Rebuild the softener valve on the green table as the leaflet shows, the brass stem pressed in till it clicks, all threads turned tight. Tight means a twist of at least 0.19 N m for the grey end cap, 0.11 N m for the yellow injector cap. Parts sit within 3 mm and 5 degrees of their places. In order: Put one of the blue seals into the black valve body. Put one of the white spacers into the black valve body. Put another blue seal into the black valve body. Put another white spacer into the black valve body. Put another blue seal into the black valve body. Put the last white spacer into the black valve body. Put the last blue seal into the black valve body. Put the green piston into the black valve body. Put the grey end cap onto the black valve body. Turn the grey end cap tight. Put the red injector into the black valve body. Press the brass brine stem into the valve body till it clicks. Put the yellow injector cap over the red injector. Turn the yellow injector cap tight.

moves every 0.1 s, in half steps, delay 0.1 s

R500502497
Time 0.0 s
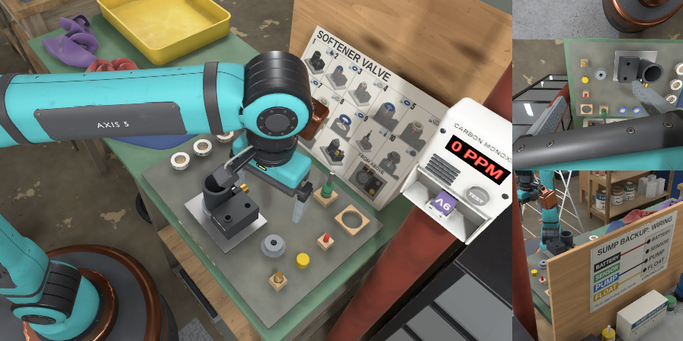C553 R508638338500600500419500559110

E496510
E488535
E476568
E466596
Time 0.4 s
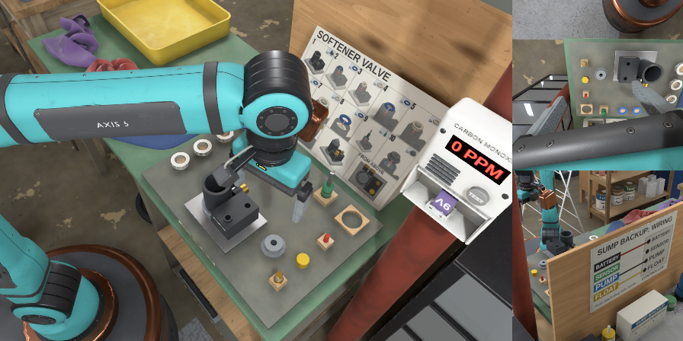C553 R508638338500600500419500559110

E462608
E465599
E475571
hold
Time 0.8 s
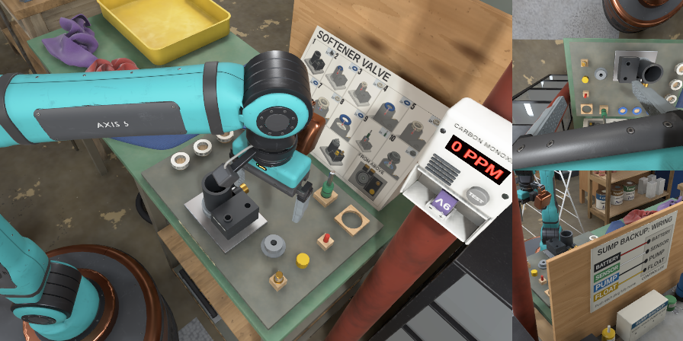C553 R508638338500600500419500559110

hold
hold
hold
hold
hold
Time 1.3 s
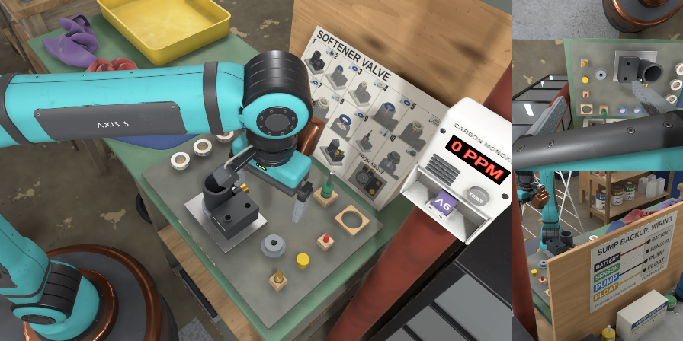C553 R508638338500600500419500559110

R503504500502500499460
R510510525505506494460
R519520553509512486460
R527532584513520480480
R532542604516524475500
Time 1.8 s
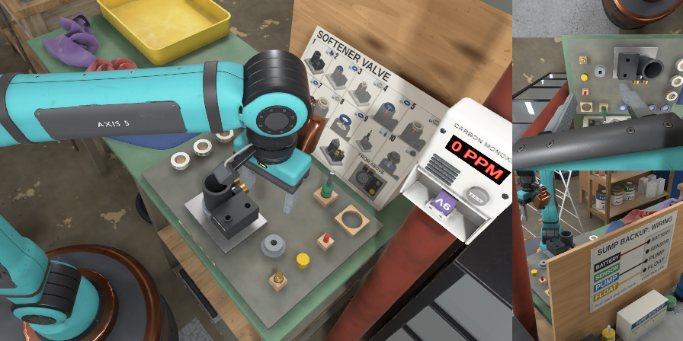C553 R510640343504600502421502562062

R536550617520528471500
R536556620521528469500
R535560621522530468500
R534564620522530469500
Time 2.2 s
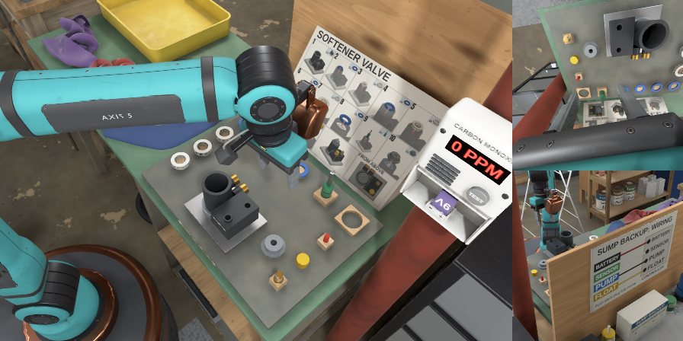C553 R515647361520598509432507573062

R533570616522530469500
R533576612524528468500
R532582608522528467500
R531588603522528467500
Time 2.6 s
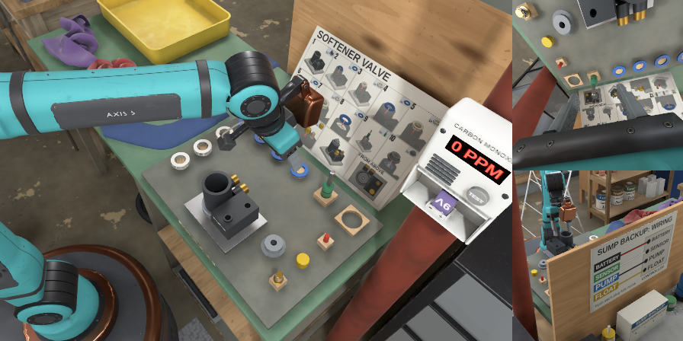C553 R521658379537592515446508584062

R532596597523528467500
R533602589522528469500
R534610580522530469500
R533614568521528468500
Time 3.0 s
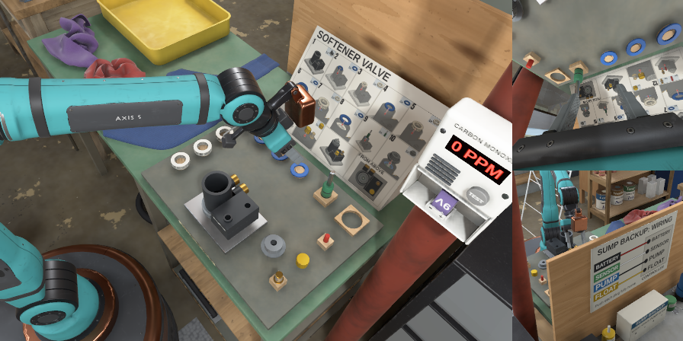C553 R526673394555582517461506592062

R531614551521526469500
R526606536518522472500
R518584522515516479500
R513562512509510488500
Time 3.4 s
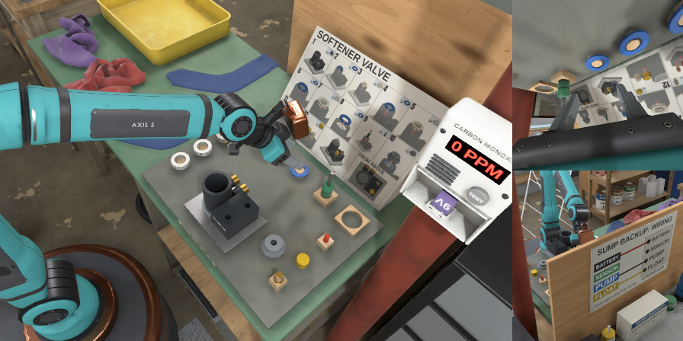C553 R531690402569570516476502597062

R507538506
R504520501503502497500
hold
hold
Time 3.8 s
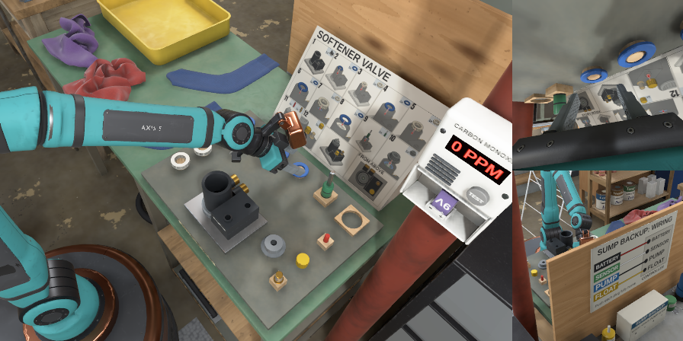C553 R532696404573567516479500598062

hold
hold
R509516496
R517530497
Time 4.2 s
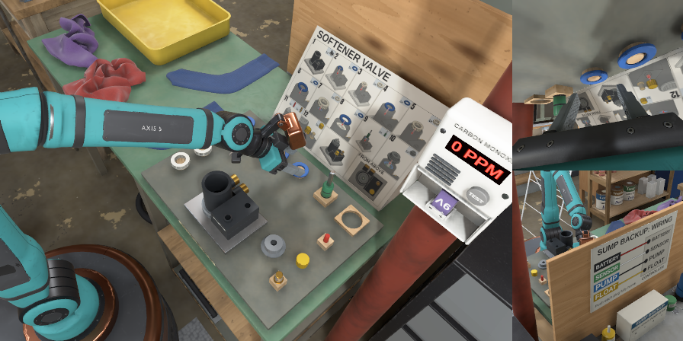C553 R532696404573567516479500598062

R521538498
R518534500
R513522499
R507514497
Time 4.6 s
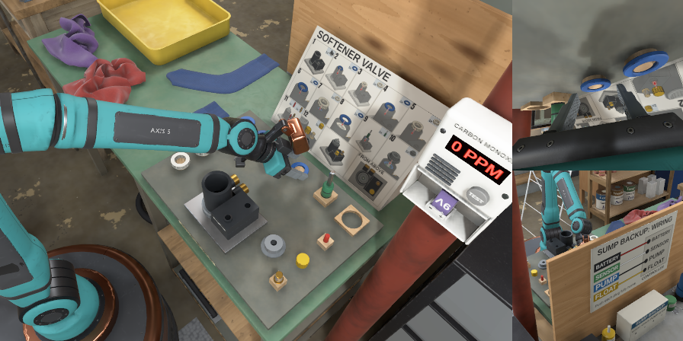C553 R535702404573567516479500598062

R505508497
hold
hold
R501500496500500502460
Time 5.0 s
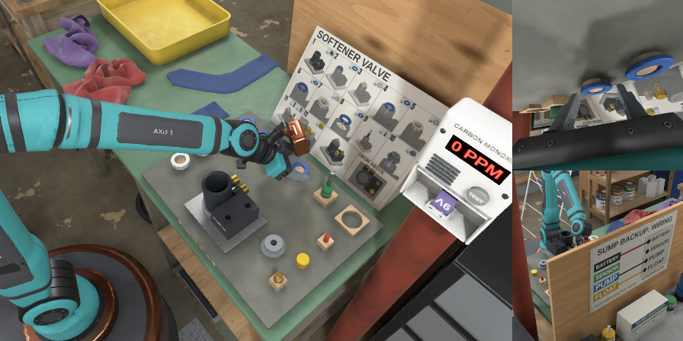C553 R536703404573567516479500598062

R501500496500500502460
R500500498502500500460
R500500498502500500490
R500500498500500500490
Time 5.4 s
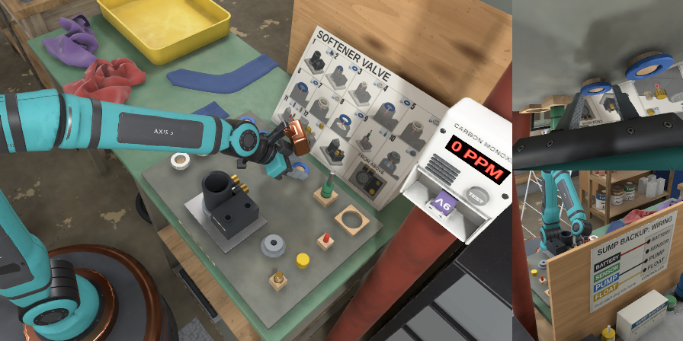C553 R535703404572567516479500598049

R501500496500500500490
hold
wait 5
R503502495
hold
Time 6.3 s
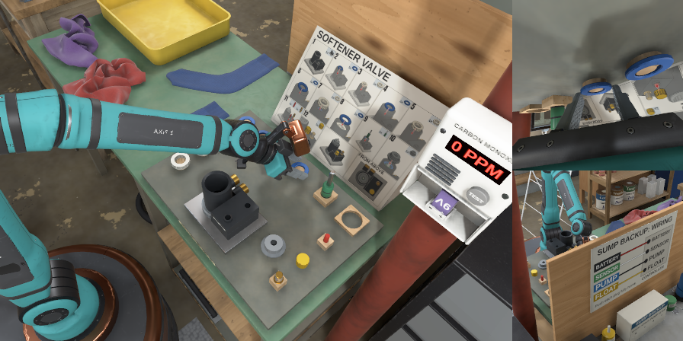C553 R535703404573567516479500598048

hold
hold
R499476496500498500500
R495450493
R477418483500496500500
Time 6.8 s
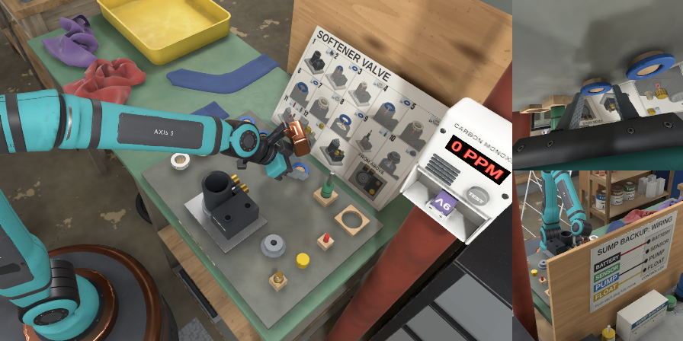C553 R536702404573567516479500598048

R455400470
R430398456500494500500
R410408445500494500500
R395422438502492500500
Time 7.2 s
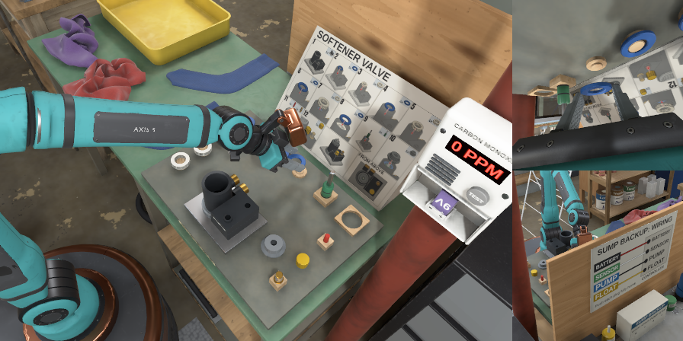C553 R528686399572567517477500597048

R389436434
R383446431500494502500
R380456429499494502500
R377464427499492502500
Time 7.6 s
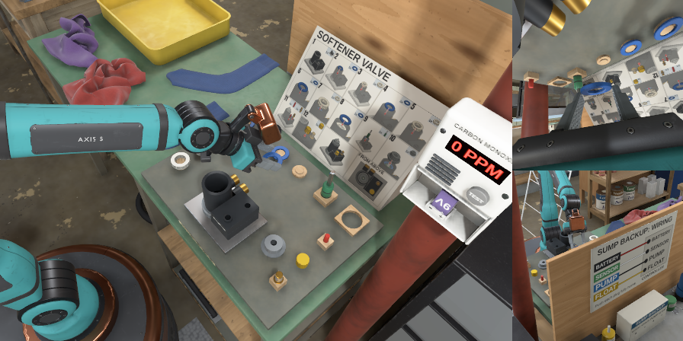C553 R511676389572567520473500596048

R377472426
R385482431500494500500
R398494437499494502500
R424508453
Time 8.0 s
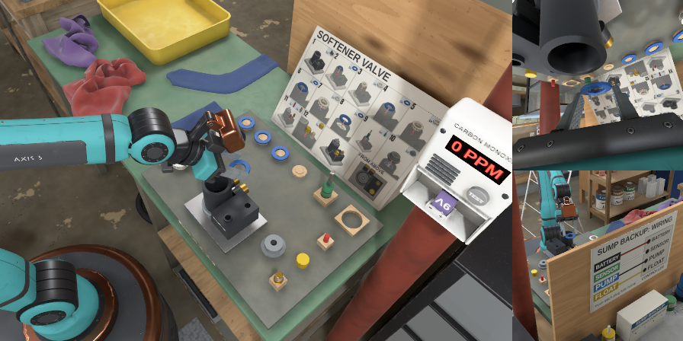C553 R492671379571567523470500595048

R453518470
R476518484
hold
hold
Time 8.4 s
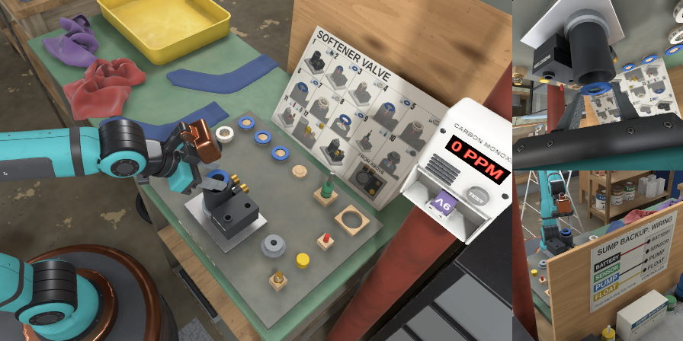C553 R484673374570567523468500595048

hold
hold
R501508496
R501516498501500498500
R503518499
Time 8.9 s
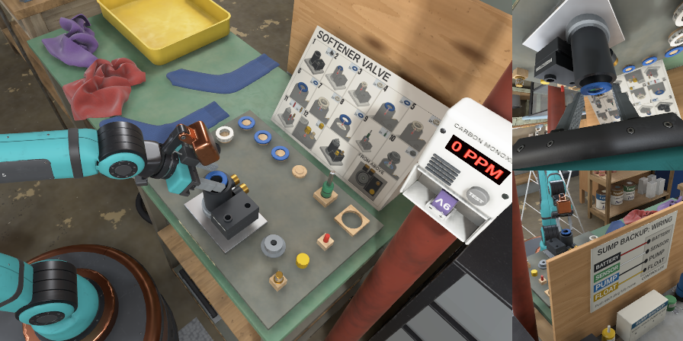C553 R483674374570567523468500595048

R501516496501500498514
R501510496
hold
R501504496
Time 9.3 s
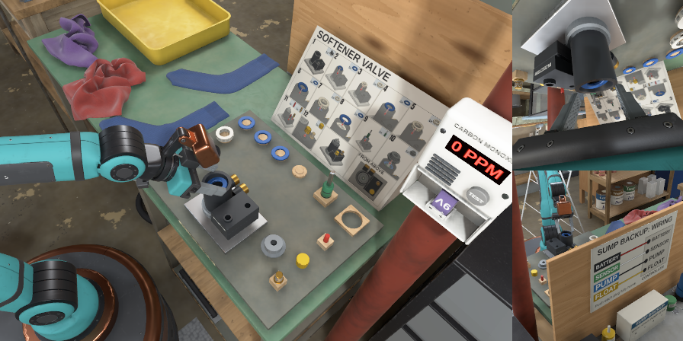C553 R483676375571567523468500595062

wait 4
R502504494
hold
hold
hold
R492482504499496502500
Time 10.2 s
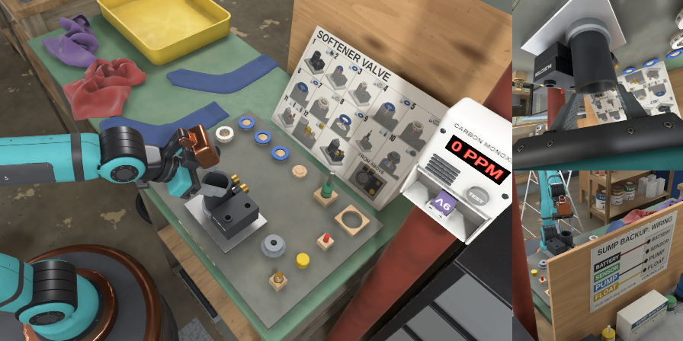C553 R484676374571567524468500595062

R480466516499492502500
R455466540499484502500
R432484561499478502500
R416510576499476502500
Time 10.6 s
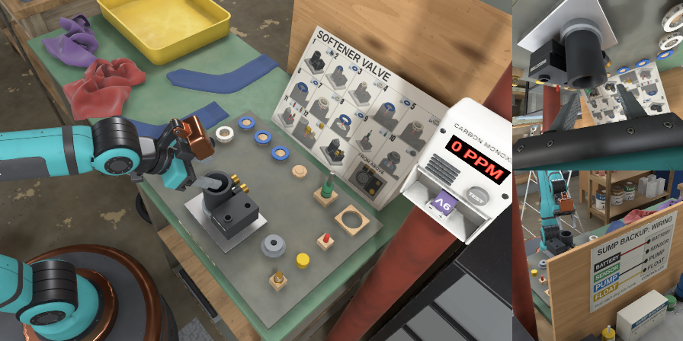C553 R478672380569567528462500593062

R410528582499474502500
R410542585501472503500
R413554584501472503500
R419564581501472503500
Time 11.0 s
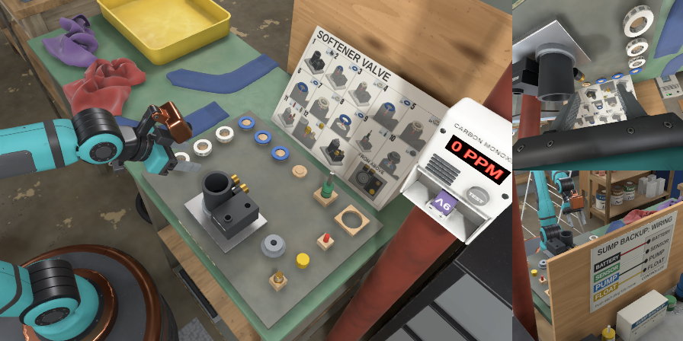C553 R464676393564568536450501587062

R427576578500472504500
R443580568500474504500
R460580555501478503500
R479568536500484503500
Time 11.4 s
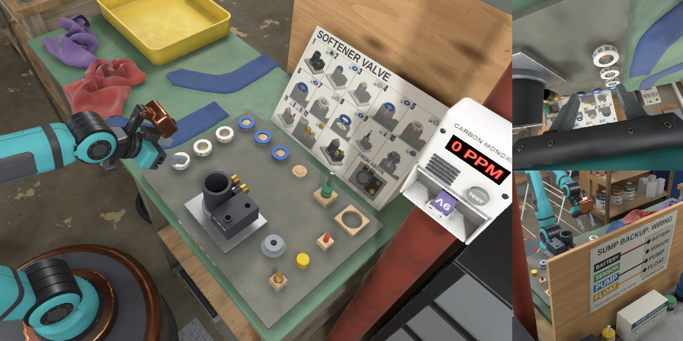C553 R454688405558569544439501579062

R493552519
R499534507502494501500
hold
hold
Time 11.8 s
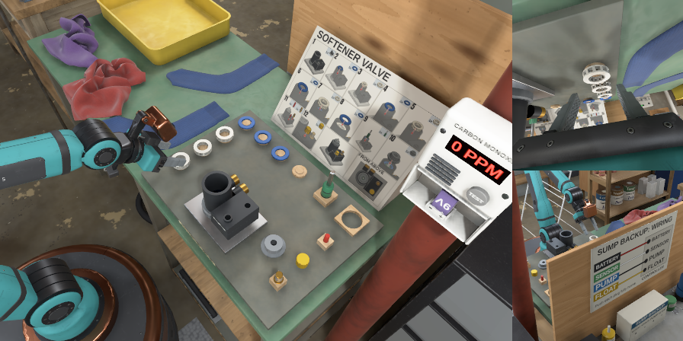C553 R453694408555569547435500576062

hold
hold
hold
R509518502
R516532509499498502500
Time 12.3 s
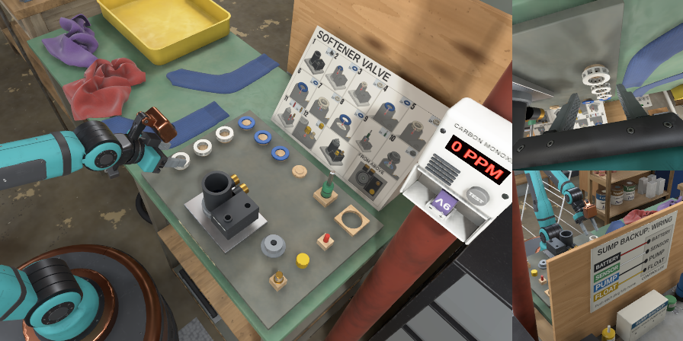C553 R453695408555569547435500576062

R518540510
R516536509
R513524503
R510516501
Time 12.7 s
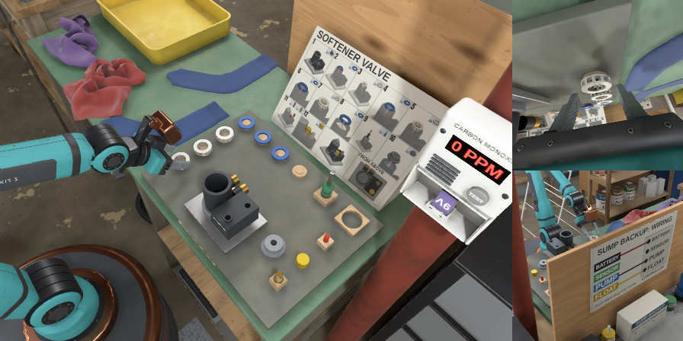C553 R455700410554570547435500576062

hold
hold
hold
R502502494500500500460
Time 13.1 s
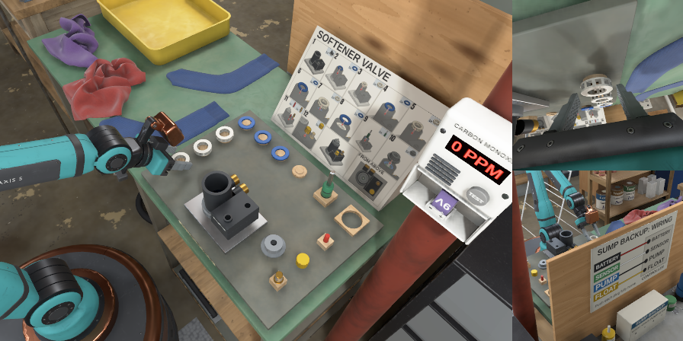C553 R455701411554570547435500576062

R502502494500500500460
R502502494500500500460
R504502495502500501490
R504502495502500501490
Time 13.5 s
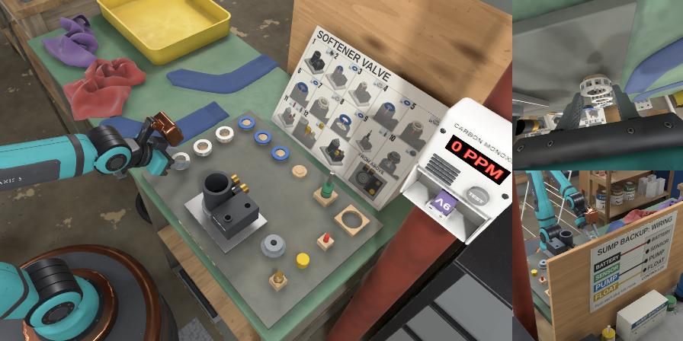C553 R455701411554570547435500576049

R504502495500500500490
hold
hold
hold
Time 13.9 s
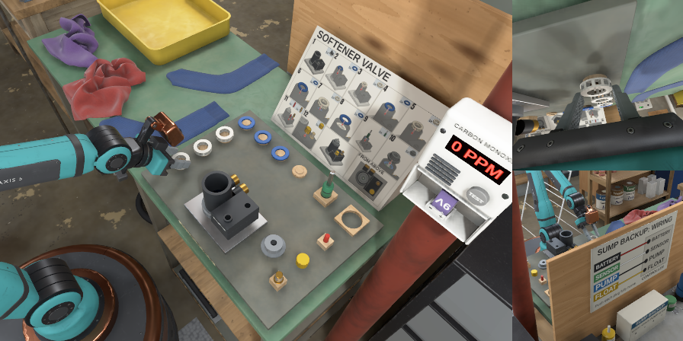C553 R455701411555570547435500576049

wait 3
R504476493502502501500
R506450490502506501500
R518418476500512500500
R532400459500518500500
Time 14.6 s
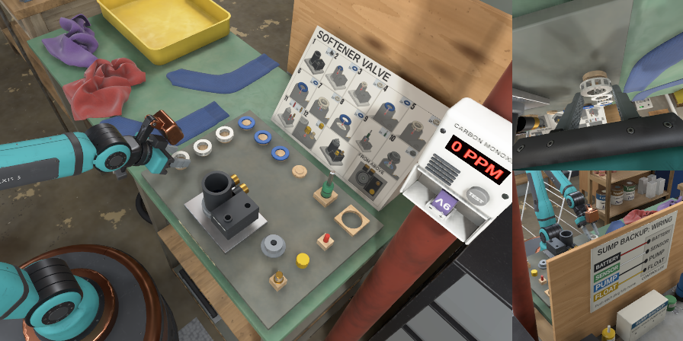C553 R455697410555570546436500577049

R549394440500524500500
R561398421500526500500
R573410407500528500500
R578422398500528500500
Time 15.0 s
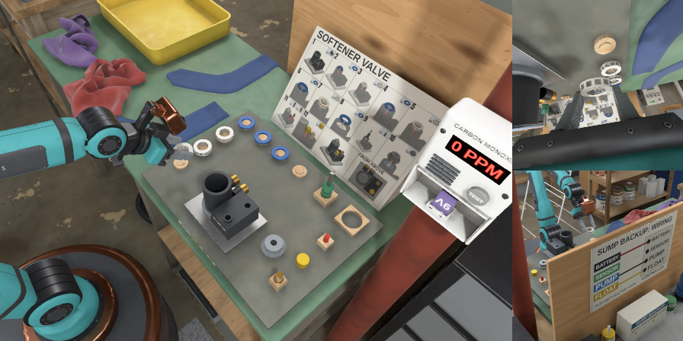C553 R462681401560570540446499584049

R584436392498528499500
R587450389498528499500
R584470393498526499500
R575490403498524499500
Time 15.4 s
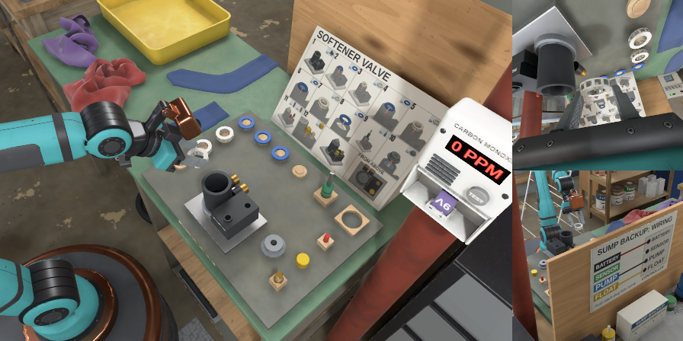C553 R475670386565570531458499591049

R554510427498518499500
R533524455498512499500
R515524476500508500500
R508516488500504500500
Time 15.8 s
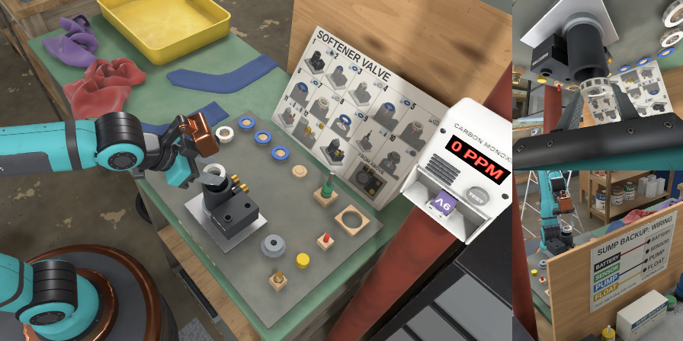C553 R483671375568570524467500594049

hold
hold
hold
hold
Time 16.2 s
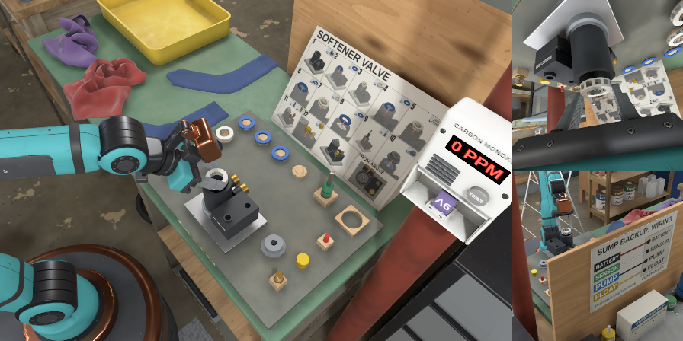C553 R484672375568570523468500595049

R499510497
R499516497
R499522497
R499522496
R501520496
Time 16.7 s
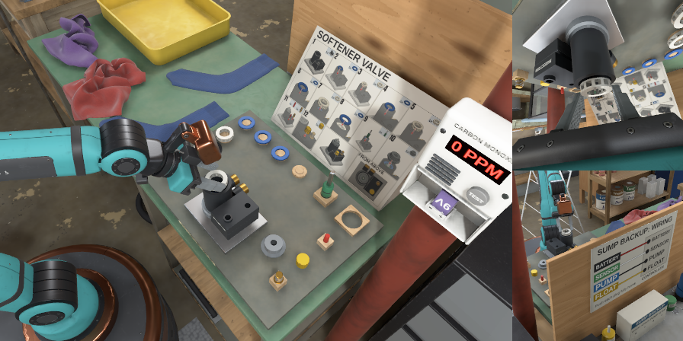C553 R483674375568570523468500595049

R501514496500500500513
R501510496
hold
hold
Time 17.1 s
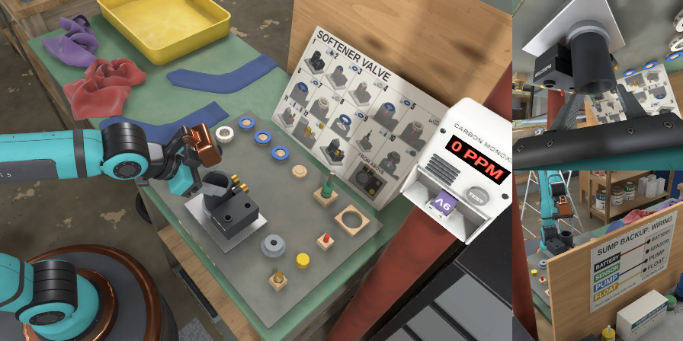C553 R483676375568570523468500595062

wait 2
R513488511
R530474531
R554478560
R573496585501500498500
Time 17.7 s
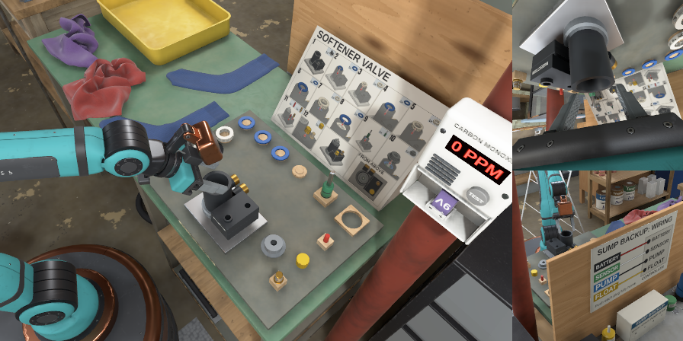C553 R486674378568570523468500595062

R584516602
R591530608
R591540608
R589548607503500497500
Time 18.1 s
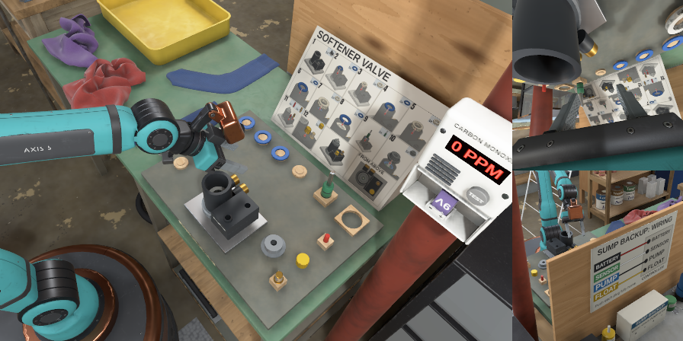C553 R497675391569569522469500595062

R588558603
R586566598
R576576582
R565578565
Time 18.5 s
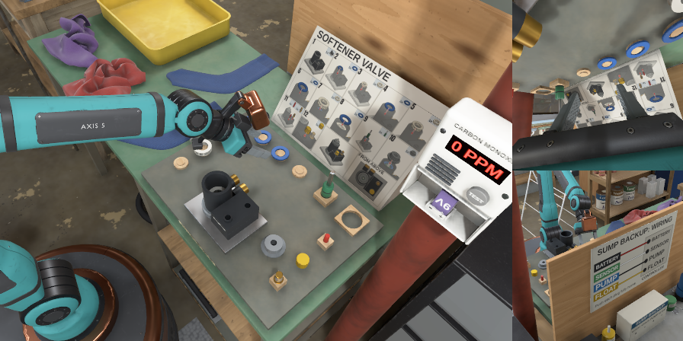C553 R512684410569568523469500595062

R545568542501500498500
R528554524
R514534509
hold
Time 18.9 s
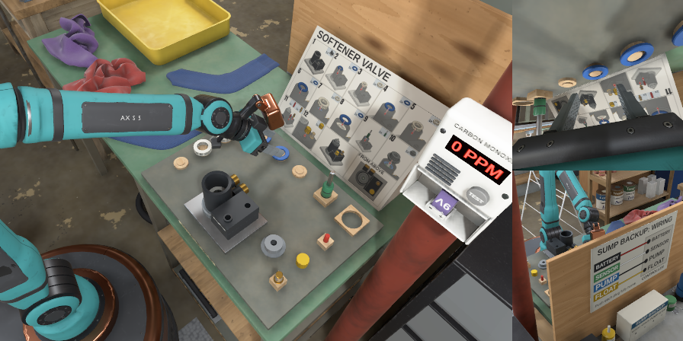C553 R519695417570568523469500595062

hold
hold
hold
R511518499
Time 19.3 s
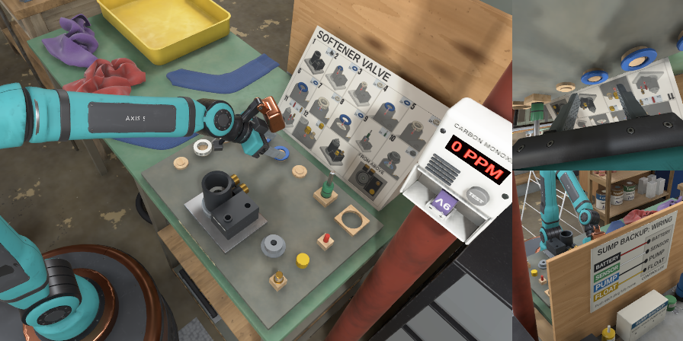C553 R520696417570568523469500595062

R519532500
R523538501502500501500
R518534502
R513522500
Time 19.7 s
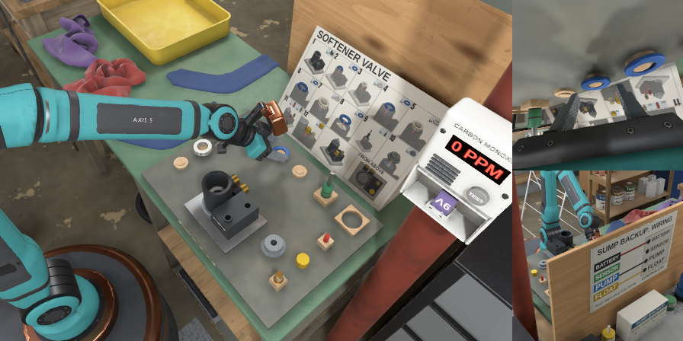C553 R522701418570568523469500595062

R507514498
R505508497
hold
hold
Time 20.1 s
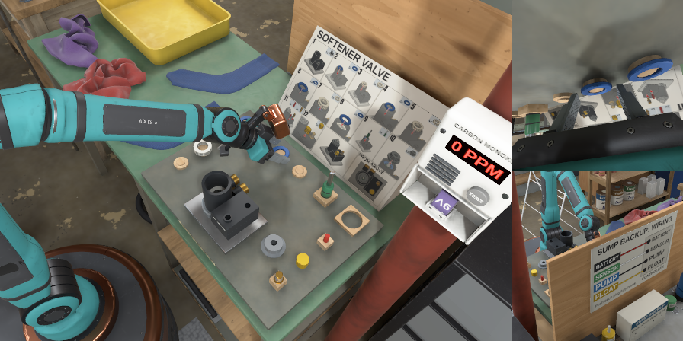C553 R523703418570568523469500595062

R501500498500500500460
R501500498500500500460
R501500498500500500460
R501500496500500500490
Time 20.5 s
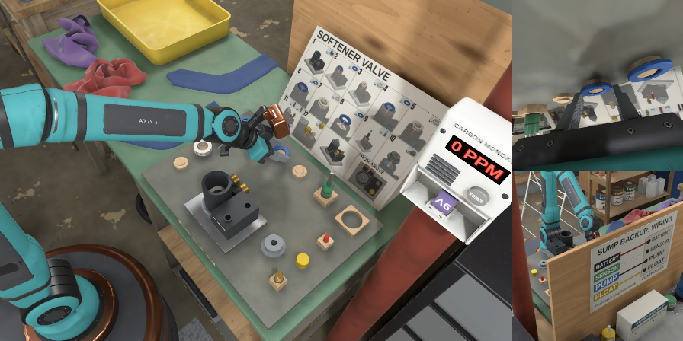C553 R523703418570567523469500595049

R501500496500500500490
R501500496500500500490
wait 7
R501498498
hold
hold
R499476496
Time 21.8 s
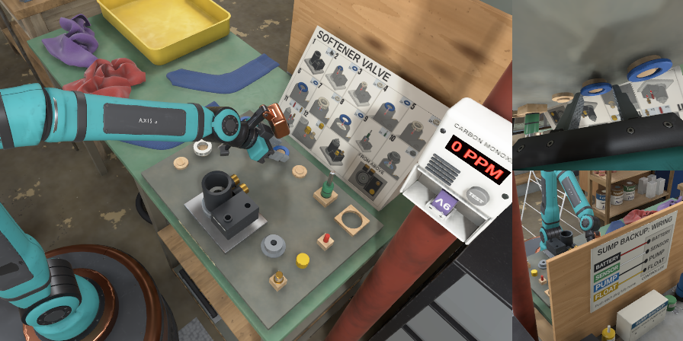C553 R523703419570567523469500595049

R497450491
R483420475
R466402457
R447400437
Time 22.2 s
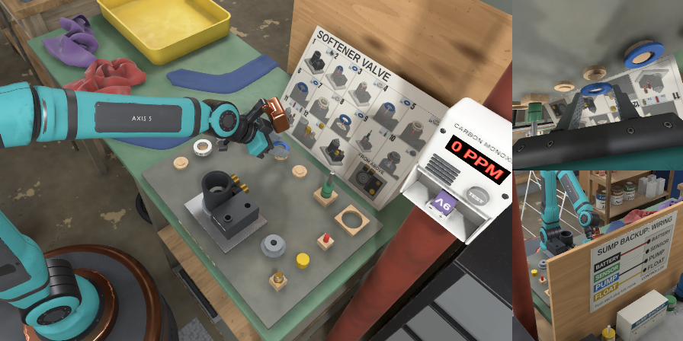C553 R522695417570567523469500595049

R433408422
R422422410
R414434403
R409446397
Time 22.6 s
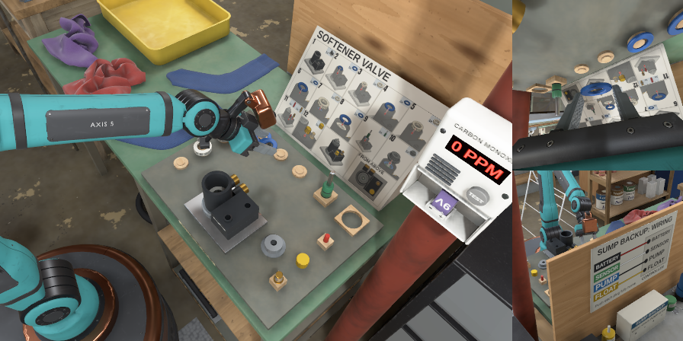C553 R510679403570567523469500595049

R408456394
R407466392
R406472394500498500500
R411484399
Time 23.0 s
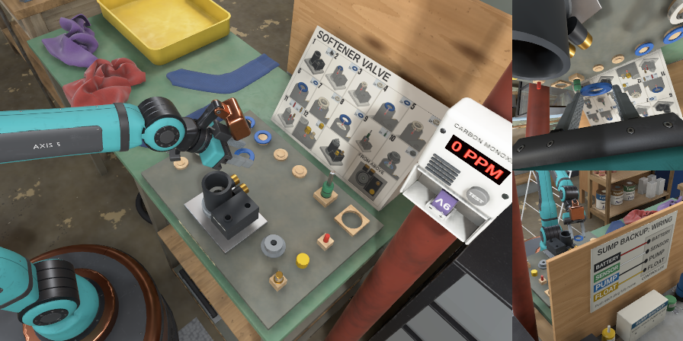C553 R495672387570567523469500595049

R422494411
R443508432
R465518454
R483518475
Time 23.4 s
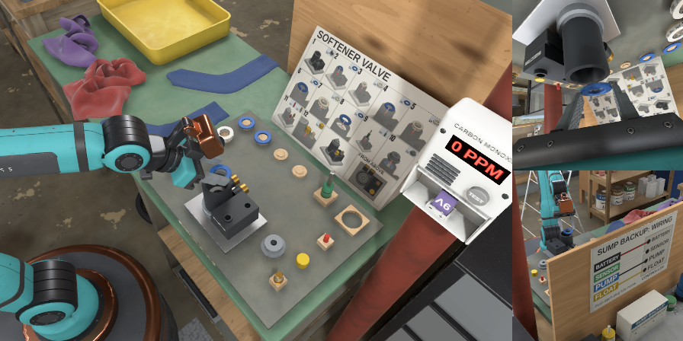C553 R484672376570567524468500595049

hold
R498506493
hold
hold
hold
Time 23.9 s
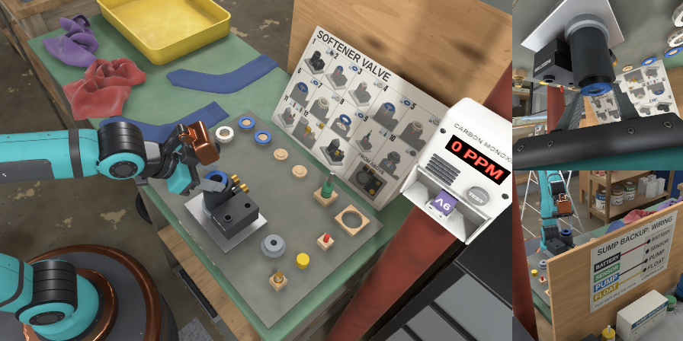C553 R483673375570567524468500595049

R501510496
R503516497
R503518497
R501514496499500502513
hold
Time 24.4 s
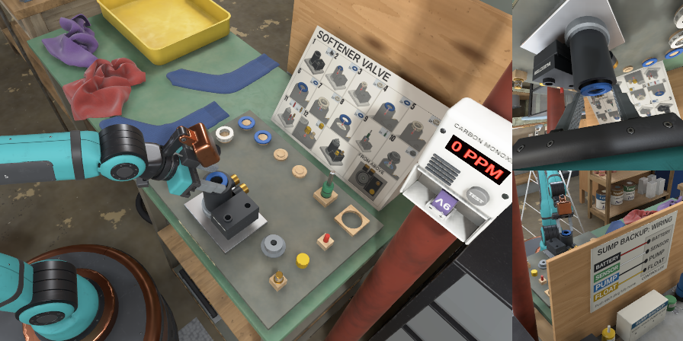C553 R484675375570567524468500595062

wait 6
R502504494
hold
hold
hold
R497482509500496500500
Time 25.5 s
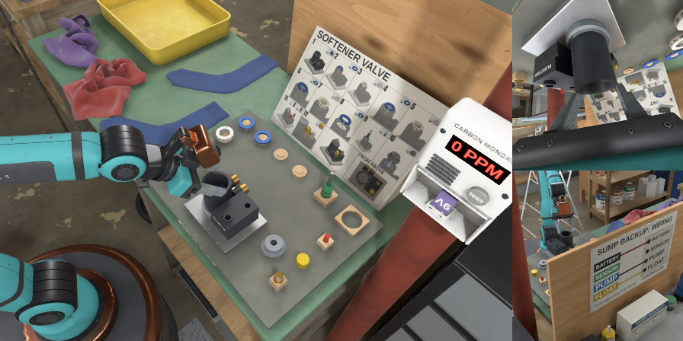C553 R483676375570568523468500595062

R489464526500492500500
R474466557500486500500
R461484586502480501500
R452510606501476503500
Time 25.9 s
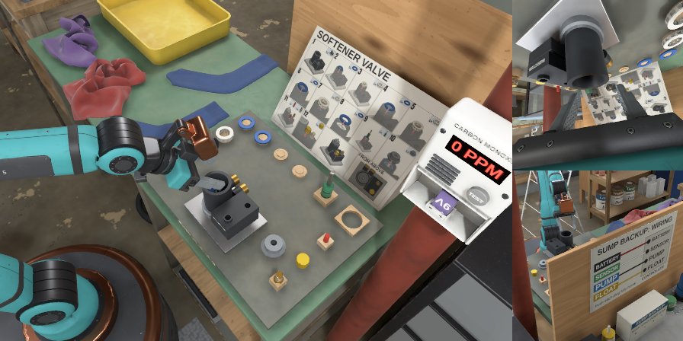C553 R481672380569568526464500593062

R449528615501474503500
R449542617499472502500
R450554618499472502500
R454564614501472503500
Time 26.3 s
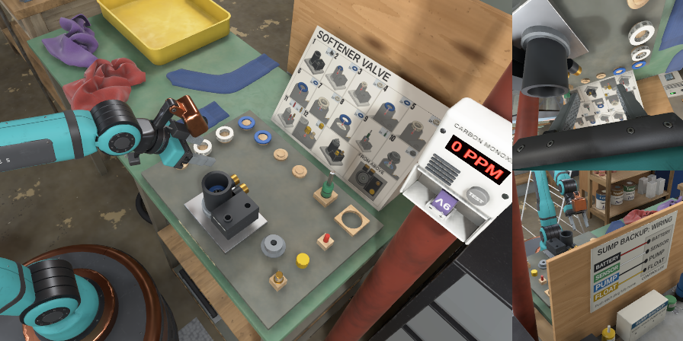C553 R473675398564568535452500588062

R459574608501472503500
R469580592501474503500
R480580573501478503500
R490568547500482503500
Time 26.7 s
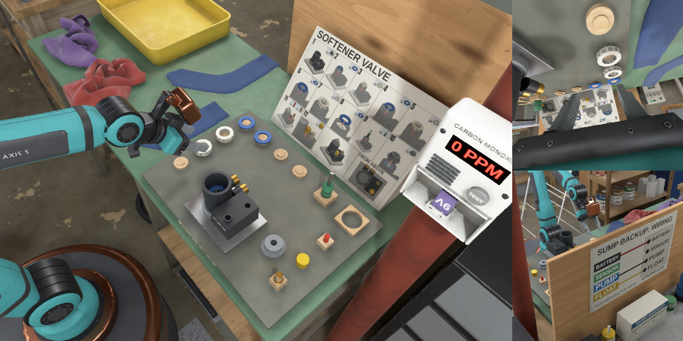C553 R467686415558569543440501580062

R498554526
R502534510
hold
hold
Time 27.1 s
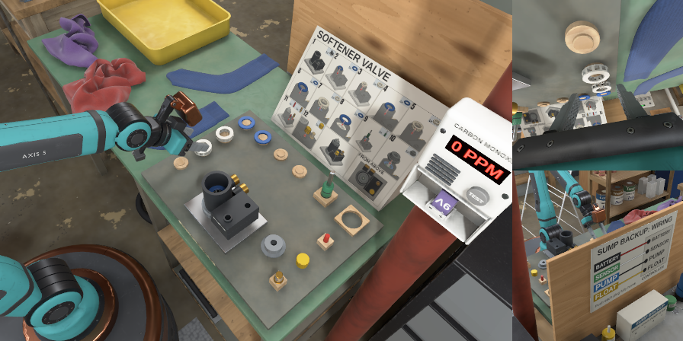C553 R466694420555570546436500576062

hold
hold
R509518502
R515532507
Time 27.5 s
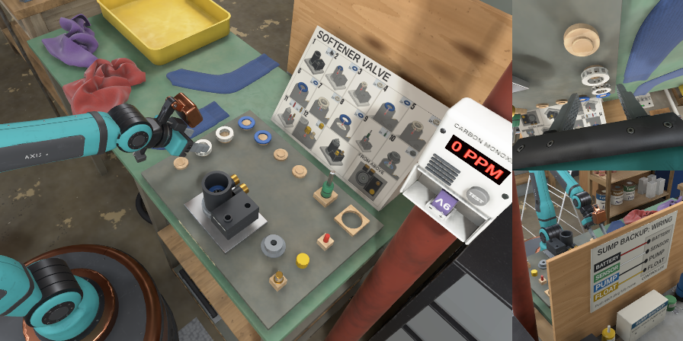C553 R467695420555570546435500576062

R519538508
R516534506
R512522502501498498500
R508516499
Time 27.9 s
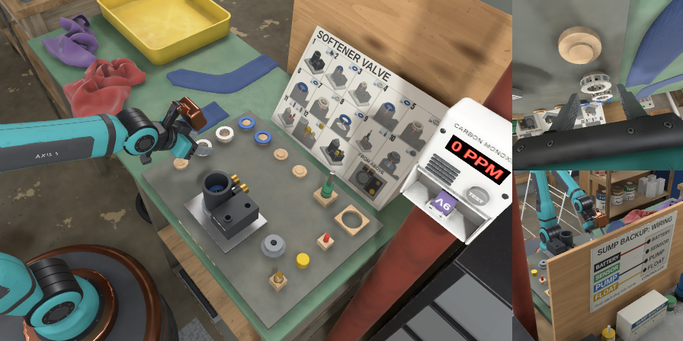C553 R469700422555570547435500576062

hold
hold
hold
R504502495500500500460
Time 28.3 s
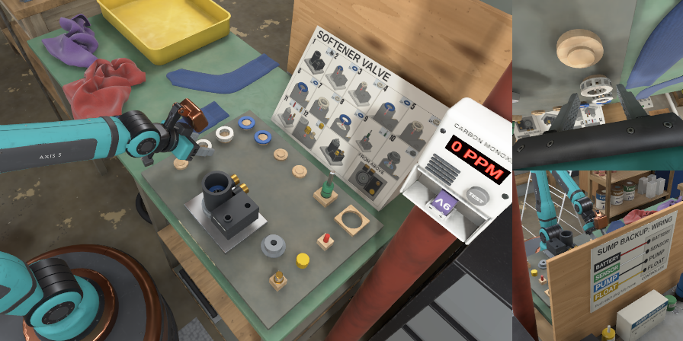C553 R469701422555569547435500576062

R504502495500500500460
R504502495500500500460
R502500494502500501490
R502500494502500501490
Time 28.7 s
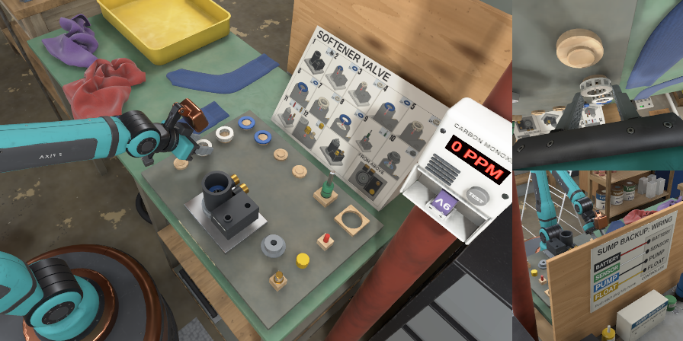C553 R469701423555569547435500576049

R502500494500500500490
R502502494500500500500
hold
hold
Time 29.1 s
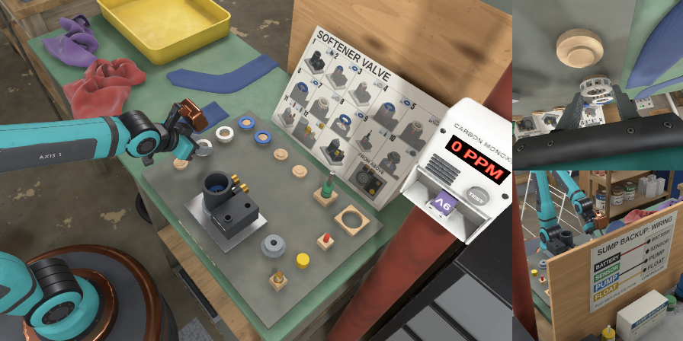C553 R469701422555569547435500576049

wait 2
R502474494500502500500
R505446488500506500500
R510412469500512500500
R518394444502518501500
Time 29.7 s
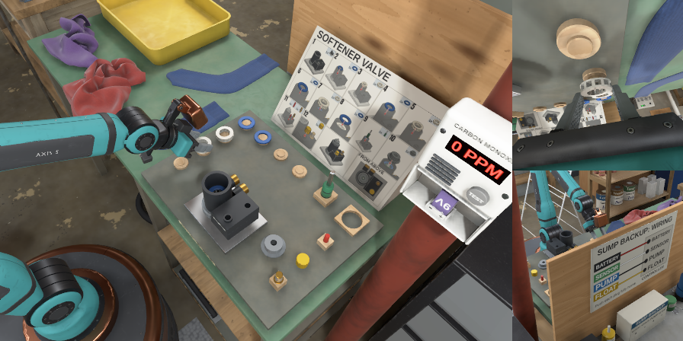C553 R469695421556569545437500578049

R527390416502524501500
R532398393500526500500
R536412378500528500500
R540424368498528499500
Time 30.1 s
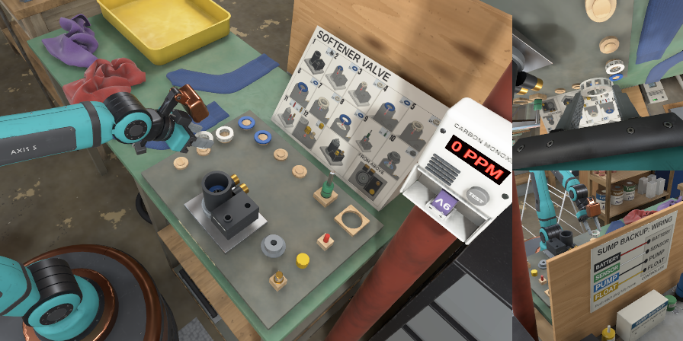C553 R474678408561569539447499585049

R543438359498528499500
R543452356498528499500
R541472361498526499500
R538492374499524502500
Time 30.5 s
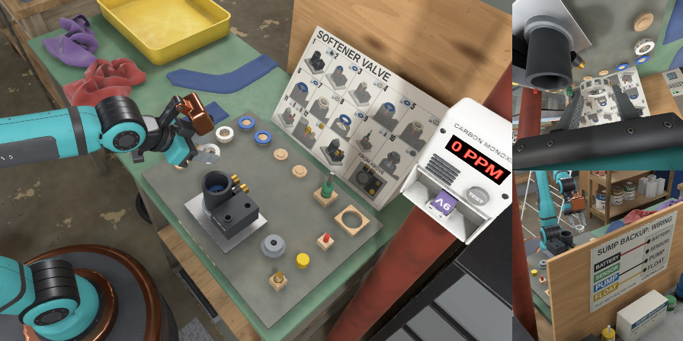C553 R480669387566569530460499592049

R528514405497518501500
R518526440498512499500
R509526469498508499500
hold
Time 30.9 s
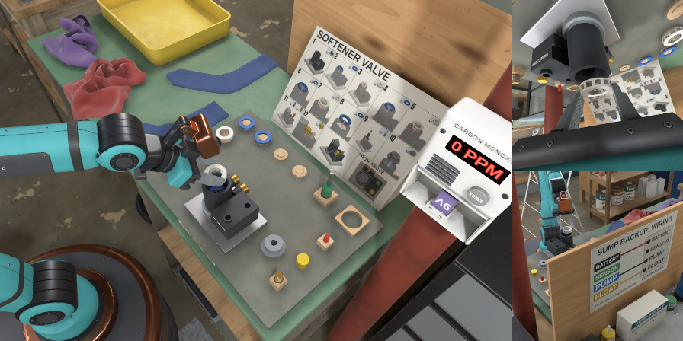C553 R483671375568569524468500595049

hold
hold
hold
R501510496
R499516496
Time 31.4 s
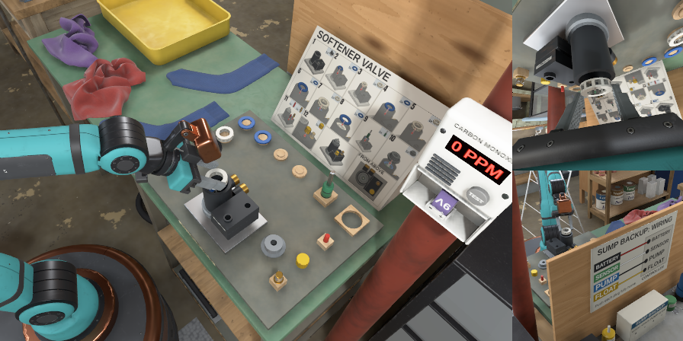C553 R484672375568569523469500595049

R499520496
R501522496
R501518496
R501514496500500500513
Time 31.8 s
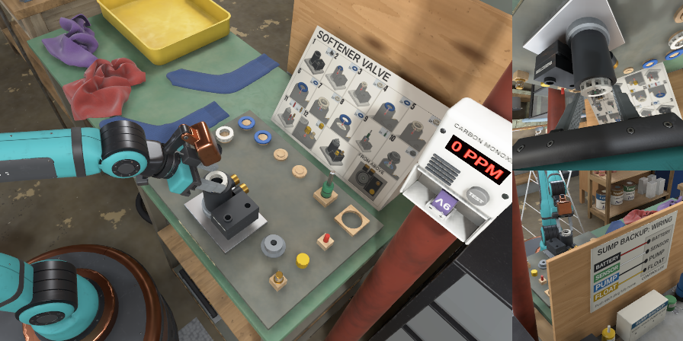C553 R484675375568569523468500595049

hold
R501506496
hold
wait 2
R506486513
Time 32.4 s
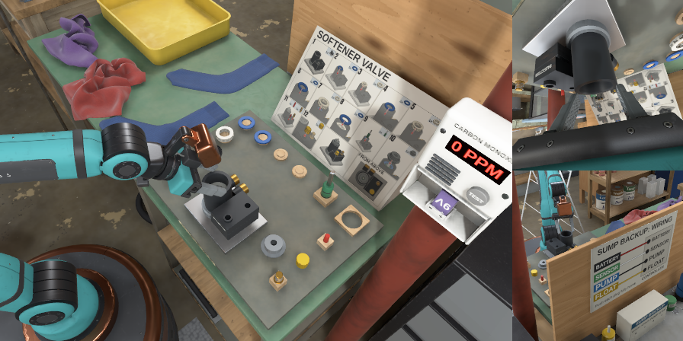C553 R483676375569569523469500595062

R515472532
R527474566502502501500
R538488595
R546506616503504499500
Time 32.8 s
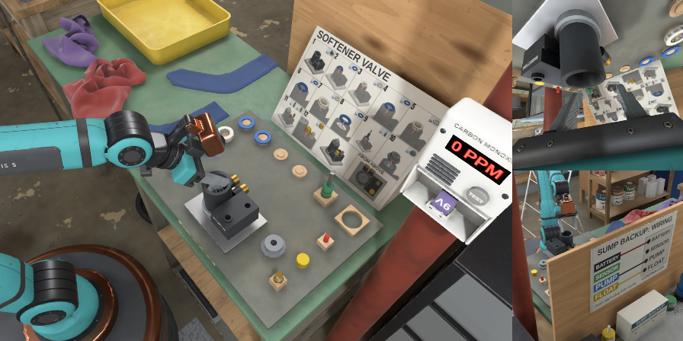C553 R487672383568569522469500595062

R548518625501504498500
R548528626
R549534626501502498500
R551540624502504499500
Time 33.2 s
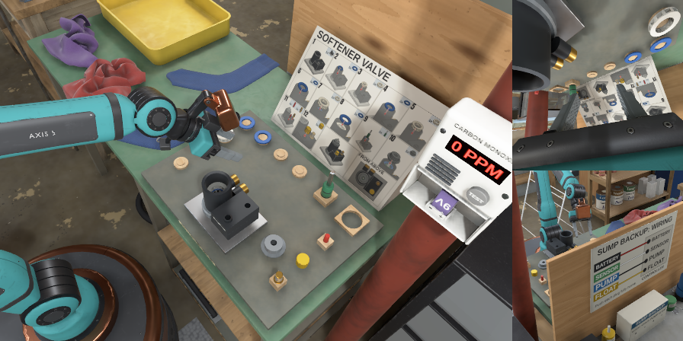C553 R494676403569569520472500596062

R550548621
R550556616502504499500
R548564609
R545572591501502498500
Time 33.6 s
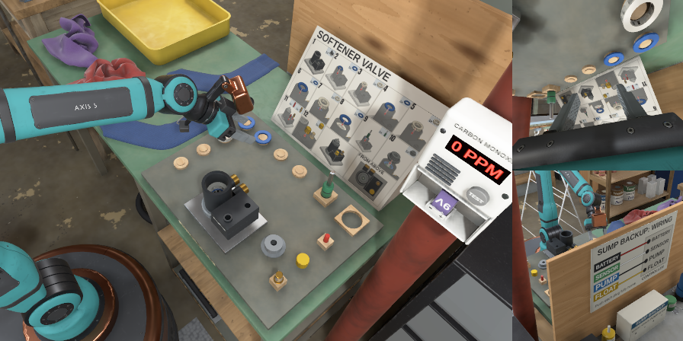C553 R502684422570569519474500597062

R540572573501502498500
R529566547
R518552525
R510532509
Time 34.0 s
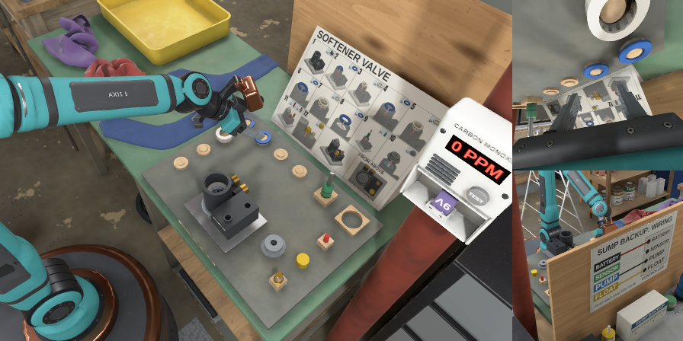C553 R507693431571568518475500597062

hold
hold
hold
hold
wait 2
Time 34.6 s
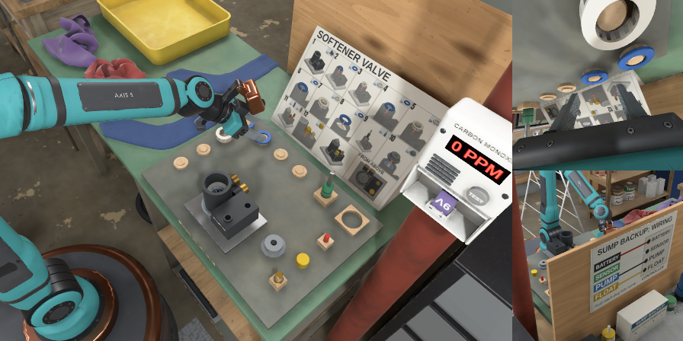C553 R508696432571568519475500597062

hold
R501500498
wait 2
R511516499
R518530501502502501500
R520538501
R518534501
R513524499
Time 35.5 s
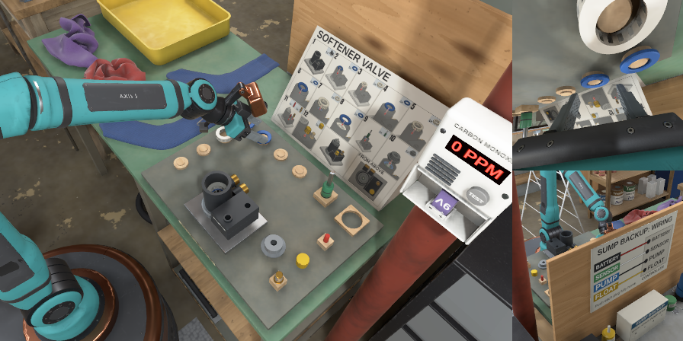C553 R510700433571568518475499597062

R508514500
R504508499
hold
hold
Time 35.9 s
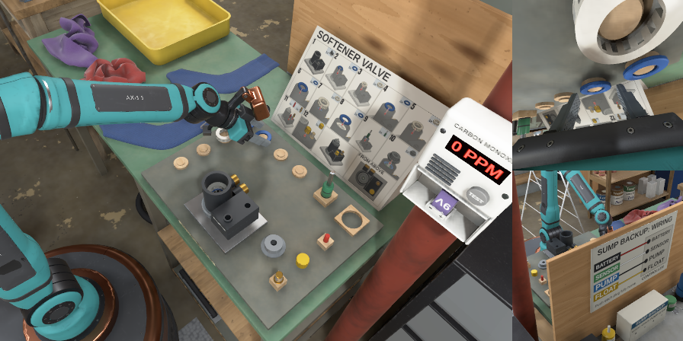C553 R511702433571568518476499597062

R501502496500500500460
R501502496500500500460
R501500496500500500460
R500500498500500500490
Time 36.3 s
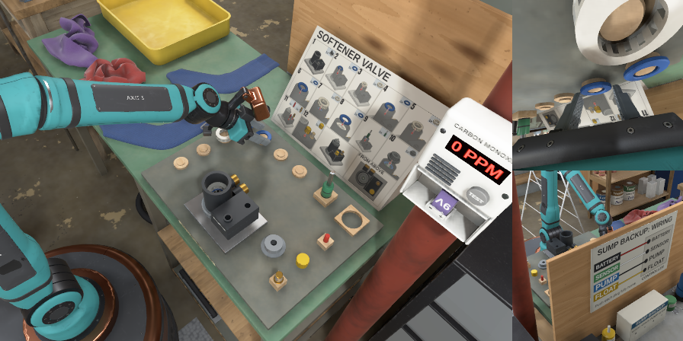C553 R511703433571568518476499597049

R500500498500500500490
R500500498500500500490
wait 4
R499474496
R497446489500498500500
R487414468
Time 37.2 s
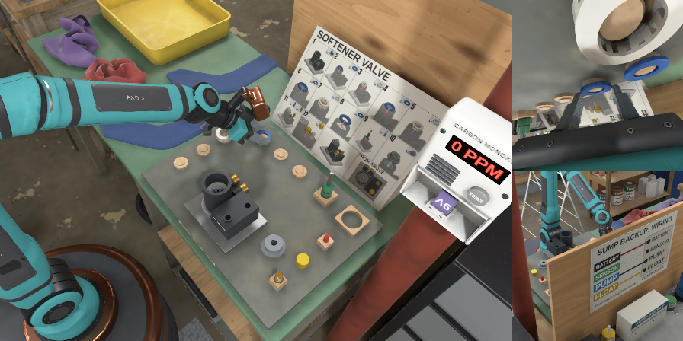C553 R511701433571568518476500597049

R475398442500496500500
R462398416
R451408396500496500500
R445422382500496500500
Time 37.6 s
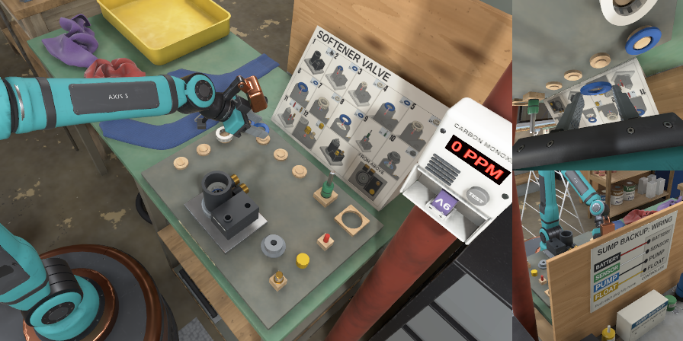C553 R507686424571568519474500597049

R442436372500496500500
R440448367500496500500
R437456365500496500500
R434466362500496500500
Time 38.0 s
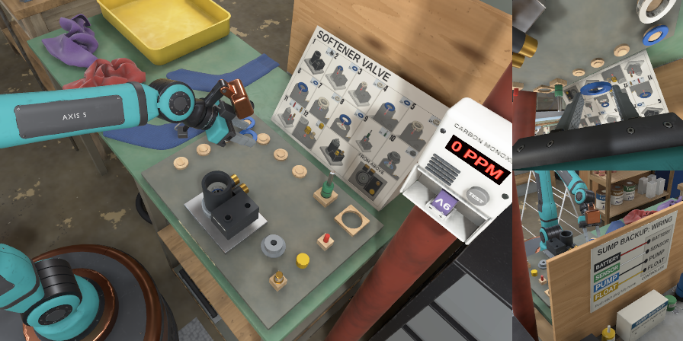C553 R498675405571567521472499596049

R435472361500496500500
R438484368
R445496380
R459510411499498502500
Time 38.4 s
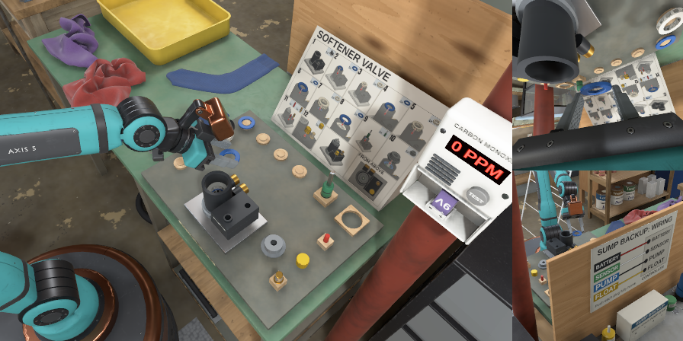C553 R488671384570567523469499595049

R473520439
R488518467
hold
hold
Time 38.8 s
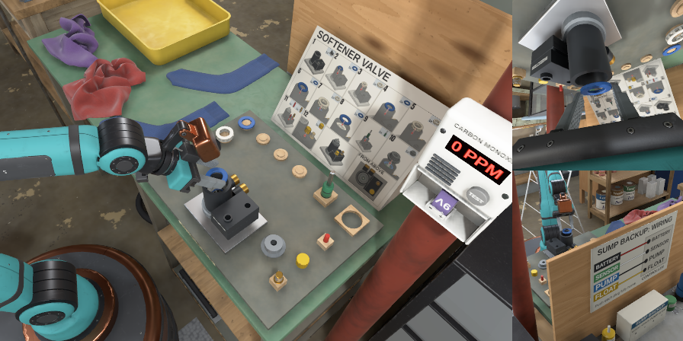C553 R483673375570568524469499595049

hold
hold
R501510496
R503518497498498499500
R503520497
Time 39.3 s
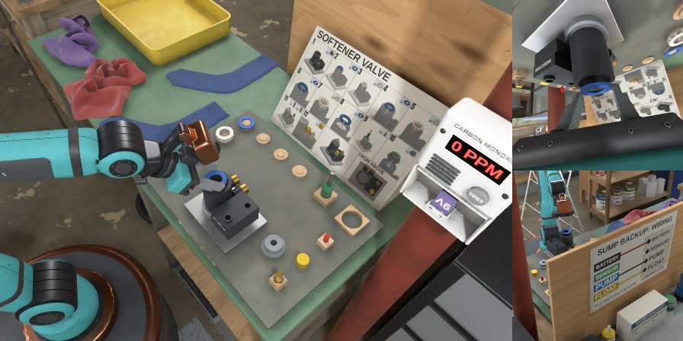C553 R483674375570568523469499595049

R503518497500500500513
R501512496500500500500
hold
hold
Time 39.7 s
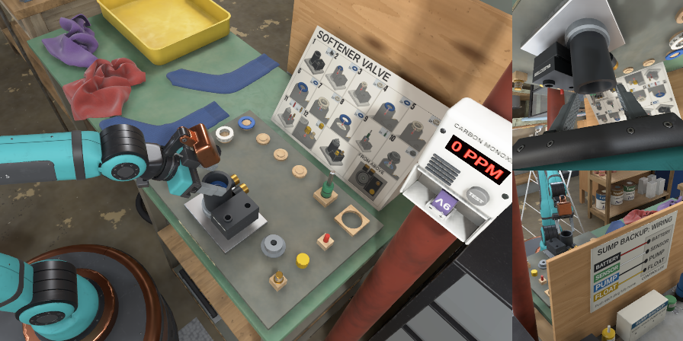C553 R483676375570568523468500595062

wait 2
R499484516500496500500
R497468541500492500500
R494468580500484500500
R490482613500480500500
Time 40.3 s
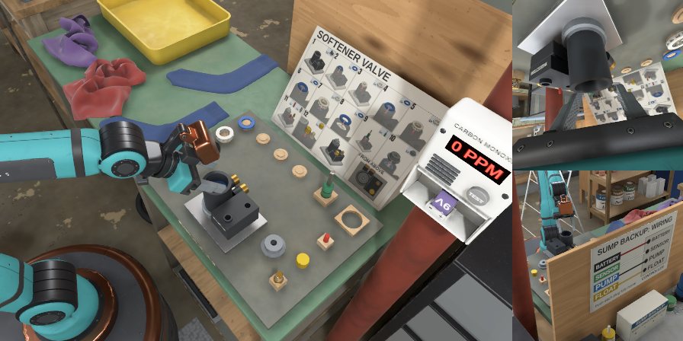C553 R483673379569568525466500594062

R488504636499476502500
R488520646501474503500
R489532648501474503500
R489544648502472501500
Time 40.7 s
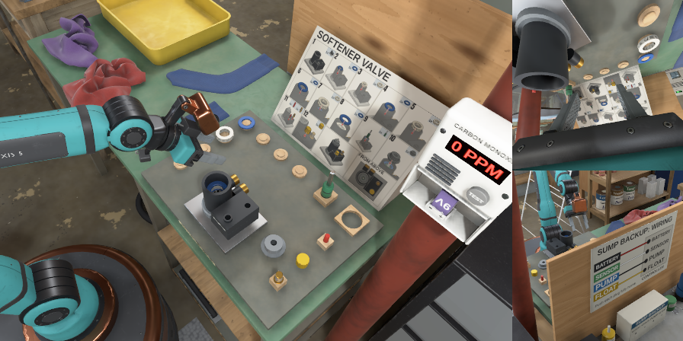C553 R481673399565568532455501589062

R492556645502472501500
R495568635502472501500
R501580616501474503500
R505586593501478503500
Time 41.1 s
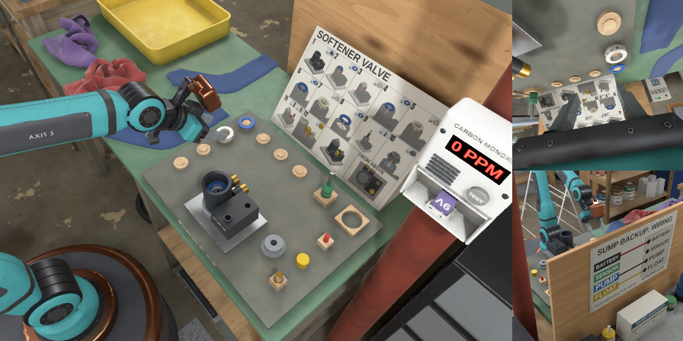C553 R480682422560569541443501582062

R507578562502482501500
R508562536
R506540515
R505520504500496500500
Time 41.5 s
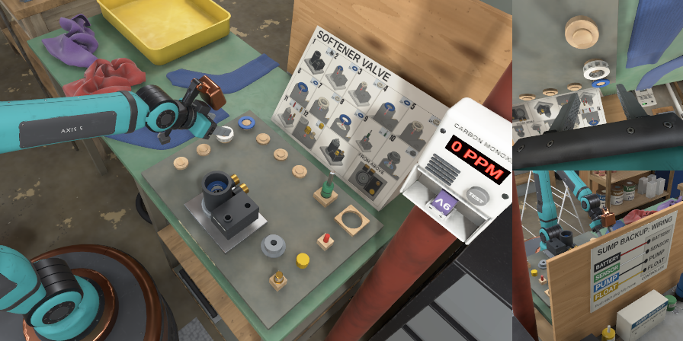C553 R481693432556569546436500577062

hold
hold
R502502494
hold
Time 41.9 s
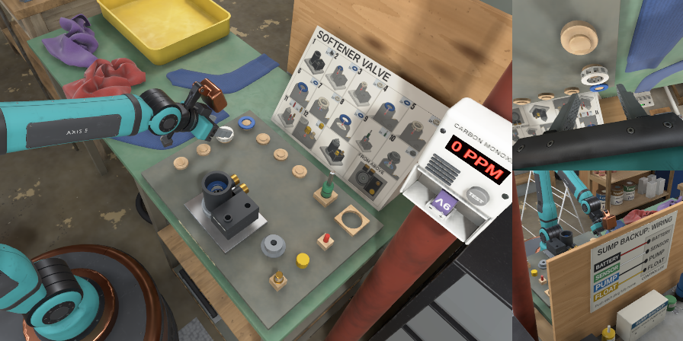C553 R481694433555569547435501576062

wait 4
R502502494
hold
hold
hold
R510518501502500501500
R516532506
R519540508
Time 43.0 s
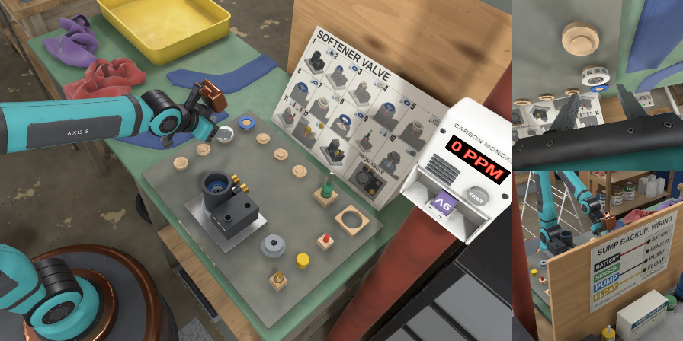C553 R482696433555569547435500576062

R516534509
R510524503
R507516501
hold
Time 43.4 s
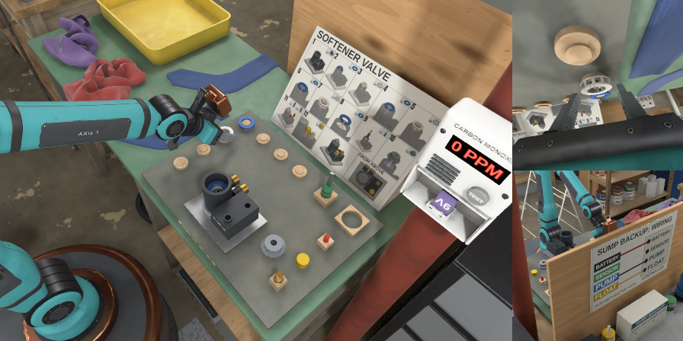C553 R484701435555569547435500576062

hold
hold
R504502495500500500460
R502502494500500500460
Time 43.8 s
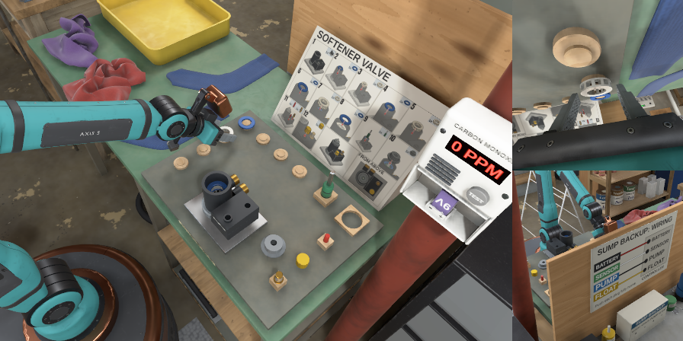C553 R484701435555569547435500576060

R502502494500500500460
R502502494500500500490
R504502495500500500490
R504502495500500500490
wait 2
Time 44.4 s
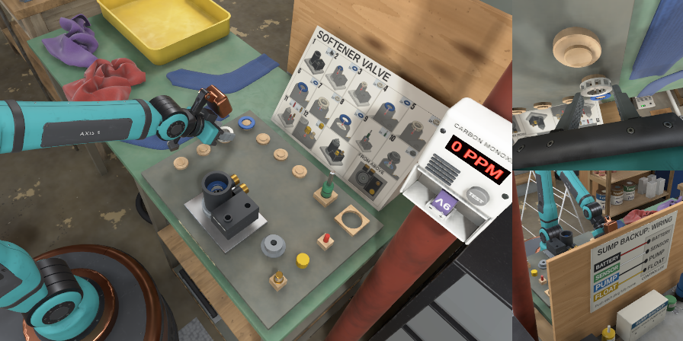C553 R484701435555569547435500576049

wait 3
R502476494502502501500
R502450488502504501500
R502418467502510501500
R502400442500516500500
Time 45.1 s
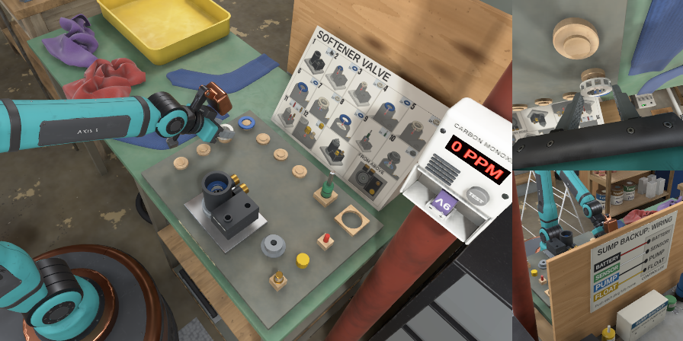C553 R484695434556569546437499577049

R503400412500520500500
R502408390500522500500
R503422375500522500500
R502434365498524499500
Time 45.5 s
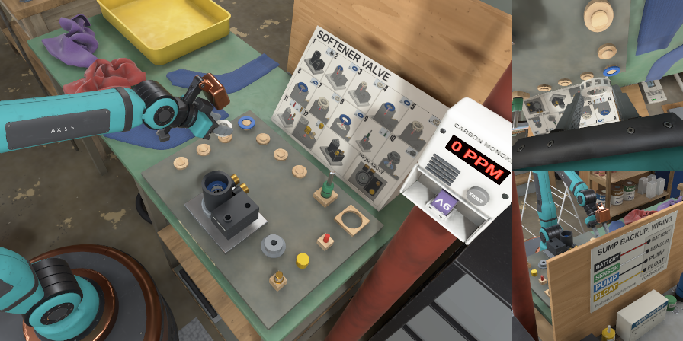C553 R484680420560569540445499584049

R502446358498524499500
R500456355498524499500
R501466351500524500500
R500474351499524502500
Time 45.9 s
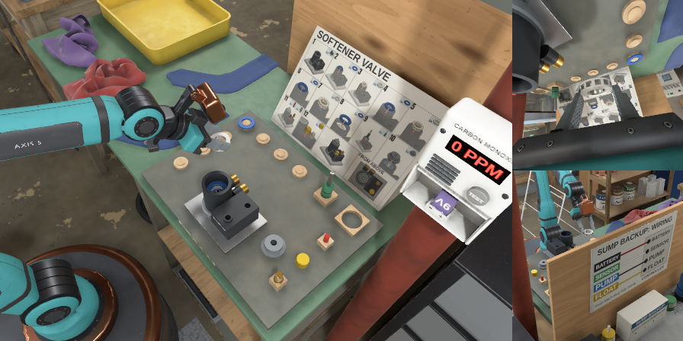C553 R484672398565569532456499590049

R500484360499522502500
R499494375497520501500
R501510405498516499500
R500520438
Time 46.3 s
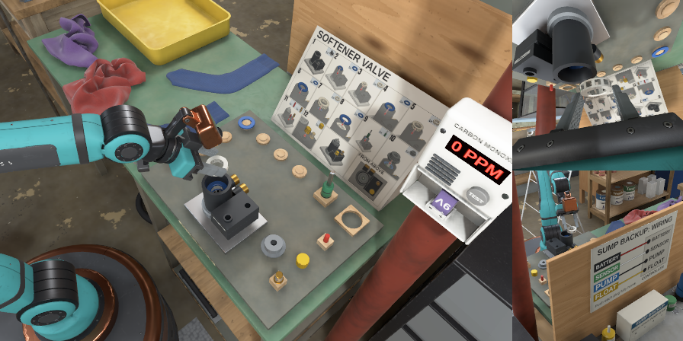C553 R483670378568569525466499594049

R501520467
hold
hold
R502504494
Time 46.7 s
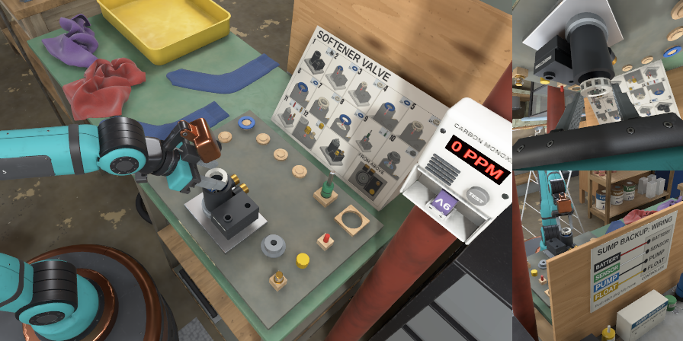C553 R484672375569569523468500595049

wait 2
R501510496
R501516498
R501522498
R501522498
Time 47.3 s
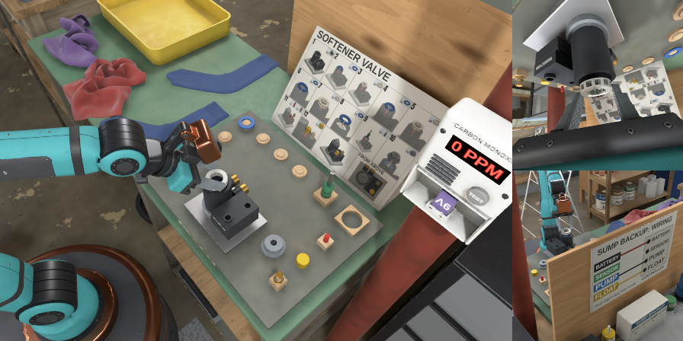C553 R484673375569569523468500595049

R501518496
R501514496499500502513
hold
R501506496
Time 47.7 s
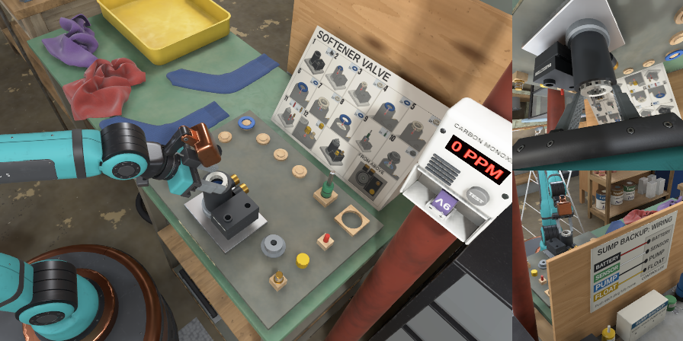C553 R483676375568569523468500595062

hold
hold
hold
R505484516500498500500
R509468541500494500500
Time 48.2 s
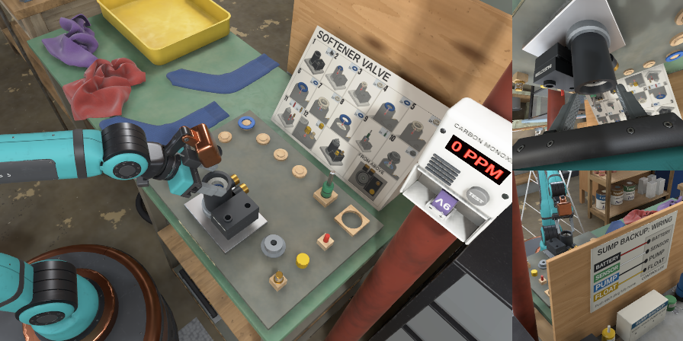C553 R483676375568569523468500595062

R515470581503488499500
R518486612503482499500
R523504636503480499500
R523516646501478498500
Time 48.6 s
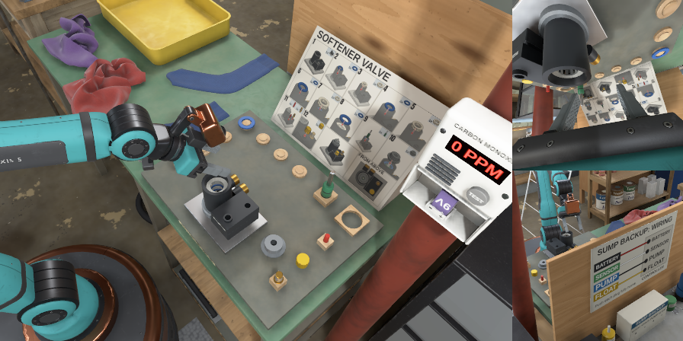C553 R486672390567569528461500592062

R524526649503478499500
R525532649503476499500
R524542647503476499500
R525546646503476499500
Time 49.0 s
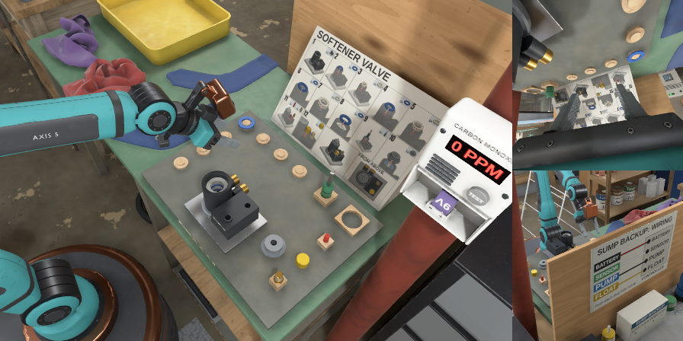C553 R490676414563569536451500587062

R526556641503478499500
R527564636503478499500
R527574620503478499500
R524578599503480499500
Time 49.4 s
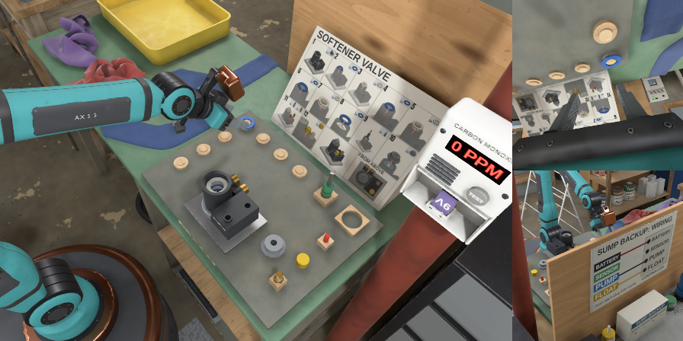C553 R493684433560568542442500582062

R520572567501486498500
R515558539501490498500
R510538516
hold
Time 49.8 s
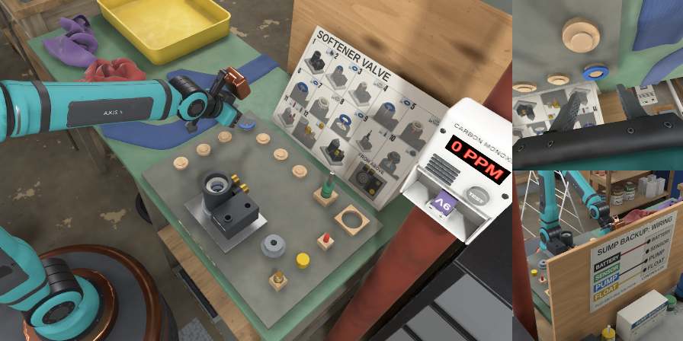C553 R496695445557568547436500577062

hold
hold
hold
R507518501
R515532504
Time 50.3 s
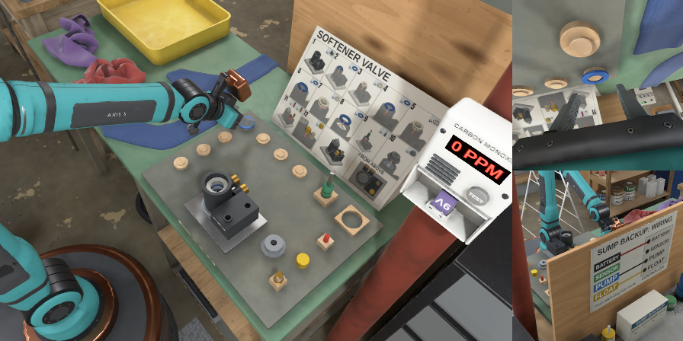C553 R497696445556568547436500576062

R518538507
R516534506
R510522503502498501500
R507514501
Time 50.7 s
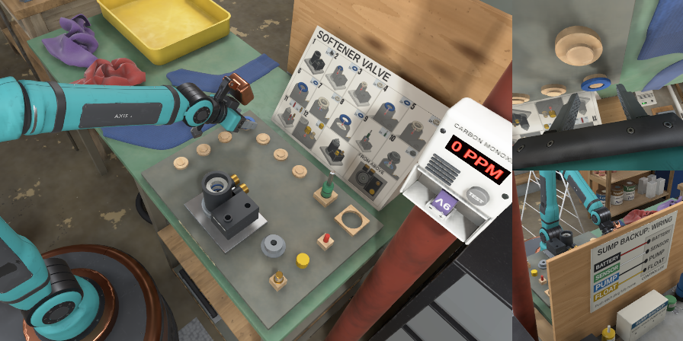C553 R499701447556568547436500576062

hold
hold
R504504495500500500500
R504502495500500500460
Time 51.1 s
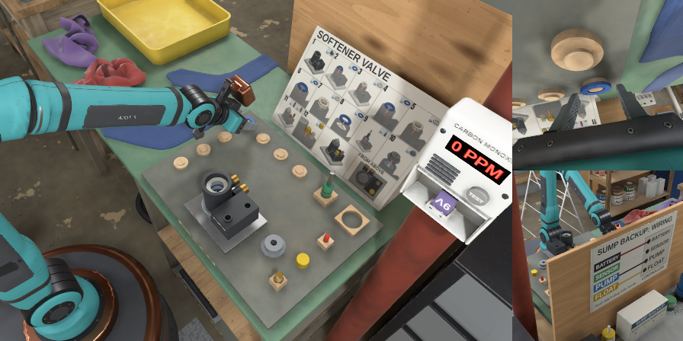C553 R499702448556568548435499576062

R504502495500500500460
R502500494500500500460
R502502494500500500490
R502502494500500500490
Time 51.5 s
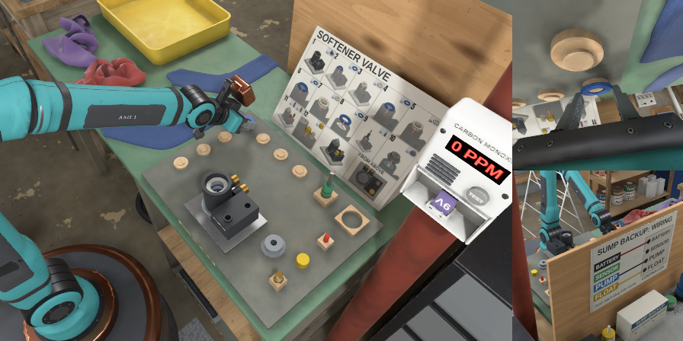C553 R499703448556568548435500576049

R502502494500500500490
hold
hold
hold
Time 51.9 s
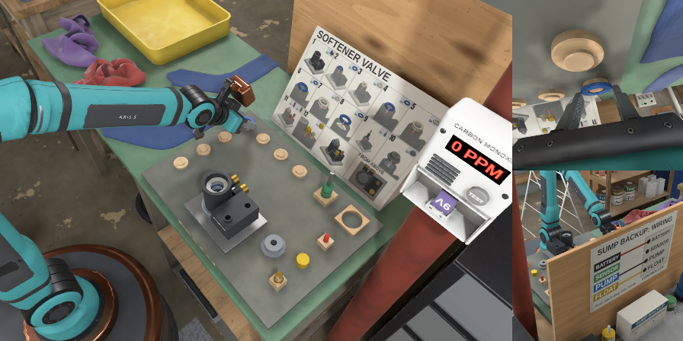C553 R499703448556568548435500576049

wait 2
R502476494502502501500
R502448488502504501500
R496416465502508501500
R490400437500512500500
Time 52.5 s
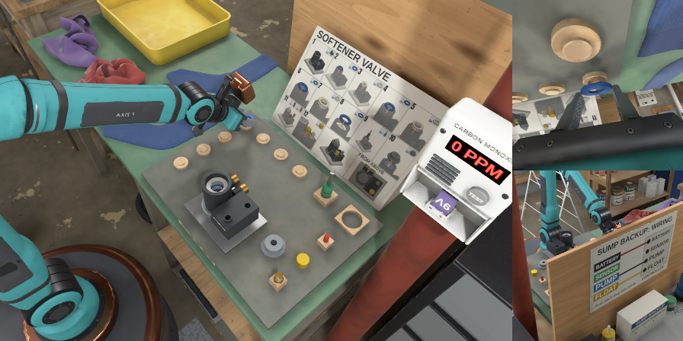C553 R499697446557568547437499577049

R484400406500516500500
R480410387500520500500
R475426373500520500500
R475438364500520500500
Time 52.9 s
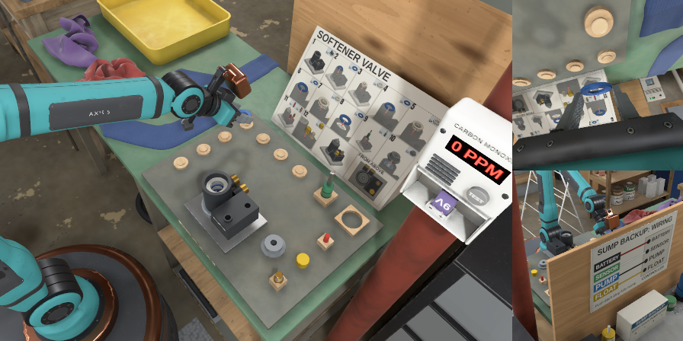C553 R496682431561568542444499583049

R473448358499520502500
R471456353499520502500
R471464351497520501500
R469470351498520499500
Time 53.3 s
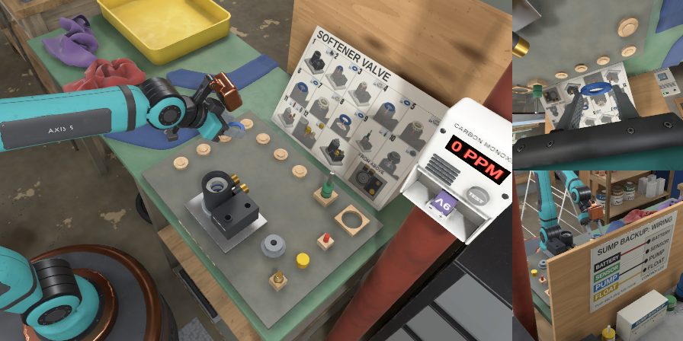C553 R491674409565568535453499588049

R469480350498520499500
R468486350500520500500
R470496358499520502500
R473506372499518502500
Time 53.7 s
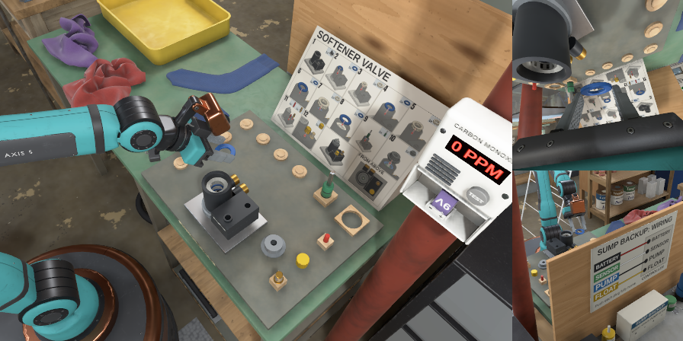C553 R486670387568567529462499593049

R483516404497514501500
R489526438
R495524466
hold
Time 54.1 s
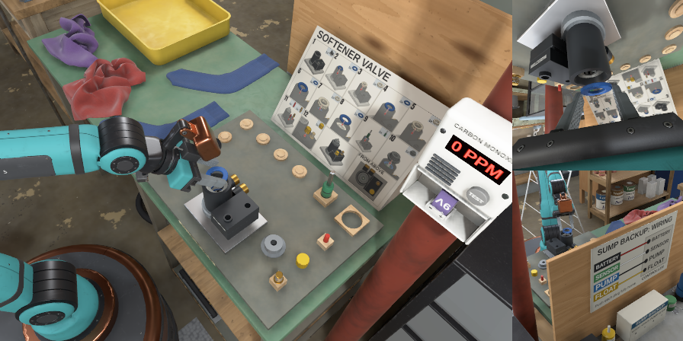C553 R484673375569568524468500595049

hold
hold
hold
R501508496
R503516497
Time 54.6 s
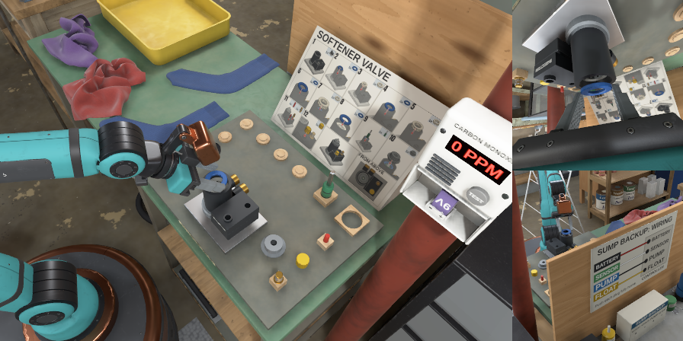C553 R483674375569568524468500595049

R503518497
R503516497500502500513
hold
hold
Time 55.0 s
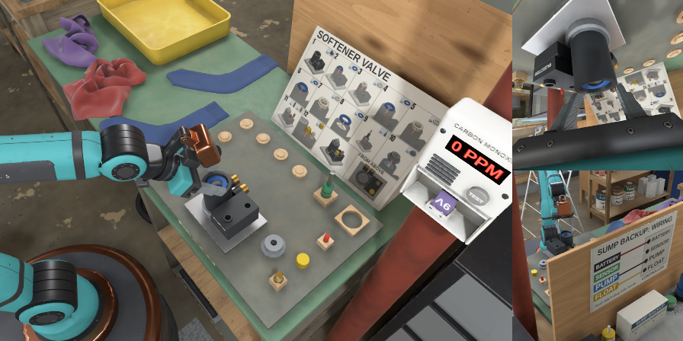C553 R484676375570568523469500595062

hold
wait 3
R513480498
R530458499502500501472
R564448504
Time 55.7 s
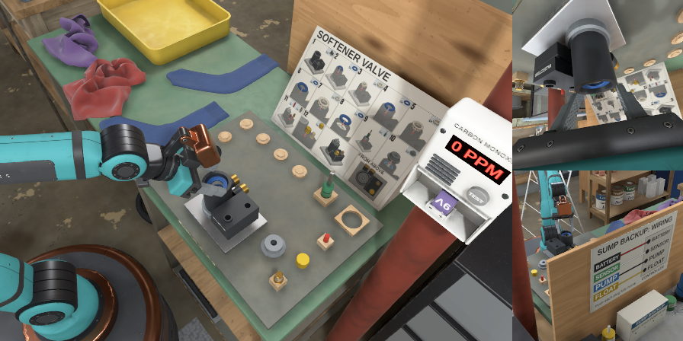C553 R484675375570568523469500595060

R595456506501502498500
R621472510501504498500
R633484512
R636494514501504498500
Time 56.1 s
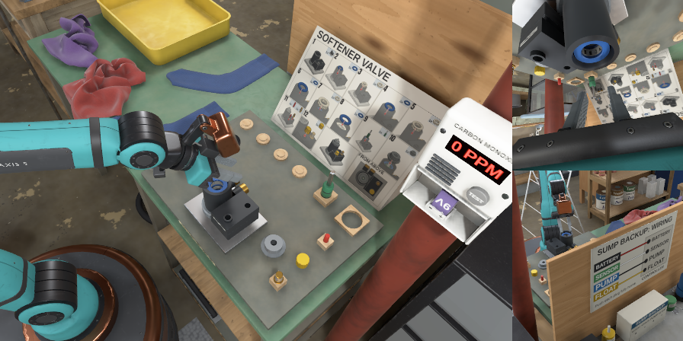C553 R498668376570568522470500595034

R638502514501504498500
R638510513501504498500
R638514512501504498500
R636522513501504498500
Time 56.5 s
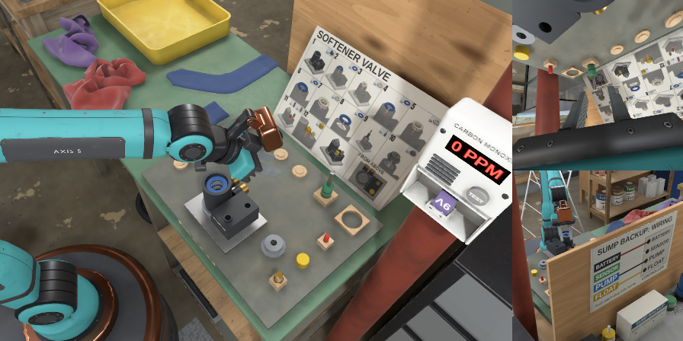C553 R520668379571567521472500596034

R632528513501504498500
R620536511501504498500
R601540509
R571540505
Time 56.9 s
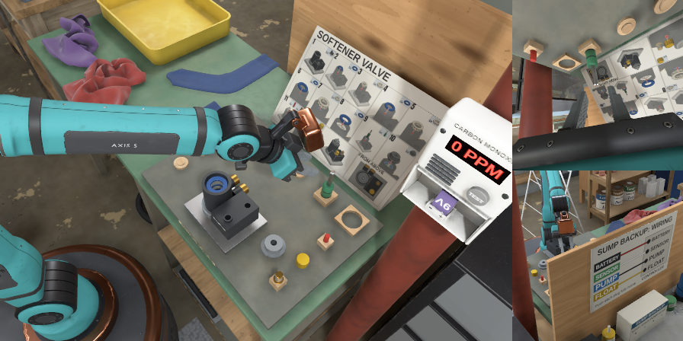C553 R540672382572567520474500597034

R545536504501502498500
R523524500
hold
hold
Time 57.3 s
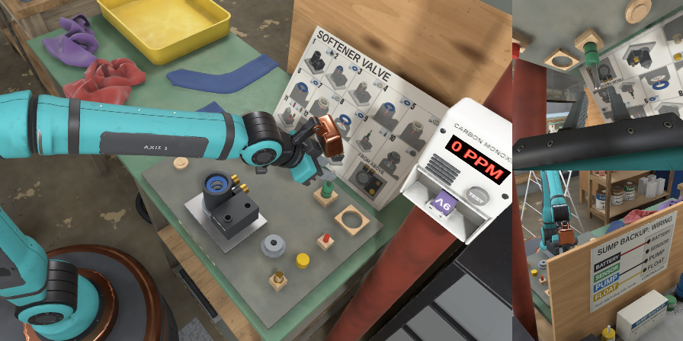C553 R547677383572567519475500597034

hold
hold
hold
R510524501
R520542503
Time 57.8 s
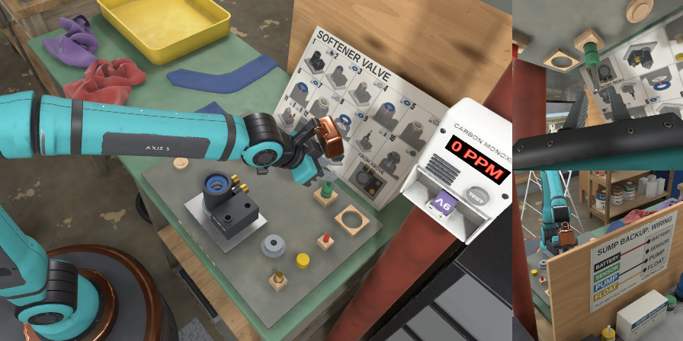C553 R548677383572566519475500597034

R524548504
R520540503
R513526499
R507518498
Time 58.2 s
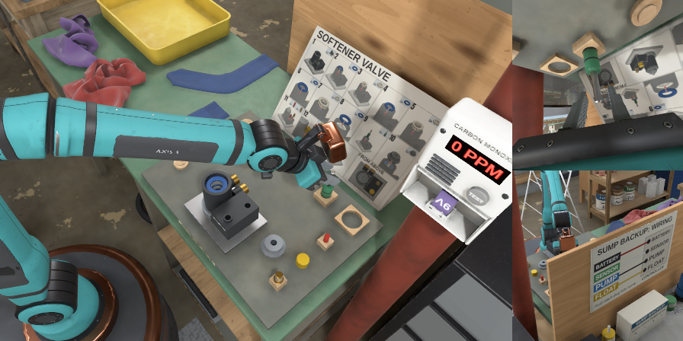C553 R551683384572566519475500597034

hold
R503506497
hold
R501502496500500500466
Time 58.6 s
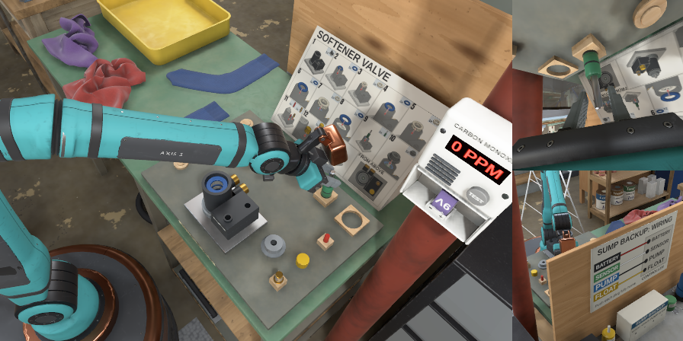C553 R551685384572566519475500597034

hold
hold
hold
hold
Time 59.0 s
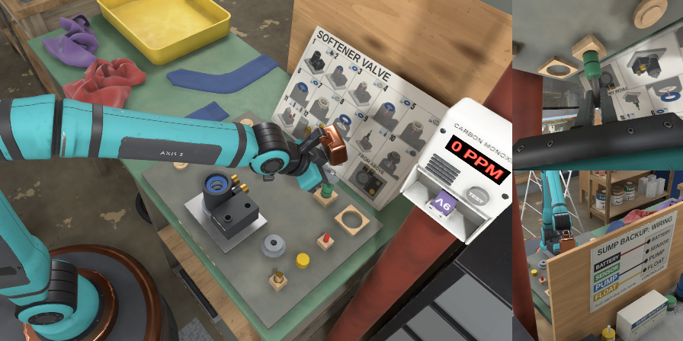C553 R551685384572566519475500597011

hold
R501476496
R499450496
R487414495
R469394492502498500500
R439390488502496500500
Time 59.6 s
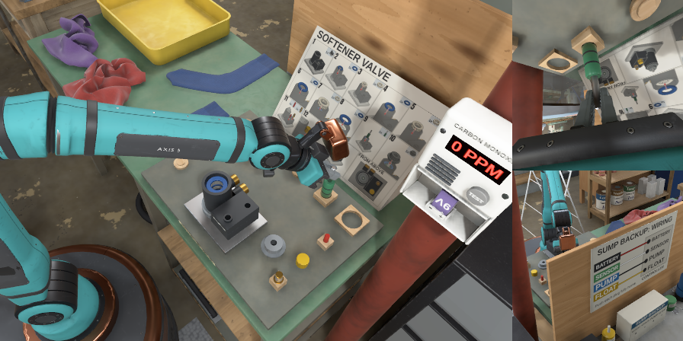C553 R550677384572566519475500597011

R411398483
R389416481500496500500
R375430479500496500500
R367444478500496500500
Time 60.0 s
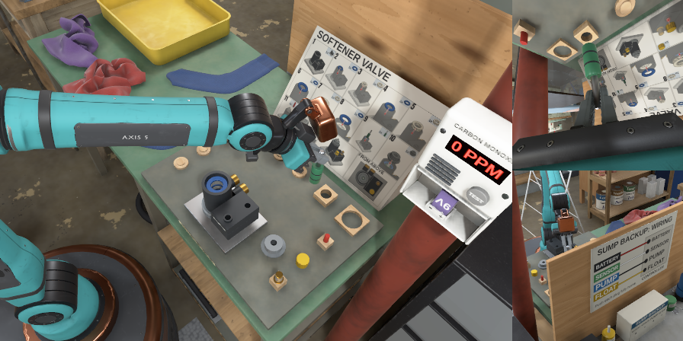C553 R537661382572566520473500596011

R363456478
R360464479500496500500
R359470477
R357478476499496502500
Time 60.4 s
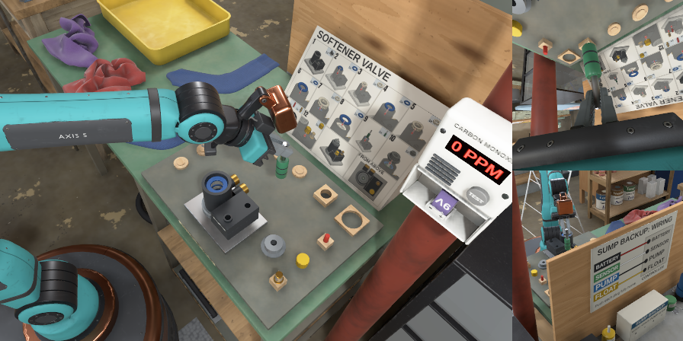C553 R515653379572566522471500596011

R357484476499496502500
R367496478
R383504480502496501500
R414516485
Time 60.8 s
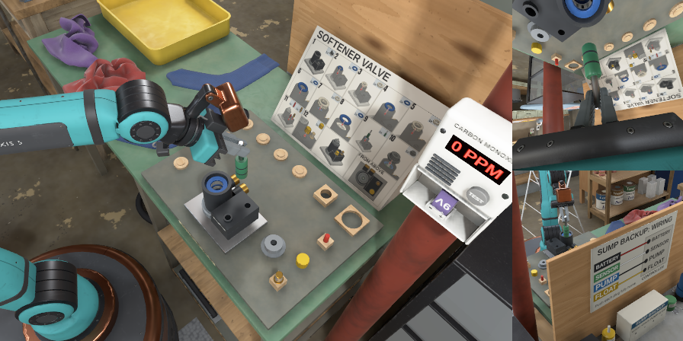C553 R493651376571566523470500595011

R447522489
R475522494499498502500
hold
hold
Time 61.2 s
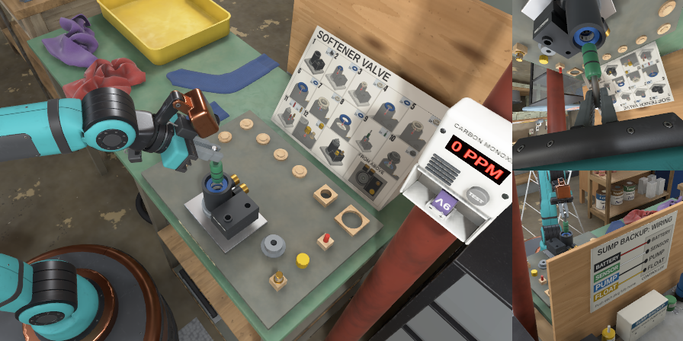C553 R484654375571566524468500595011

R499504496
hold
hold
hold
R501512496
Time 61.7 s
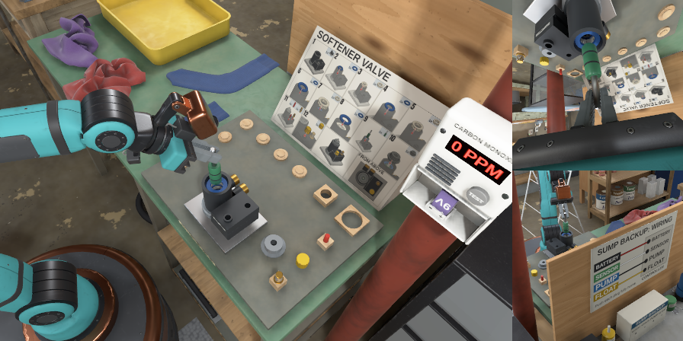C553 R484654375571567524468500595011

R501526498
R501538498
R501546498
R501556496
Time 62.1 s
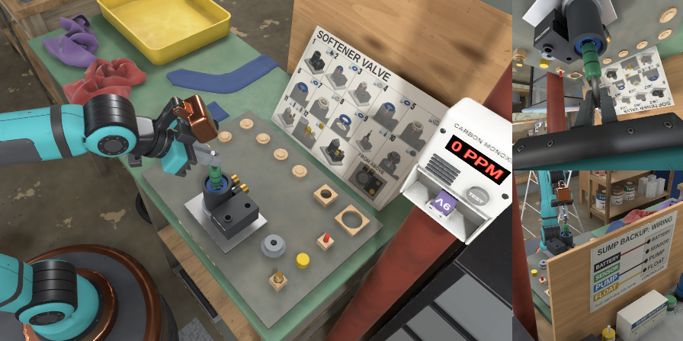C553 R484658375571566524468500595011

R501566496
R501568496
R499566496
R499552496
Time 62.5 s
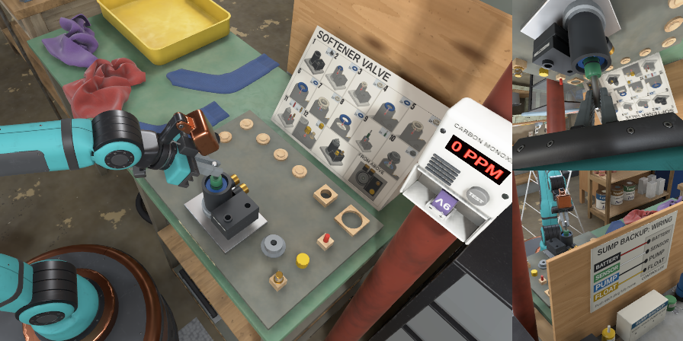C553 R484668375571566524468500595011

R499540496
R501526496
R501516496
R501508496
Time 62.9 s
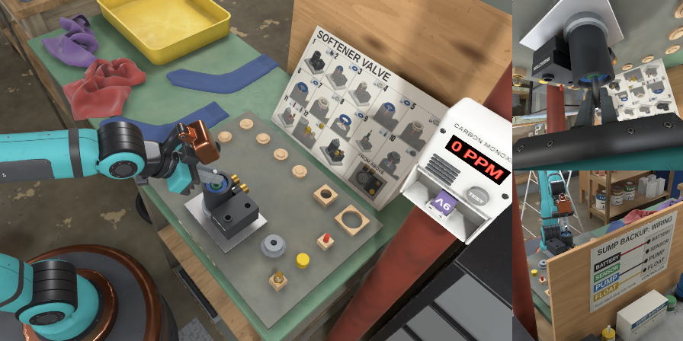C553 R484674375571566524468500595011

hold
hold
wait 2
R501504496500500500523
hold
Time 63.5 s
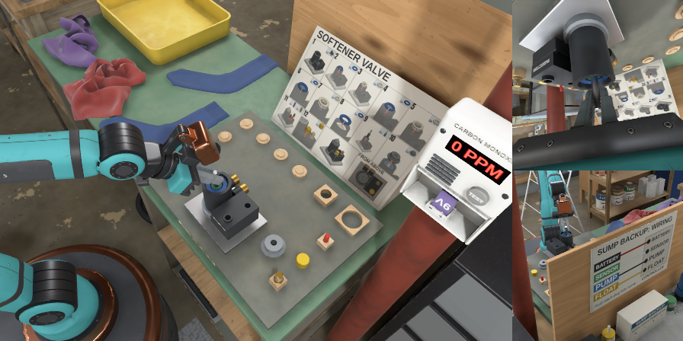C553 R484674375571566524468500595017

hold
hold
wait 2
R502468494500500500526
R504434493499500502500
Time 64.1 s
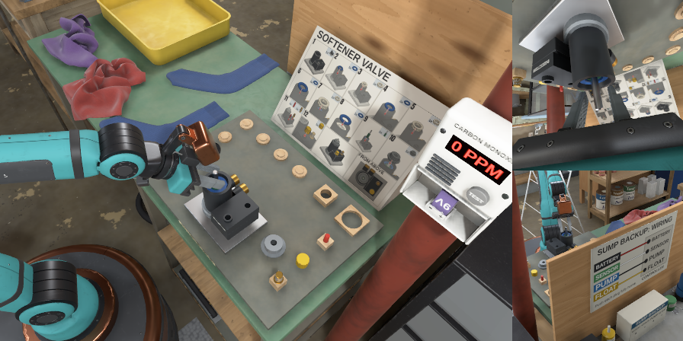C553 R484674375571566524468500595037

R516408482496498513500
R534410467489494528500
R558446446483492539500
R577490431481490544500
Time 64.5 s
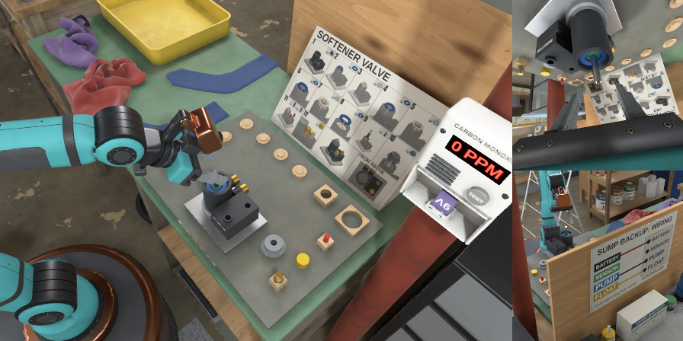C553 R486661372565573522467501594060

R587534423481488548500
R587562422480488548500
R583582425479488548500
R577592430478488547500
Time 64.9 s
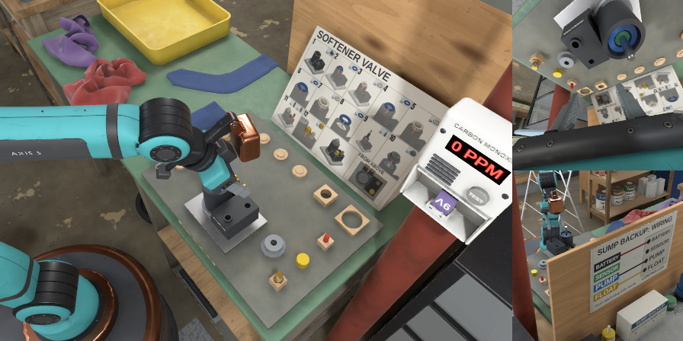C553 R499665361544588517461502592060

R570602435479490548500
R565608440478490547500
R553610450480490546500
R542608461481490542500
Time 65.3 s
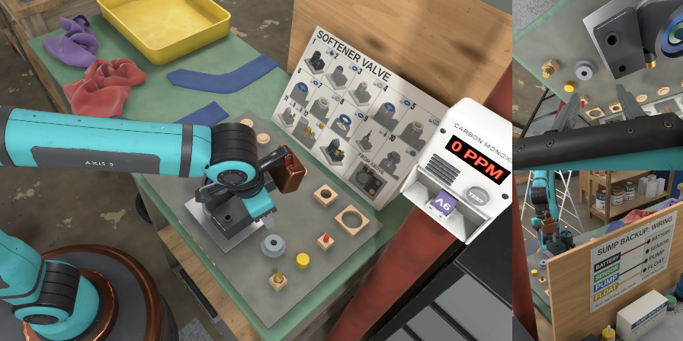C553 R510680352519598508455501589060

R527590473485492533500
R515568485490494524500
R505542491
hold
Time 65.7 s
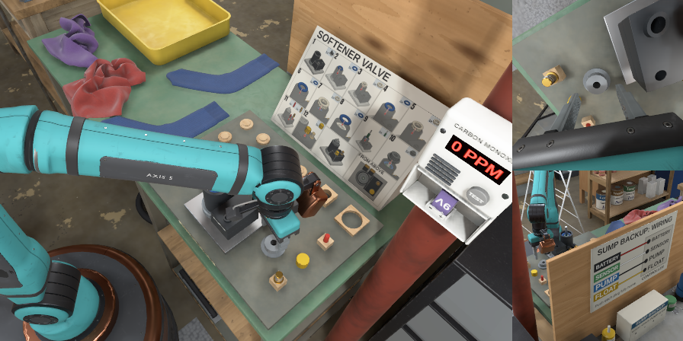C553 R515694348501600501451499587060

hold
hold
hold
R501502498
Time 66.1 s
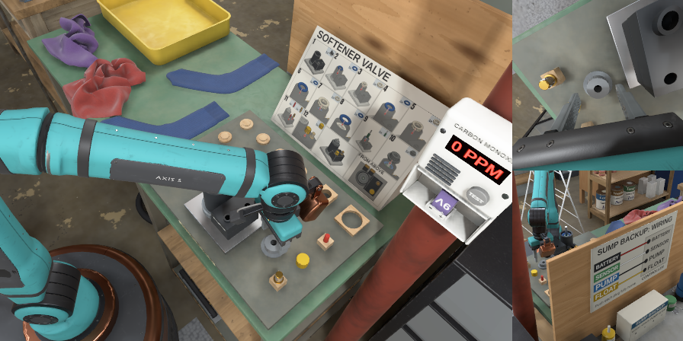C553 R515695348500600500451499587060

hold
hold
R500502500
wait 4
R499520497
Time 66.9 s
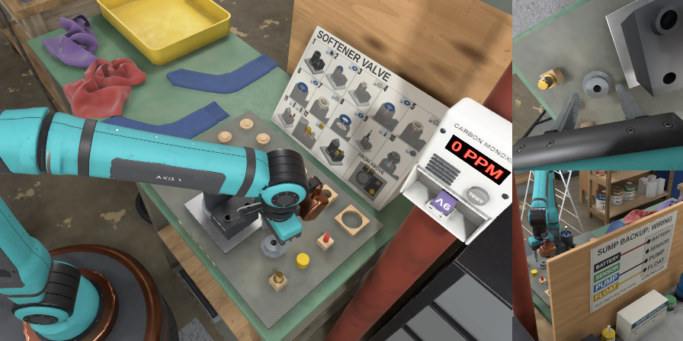C553 R515695348500600500451499587060

R499538497
R501544498
R501538498
R501526498
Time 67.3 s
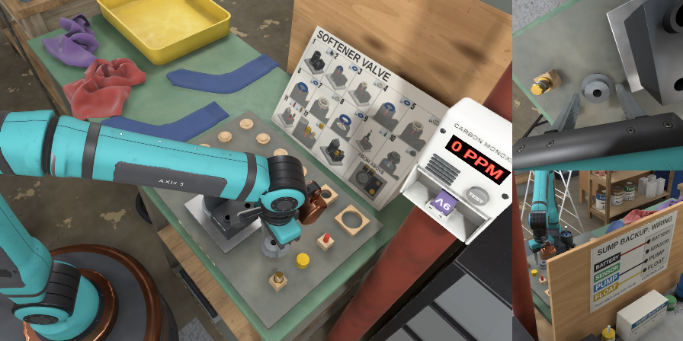C553 R515701348499600500451499587060

R499518497
hold
hold
R502504497
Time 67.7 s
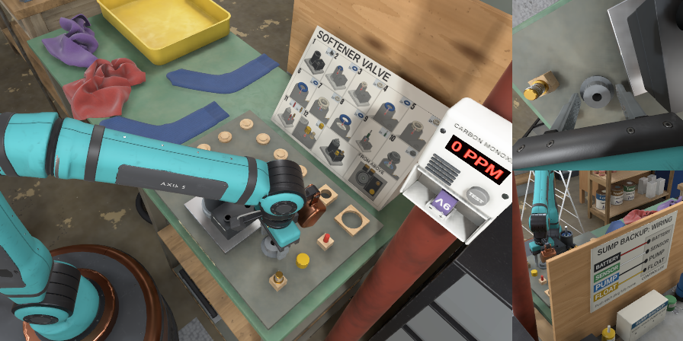C553 R514703348500600500451499587060

R502504497498500499460
R501502498498500499460
R501502498500500500460
R501502498500500500490
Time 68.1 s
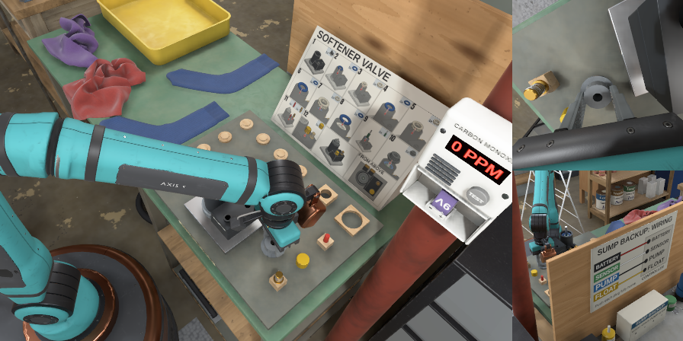C553 R515703348500600500451500587040

R501502498500500500490
R499502497500500500490
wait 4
R501478498500496500500
R498454499500488500500
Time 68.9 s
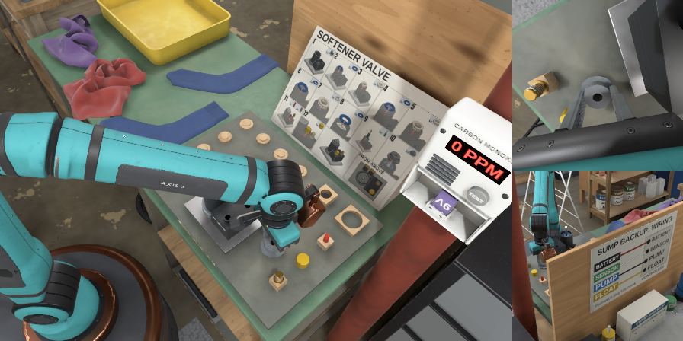C553 R514703348500600500451500587040

R493426505500476500500
R485412510502464501500
R476406518502456501500
R465408524502452501500
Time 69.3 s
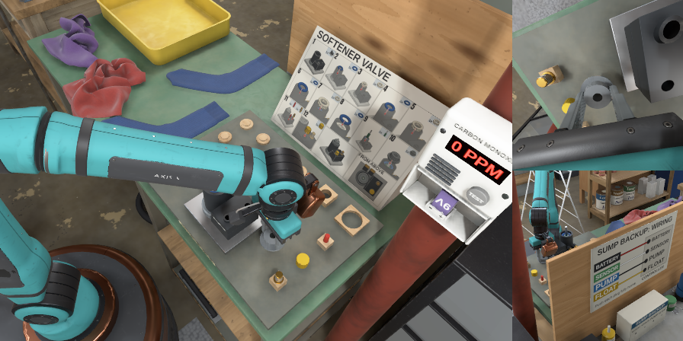C553 R513691349500600500439500580040

R458410533500450500500
R450416539500450500500
R445422541500450500500
R441428545501450502500
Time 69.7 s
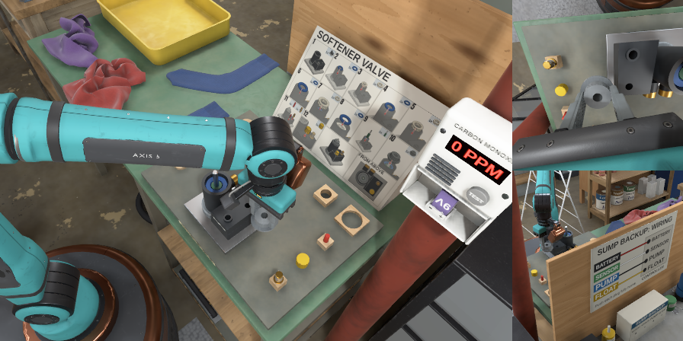C553 R506677355500600500420501560040

R436432548501450502500
R432438550501450502500
R428442553501450502500
R426450556501450502500
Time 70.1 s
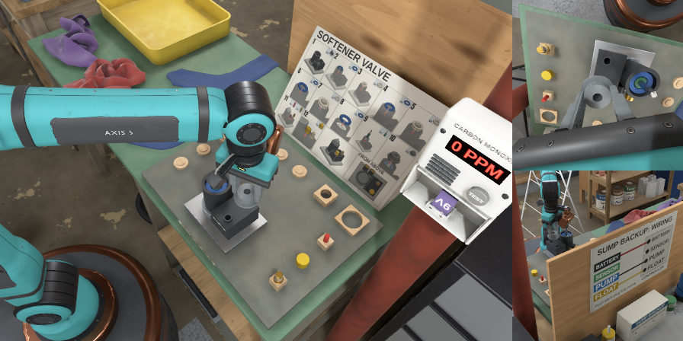C553 R496666363500600499407500537040

R426460556502452499500
R430474555502454499500
R445494542502464500500
R465512525500476502500
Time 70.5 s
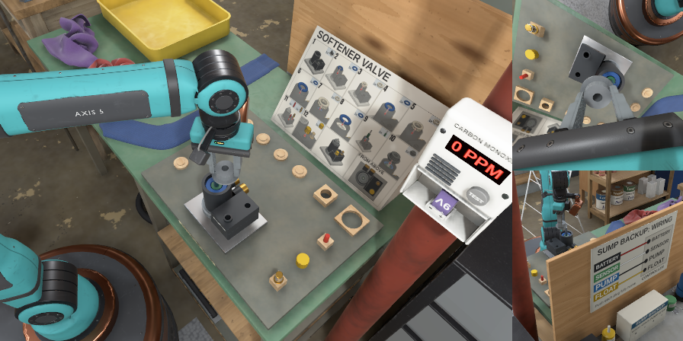C553 R485660372501600500401501511040

R483516512500486502500
hold
hold
hold
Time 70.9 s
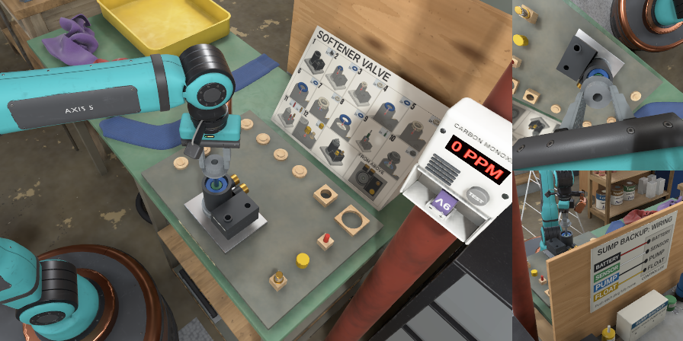C553 R482662374500600500400500503040

hold
R500508496
R500516496
R500528496
R502540498
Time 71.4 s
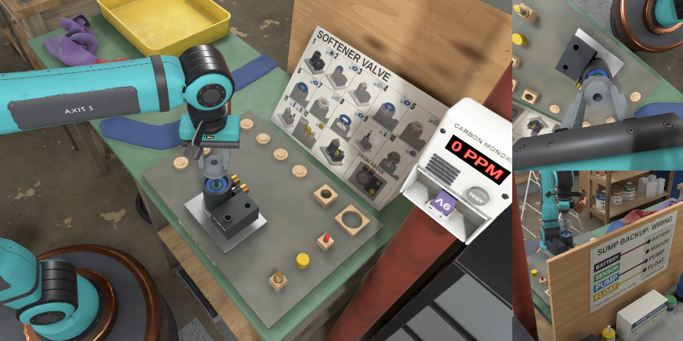C553 R482663374500600500400500503040

R502550498
R500552498502500500500
R500548498
R500536496
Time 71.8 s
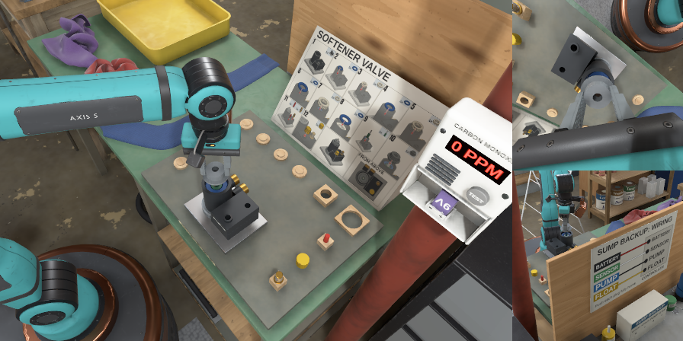C553 R482670374500600500400500503040

R500526496
R500518496500508500500
R500512498500546500500
R500506498500590500500
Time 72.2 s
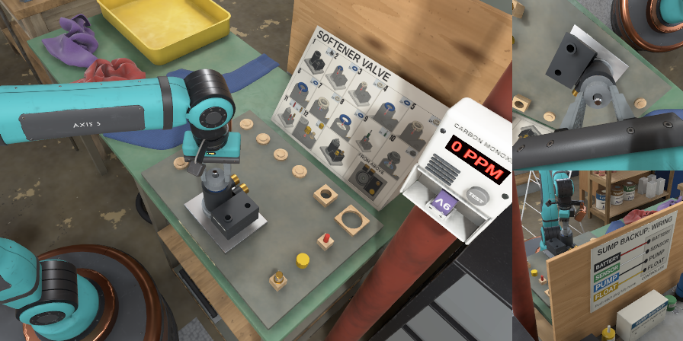C553 R482674374500600500400500505040

R502506498500626500500
R502506498500642500500
R501506497500650500500
R501506497500652500500
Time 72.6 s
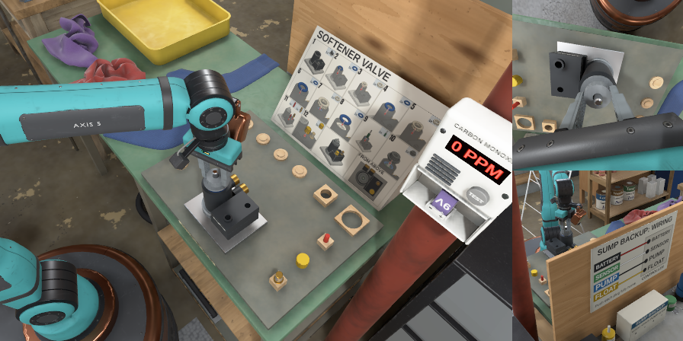C553 R482674374500600500423500564040

R500506497500652500500
R501506498500652500500
R501506498500652500500
R500506498500652502500
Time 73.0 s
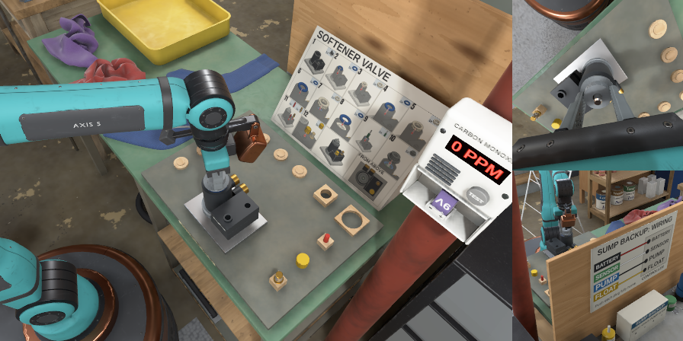C553 R482674374500600500484500599040

R500506498500652502500
R501506498500652502500
R501506497501652502500
R500506497501652502500
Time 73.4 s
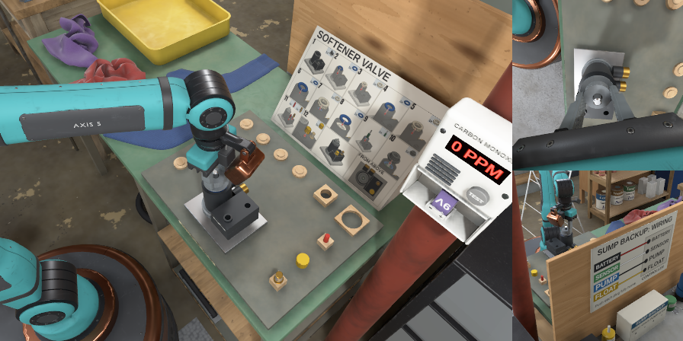C553 R482674374500600500569500573040

R500506497500654500500
R501506498500654500500
R501506498500652500500
R500506498500652500500
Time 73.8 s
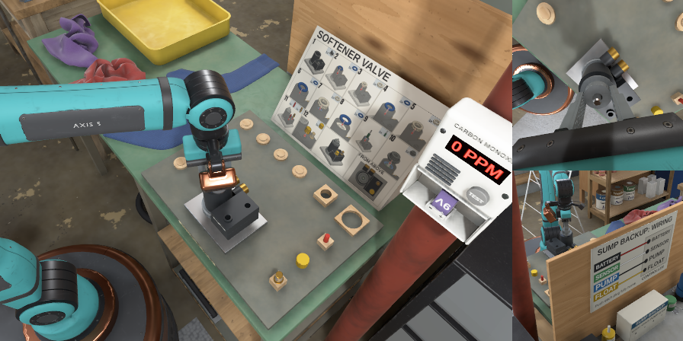C553 R482674374500600500600500499040

R500506498500652500500
R501504497501646502500
R501504497501614502500
R500504497501578501512
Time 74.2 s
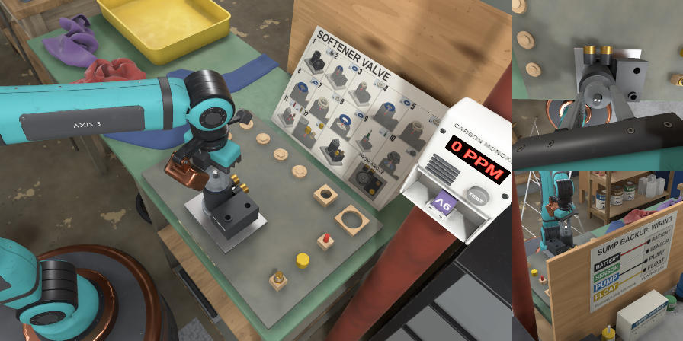C553 R482674374500600500569500427040

hold
hold
hold
R501502498500502500500
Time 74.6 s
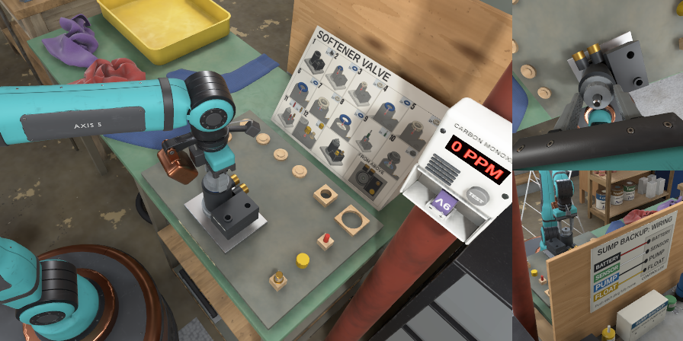C553 R482675374500600500549500413052

hold
hold
hold
R499502497500454500500
R499502497500408500500
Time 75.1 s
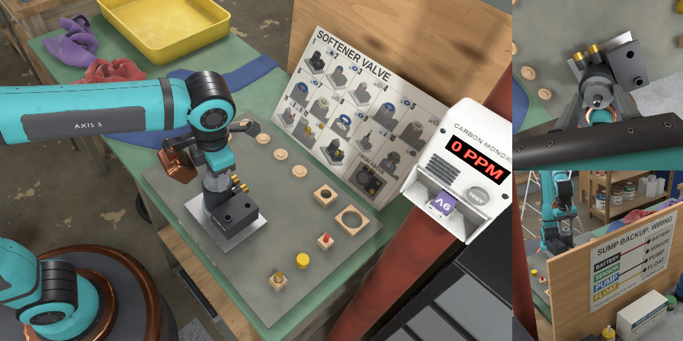C553 R482675374500600500549500413052

R499500497501370498500
R501500496501356498500
R502500496502350499500
R501502497500348500500
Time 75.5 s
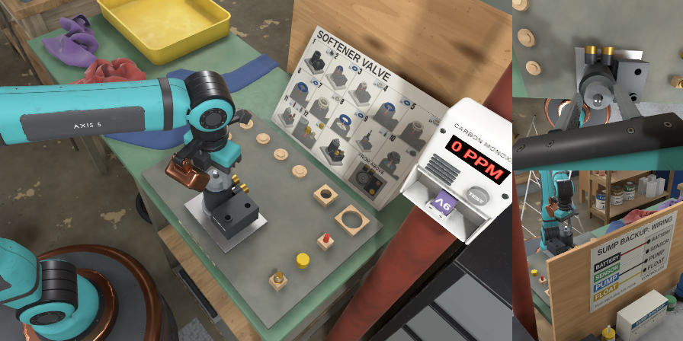C553 R482675374500600500592500461052

R501502498500346500500
R500502498500346500500
R500502498500346498500
R501500498501348498500
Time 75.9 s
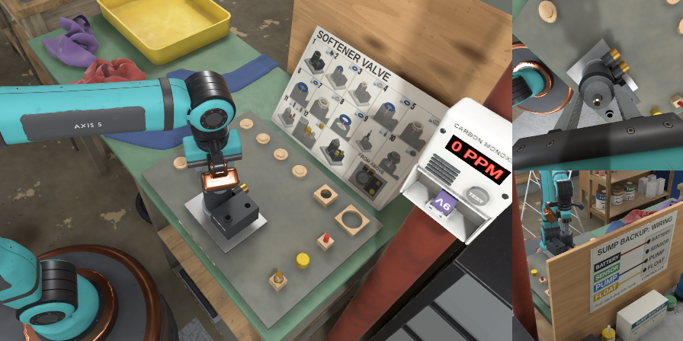C553 R482675374499600500591500542052

R501500498501348498500
R500500497500348500500
R500502497500346500500
R501502497500346500500
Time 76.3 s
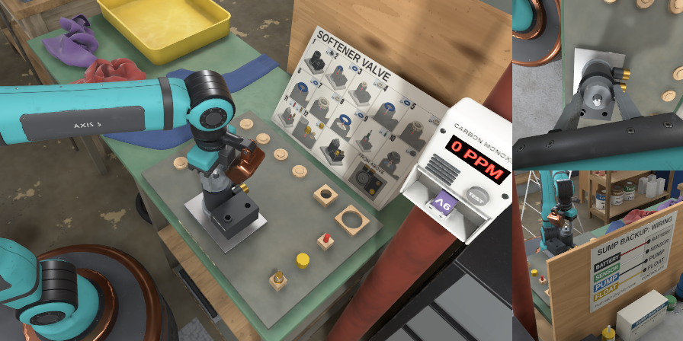C553 R482674374500600500530500595052

R501502496502346500500
R502502496502348500500
R501500496502348500500
R501500498500348500500
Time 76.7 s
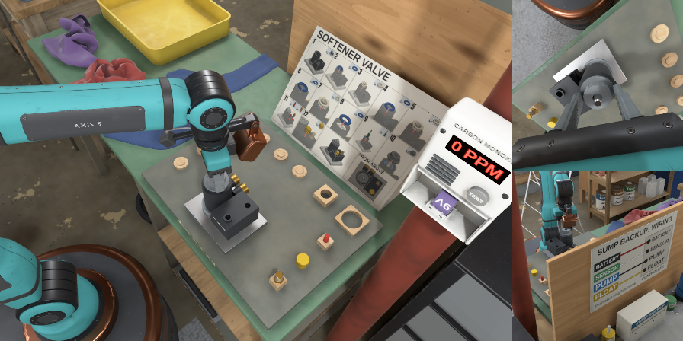C553 R482675374500600500458500591052

R500500497500348500500
R500502497500346500500
R501502497502346499500
R501502497502346499500
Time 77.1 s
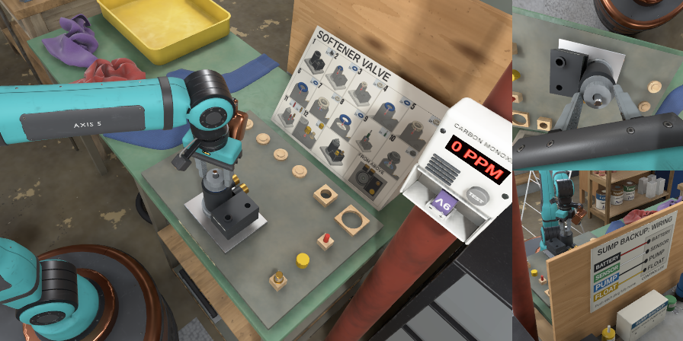C553 R482674374500600500402500521052

R502502498500348500500
R500502498500348500500
R501502498500348500500
R502500497500346500500
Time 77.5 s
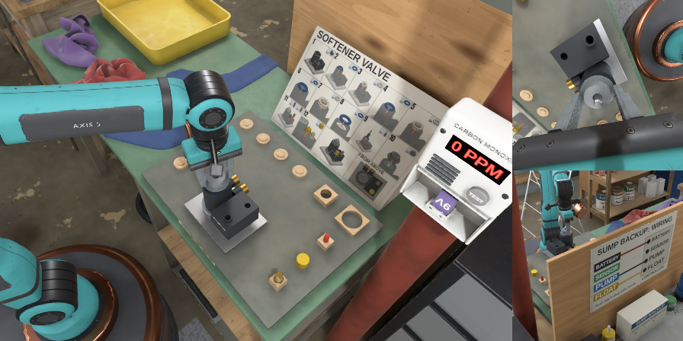C553 R482674374500600500419500442052

R501500496500346500500
R500502497500354500500
R501502497500386500500
R500502498500424500500
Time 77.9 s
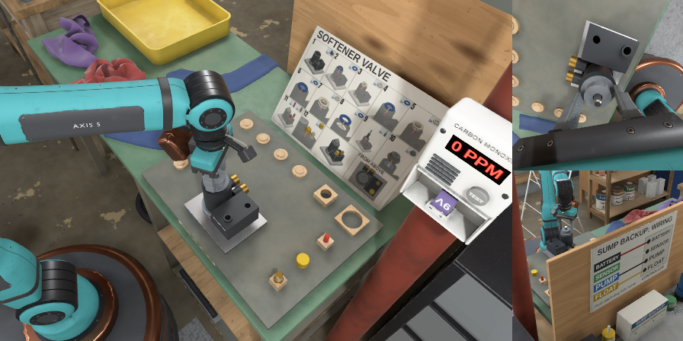C553 R482674374500600501487501401052

R500502498500460500500
hold
hold
R502500496500498500460
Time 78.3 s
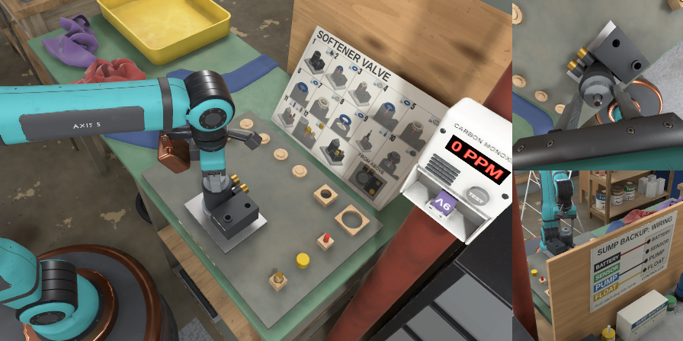C553 R482674374500600501511501401052

R502500496500500500460
R500502496500500500460
R500502498
R500502498500500500460
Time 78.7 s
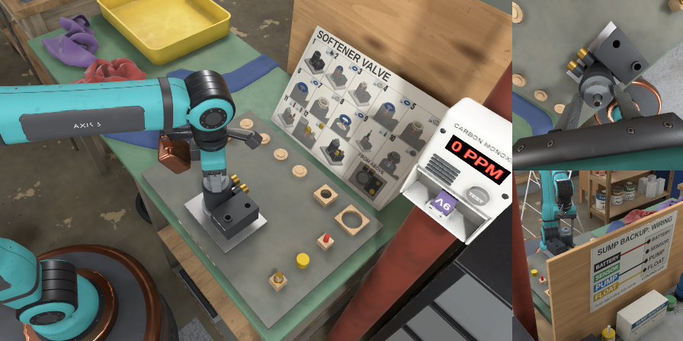C553 R482674374500600500512500401041

R500502498500500500490
R500502498500500500490
R500502498500500500490
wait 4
R500502498500546500500
R500502498500592500500
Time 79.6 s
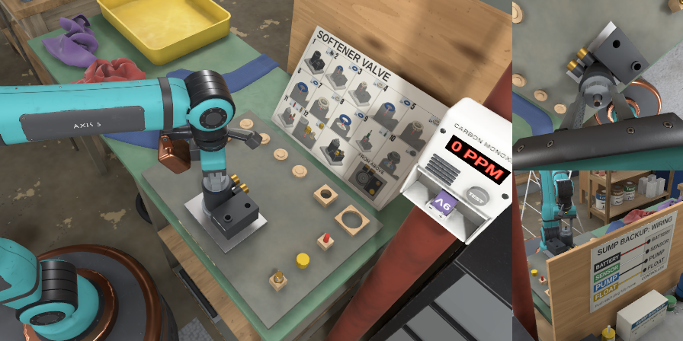C553 R482674374500600500508500400041

R500502498500630500500
R500502498500646502500
R500502498500652502500
R501502497501654502500
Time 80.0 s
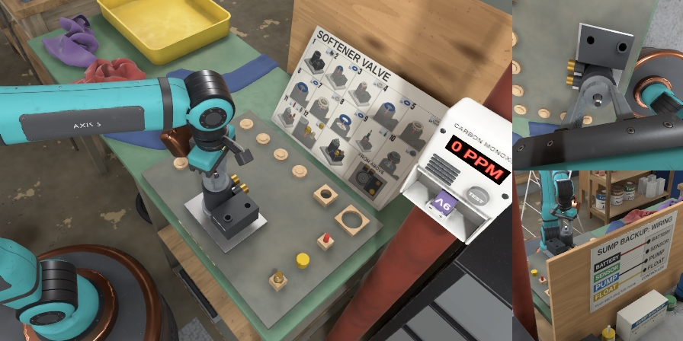C553 R482674374500600500439500421041

R500502497501654502500
R500502497502654501500
R501502498500652500500
R501502498500652500500
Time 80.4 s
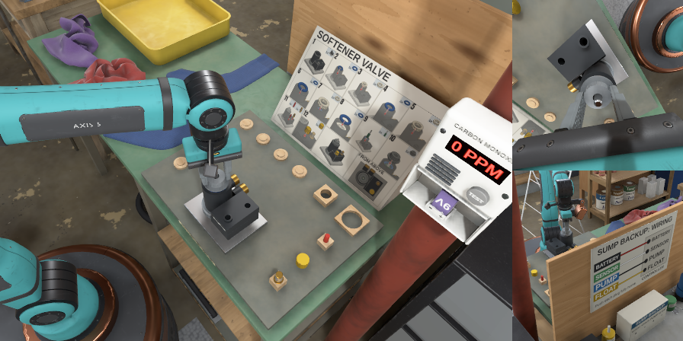C553 R482674374500600500400500492041

R500502498500652502500
R500502498500654502500
R501502497501654502500
R501502497500654500500
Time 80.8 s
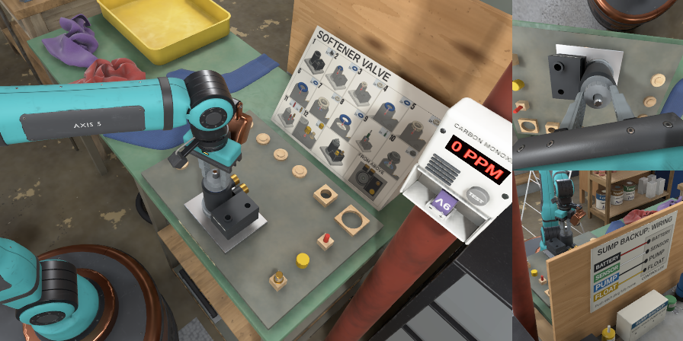C553 R482674374500600500427500568041

R501502499500654500500
R501502498500654500500
R501502498500654500500
R500502498500652500500
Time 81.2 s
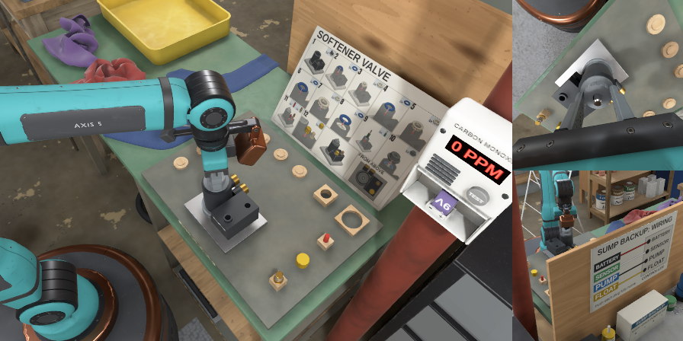C553 R482674374500600500502500600041

R502502498500652500500
R502502498500652500500
R501502497500654500500
R500502497500654500500
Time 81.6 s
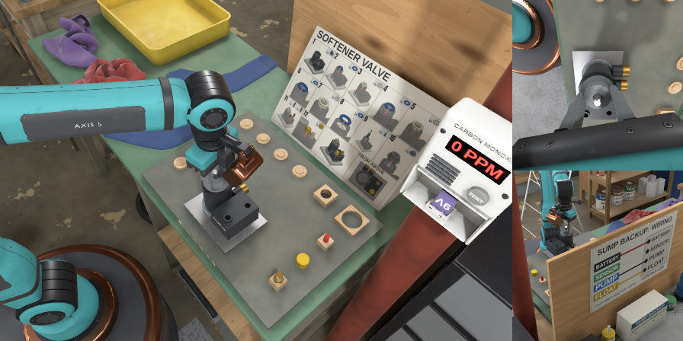C553 R482675374500600500575500566041

R500502497500654500500
R501502498500652500500
R501502498500652500500
R500502498500652500500
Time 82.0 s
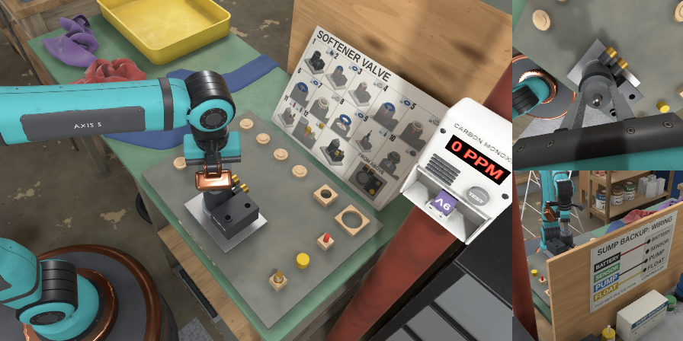C553 R482675374500600500599500489041

R500502498500654500500
R501502497500648500500
R501502497500616500500
R500502497500576500511
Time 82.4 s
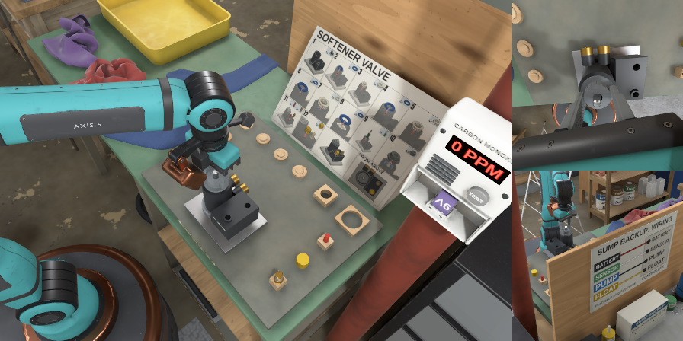C553 R482675374500600500562500422041

R500502497500540500500
hold
hold
hold
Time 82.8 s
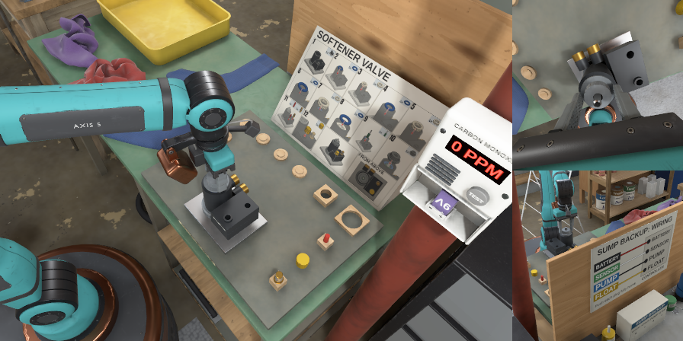C553 R482675374500600500548500412052

hold
hold
R502502496500454500500
R502502496500408500500
R501502498500370500500
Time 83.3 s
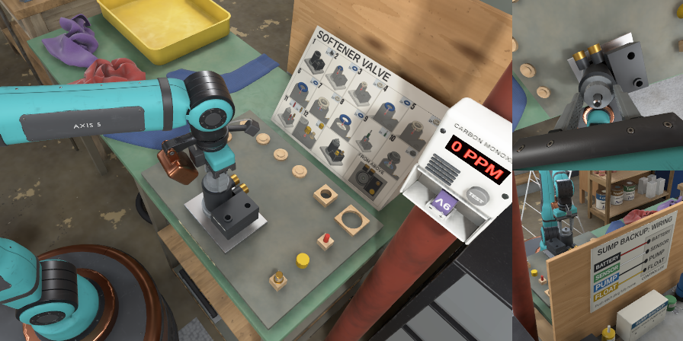C553 R482675374500600500563500422052

R500502497500354500500
R500500497500348500500
R501500497500346500500
R501502498500346500500
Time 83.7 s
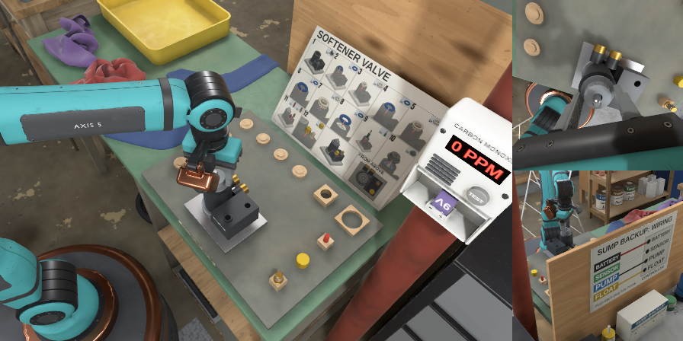C553 R482675374500600500600500492052

R500502498500348500500
R500502498500348500500
R501502498500348500500
R499502497501346498500
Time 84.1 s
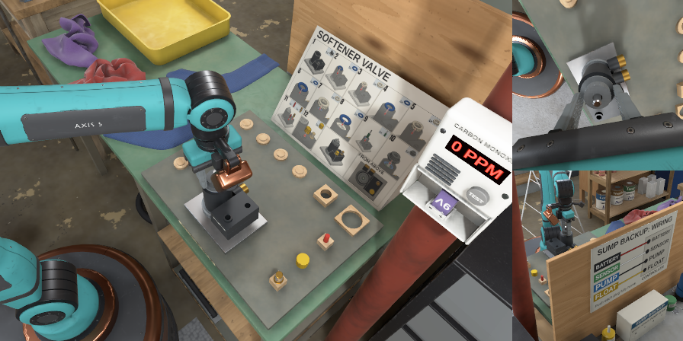C553 R482675374500600500580500560052

R500502497501346499500
R499500496502346499500
R501500497500348500500
R502502498500348500500
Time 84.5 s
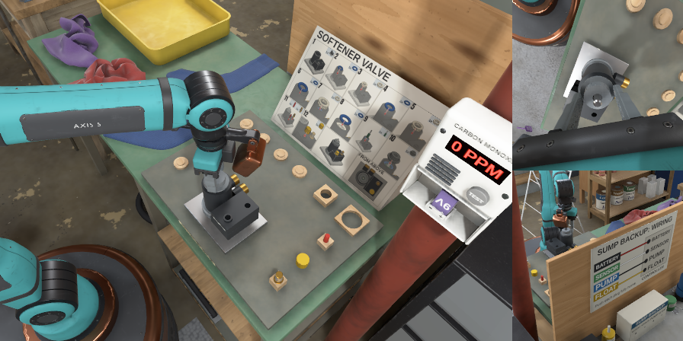C553 R482675374500600500499500600052

R502502498500348500500
R501502496502346500500
R502502496502346501500
R501502496502346501500
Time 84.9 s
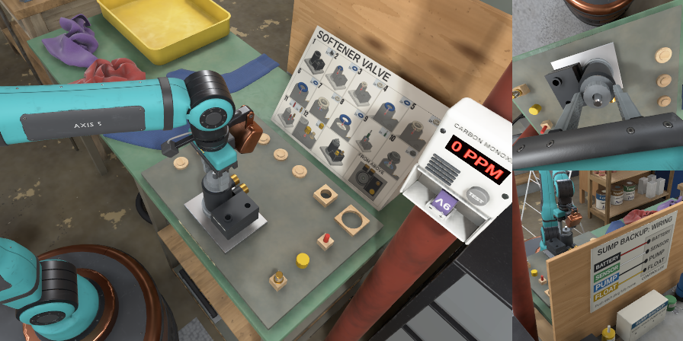C553 R482675374500600500433500574052

R500502497500346500500
R501502497500348500500
R499502498500348500500
R502502498500348500500
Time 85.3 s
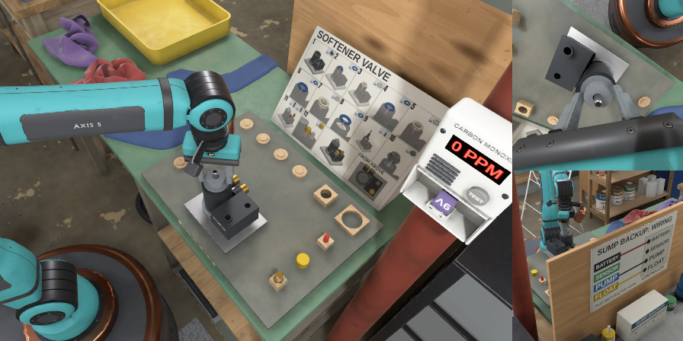C553 R482675374500600500400500500052

R500502498500346500500
R501500496500346500500
R499500497500346500500
R500502497500346500500
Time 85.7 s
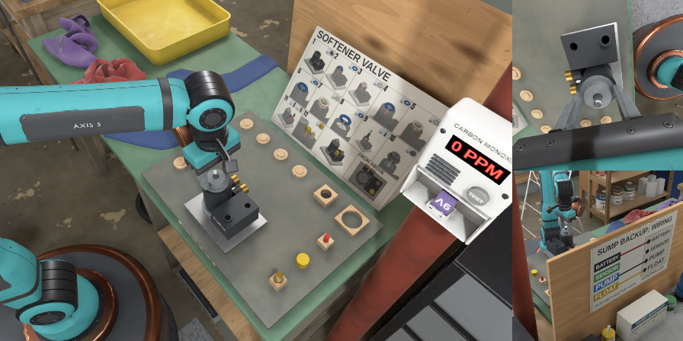C553 R482675374500600500441500419052

R500502497500354500500
R501502497500386500500
R502502498500424500500
R502502498500460500500
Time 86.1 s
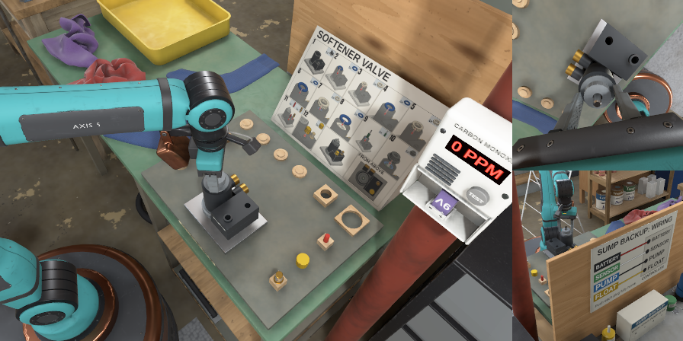C553 R482675374500600500504500400052

hold
hold
R500502496500498502460
R500502496500500502460
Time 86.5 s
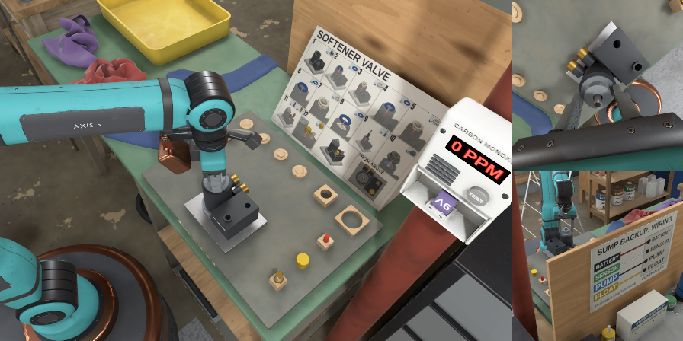C553 R482675374500600500512500401050

R500502496500500500460
R500502498500500500490
R500502498500500500490
R500502498500500500490
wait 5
R500502498500546500500
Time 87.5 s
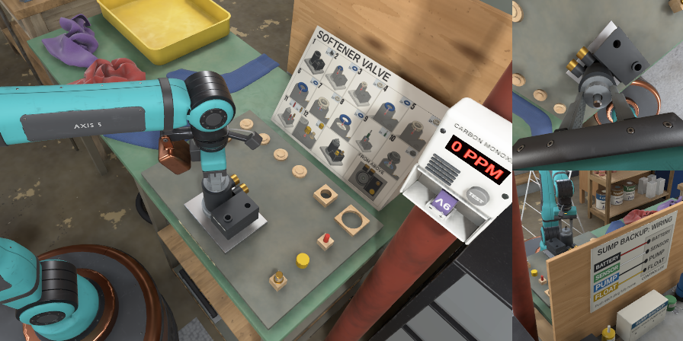C553 R482675374500600500512500401041

R500502498500592500500
R500502498500630500500
R500502498500646500500
R501502498500650500500
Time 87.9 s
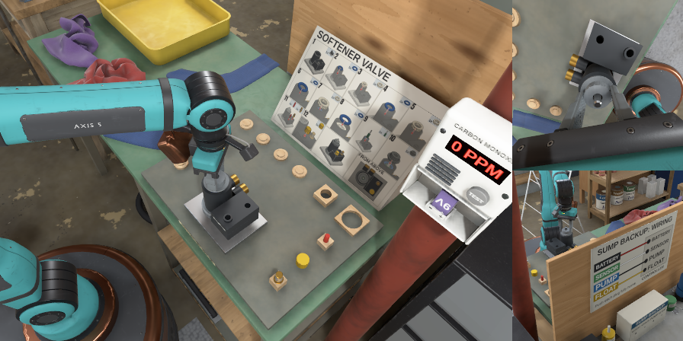C553 R482675374500600500457500410041

R501502497500652500500
R500502497500654500500
R500502497500654500500
R501502498500654500500
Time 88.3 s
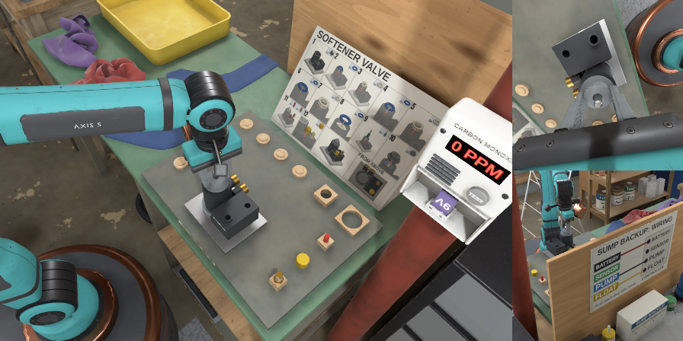C553 R482675374500600500404500471041

R501502498500652500500
R500502498500652500500
R500502498500654502500
R501502497501654502500
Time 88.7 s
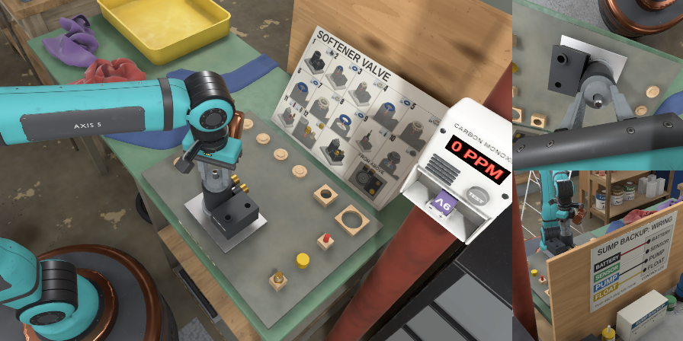C553 R482675374500600500414500551041

R501502497501654502500
R500502497500652500500
R501502498500652500500
R501502498500654500500
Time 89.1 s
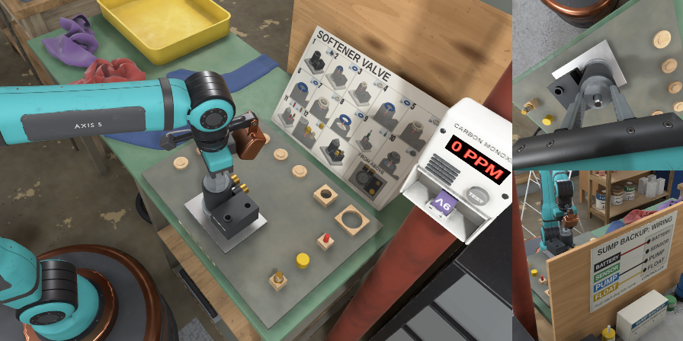C553 R482675374500600500480500598041

R500502498500654500500
R500502498500654500500
R502502498500652500500
R501502497500652500500
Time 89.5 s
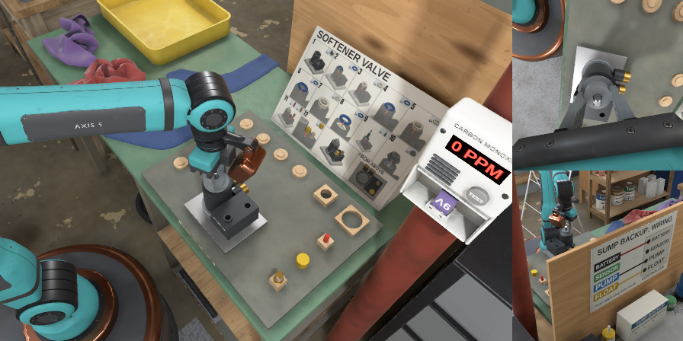C553 R482675374500600500559500581041

R500502497500654500500
R500502497500654500500
R501502498500654500500
R501502498500652500500
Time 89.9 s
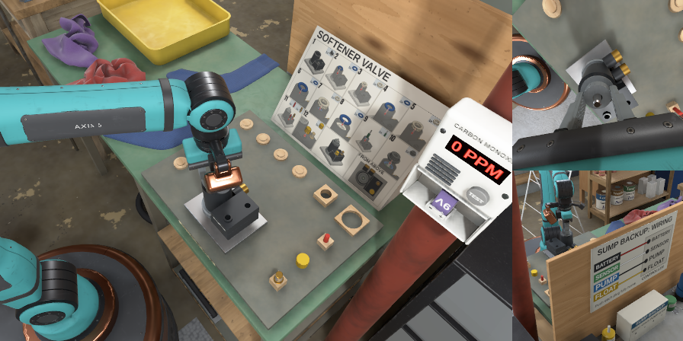C553 R482675374500600500599500510041

R500502498500652500500
R500502498500654500500
R501502497500648500500
R501502497500616500500
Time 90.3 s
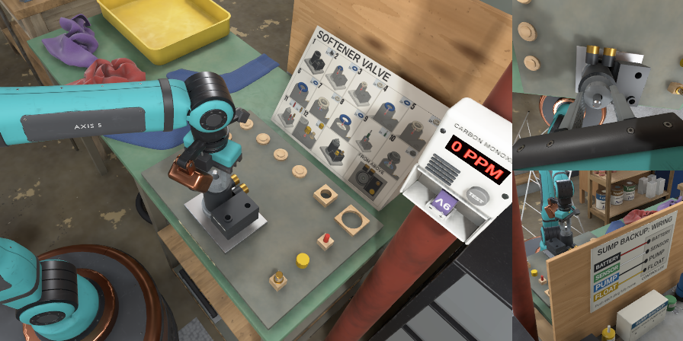C553 R482675374500600500575500434041

R500502497500576500511
R500502497500540500500
hold
hold
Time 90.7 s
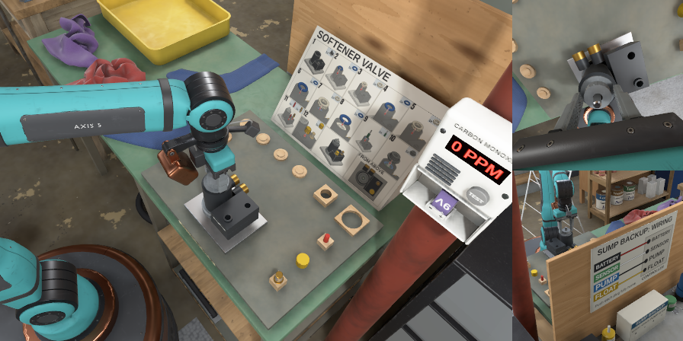C553 R482675374500600500549500413052

hold
hold
hold
R502502496500454500500
R501502498500408500500
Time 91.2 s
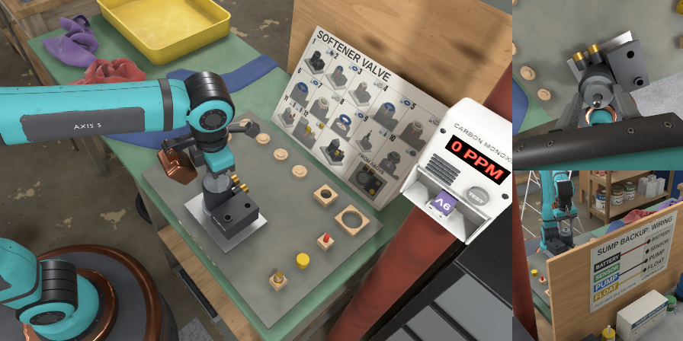C553 R482675374500600500552500415052

R501502498500370500500
R501500498500354500500
R500500497500348500500
R501500497500348500500
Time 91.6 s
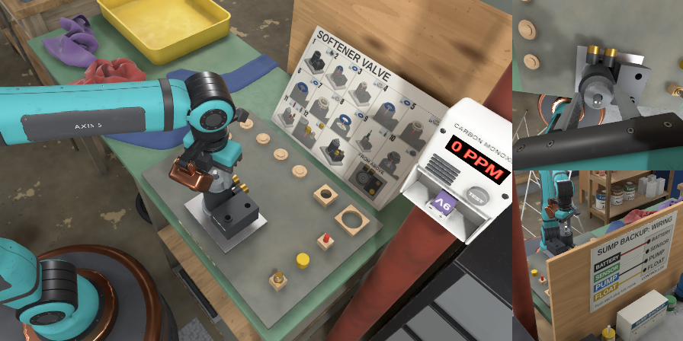C553 R482675374500600500596500471052

R501502496500348500500
R500502496500346500500
R500502496500346500500
R501502498501346498500
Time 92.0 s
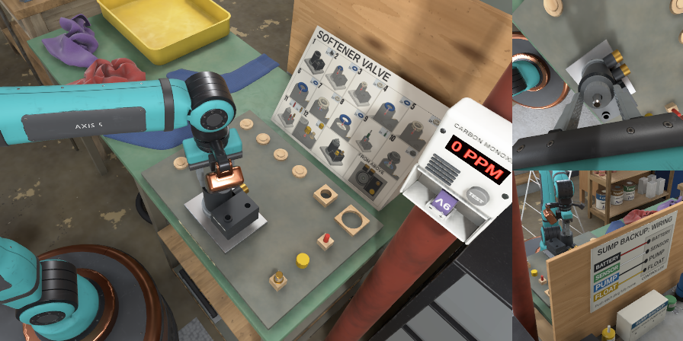C553 R482675374500600500586500552052

R501502498503348499500
R500502497501348499500
R500502497500348500500
R501502497500346500500
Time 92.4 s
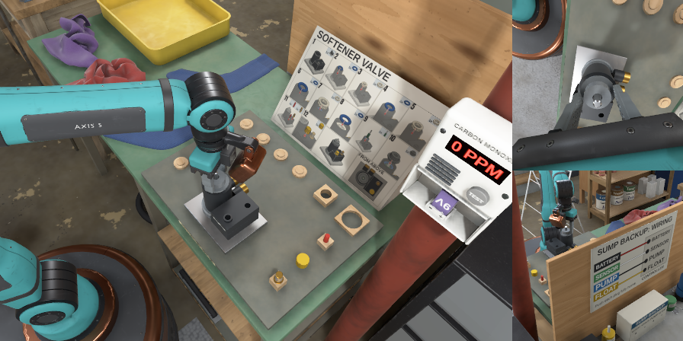C553 R482675374500600500520500598052

R502502498500346500500
R500502498502346500500
R501500496502348500500
R500500496502348501500
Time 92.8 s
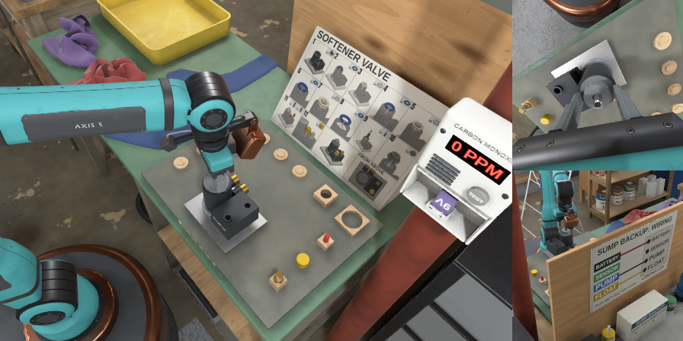C553 R482675374500600500440500580052

R501502496500348500500
R500502497500346500500
R501502497500346500500
R501502497502346499500
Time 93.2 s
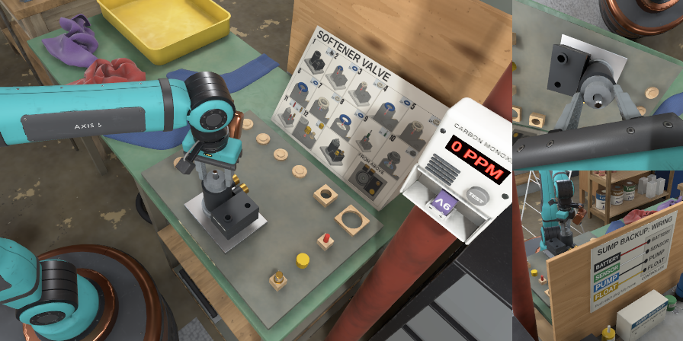C553 R482675374500600500400500510052

R502502498502348500500
R500502498500348500500
R501502498500348500500
R499502497500346500500
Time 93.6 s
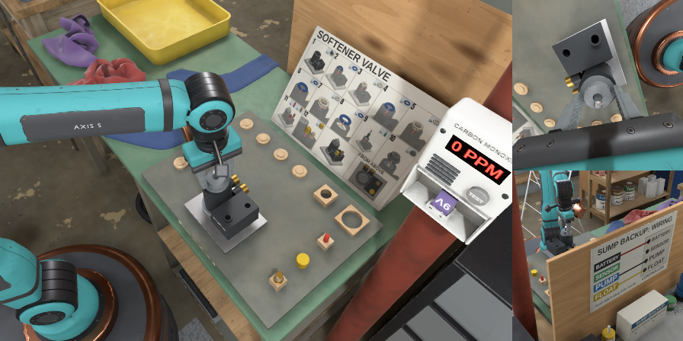C553 R482675374500600500426500433052

R500502497500346500500
R500502497500352500500
R501502497500386500500
R502502498500424500500
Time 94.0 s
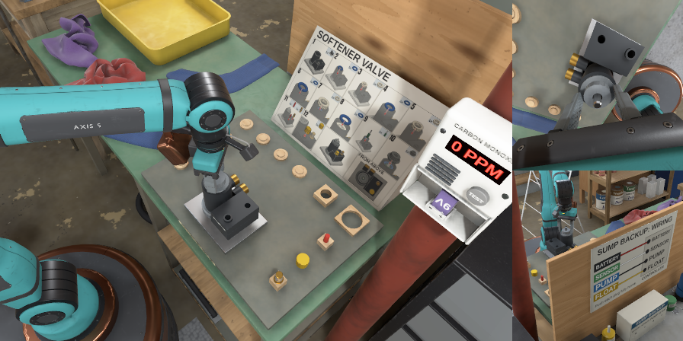C553 R482675374500600501495501400052

R502500498500460500500
hold
hold
R500502496500498500460
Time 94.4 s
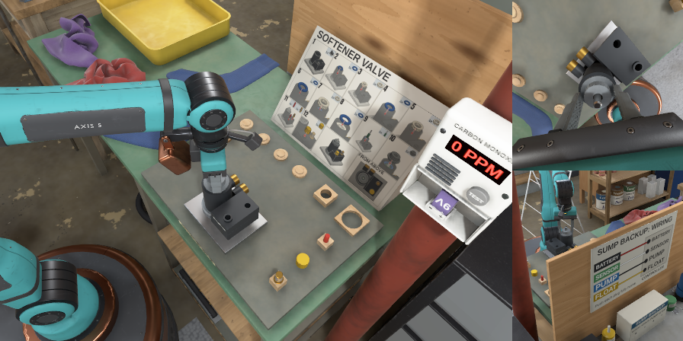C553 R482675374500600500512500401052

R500502496500500500460
R501502496500500500460
R500502498500502500490
R500502498500500500490
R500502498500500500490
hold
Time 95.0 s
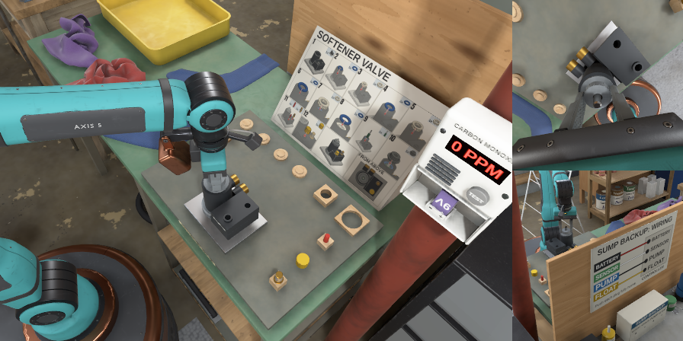C553 R482675374500600500512500401041

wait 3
R500502498500546500500
R500502498500590500500
R500502498500628500500
R500502498500642500500
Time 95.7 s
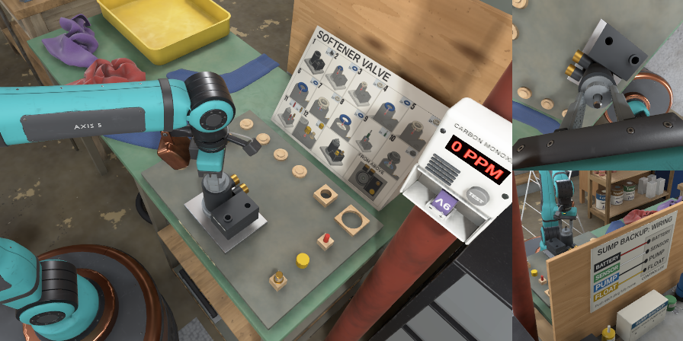C553 R482675374500600500476500403041

R500502498500646502500
R501502497501648502500
R500502497501650502500
R500502497500650500500
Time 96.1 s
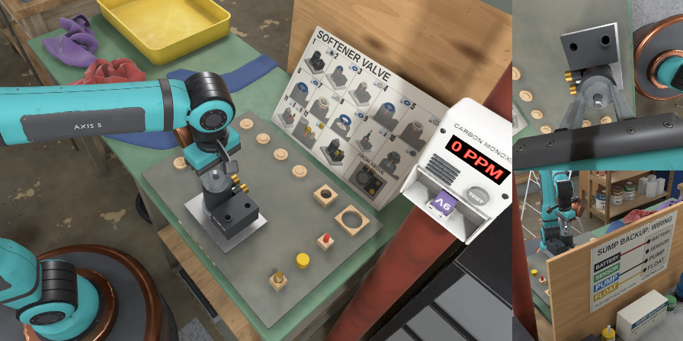C553 R482675374500600500414500449041

R501502498500650500500
R501502498500650500500
R500502498500650500500
R500502498500650502500
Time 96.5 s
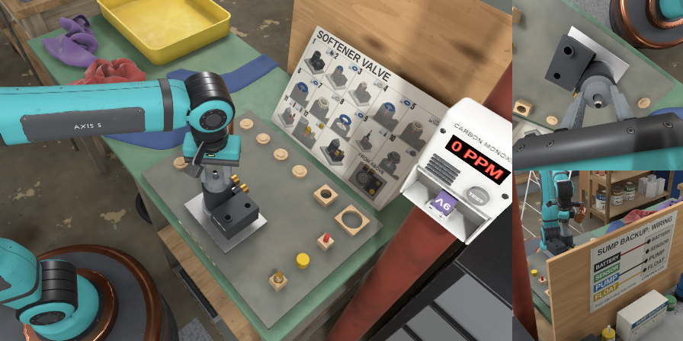C553 R482675374500600500404500528041

R501502498501650502500
R501502497501650502500
R502502499501650502500
R501502498500648500500
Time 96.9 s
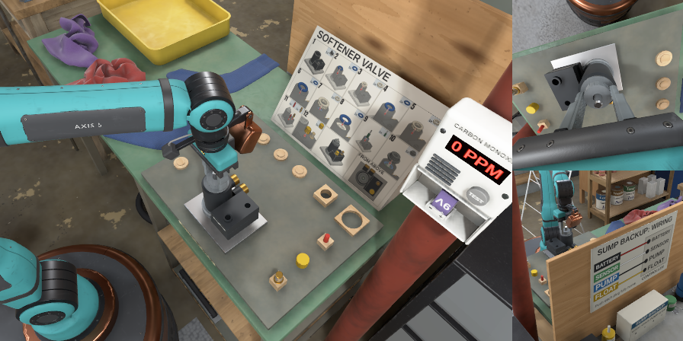C553 R482675374500600500455500589041

R501502498500650500500
R501502498500644500500
R500502498500614500500
R500502498500578500515
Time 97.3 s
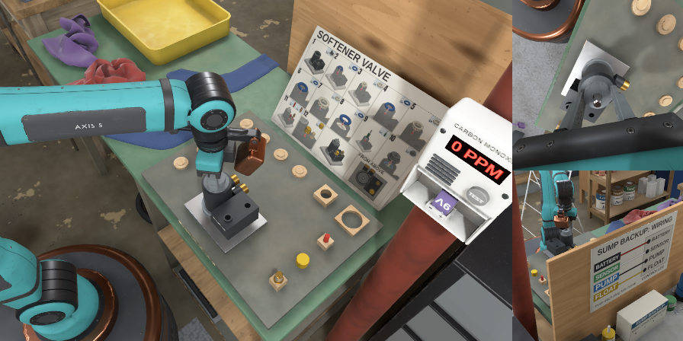C553 R482675374500600500528500596042

hold
R501502497500520500500
hold
hold
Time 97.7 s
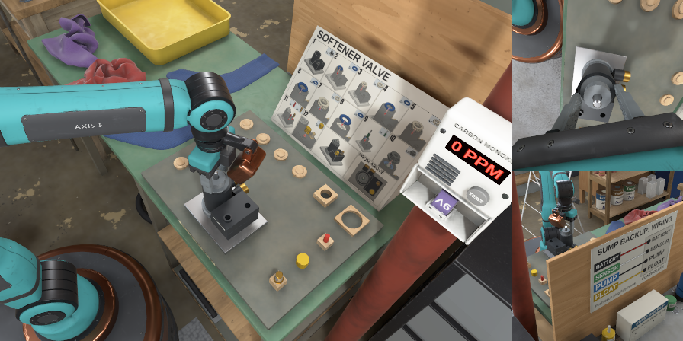C553 R482675374500600500545500589057

hold
hold
R501468497
R506436495501498497500
R532426484498492487500
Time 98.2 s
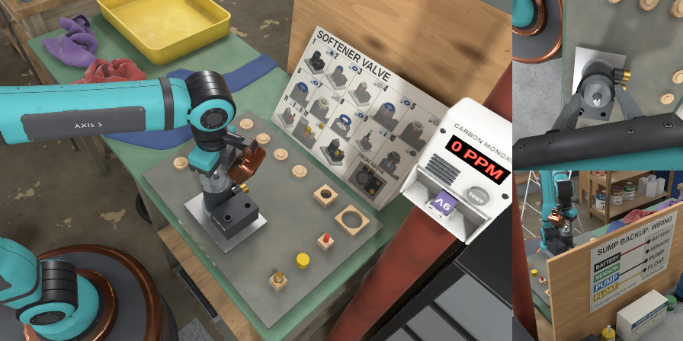C553 R482672374500600500545500589057

R565442470497484477473
R595472458495476467500
R613496450495472460500
R620512445493470457500
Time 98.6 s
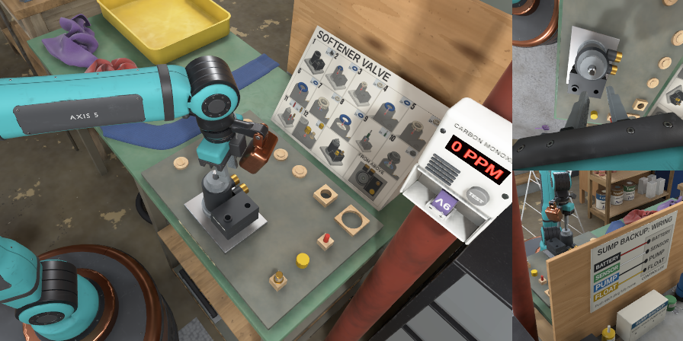C553 R494665369515599499535496594030

R623524446493468453500
R623532445493468454500
R623538448494468454500
R622544448492468455500
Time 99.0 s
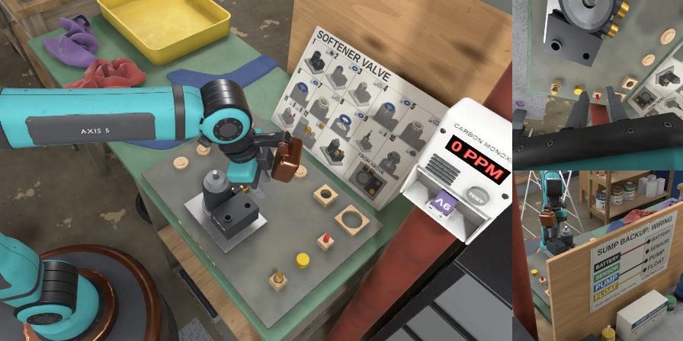C553 R513668361537593500517493598030

R619550449492470453500
R615558451492470453500
R611566455494470452500
R599574461494470454500
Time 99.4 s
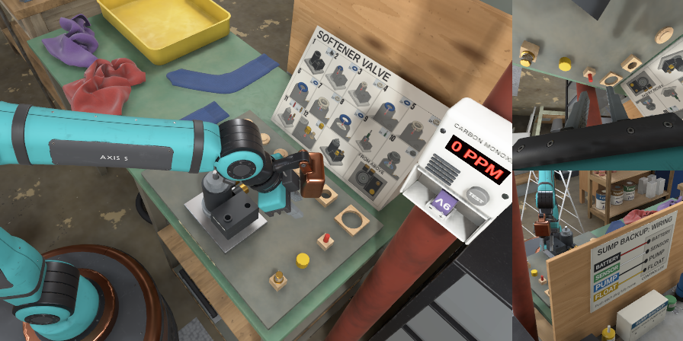C553 R531676354558581505499495600030

R584580469495472458500
R559572477494480468500
R538560484496486478500
R519540490
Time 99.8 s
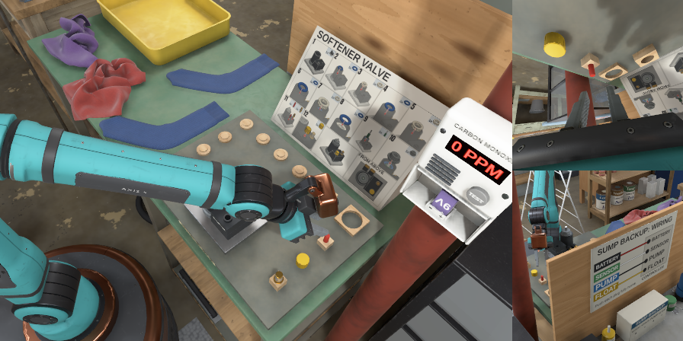C553 R542687351571569512485499599030

hold
hold
R501506494500500498500
hold
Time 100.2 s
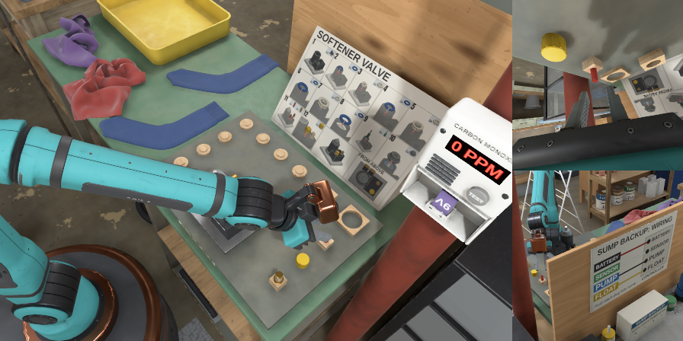C553 R543690351573567512483500599030

R501504496
hold
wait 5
R509520497
R518534499
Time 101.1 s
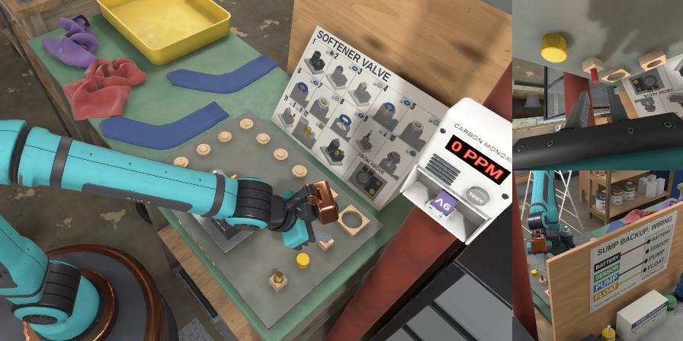C553 R543690351573567512484500599030

R520540499
R518534499
R512524498
R509518497
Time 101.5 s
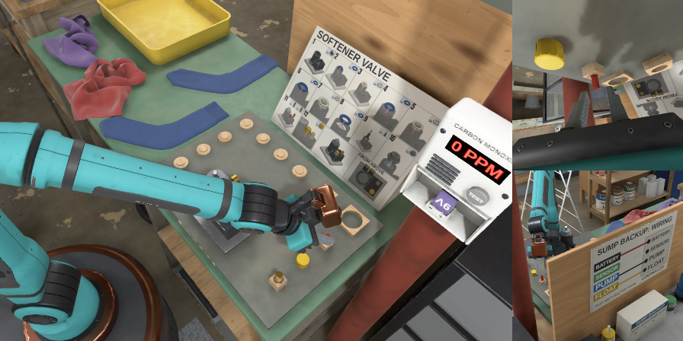C553 R546695351573567512484500599030

hold
hold
hold
R501502496500500500470
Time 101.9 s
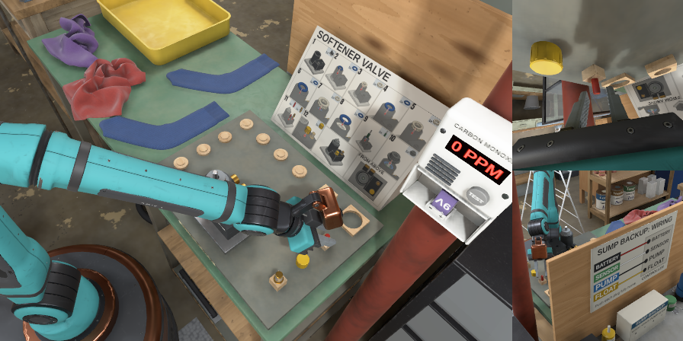C553 R547697351573567512484500599030

hold
hold
hold
hold
hold
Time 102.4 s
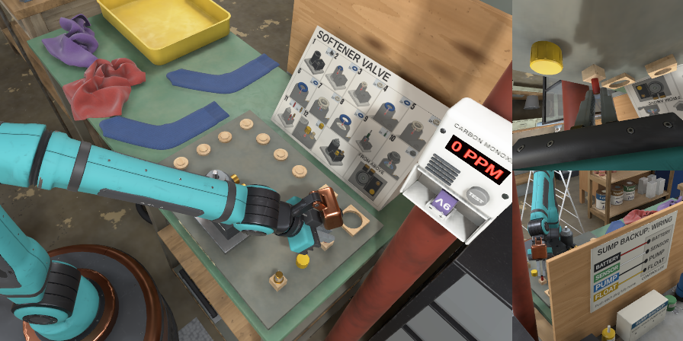C553 R547696351573567512484500599011

R501480496
R499452496
R484420497
R466400498
R435398501
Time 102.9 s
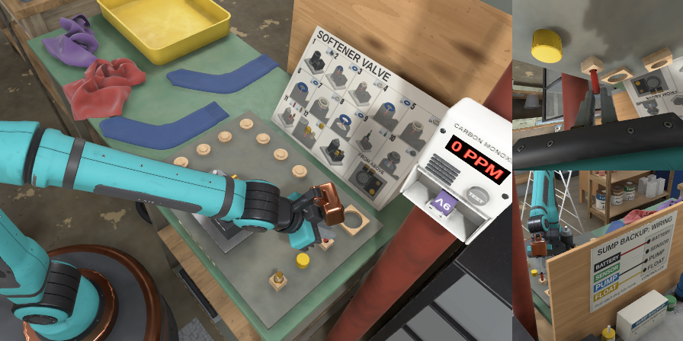C553 R546689351573567512484500599011

R406410503
R384428505
R371444505
R365458506
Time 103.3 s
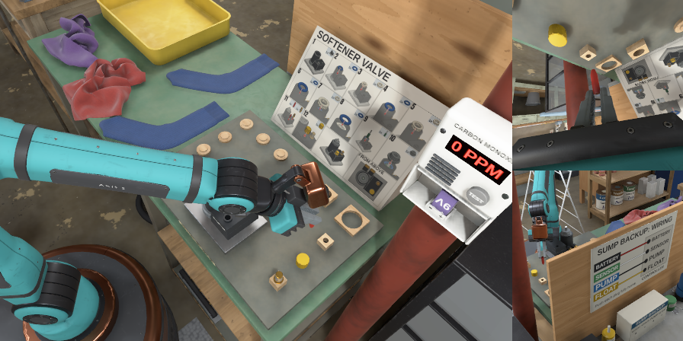C553 R534676352573567512484500599011

R363468506500502502500
R359478505
R359486505
R370496506
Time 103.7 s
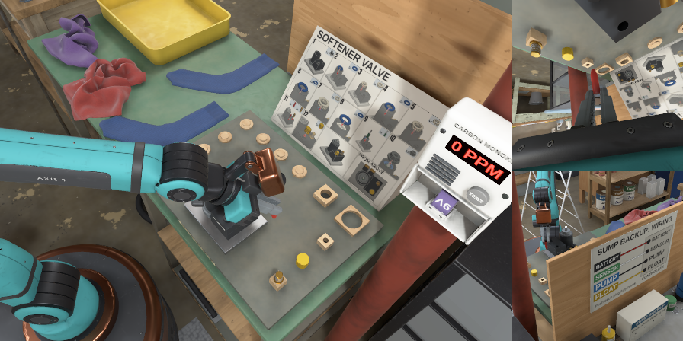C553 R510669354573567512484500599011

R386506504
R417518503
R447524500
R474522498
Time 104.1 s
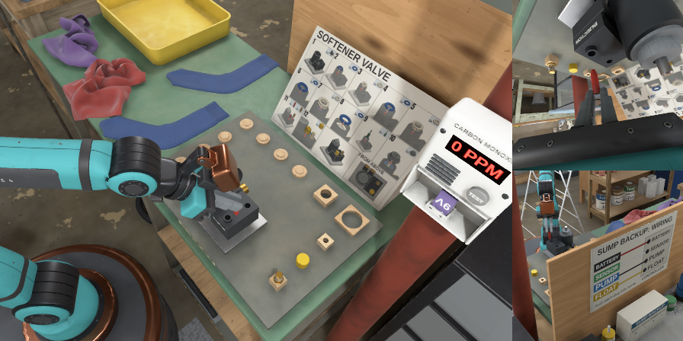C553 R492669355573567511485500599011

hold
hold
hold
hold
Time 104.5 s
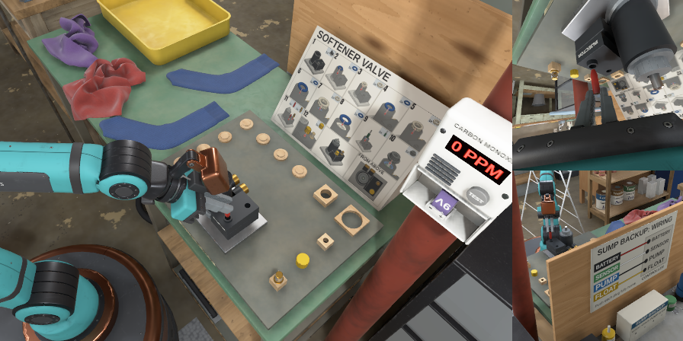C553 R490672355573567511485500599011

R503508496
R503514496
R503524496500502498500
R501532496
R501540496
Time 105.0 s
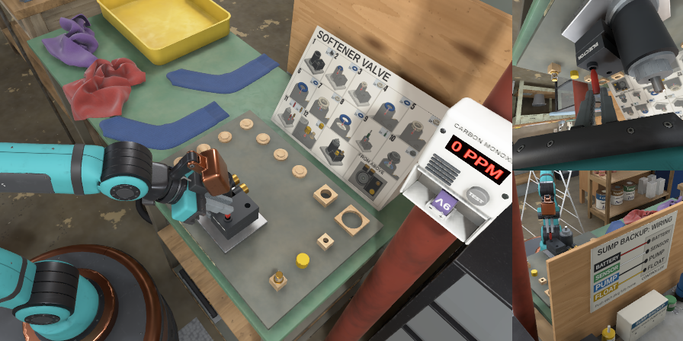C553 R490674355573567511485500599011

R501544496
R501538496
R501532496
R501520496
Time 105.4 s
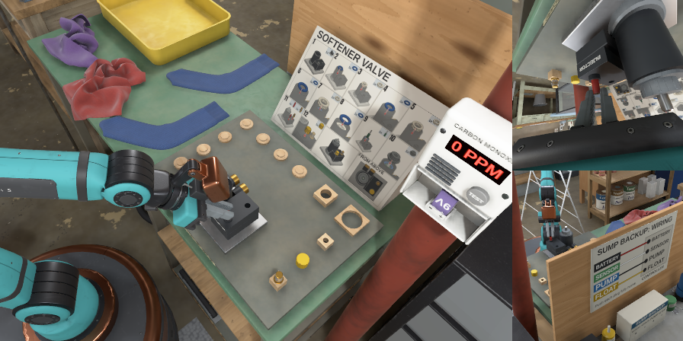C553 R490680355574567511485500599011

R501514496
hold
R501506496
hold
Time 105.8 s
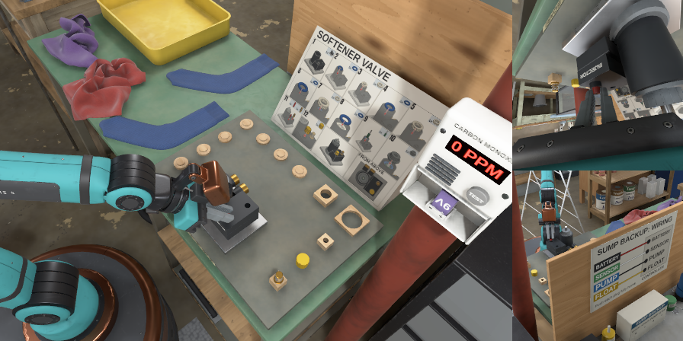C553 R490682355574567511485500599011

hold
hold
R501504496502500502519
hold
hold
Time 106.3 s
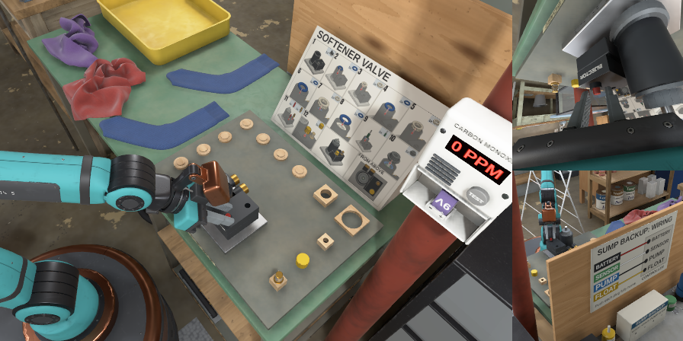C553 R490682355574567511485500599030

R501502496500498500500
hold
hold
R501502496500500500500
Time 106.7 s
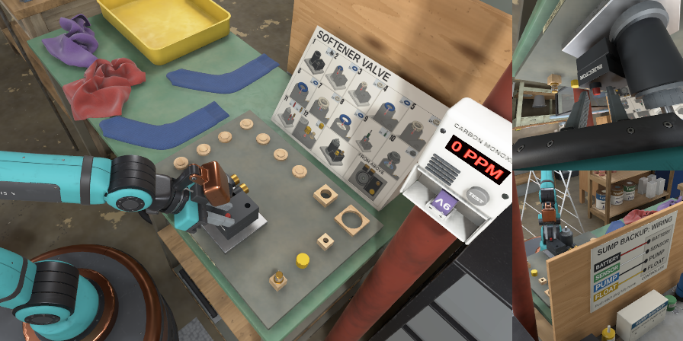C553 R490682355573567511485500599030

hold
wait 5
R501500494
hold
hold
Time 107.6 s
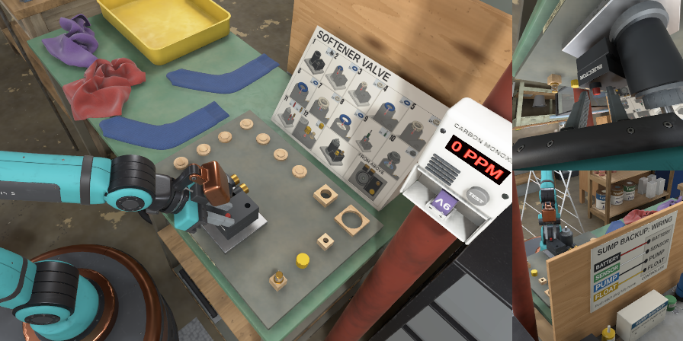C553 R490682355573567511485500599030

hold
R506476489500502500506
R513456480500504500500
R535454453500510502500
R557472425500514502500
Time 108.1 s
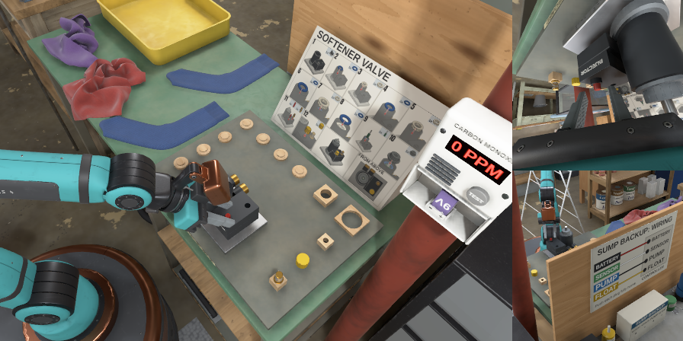C553 R491677354574567510486500599036

R573500405500518502500
R580524398500518502500
R581542399500520502500
R578556403500520502500
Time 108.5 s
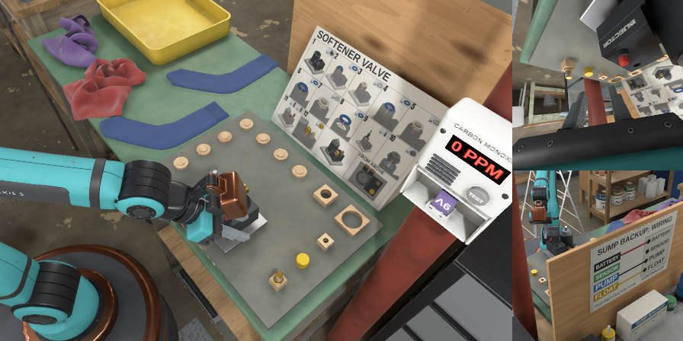C553 R502677341573568504495500600036

R569566417500518502500
R557568435500516502500
R539560457
R525548475500508500500
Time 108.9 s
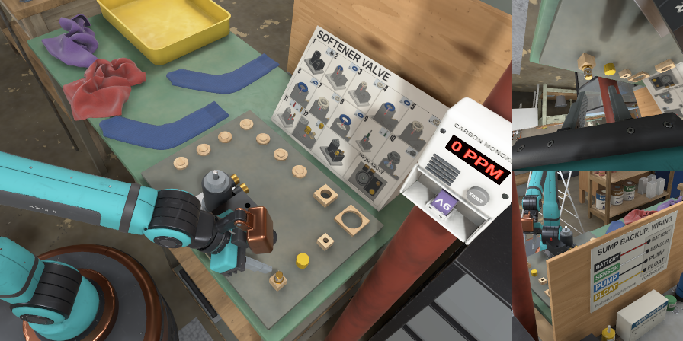C553 R513686329572569497504499600036

R511532487500504500500
R506518492
hold
hold
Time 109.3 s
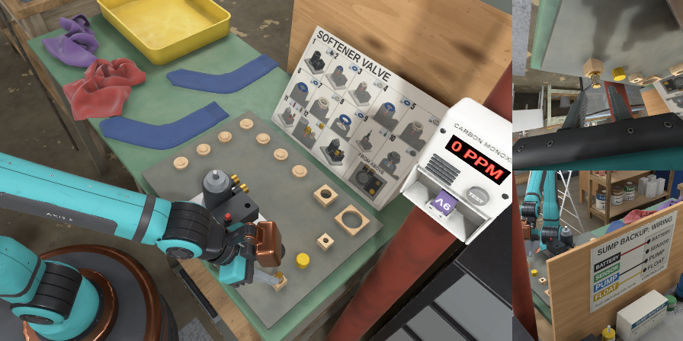C553 R515691327572569496507500600036

hold
hold
R510518497
R518534497
R520540497
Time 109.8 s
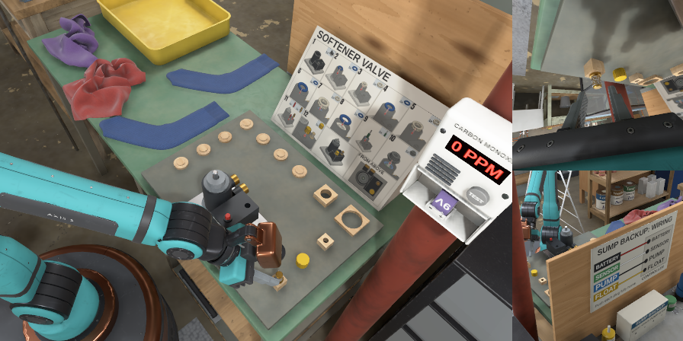C553 R515692327572569495507500600036

R518536495
R512524495
R508516495
hold
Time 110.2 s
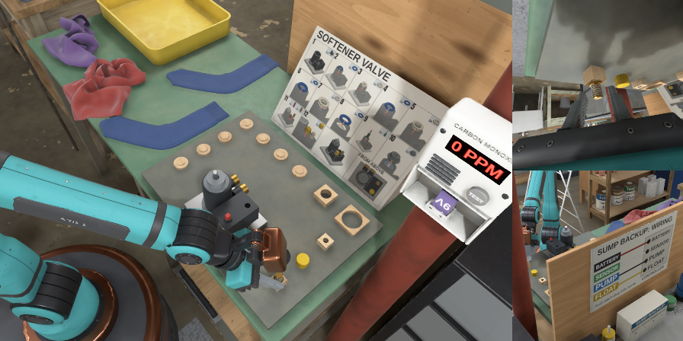C553 R518697327572569495507500600036

hold
R502504496
R502504496500500502464
hold
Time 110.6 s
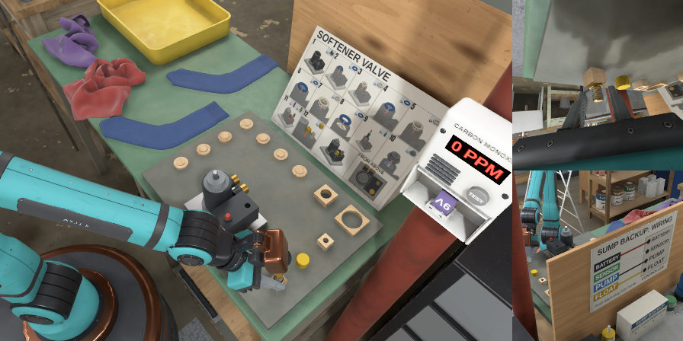C553 R518698327572569495507500600030

hold
R500502496500500500500
hold
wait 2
R500480496
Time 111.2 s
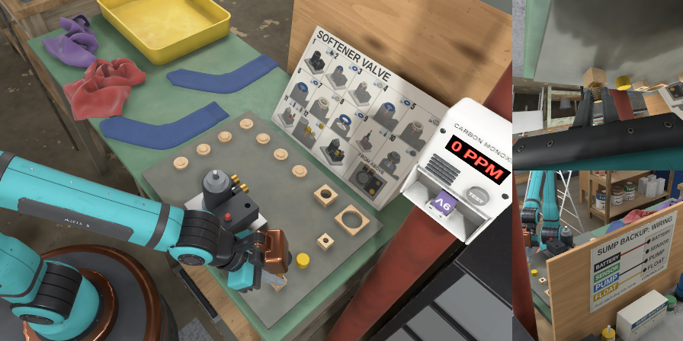C553 R518698327572569495507500600014

R500456498500498500500
R496430506500488500500
R491418519500474500500
R482418537500462500500
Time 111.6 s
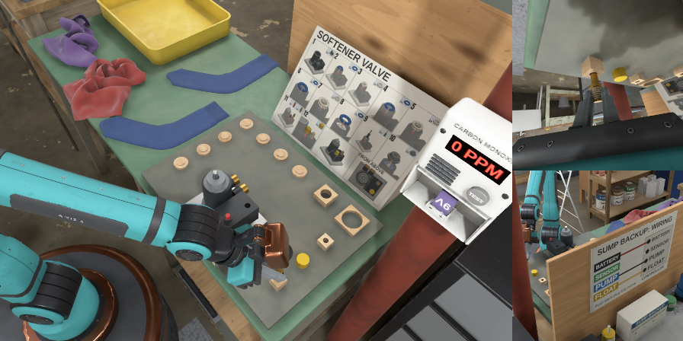C553 R518689328572570498502500600014

R475426556502454498500
R468440571502452500500
R464450581502450500500
R462460587502450500500
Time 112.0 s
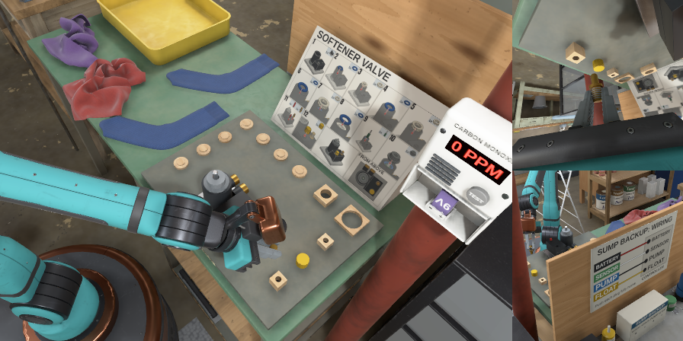C553 R513678338570570516478500597014

R459470589502450498500
R458476592502450499500
R457482593502450501500
R457492590502452501500
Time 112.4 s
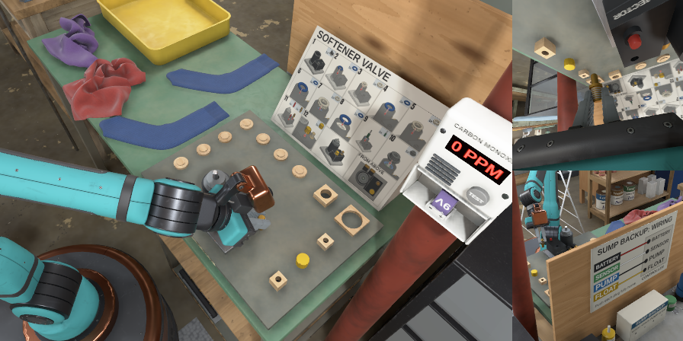C553 R507674352564569534453501588014

R460500583502456501500
R470512564502464501500
R480520542502474501500
hold
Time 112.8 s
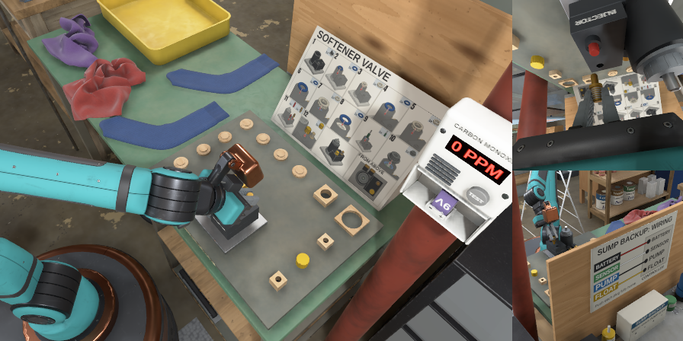C553 R501674364555569546436500576014

hold
hold
hold
R500504497
hold
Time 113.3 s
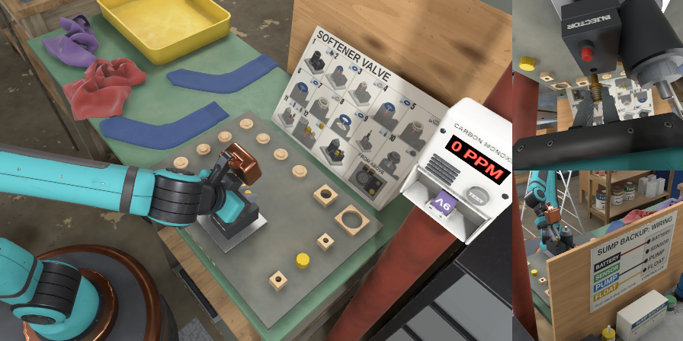C553 R501676365554569548433500575014

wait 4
R501502499
hold
hold
R499508499
R499516499
R500526500
R501530499
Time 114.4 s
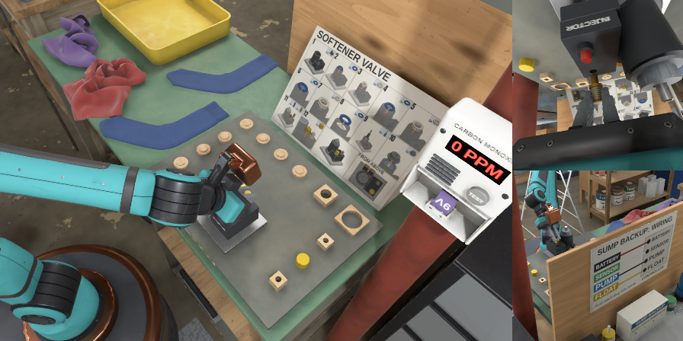C553 R501677365554569548433500575014

R501532499
R500530497
R501528499
R501524499
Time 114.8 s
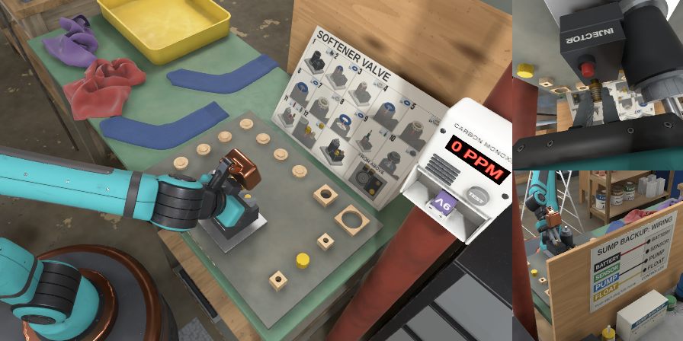C553 R501681365554569548433500575014

R503522500
R504522501500500500500
R504524501
hold
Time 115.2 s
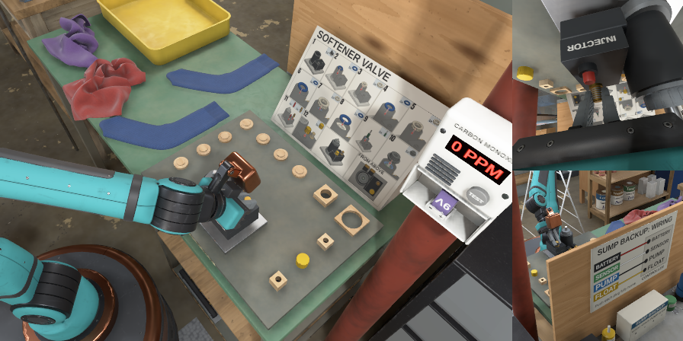C553 R501683365554569548433500575014

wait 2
R501508499
R500498497
R498496496
hold
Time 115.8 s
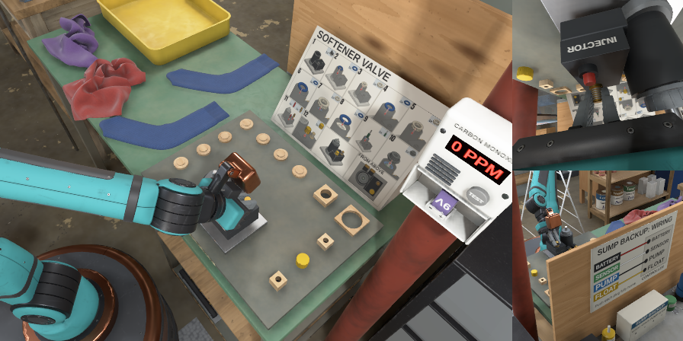C553 R501683365554569548433500575014

hold
hold
R500500497
R501502499500500500520
hold
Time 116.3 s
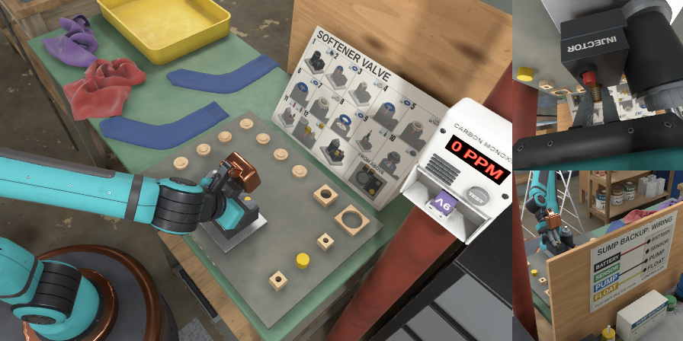C553 R501683365554569548433500575020

hold
hold
R500504497
hold
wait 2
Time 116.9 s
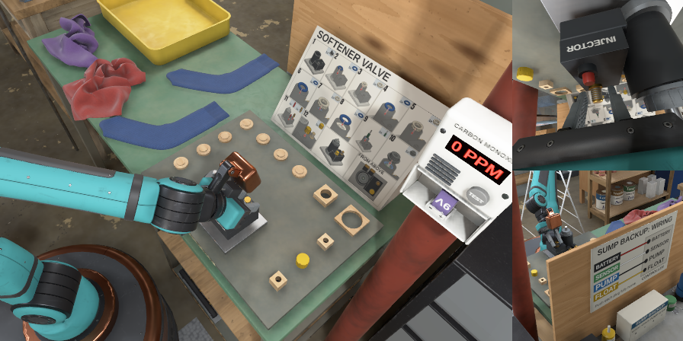C553 R501683365554569548433500575034

R501472499499500501512
R505446494499502504500
R521438479491506513500
R542454459483510525500
R562482445478512534500
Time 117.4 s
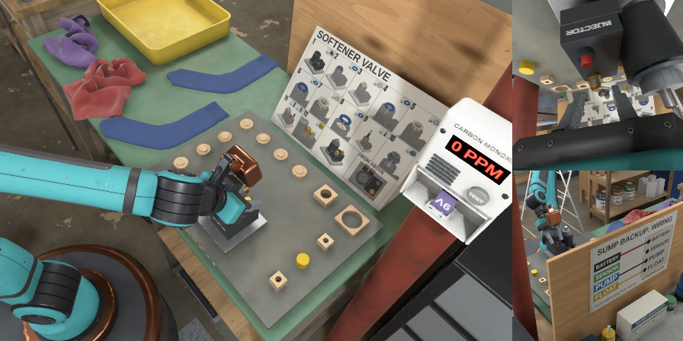C553 R502675364552572545435500576046

R571504435476514537500
R574520432474516538500
R573532433473516540500
R572540434473516540500
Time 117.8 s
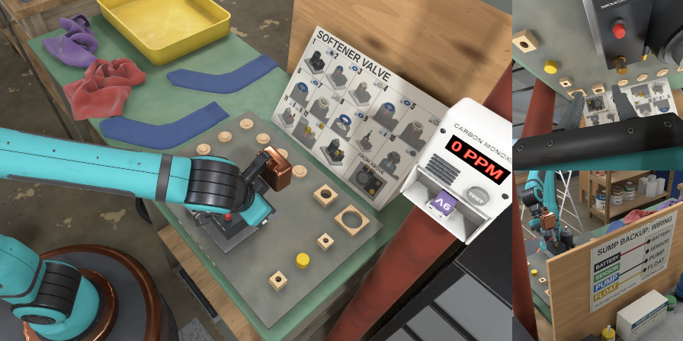C553 R513675355539586532441497580046

R570548437474516540500
R566554439473516540500
R562562442472516539500
R555570449472516537500
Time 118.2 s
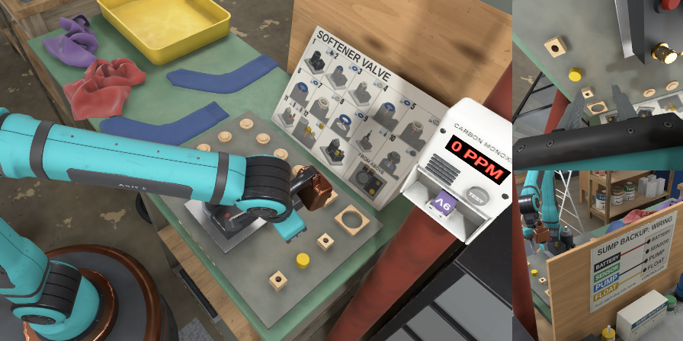C553 R524682345521596516448497586046

R546574457474514536500
R530566471479512530500
R517554482487508520500
R507534490492504512500
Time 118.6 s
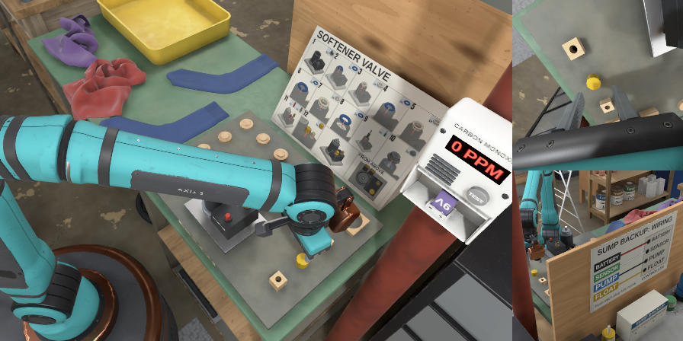C553 R530693339503600502455499590046

hold
hold
hold
hold
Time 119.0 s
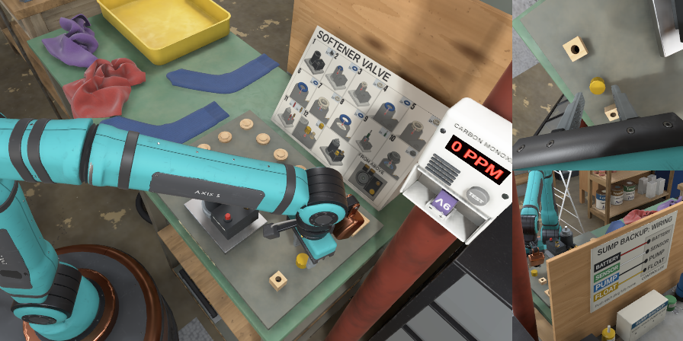C553 R531696339500600500456500590046

R501522498
R501538498
R501546498
R501540498
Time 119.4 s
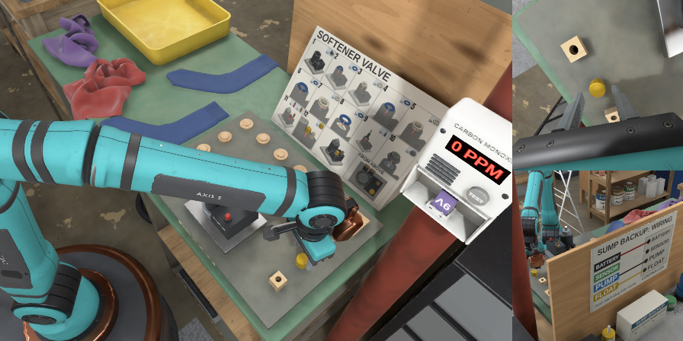C553 R531700339500600500456500590046

R499528497
R499518497
hold
R501506498
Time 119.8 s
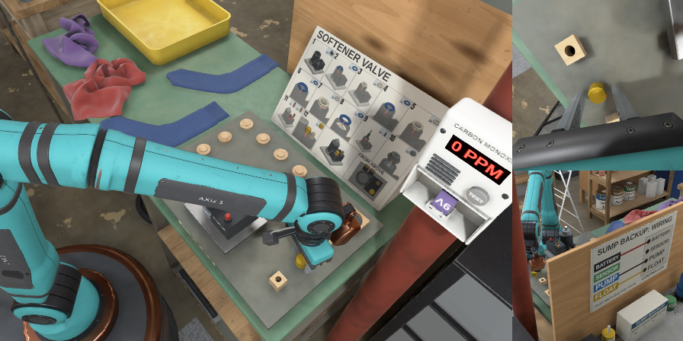C553 R531703339500600500456500590046

hold
R501504498500500500460
R501502498500500500460
R502502496500500500460
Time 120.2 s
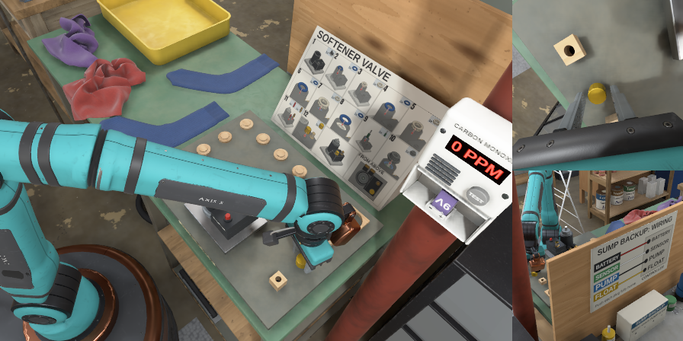C553 R531704339500600500456500590027

R502502496500500500473
hold
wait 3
R498478499500494500500
R494454499500486500500
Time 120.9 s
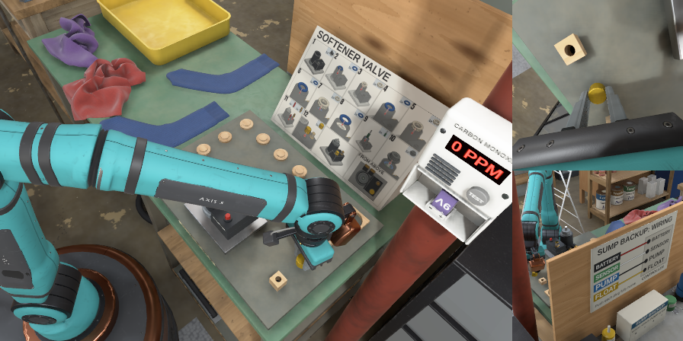C553 R531703339500600500456500590027

R482428505500474500500
R468418510502462501500
R448418519502454501500
R433424524502450501500
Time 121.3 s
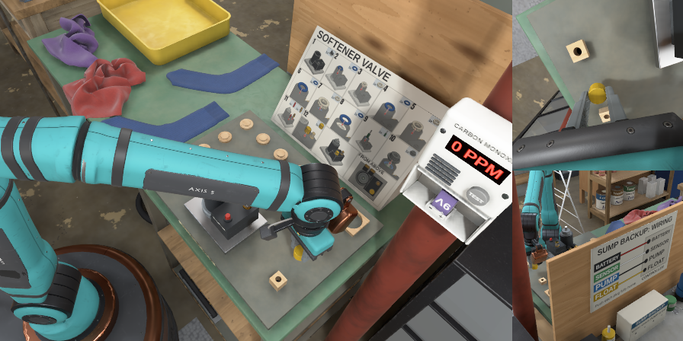C553 R527691340500600500441500581027

R423432528500450500500
R415442530500450500500
R410452532501450501500
R406458533501448501500
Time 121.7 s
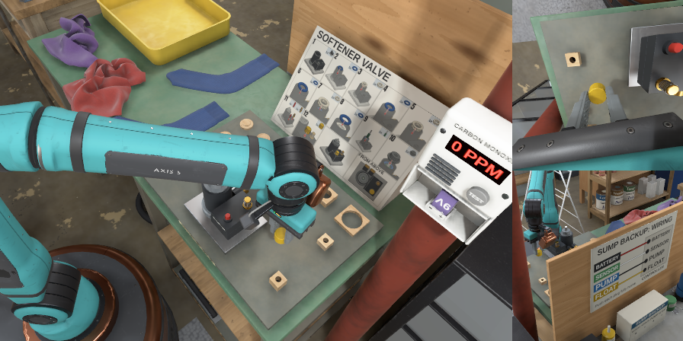C553 R514681345500600500421501562027

R405464534501448502500
R403470534501448502500
R403478535501450502500
R407488534501454502500
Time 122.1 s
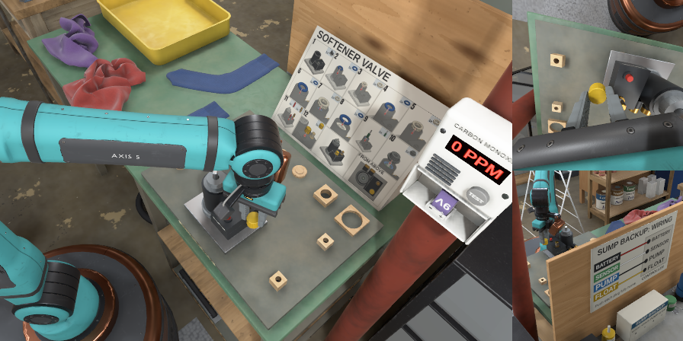C553 R499676351500600500407500537027

R428502524500464500500
R451512516500474500500
R475514507
hold
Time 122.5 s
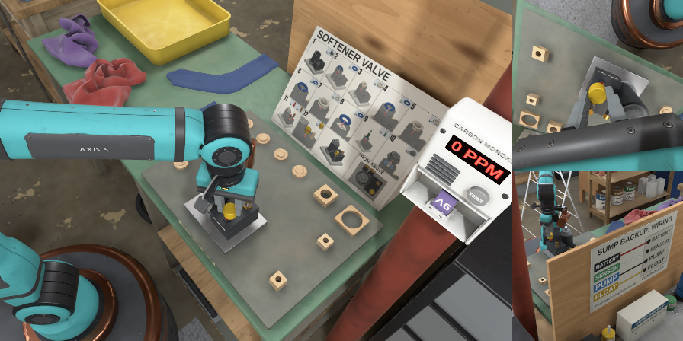C553 R489676355500600500402500521027

hold
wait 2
R500508498
R500514498502498502500
R500522498
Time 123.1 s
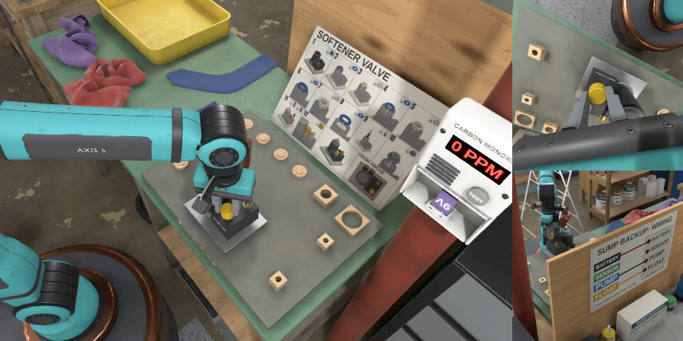C553 R489677355500600500402500520027

R500526498
R499526496500500500500
R501522496500508500500
R502516498500546500500
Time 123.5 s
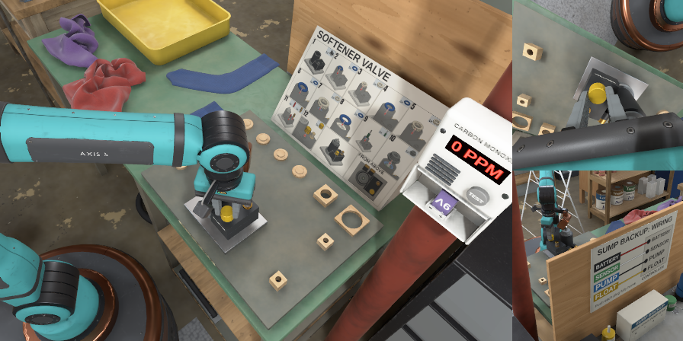C553 R489680355500600500402499519027

R502510498500590500500
R501506498500624500500
R501506497500642500500
R501506497500648500500
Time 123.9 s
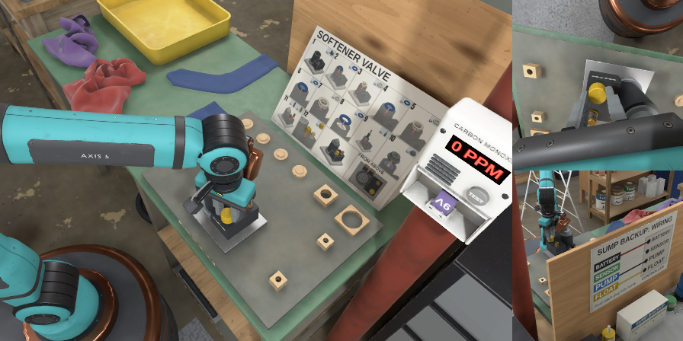C553 R489681355500600500421500561027

R500506497499650501500
R501506498499652502500
R501506498499652502500
R500506498500652500500
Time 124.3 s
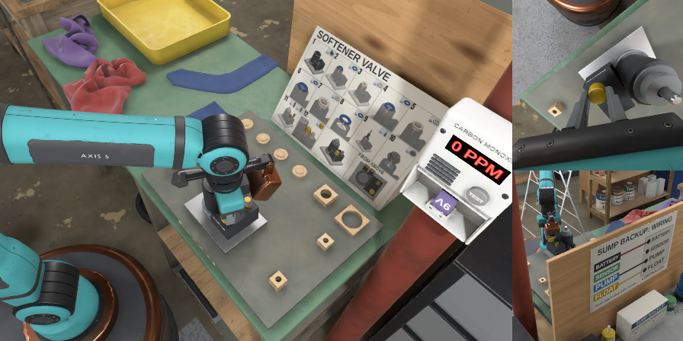C553 R489681355500600500489500599027

R500506498500652500500
R502506498500652500500
R501506497500652500500
R500506497500652500500
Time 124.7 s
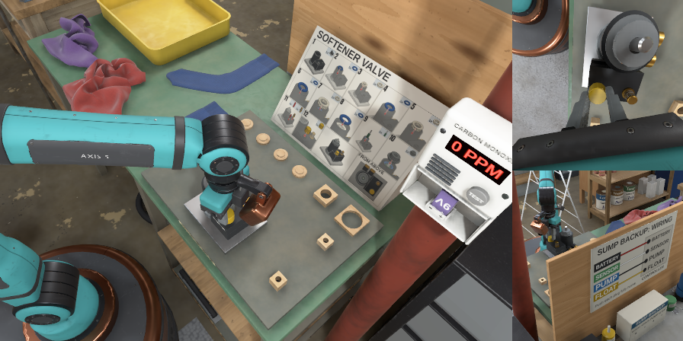C553 R489681355500600500566500576027

R500506497499652501500
R501506498499652502500
R501504498499652502500
R500504498500652502500
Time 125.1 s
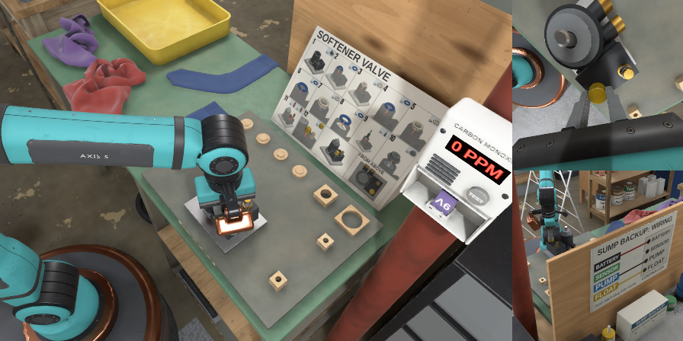C553 R489681355500600500600500504027

R500504498500652502500
R499504498501652502500
R501504497501646502500
R500504497501614502500
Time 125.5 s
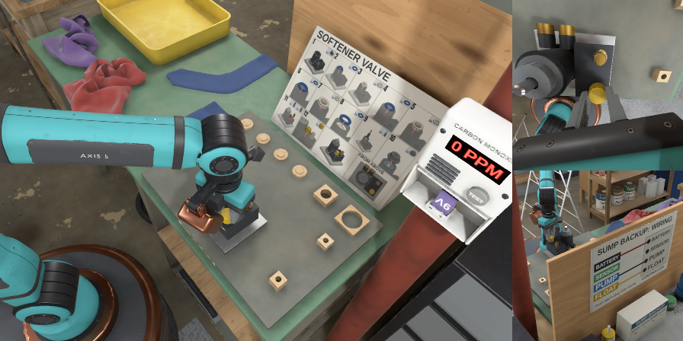C553 R489681355500600500571500429027

R501504498500576500512
R501504498500542500500
hold
hold
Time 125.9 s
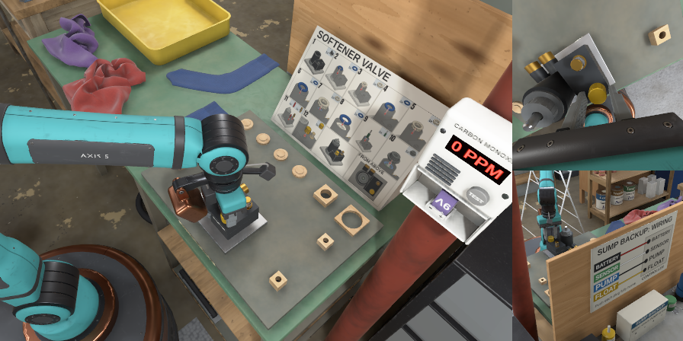C553 R489682355500600500536500407039

hold
hold
hold
R501502498502454501500
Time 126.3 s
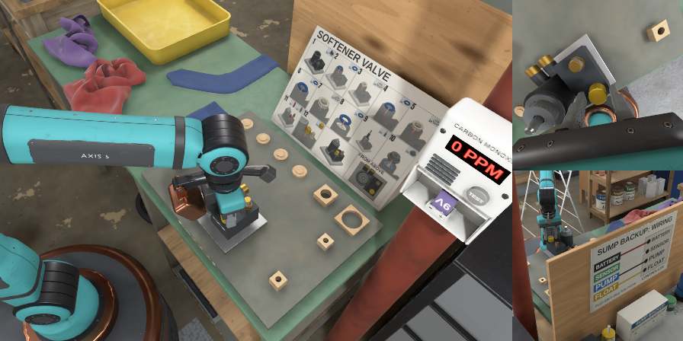C553 R489682355500600500534500406039

R501502498502406501500
R502502496500368500500
R500502496500354500500
R500502497500350500500
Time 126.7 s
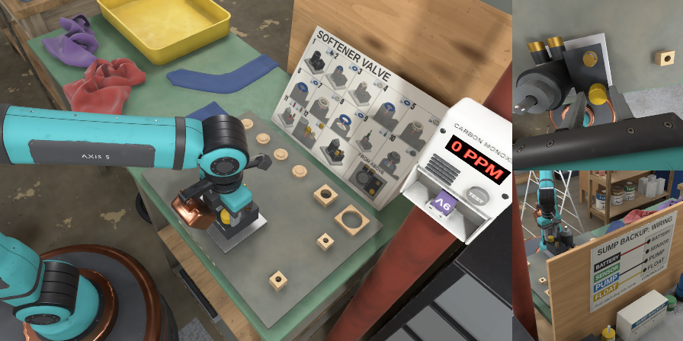C553 R489682355500600500579500439039

R500502497500348500500
R501502497502348499500
R500500498502348500500
R500500498502348500500
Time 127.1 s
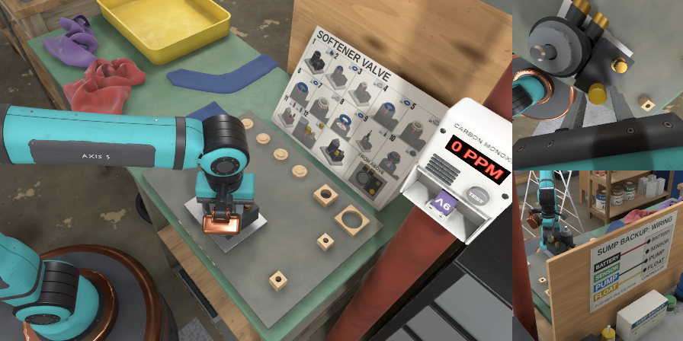C553 R489682355499600500599501517039

R500500498500346498500
R501502498501346498500
R499502497501346498500
R500502497500348500500
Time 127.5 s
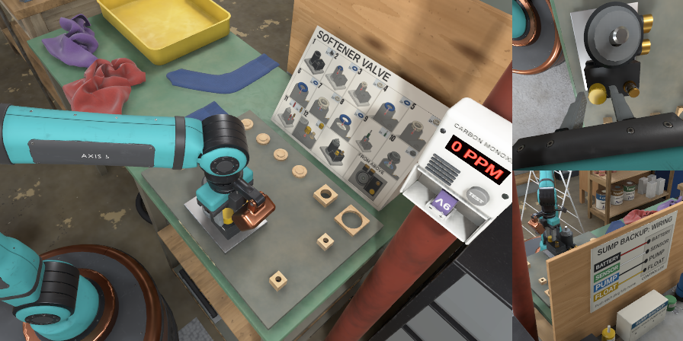C553 R489682355500600500553500585039

R501502497500348500500
R501502497500348500500
R502502498502346500500
R500502498502346500500
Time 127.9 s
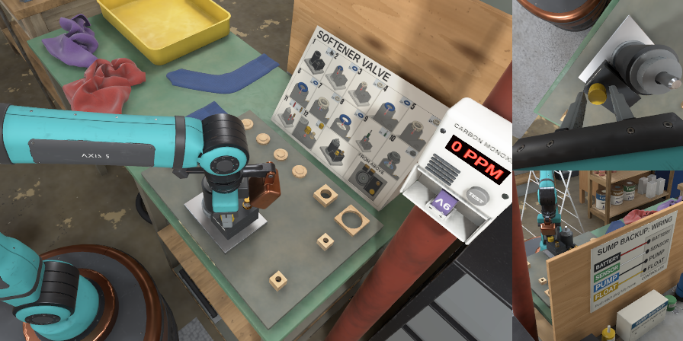C553 R489682355500600500474500596039

R501502496502346501500
R502502496502348501500
R501502496500348500500
R500502497502348499500
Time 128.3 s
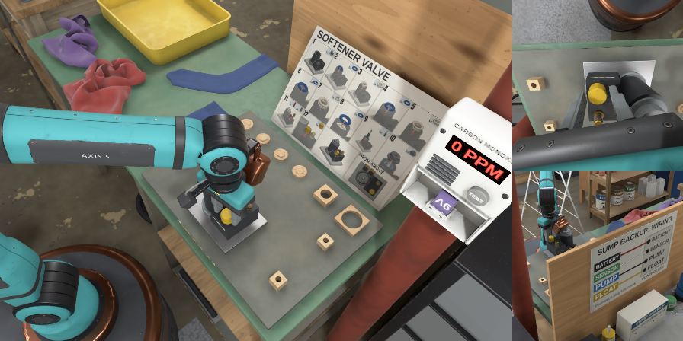C553 R489682355500600500411500545039

R501500497502348499500
R501500498500346500500
R502502498500346500500
R500502498500346500500
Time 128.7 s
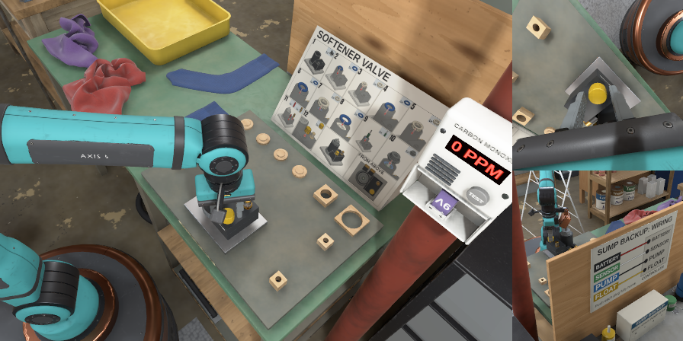C553 R489681355500600500407500464039

R501502498500348500500
R499502497500348500500
R500502497500354500500
R501502497500386500500
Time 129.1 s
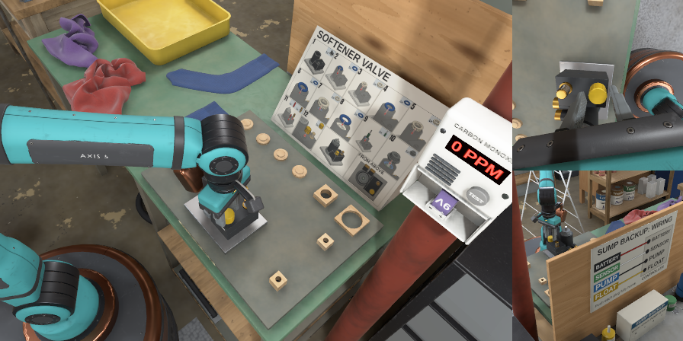C553 R489681355500600500463500407039

R501502497500424500500
R502502498500460502500
hold
hold
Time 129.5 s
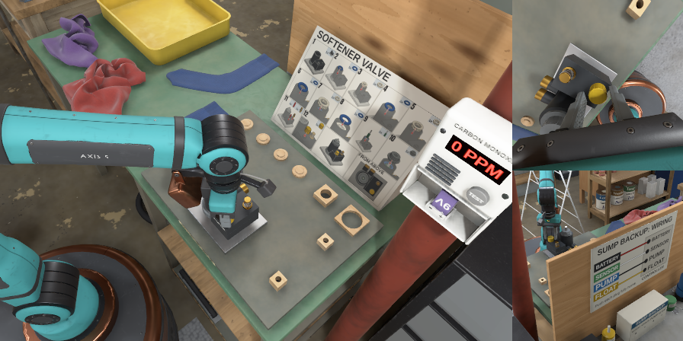C553 R489682355500600500495500400039

R500502498500498500461
hold
hold
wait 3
R500502498500546500500
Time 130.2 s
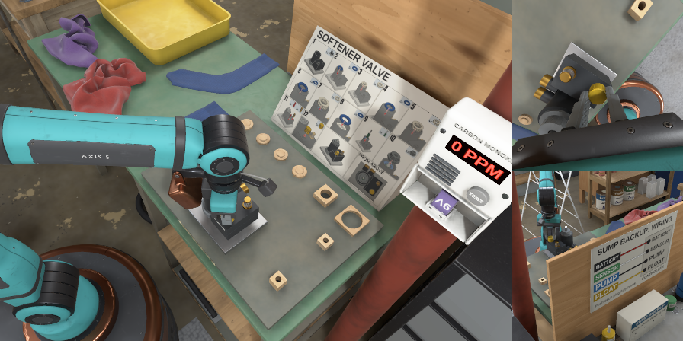C553 R489682355500600500496500400027

R500502498500592500500
R500502498500632500500
R500502498500646500500
R499502498500652500500
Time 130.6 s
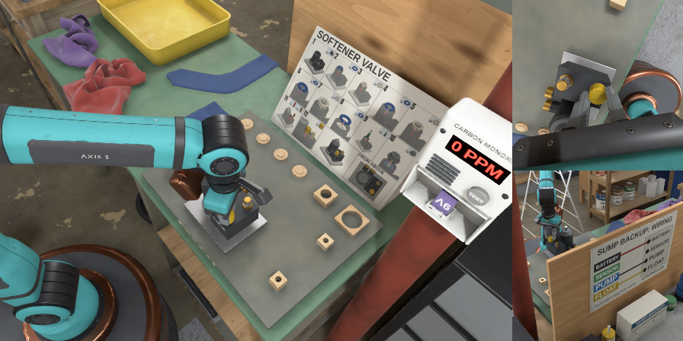C553 R489682355500600500451500413027

R500502497500654500500
R501502499501654501500
R501502498502654501500
R501502498500654500500
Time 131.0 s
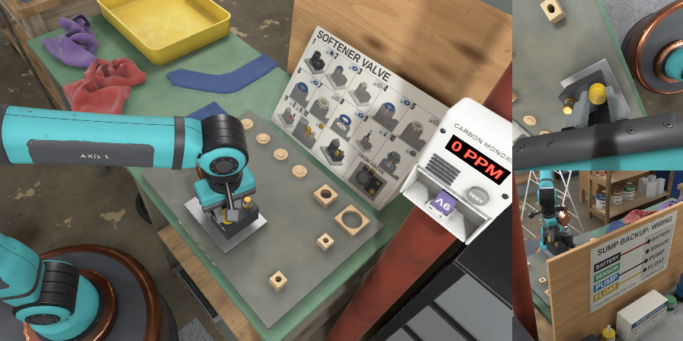C553 R489682355500600500403500477027

R500502498500654500500
R500502498500654500500
R502502499500654500500
R502502499500654500500
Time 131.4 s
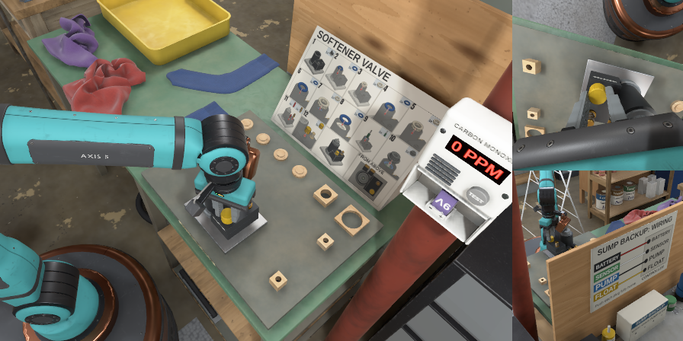C553 R489682355500600500418500557027

R502502499500652500500
R501502498500652500500
R501502498500652500500
R500502498500654500500
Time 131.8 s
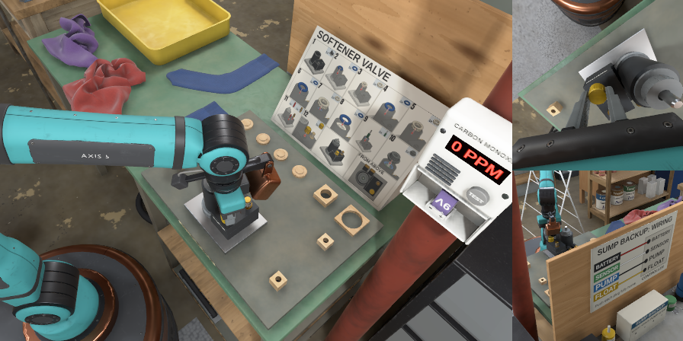C553 R489682355500600500486500599027

R502502498500654500500
R502502498500654500500
R501502497500652500500
R501502497500652500500
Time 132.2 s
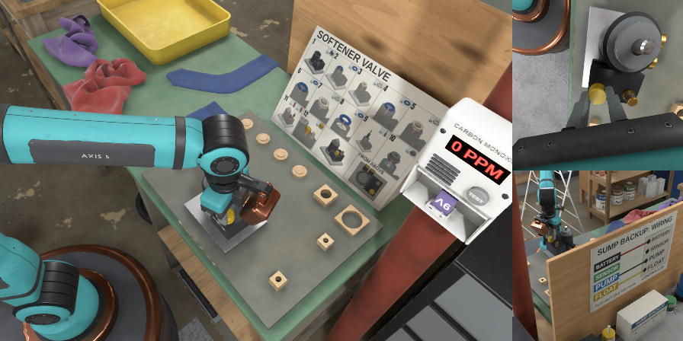C553 R489682355500600500564500577027

R501502499500654500500
R501502498500654500500
R501502498500654500500
R500502498500652500500
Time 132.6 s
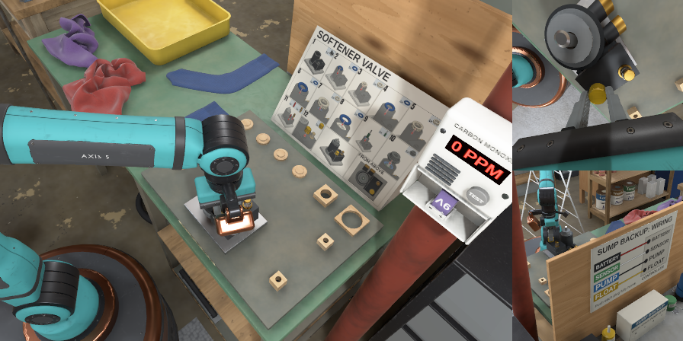C553 R489682355500600500600500504027

R502502498500652500500
R501502498500654500500
R501502497500648500500
R500502497500616500500
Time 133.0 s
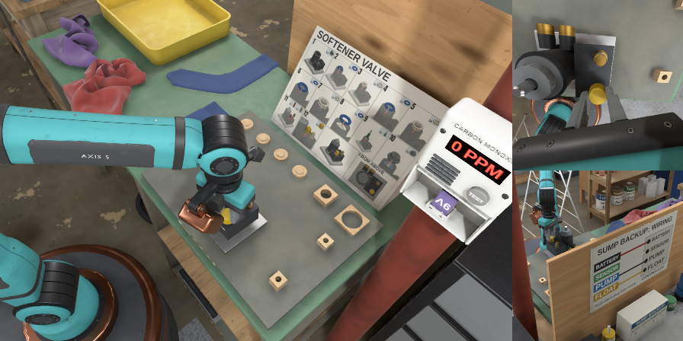C553 R489682355500600500570500429027

R500502497500576500512
R501502498500540500500
hold
hold
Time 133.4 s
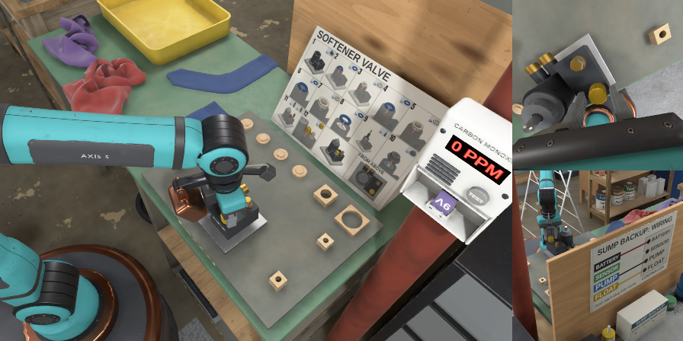C553 R489682355500600500535500406039

hold
hold
hold
R499502496502454501500
R499502496502406501500
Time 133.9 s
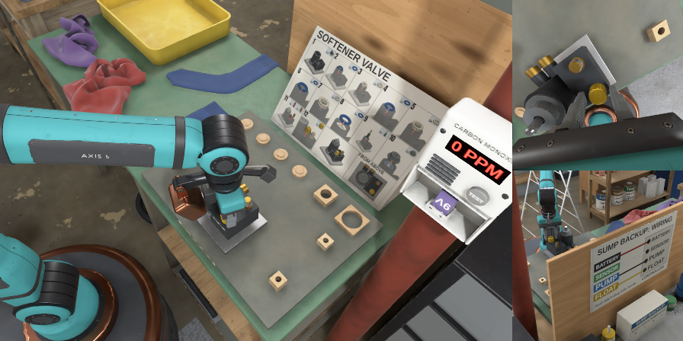C553 R489682355500600500534500406039

R499502497500370500500
R501500498500354500500
R501500498500350500500
R500502497500348500500
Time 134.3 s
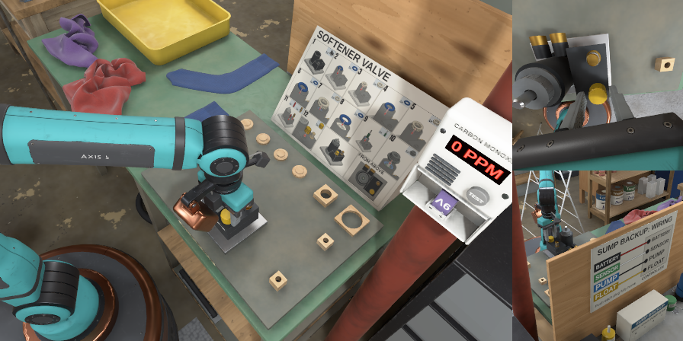C553 R489682355500600500585500447039

R501502497500346500500
R500502498500346500500
R500502498502346500500
R500502498502348498500
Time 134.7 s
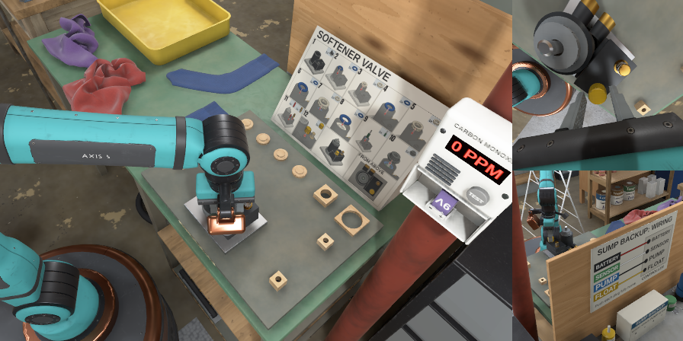C553 R489682355499600500596501527039

R501502496503348499500
R501502496501348498500
R500502497501346499500
R501502497500346500500
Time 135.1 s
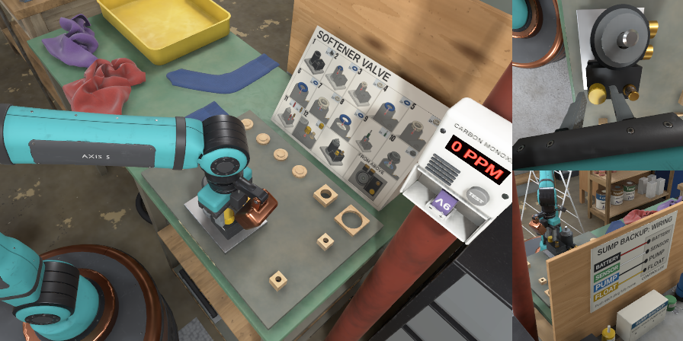C553 R489682355500600500545500589039

R501502497500346500500
R502502498500348500500
R500502498502348500500
R501502498502348501500
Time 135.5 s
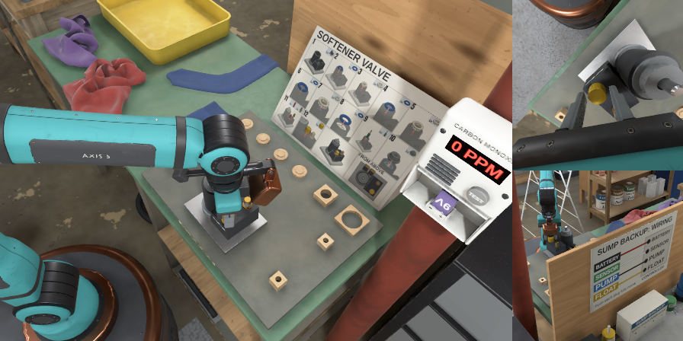C553 R489682355500600500464500593039

R499502497503346499500
R501502496501346498500
R500502497502346499500
R501502497500348500500
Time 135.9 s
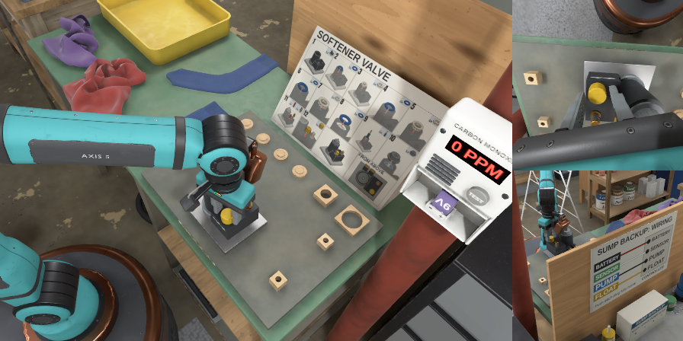C553 R489682355500600500407500536039

R501502498500348500500
R502502498500348500500
R501502496500346500500
R501502496500346500500
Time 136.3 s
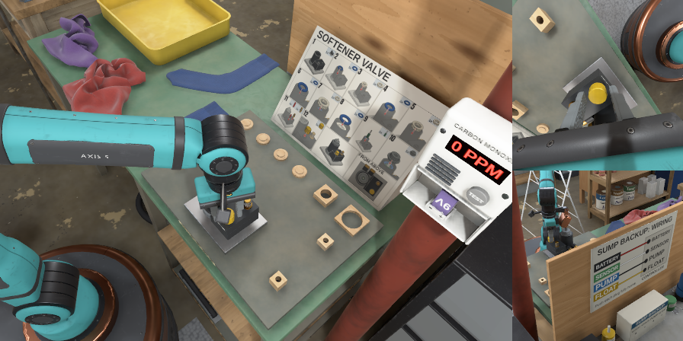C553 R489682355500600500410500455039

R499502497500346500500
R500502497500354500500
R501502497500386500500
R501502497500424500500
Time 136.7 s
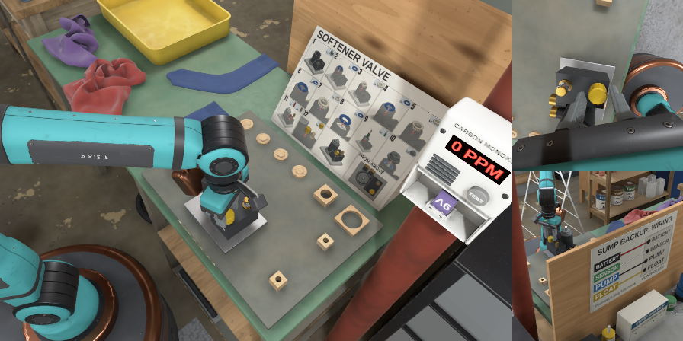C553 R489682355500600500471501404039

R502502498500460500500
hold
hold
R500502498500498502461
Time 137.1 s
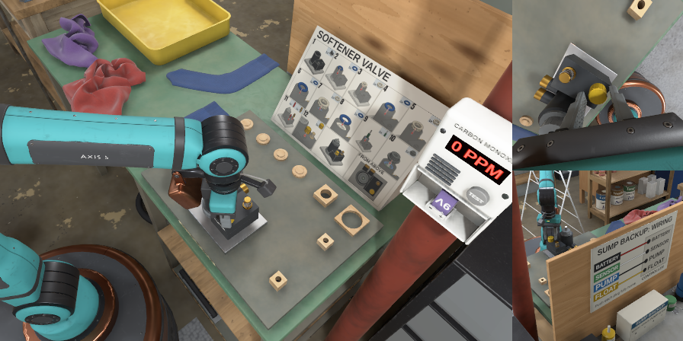C553 R489682355500600500495500400039

hold
hold
hold
hold
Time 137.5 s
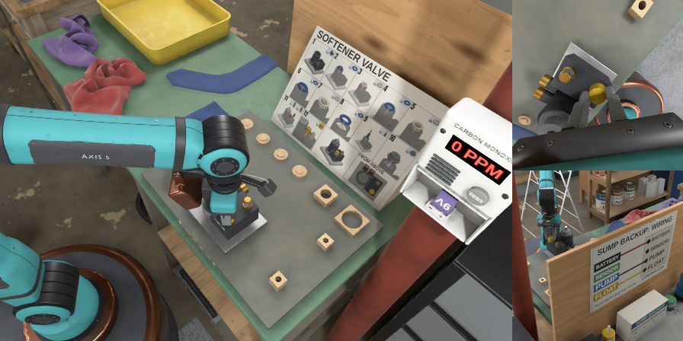C553 R489682355500600500496500400027

hold
R500502498500546500500
R500502498500592500500
R500502498500630500500
R501502498500646500500
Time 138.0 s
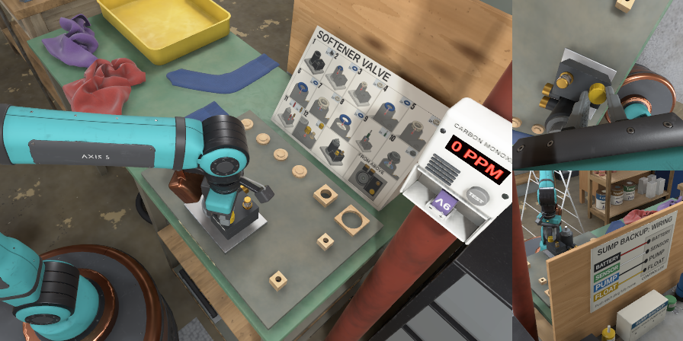C553 R489682355500600500460500408027

R501502497500650500500
R500502497500652500500
R501502499500652500500
R501502498500654500500
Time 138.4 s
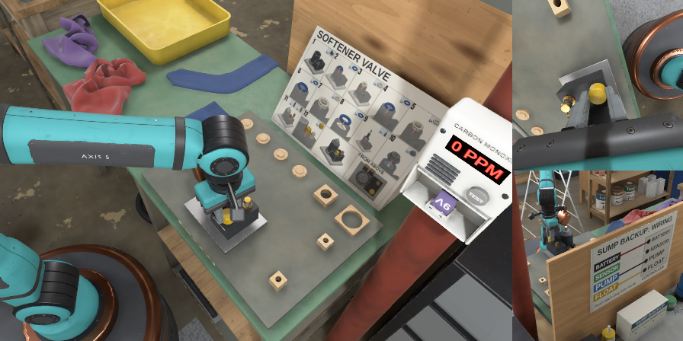C553 R489682355500600500410500457027

R501502498500654500500
R500502498500654500500
R500502498500654500500
R501502498500652500500
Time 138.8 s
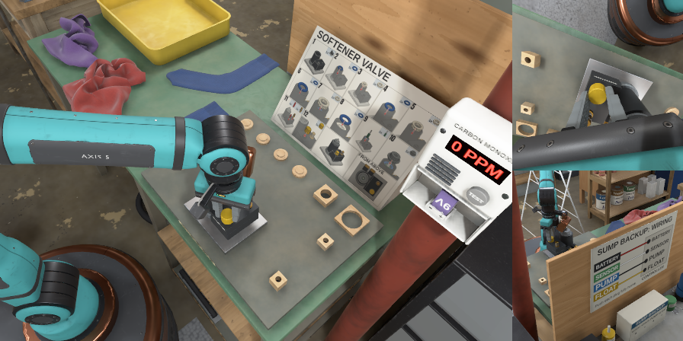C553 R489682355500600500412500548027

R501502497500652500500
R502502499500652500500
R501502498500654500500
R501502498500654500500
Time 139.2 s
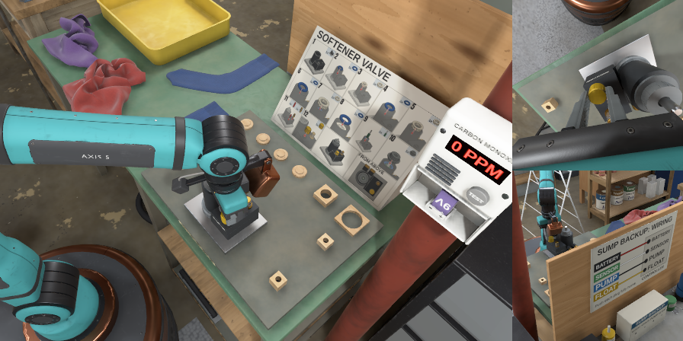C553 R489682355500600500476500597027

R500502498500654500500
R500502498500654500500
R502502498500654500500
R501502497500652500500
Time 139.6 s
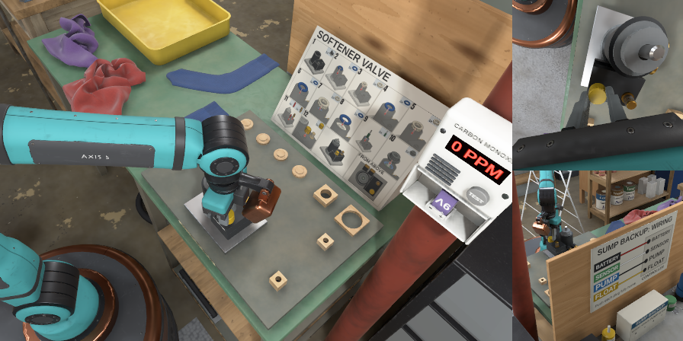C553 R489682355500600500556500583027

R501502497500652500500
R501502499500652500500
R501502498500654500500
R501502498500654500500
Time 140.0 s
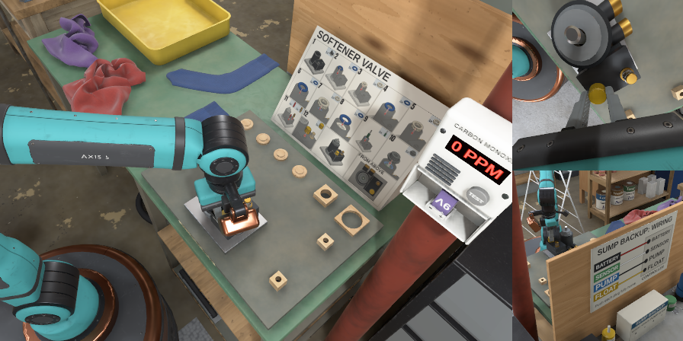C553 R489682355500600500599500515027

R500502498500654500500
R500502498500652500500
R501502498500652500500
R501502497501646502500
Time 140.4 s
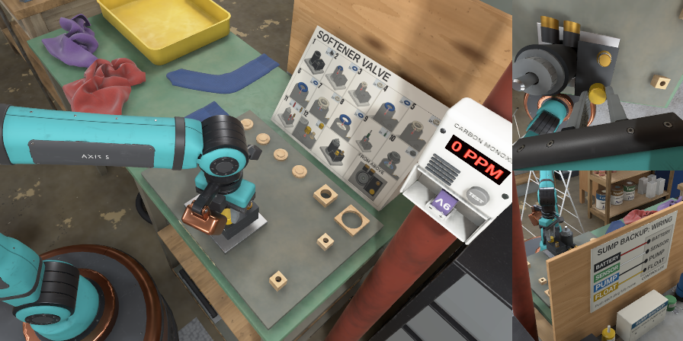C553 R489682355500600500578500437027

R500502497501616502500
R501502498500576500512
R501502498500540500500
hold
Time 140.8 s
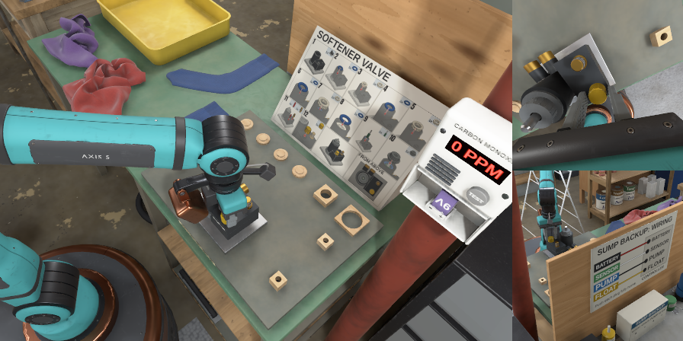C553 R489682355500600500536500407039

hold
hold
hold
hold
R501502498502456501500
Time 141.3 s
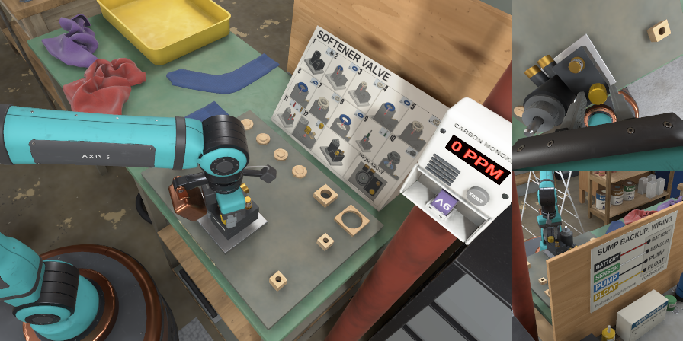C553 R489682355500600500534500406039

R501502498502414501500
R501502496500378500500
R500500496500362500500
R500500497500358500500
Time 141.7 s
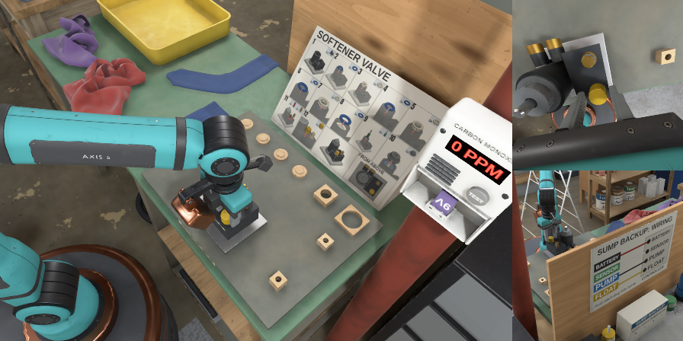C553 R489682355500600500577500436039

R500502497502356499500
R501502497502356499500
R499502498502354499500
R500502498500354500500
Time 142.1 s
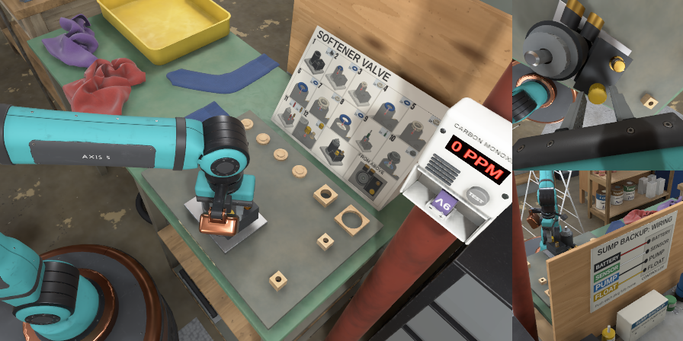C553 R489682355500600500600500509039

R500502498500356500500
R501502496501356498500
R500502496501356498500
R500502497501354498500
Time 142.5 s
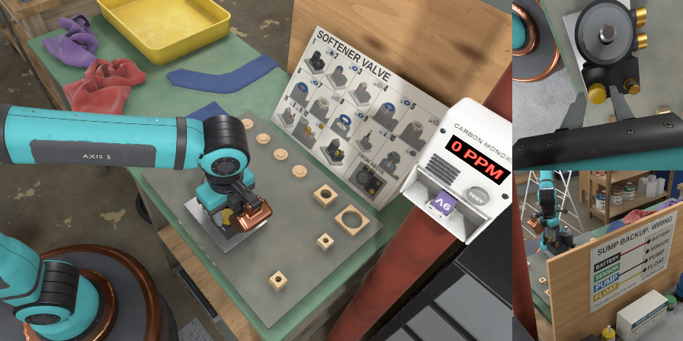C553 R489682355500600500564500577039

R500502497500354500500
R501502497500356500500
R501502498502356499500
R500500498502356500500
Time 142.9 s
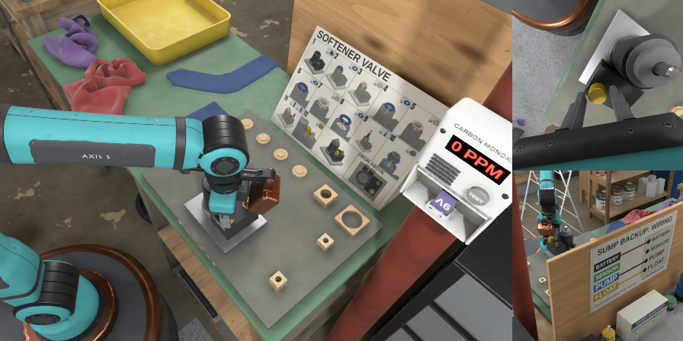C553 R489682355500600500490500599039

R500500498502356500500
R501502498500356500500
R502502496500360500500
R500502497500390500500
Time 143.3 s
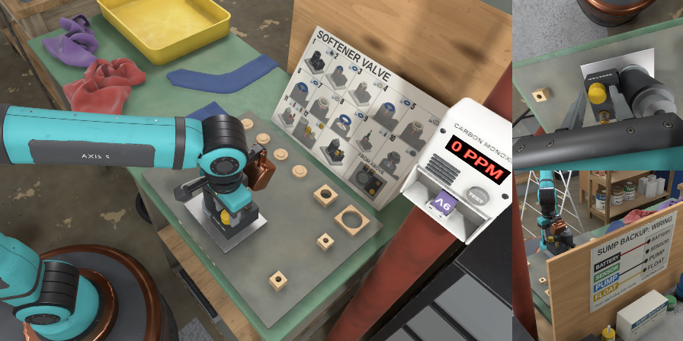C553 R489682355500600500423500564039

R500502497501426502500
hold
hold
R501502497500494500500
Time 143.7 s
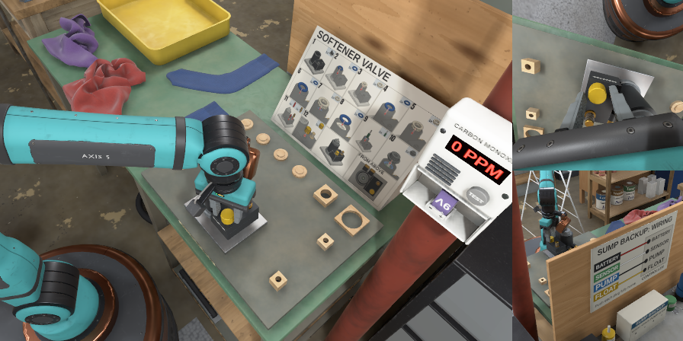C553 R489682355500600500407500537039

R501502497500498500461
hold
hold
hold
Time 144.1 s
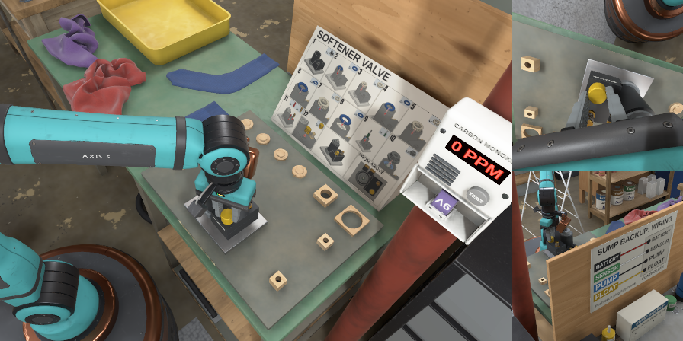C553 R489682355499600500406500535028

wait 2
R501502497500544500500
R501502497500588500500
R501502497500624500500
R501502497500638500500
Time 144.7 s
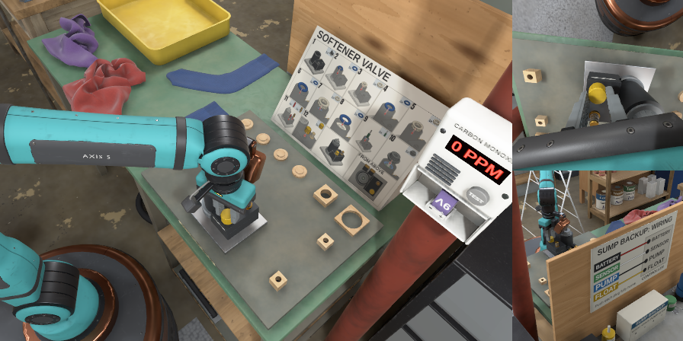C553 R489682355499600500425500566028

R500502497500642500500
R500502497500644500500
R499502497500644500500
R501502498500644500500
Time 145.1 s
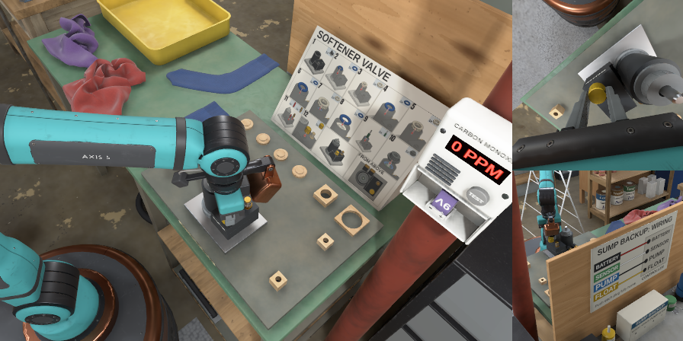C553 R489682355500600500492500600028

R500502498500644500500
R500502498500646500500
R499502498500646500500
R499502498500646500500
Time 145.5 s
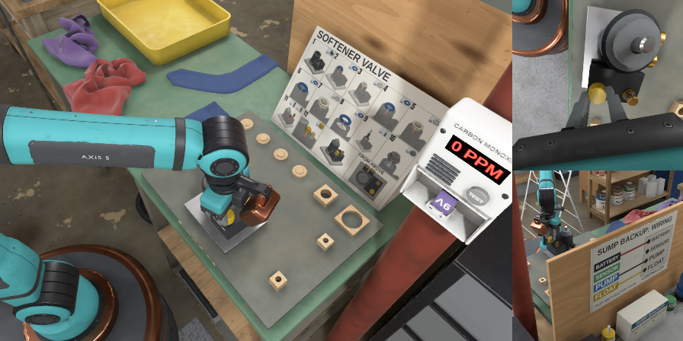C553 R489682355500600500565500576028

R500502497500644500500
R501502498499644502500
R501502498499644502500
R501502498499646502500
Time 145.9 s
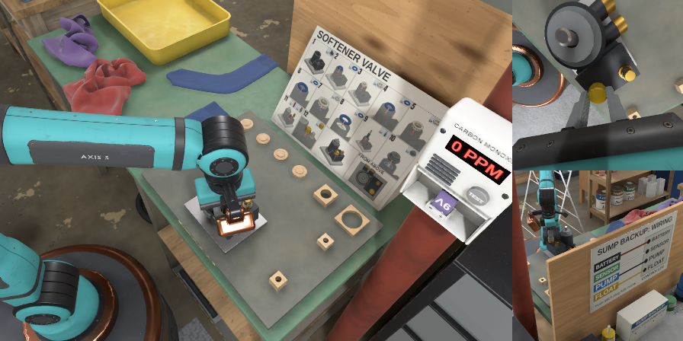C553 R489682355500600500600500508028

R500502498500646500500
R500502500500646500500
R502502499500646500500
R502502499501640502500
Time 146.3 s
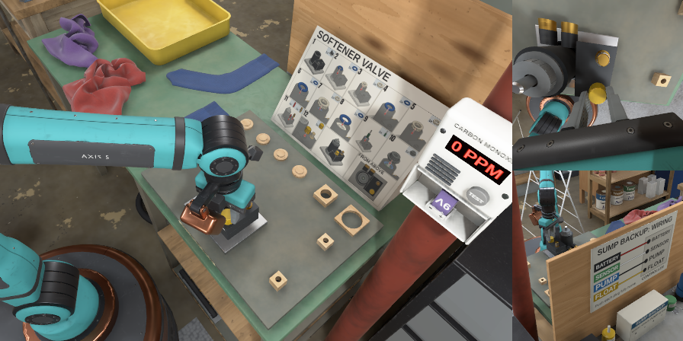C553 R489682355500600499576500435028

R500502497501610502500
R500502497502574501515
R499502497500540500500
hold
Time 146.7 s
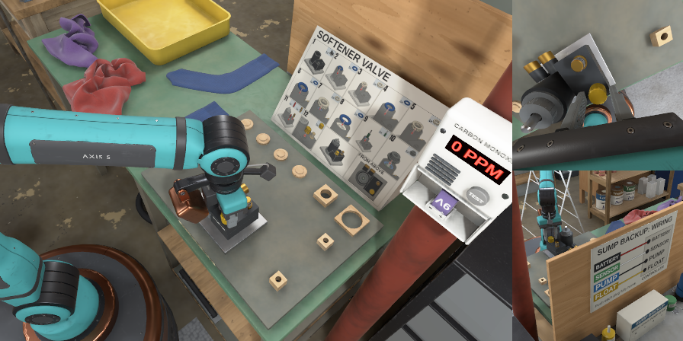C553 R489682355500600500538500407044

hold
hold
hold
hold
R501484498502500501506
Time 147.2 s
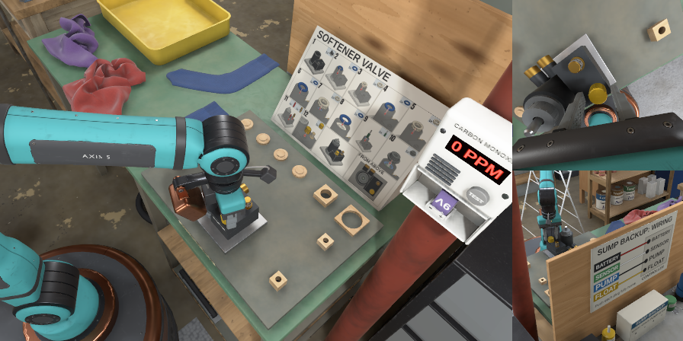C553 R489682355500600500533500406044

R501464498
R501430496
R501404496
R501388496
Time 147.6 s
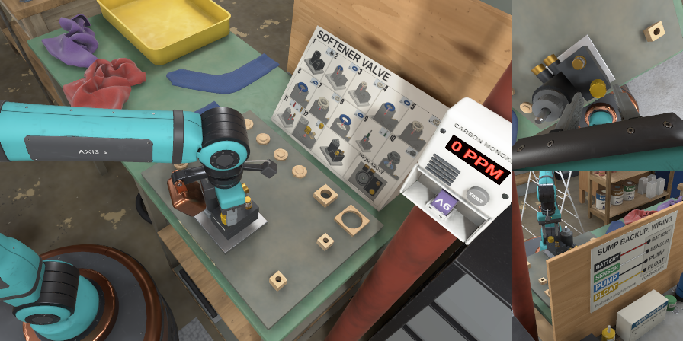C553 R489673355499600500533501406050

R501386496
R501404496
R499426496500500500500
R499456497
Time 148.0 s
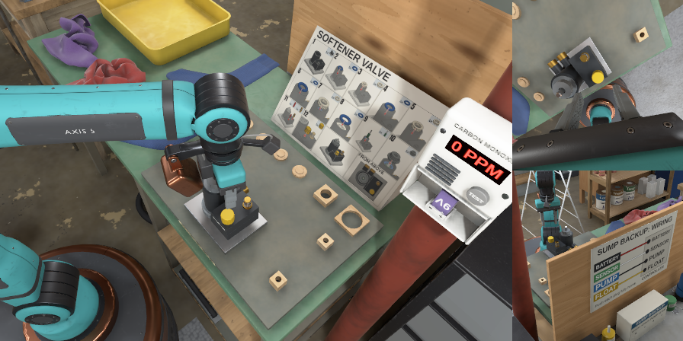C553 R489657355499600500533501406050

hold
hold
hold
hold
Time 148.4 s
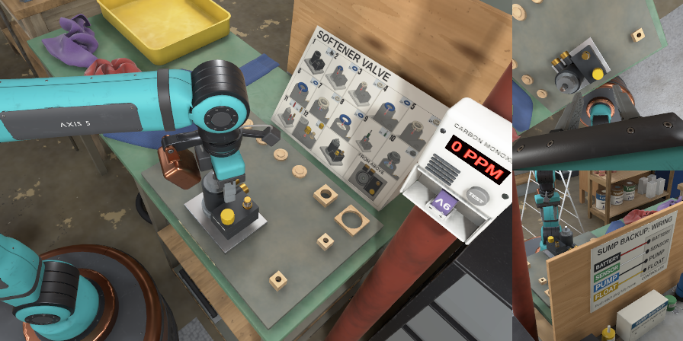C553 R489654355500600500533500406050

hold
hold
hold
hold
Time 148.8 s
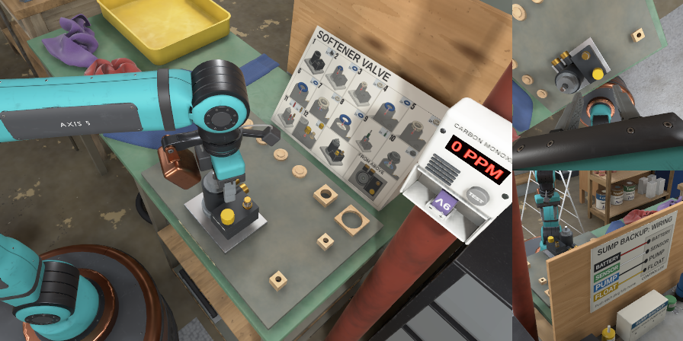C553 R489654355500600500533500406050

hold
hold
hold
hold
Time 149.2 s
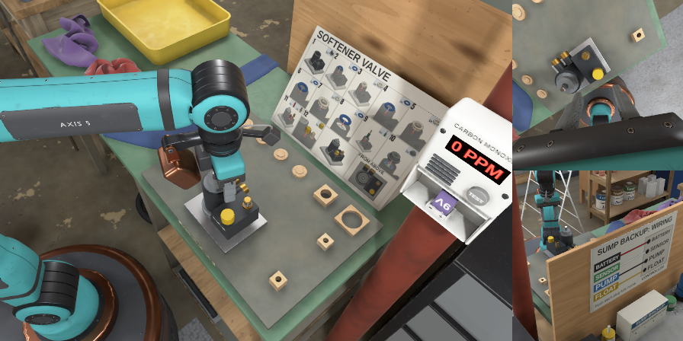C553 R489654355500600500533500406050

done
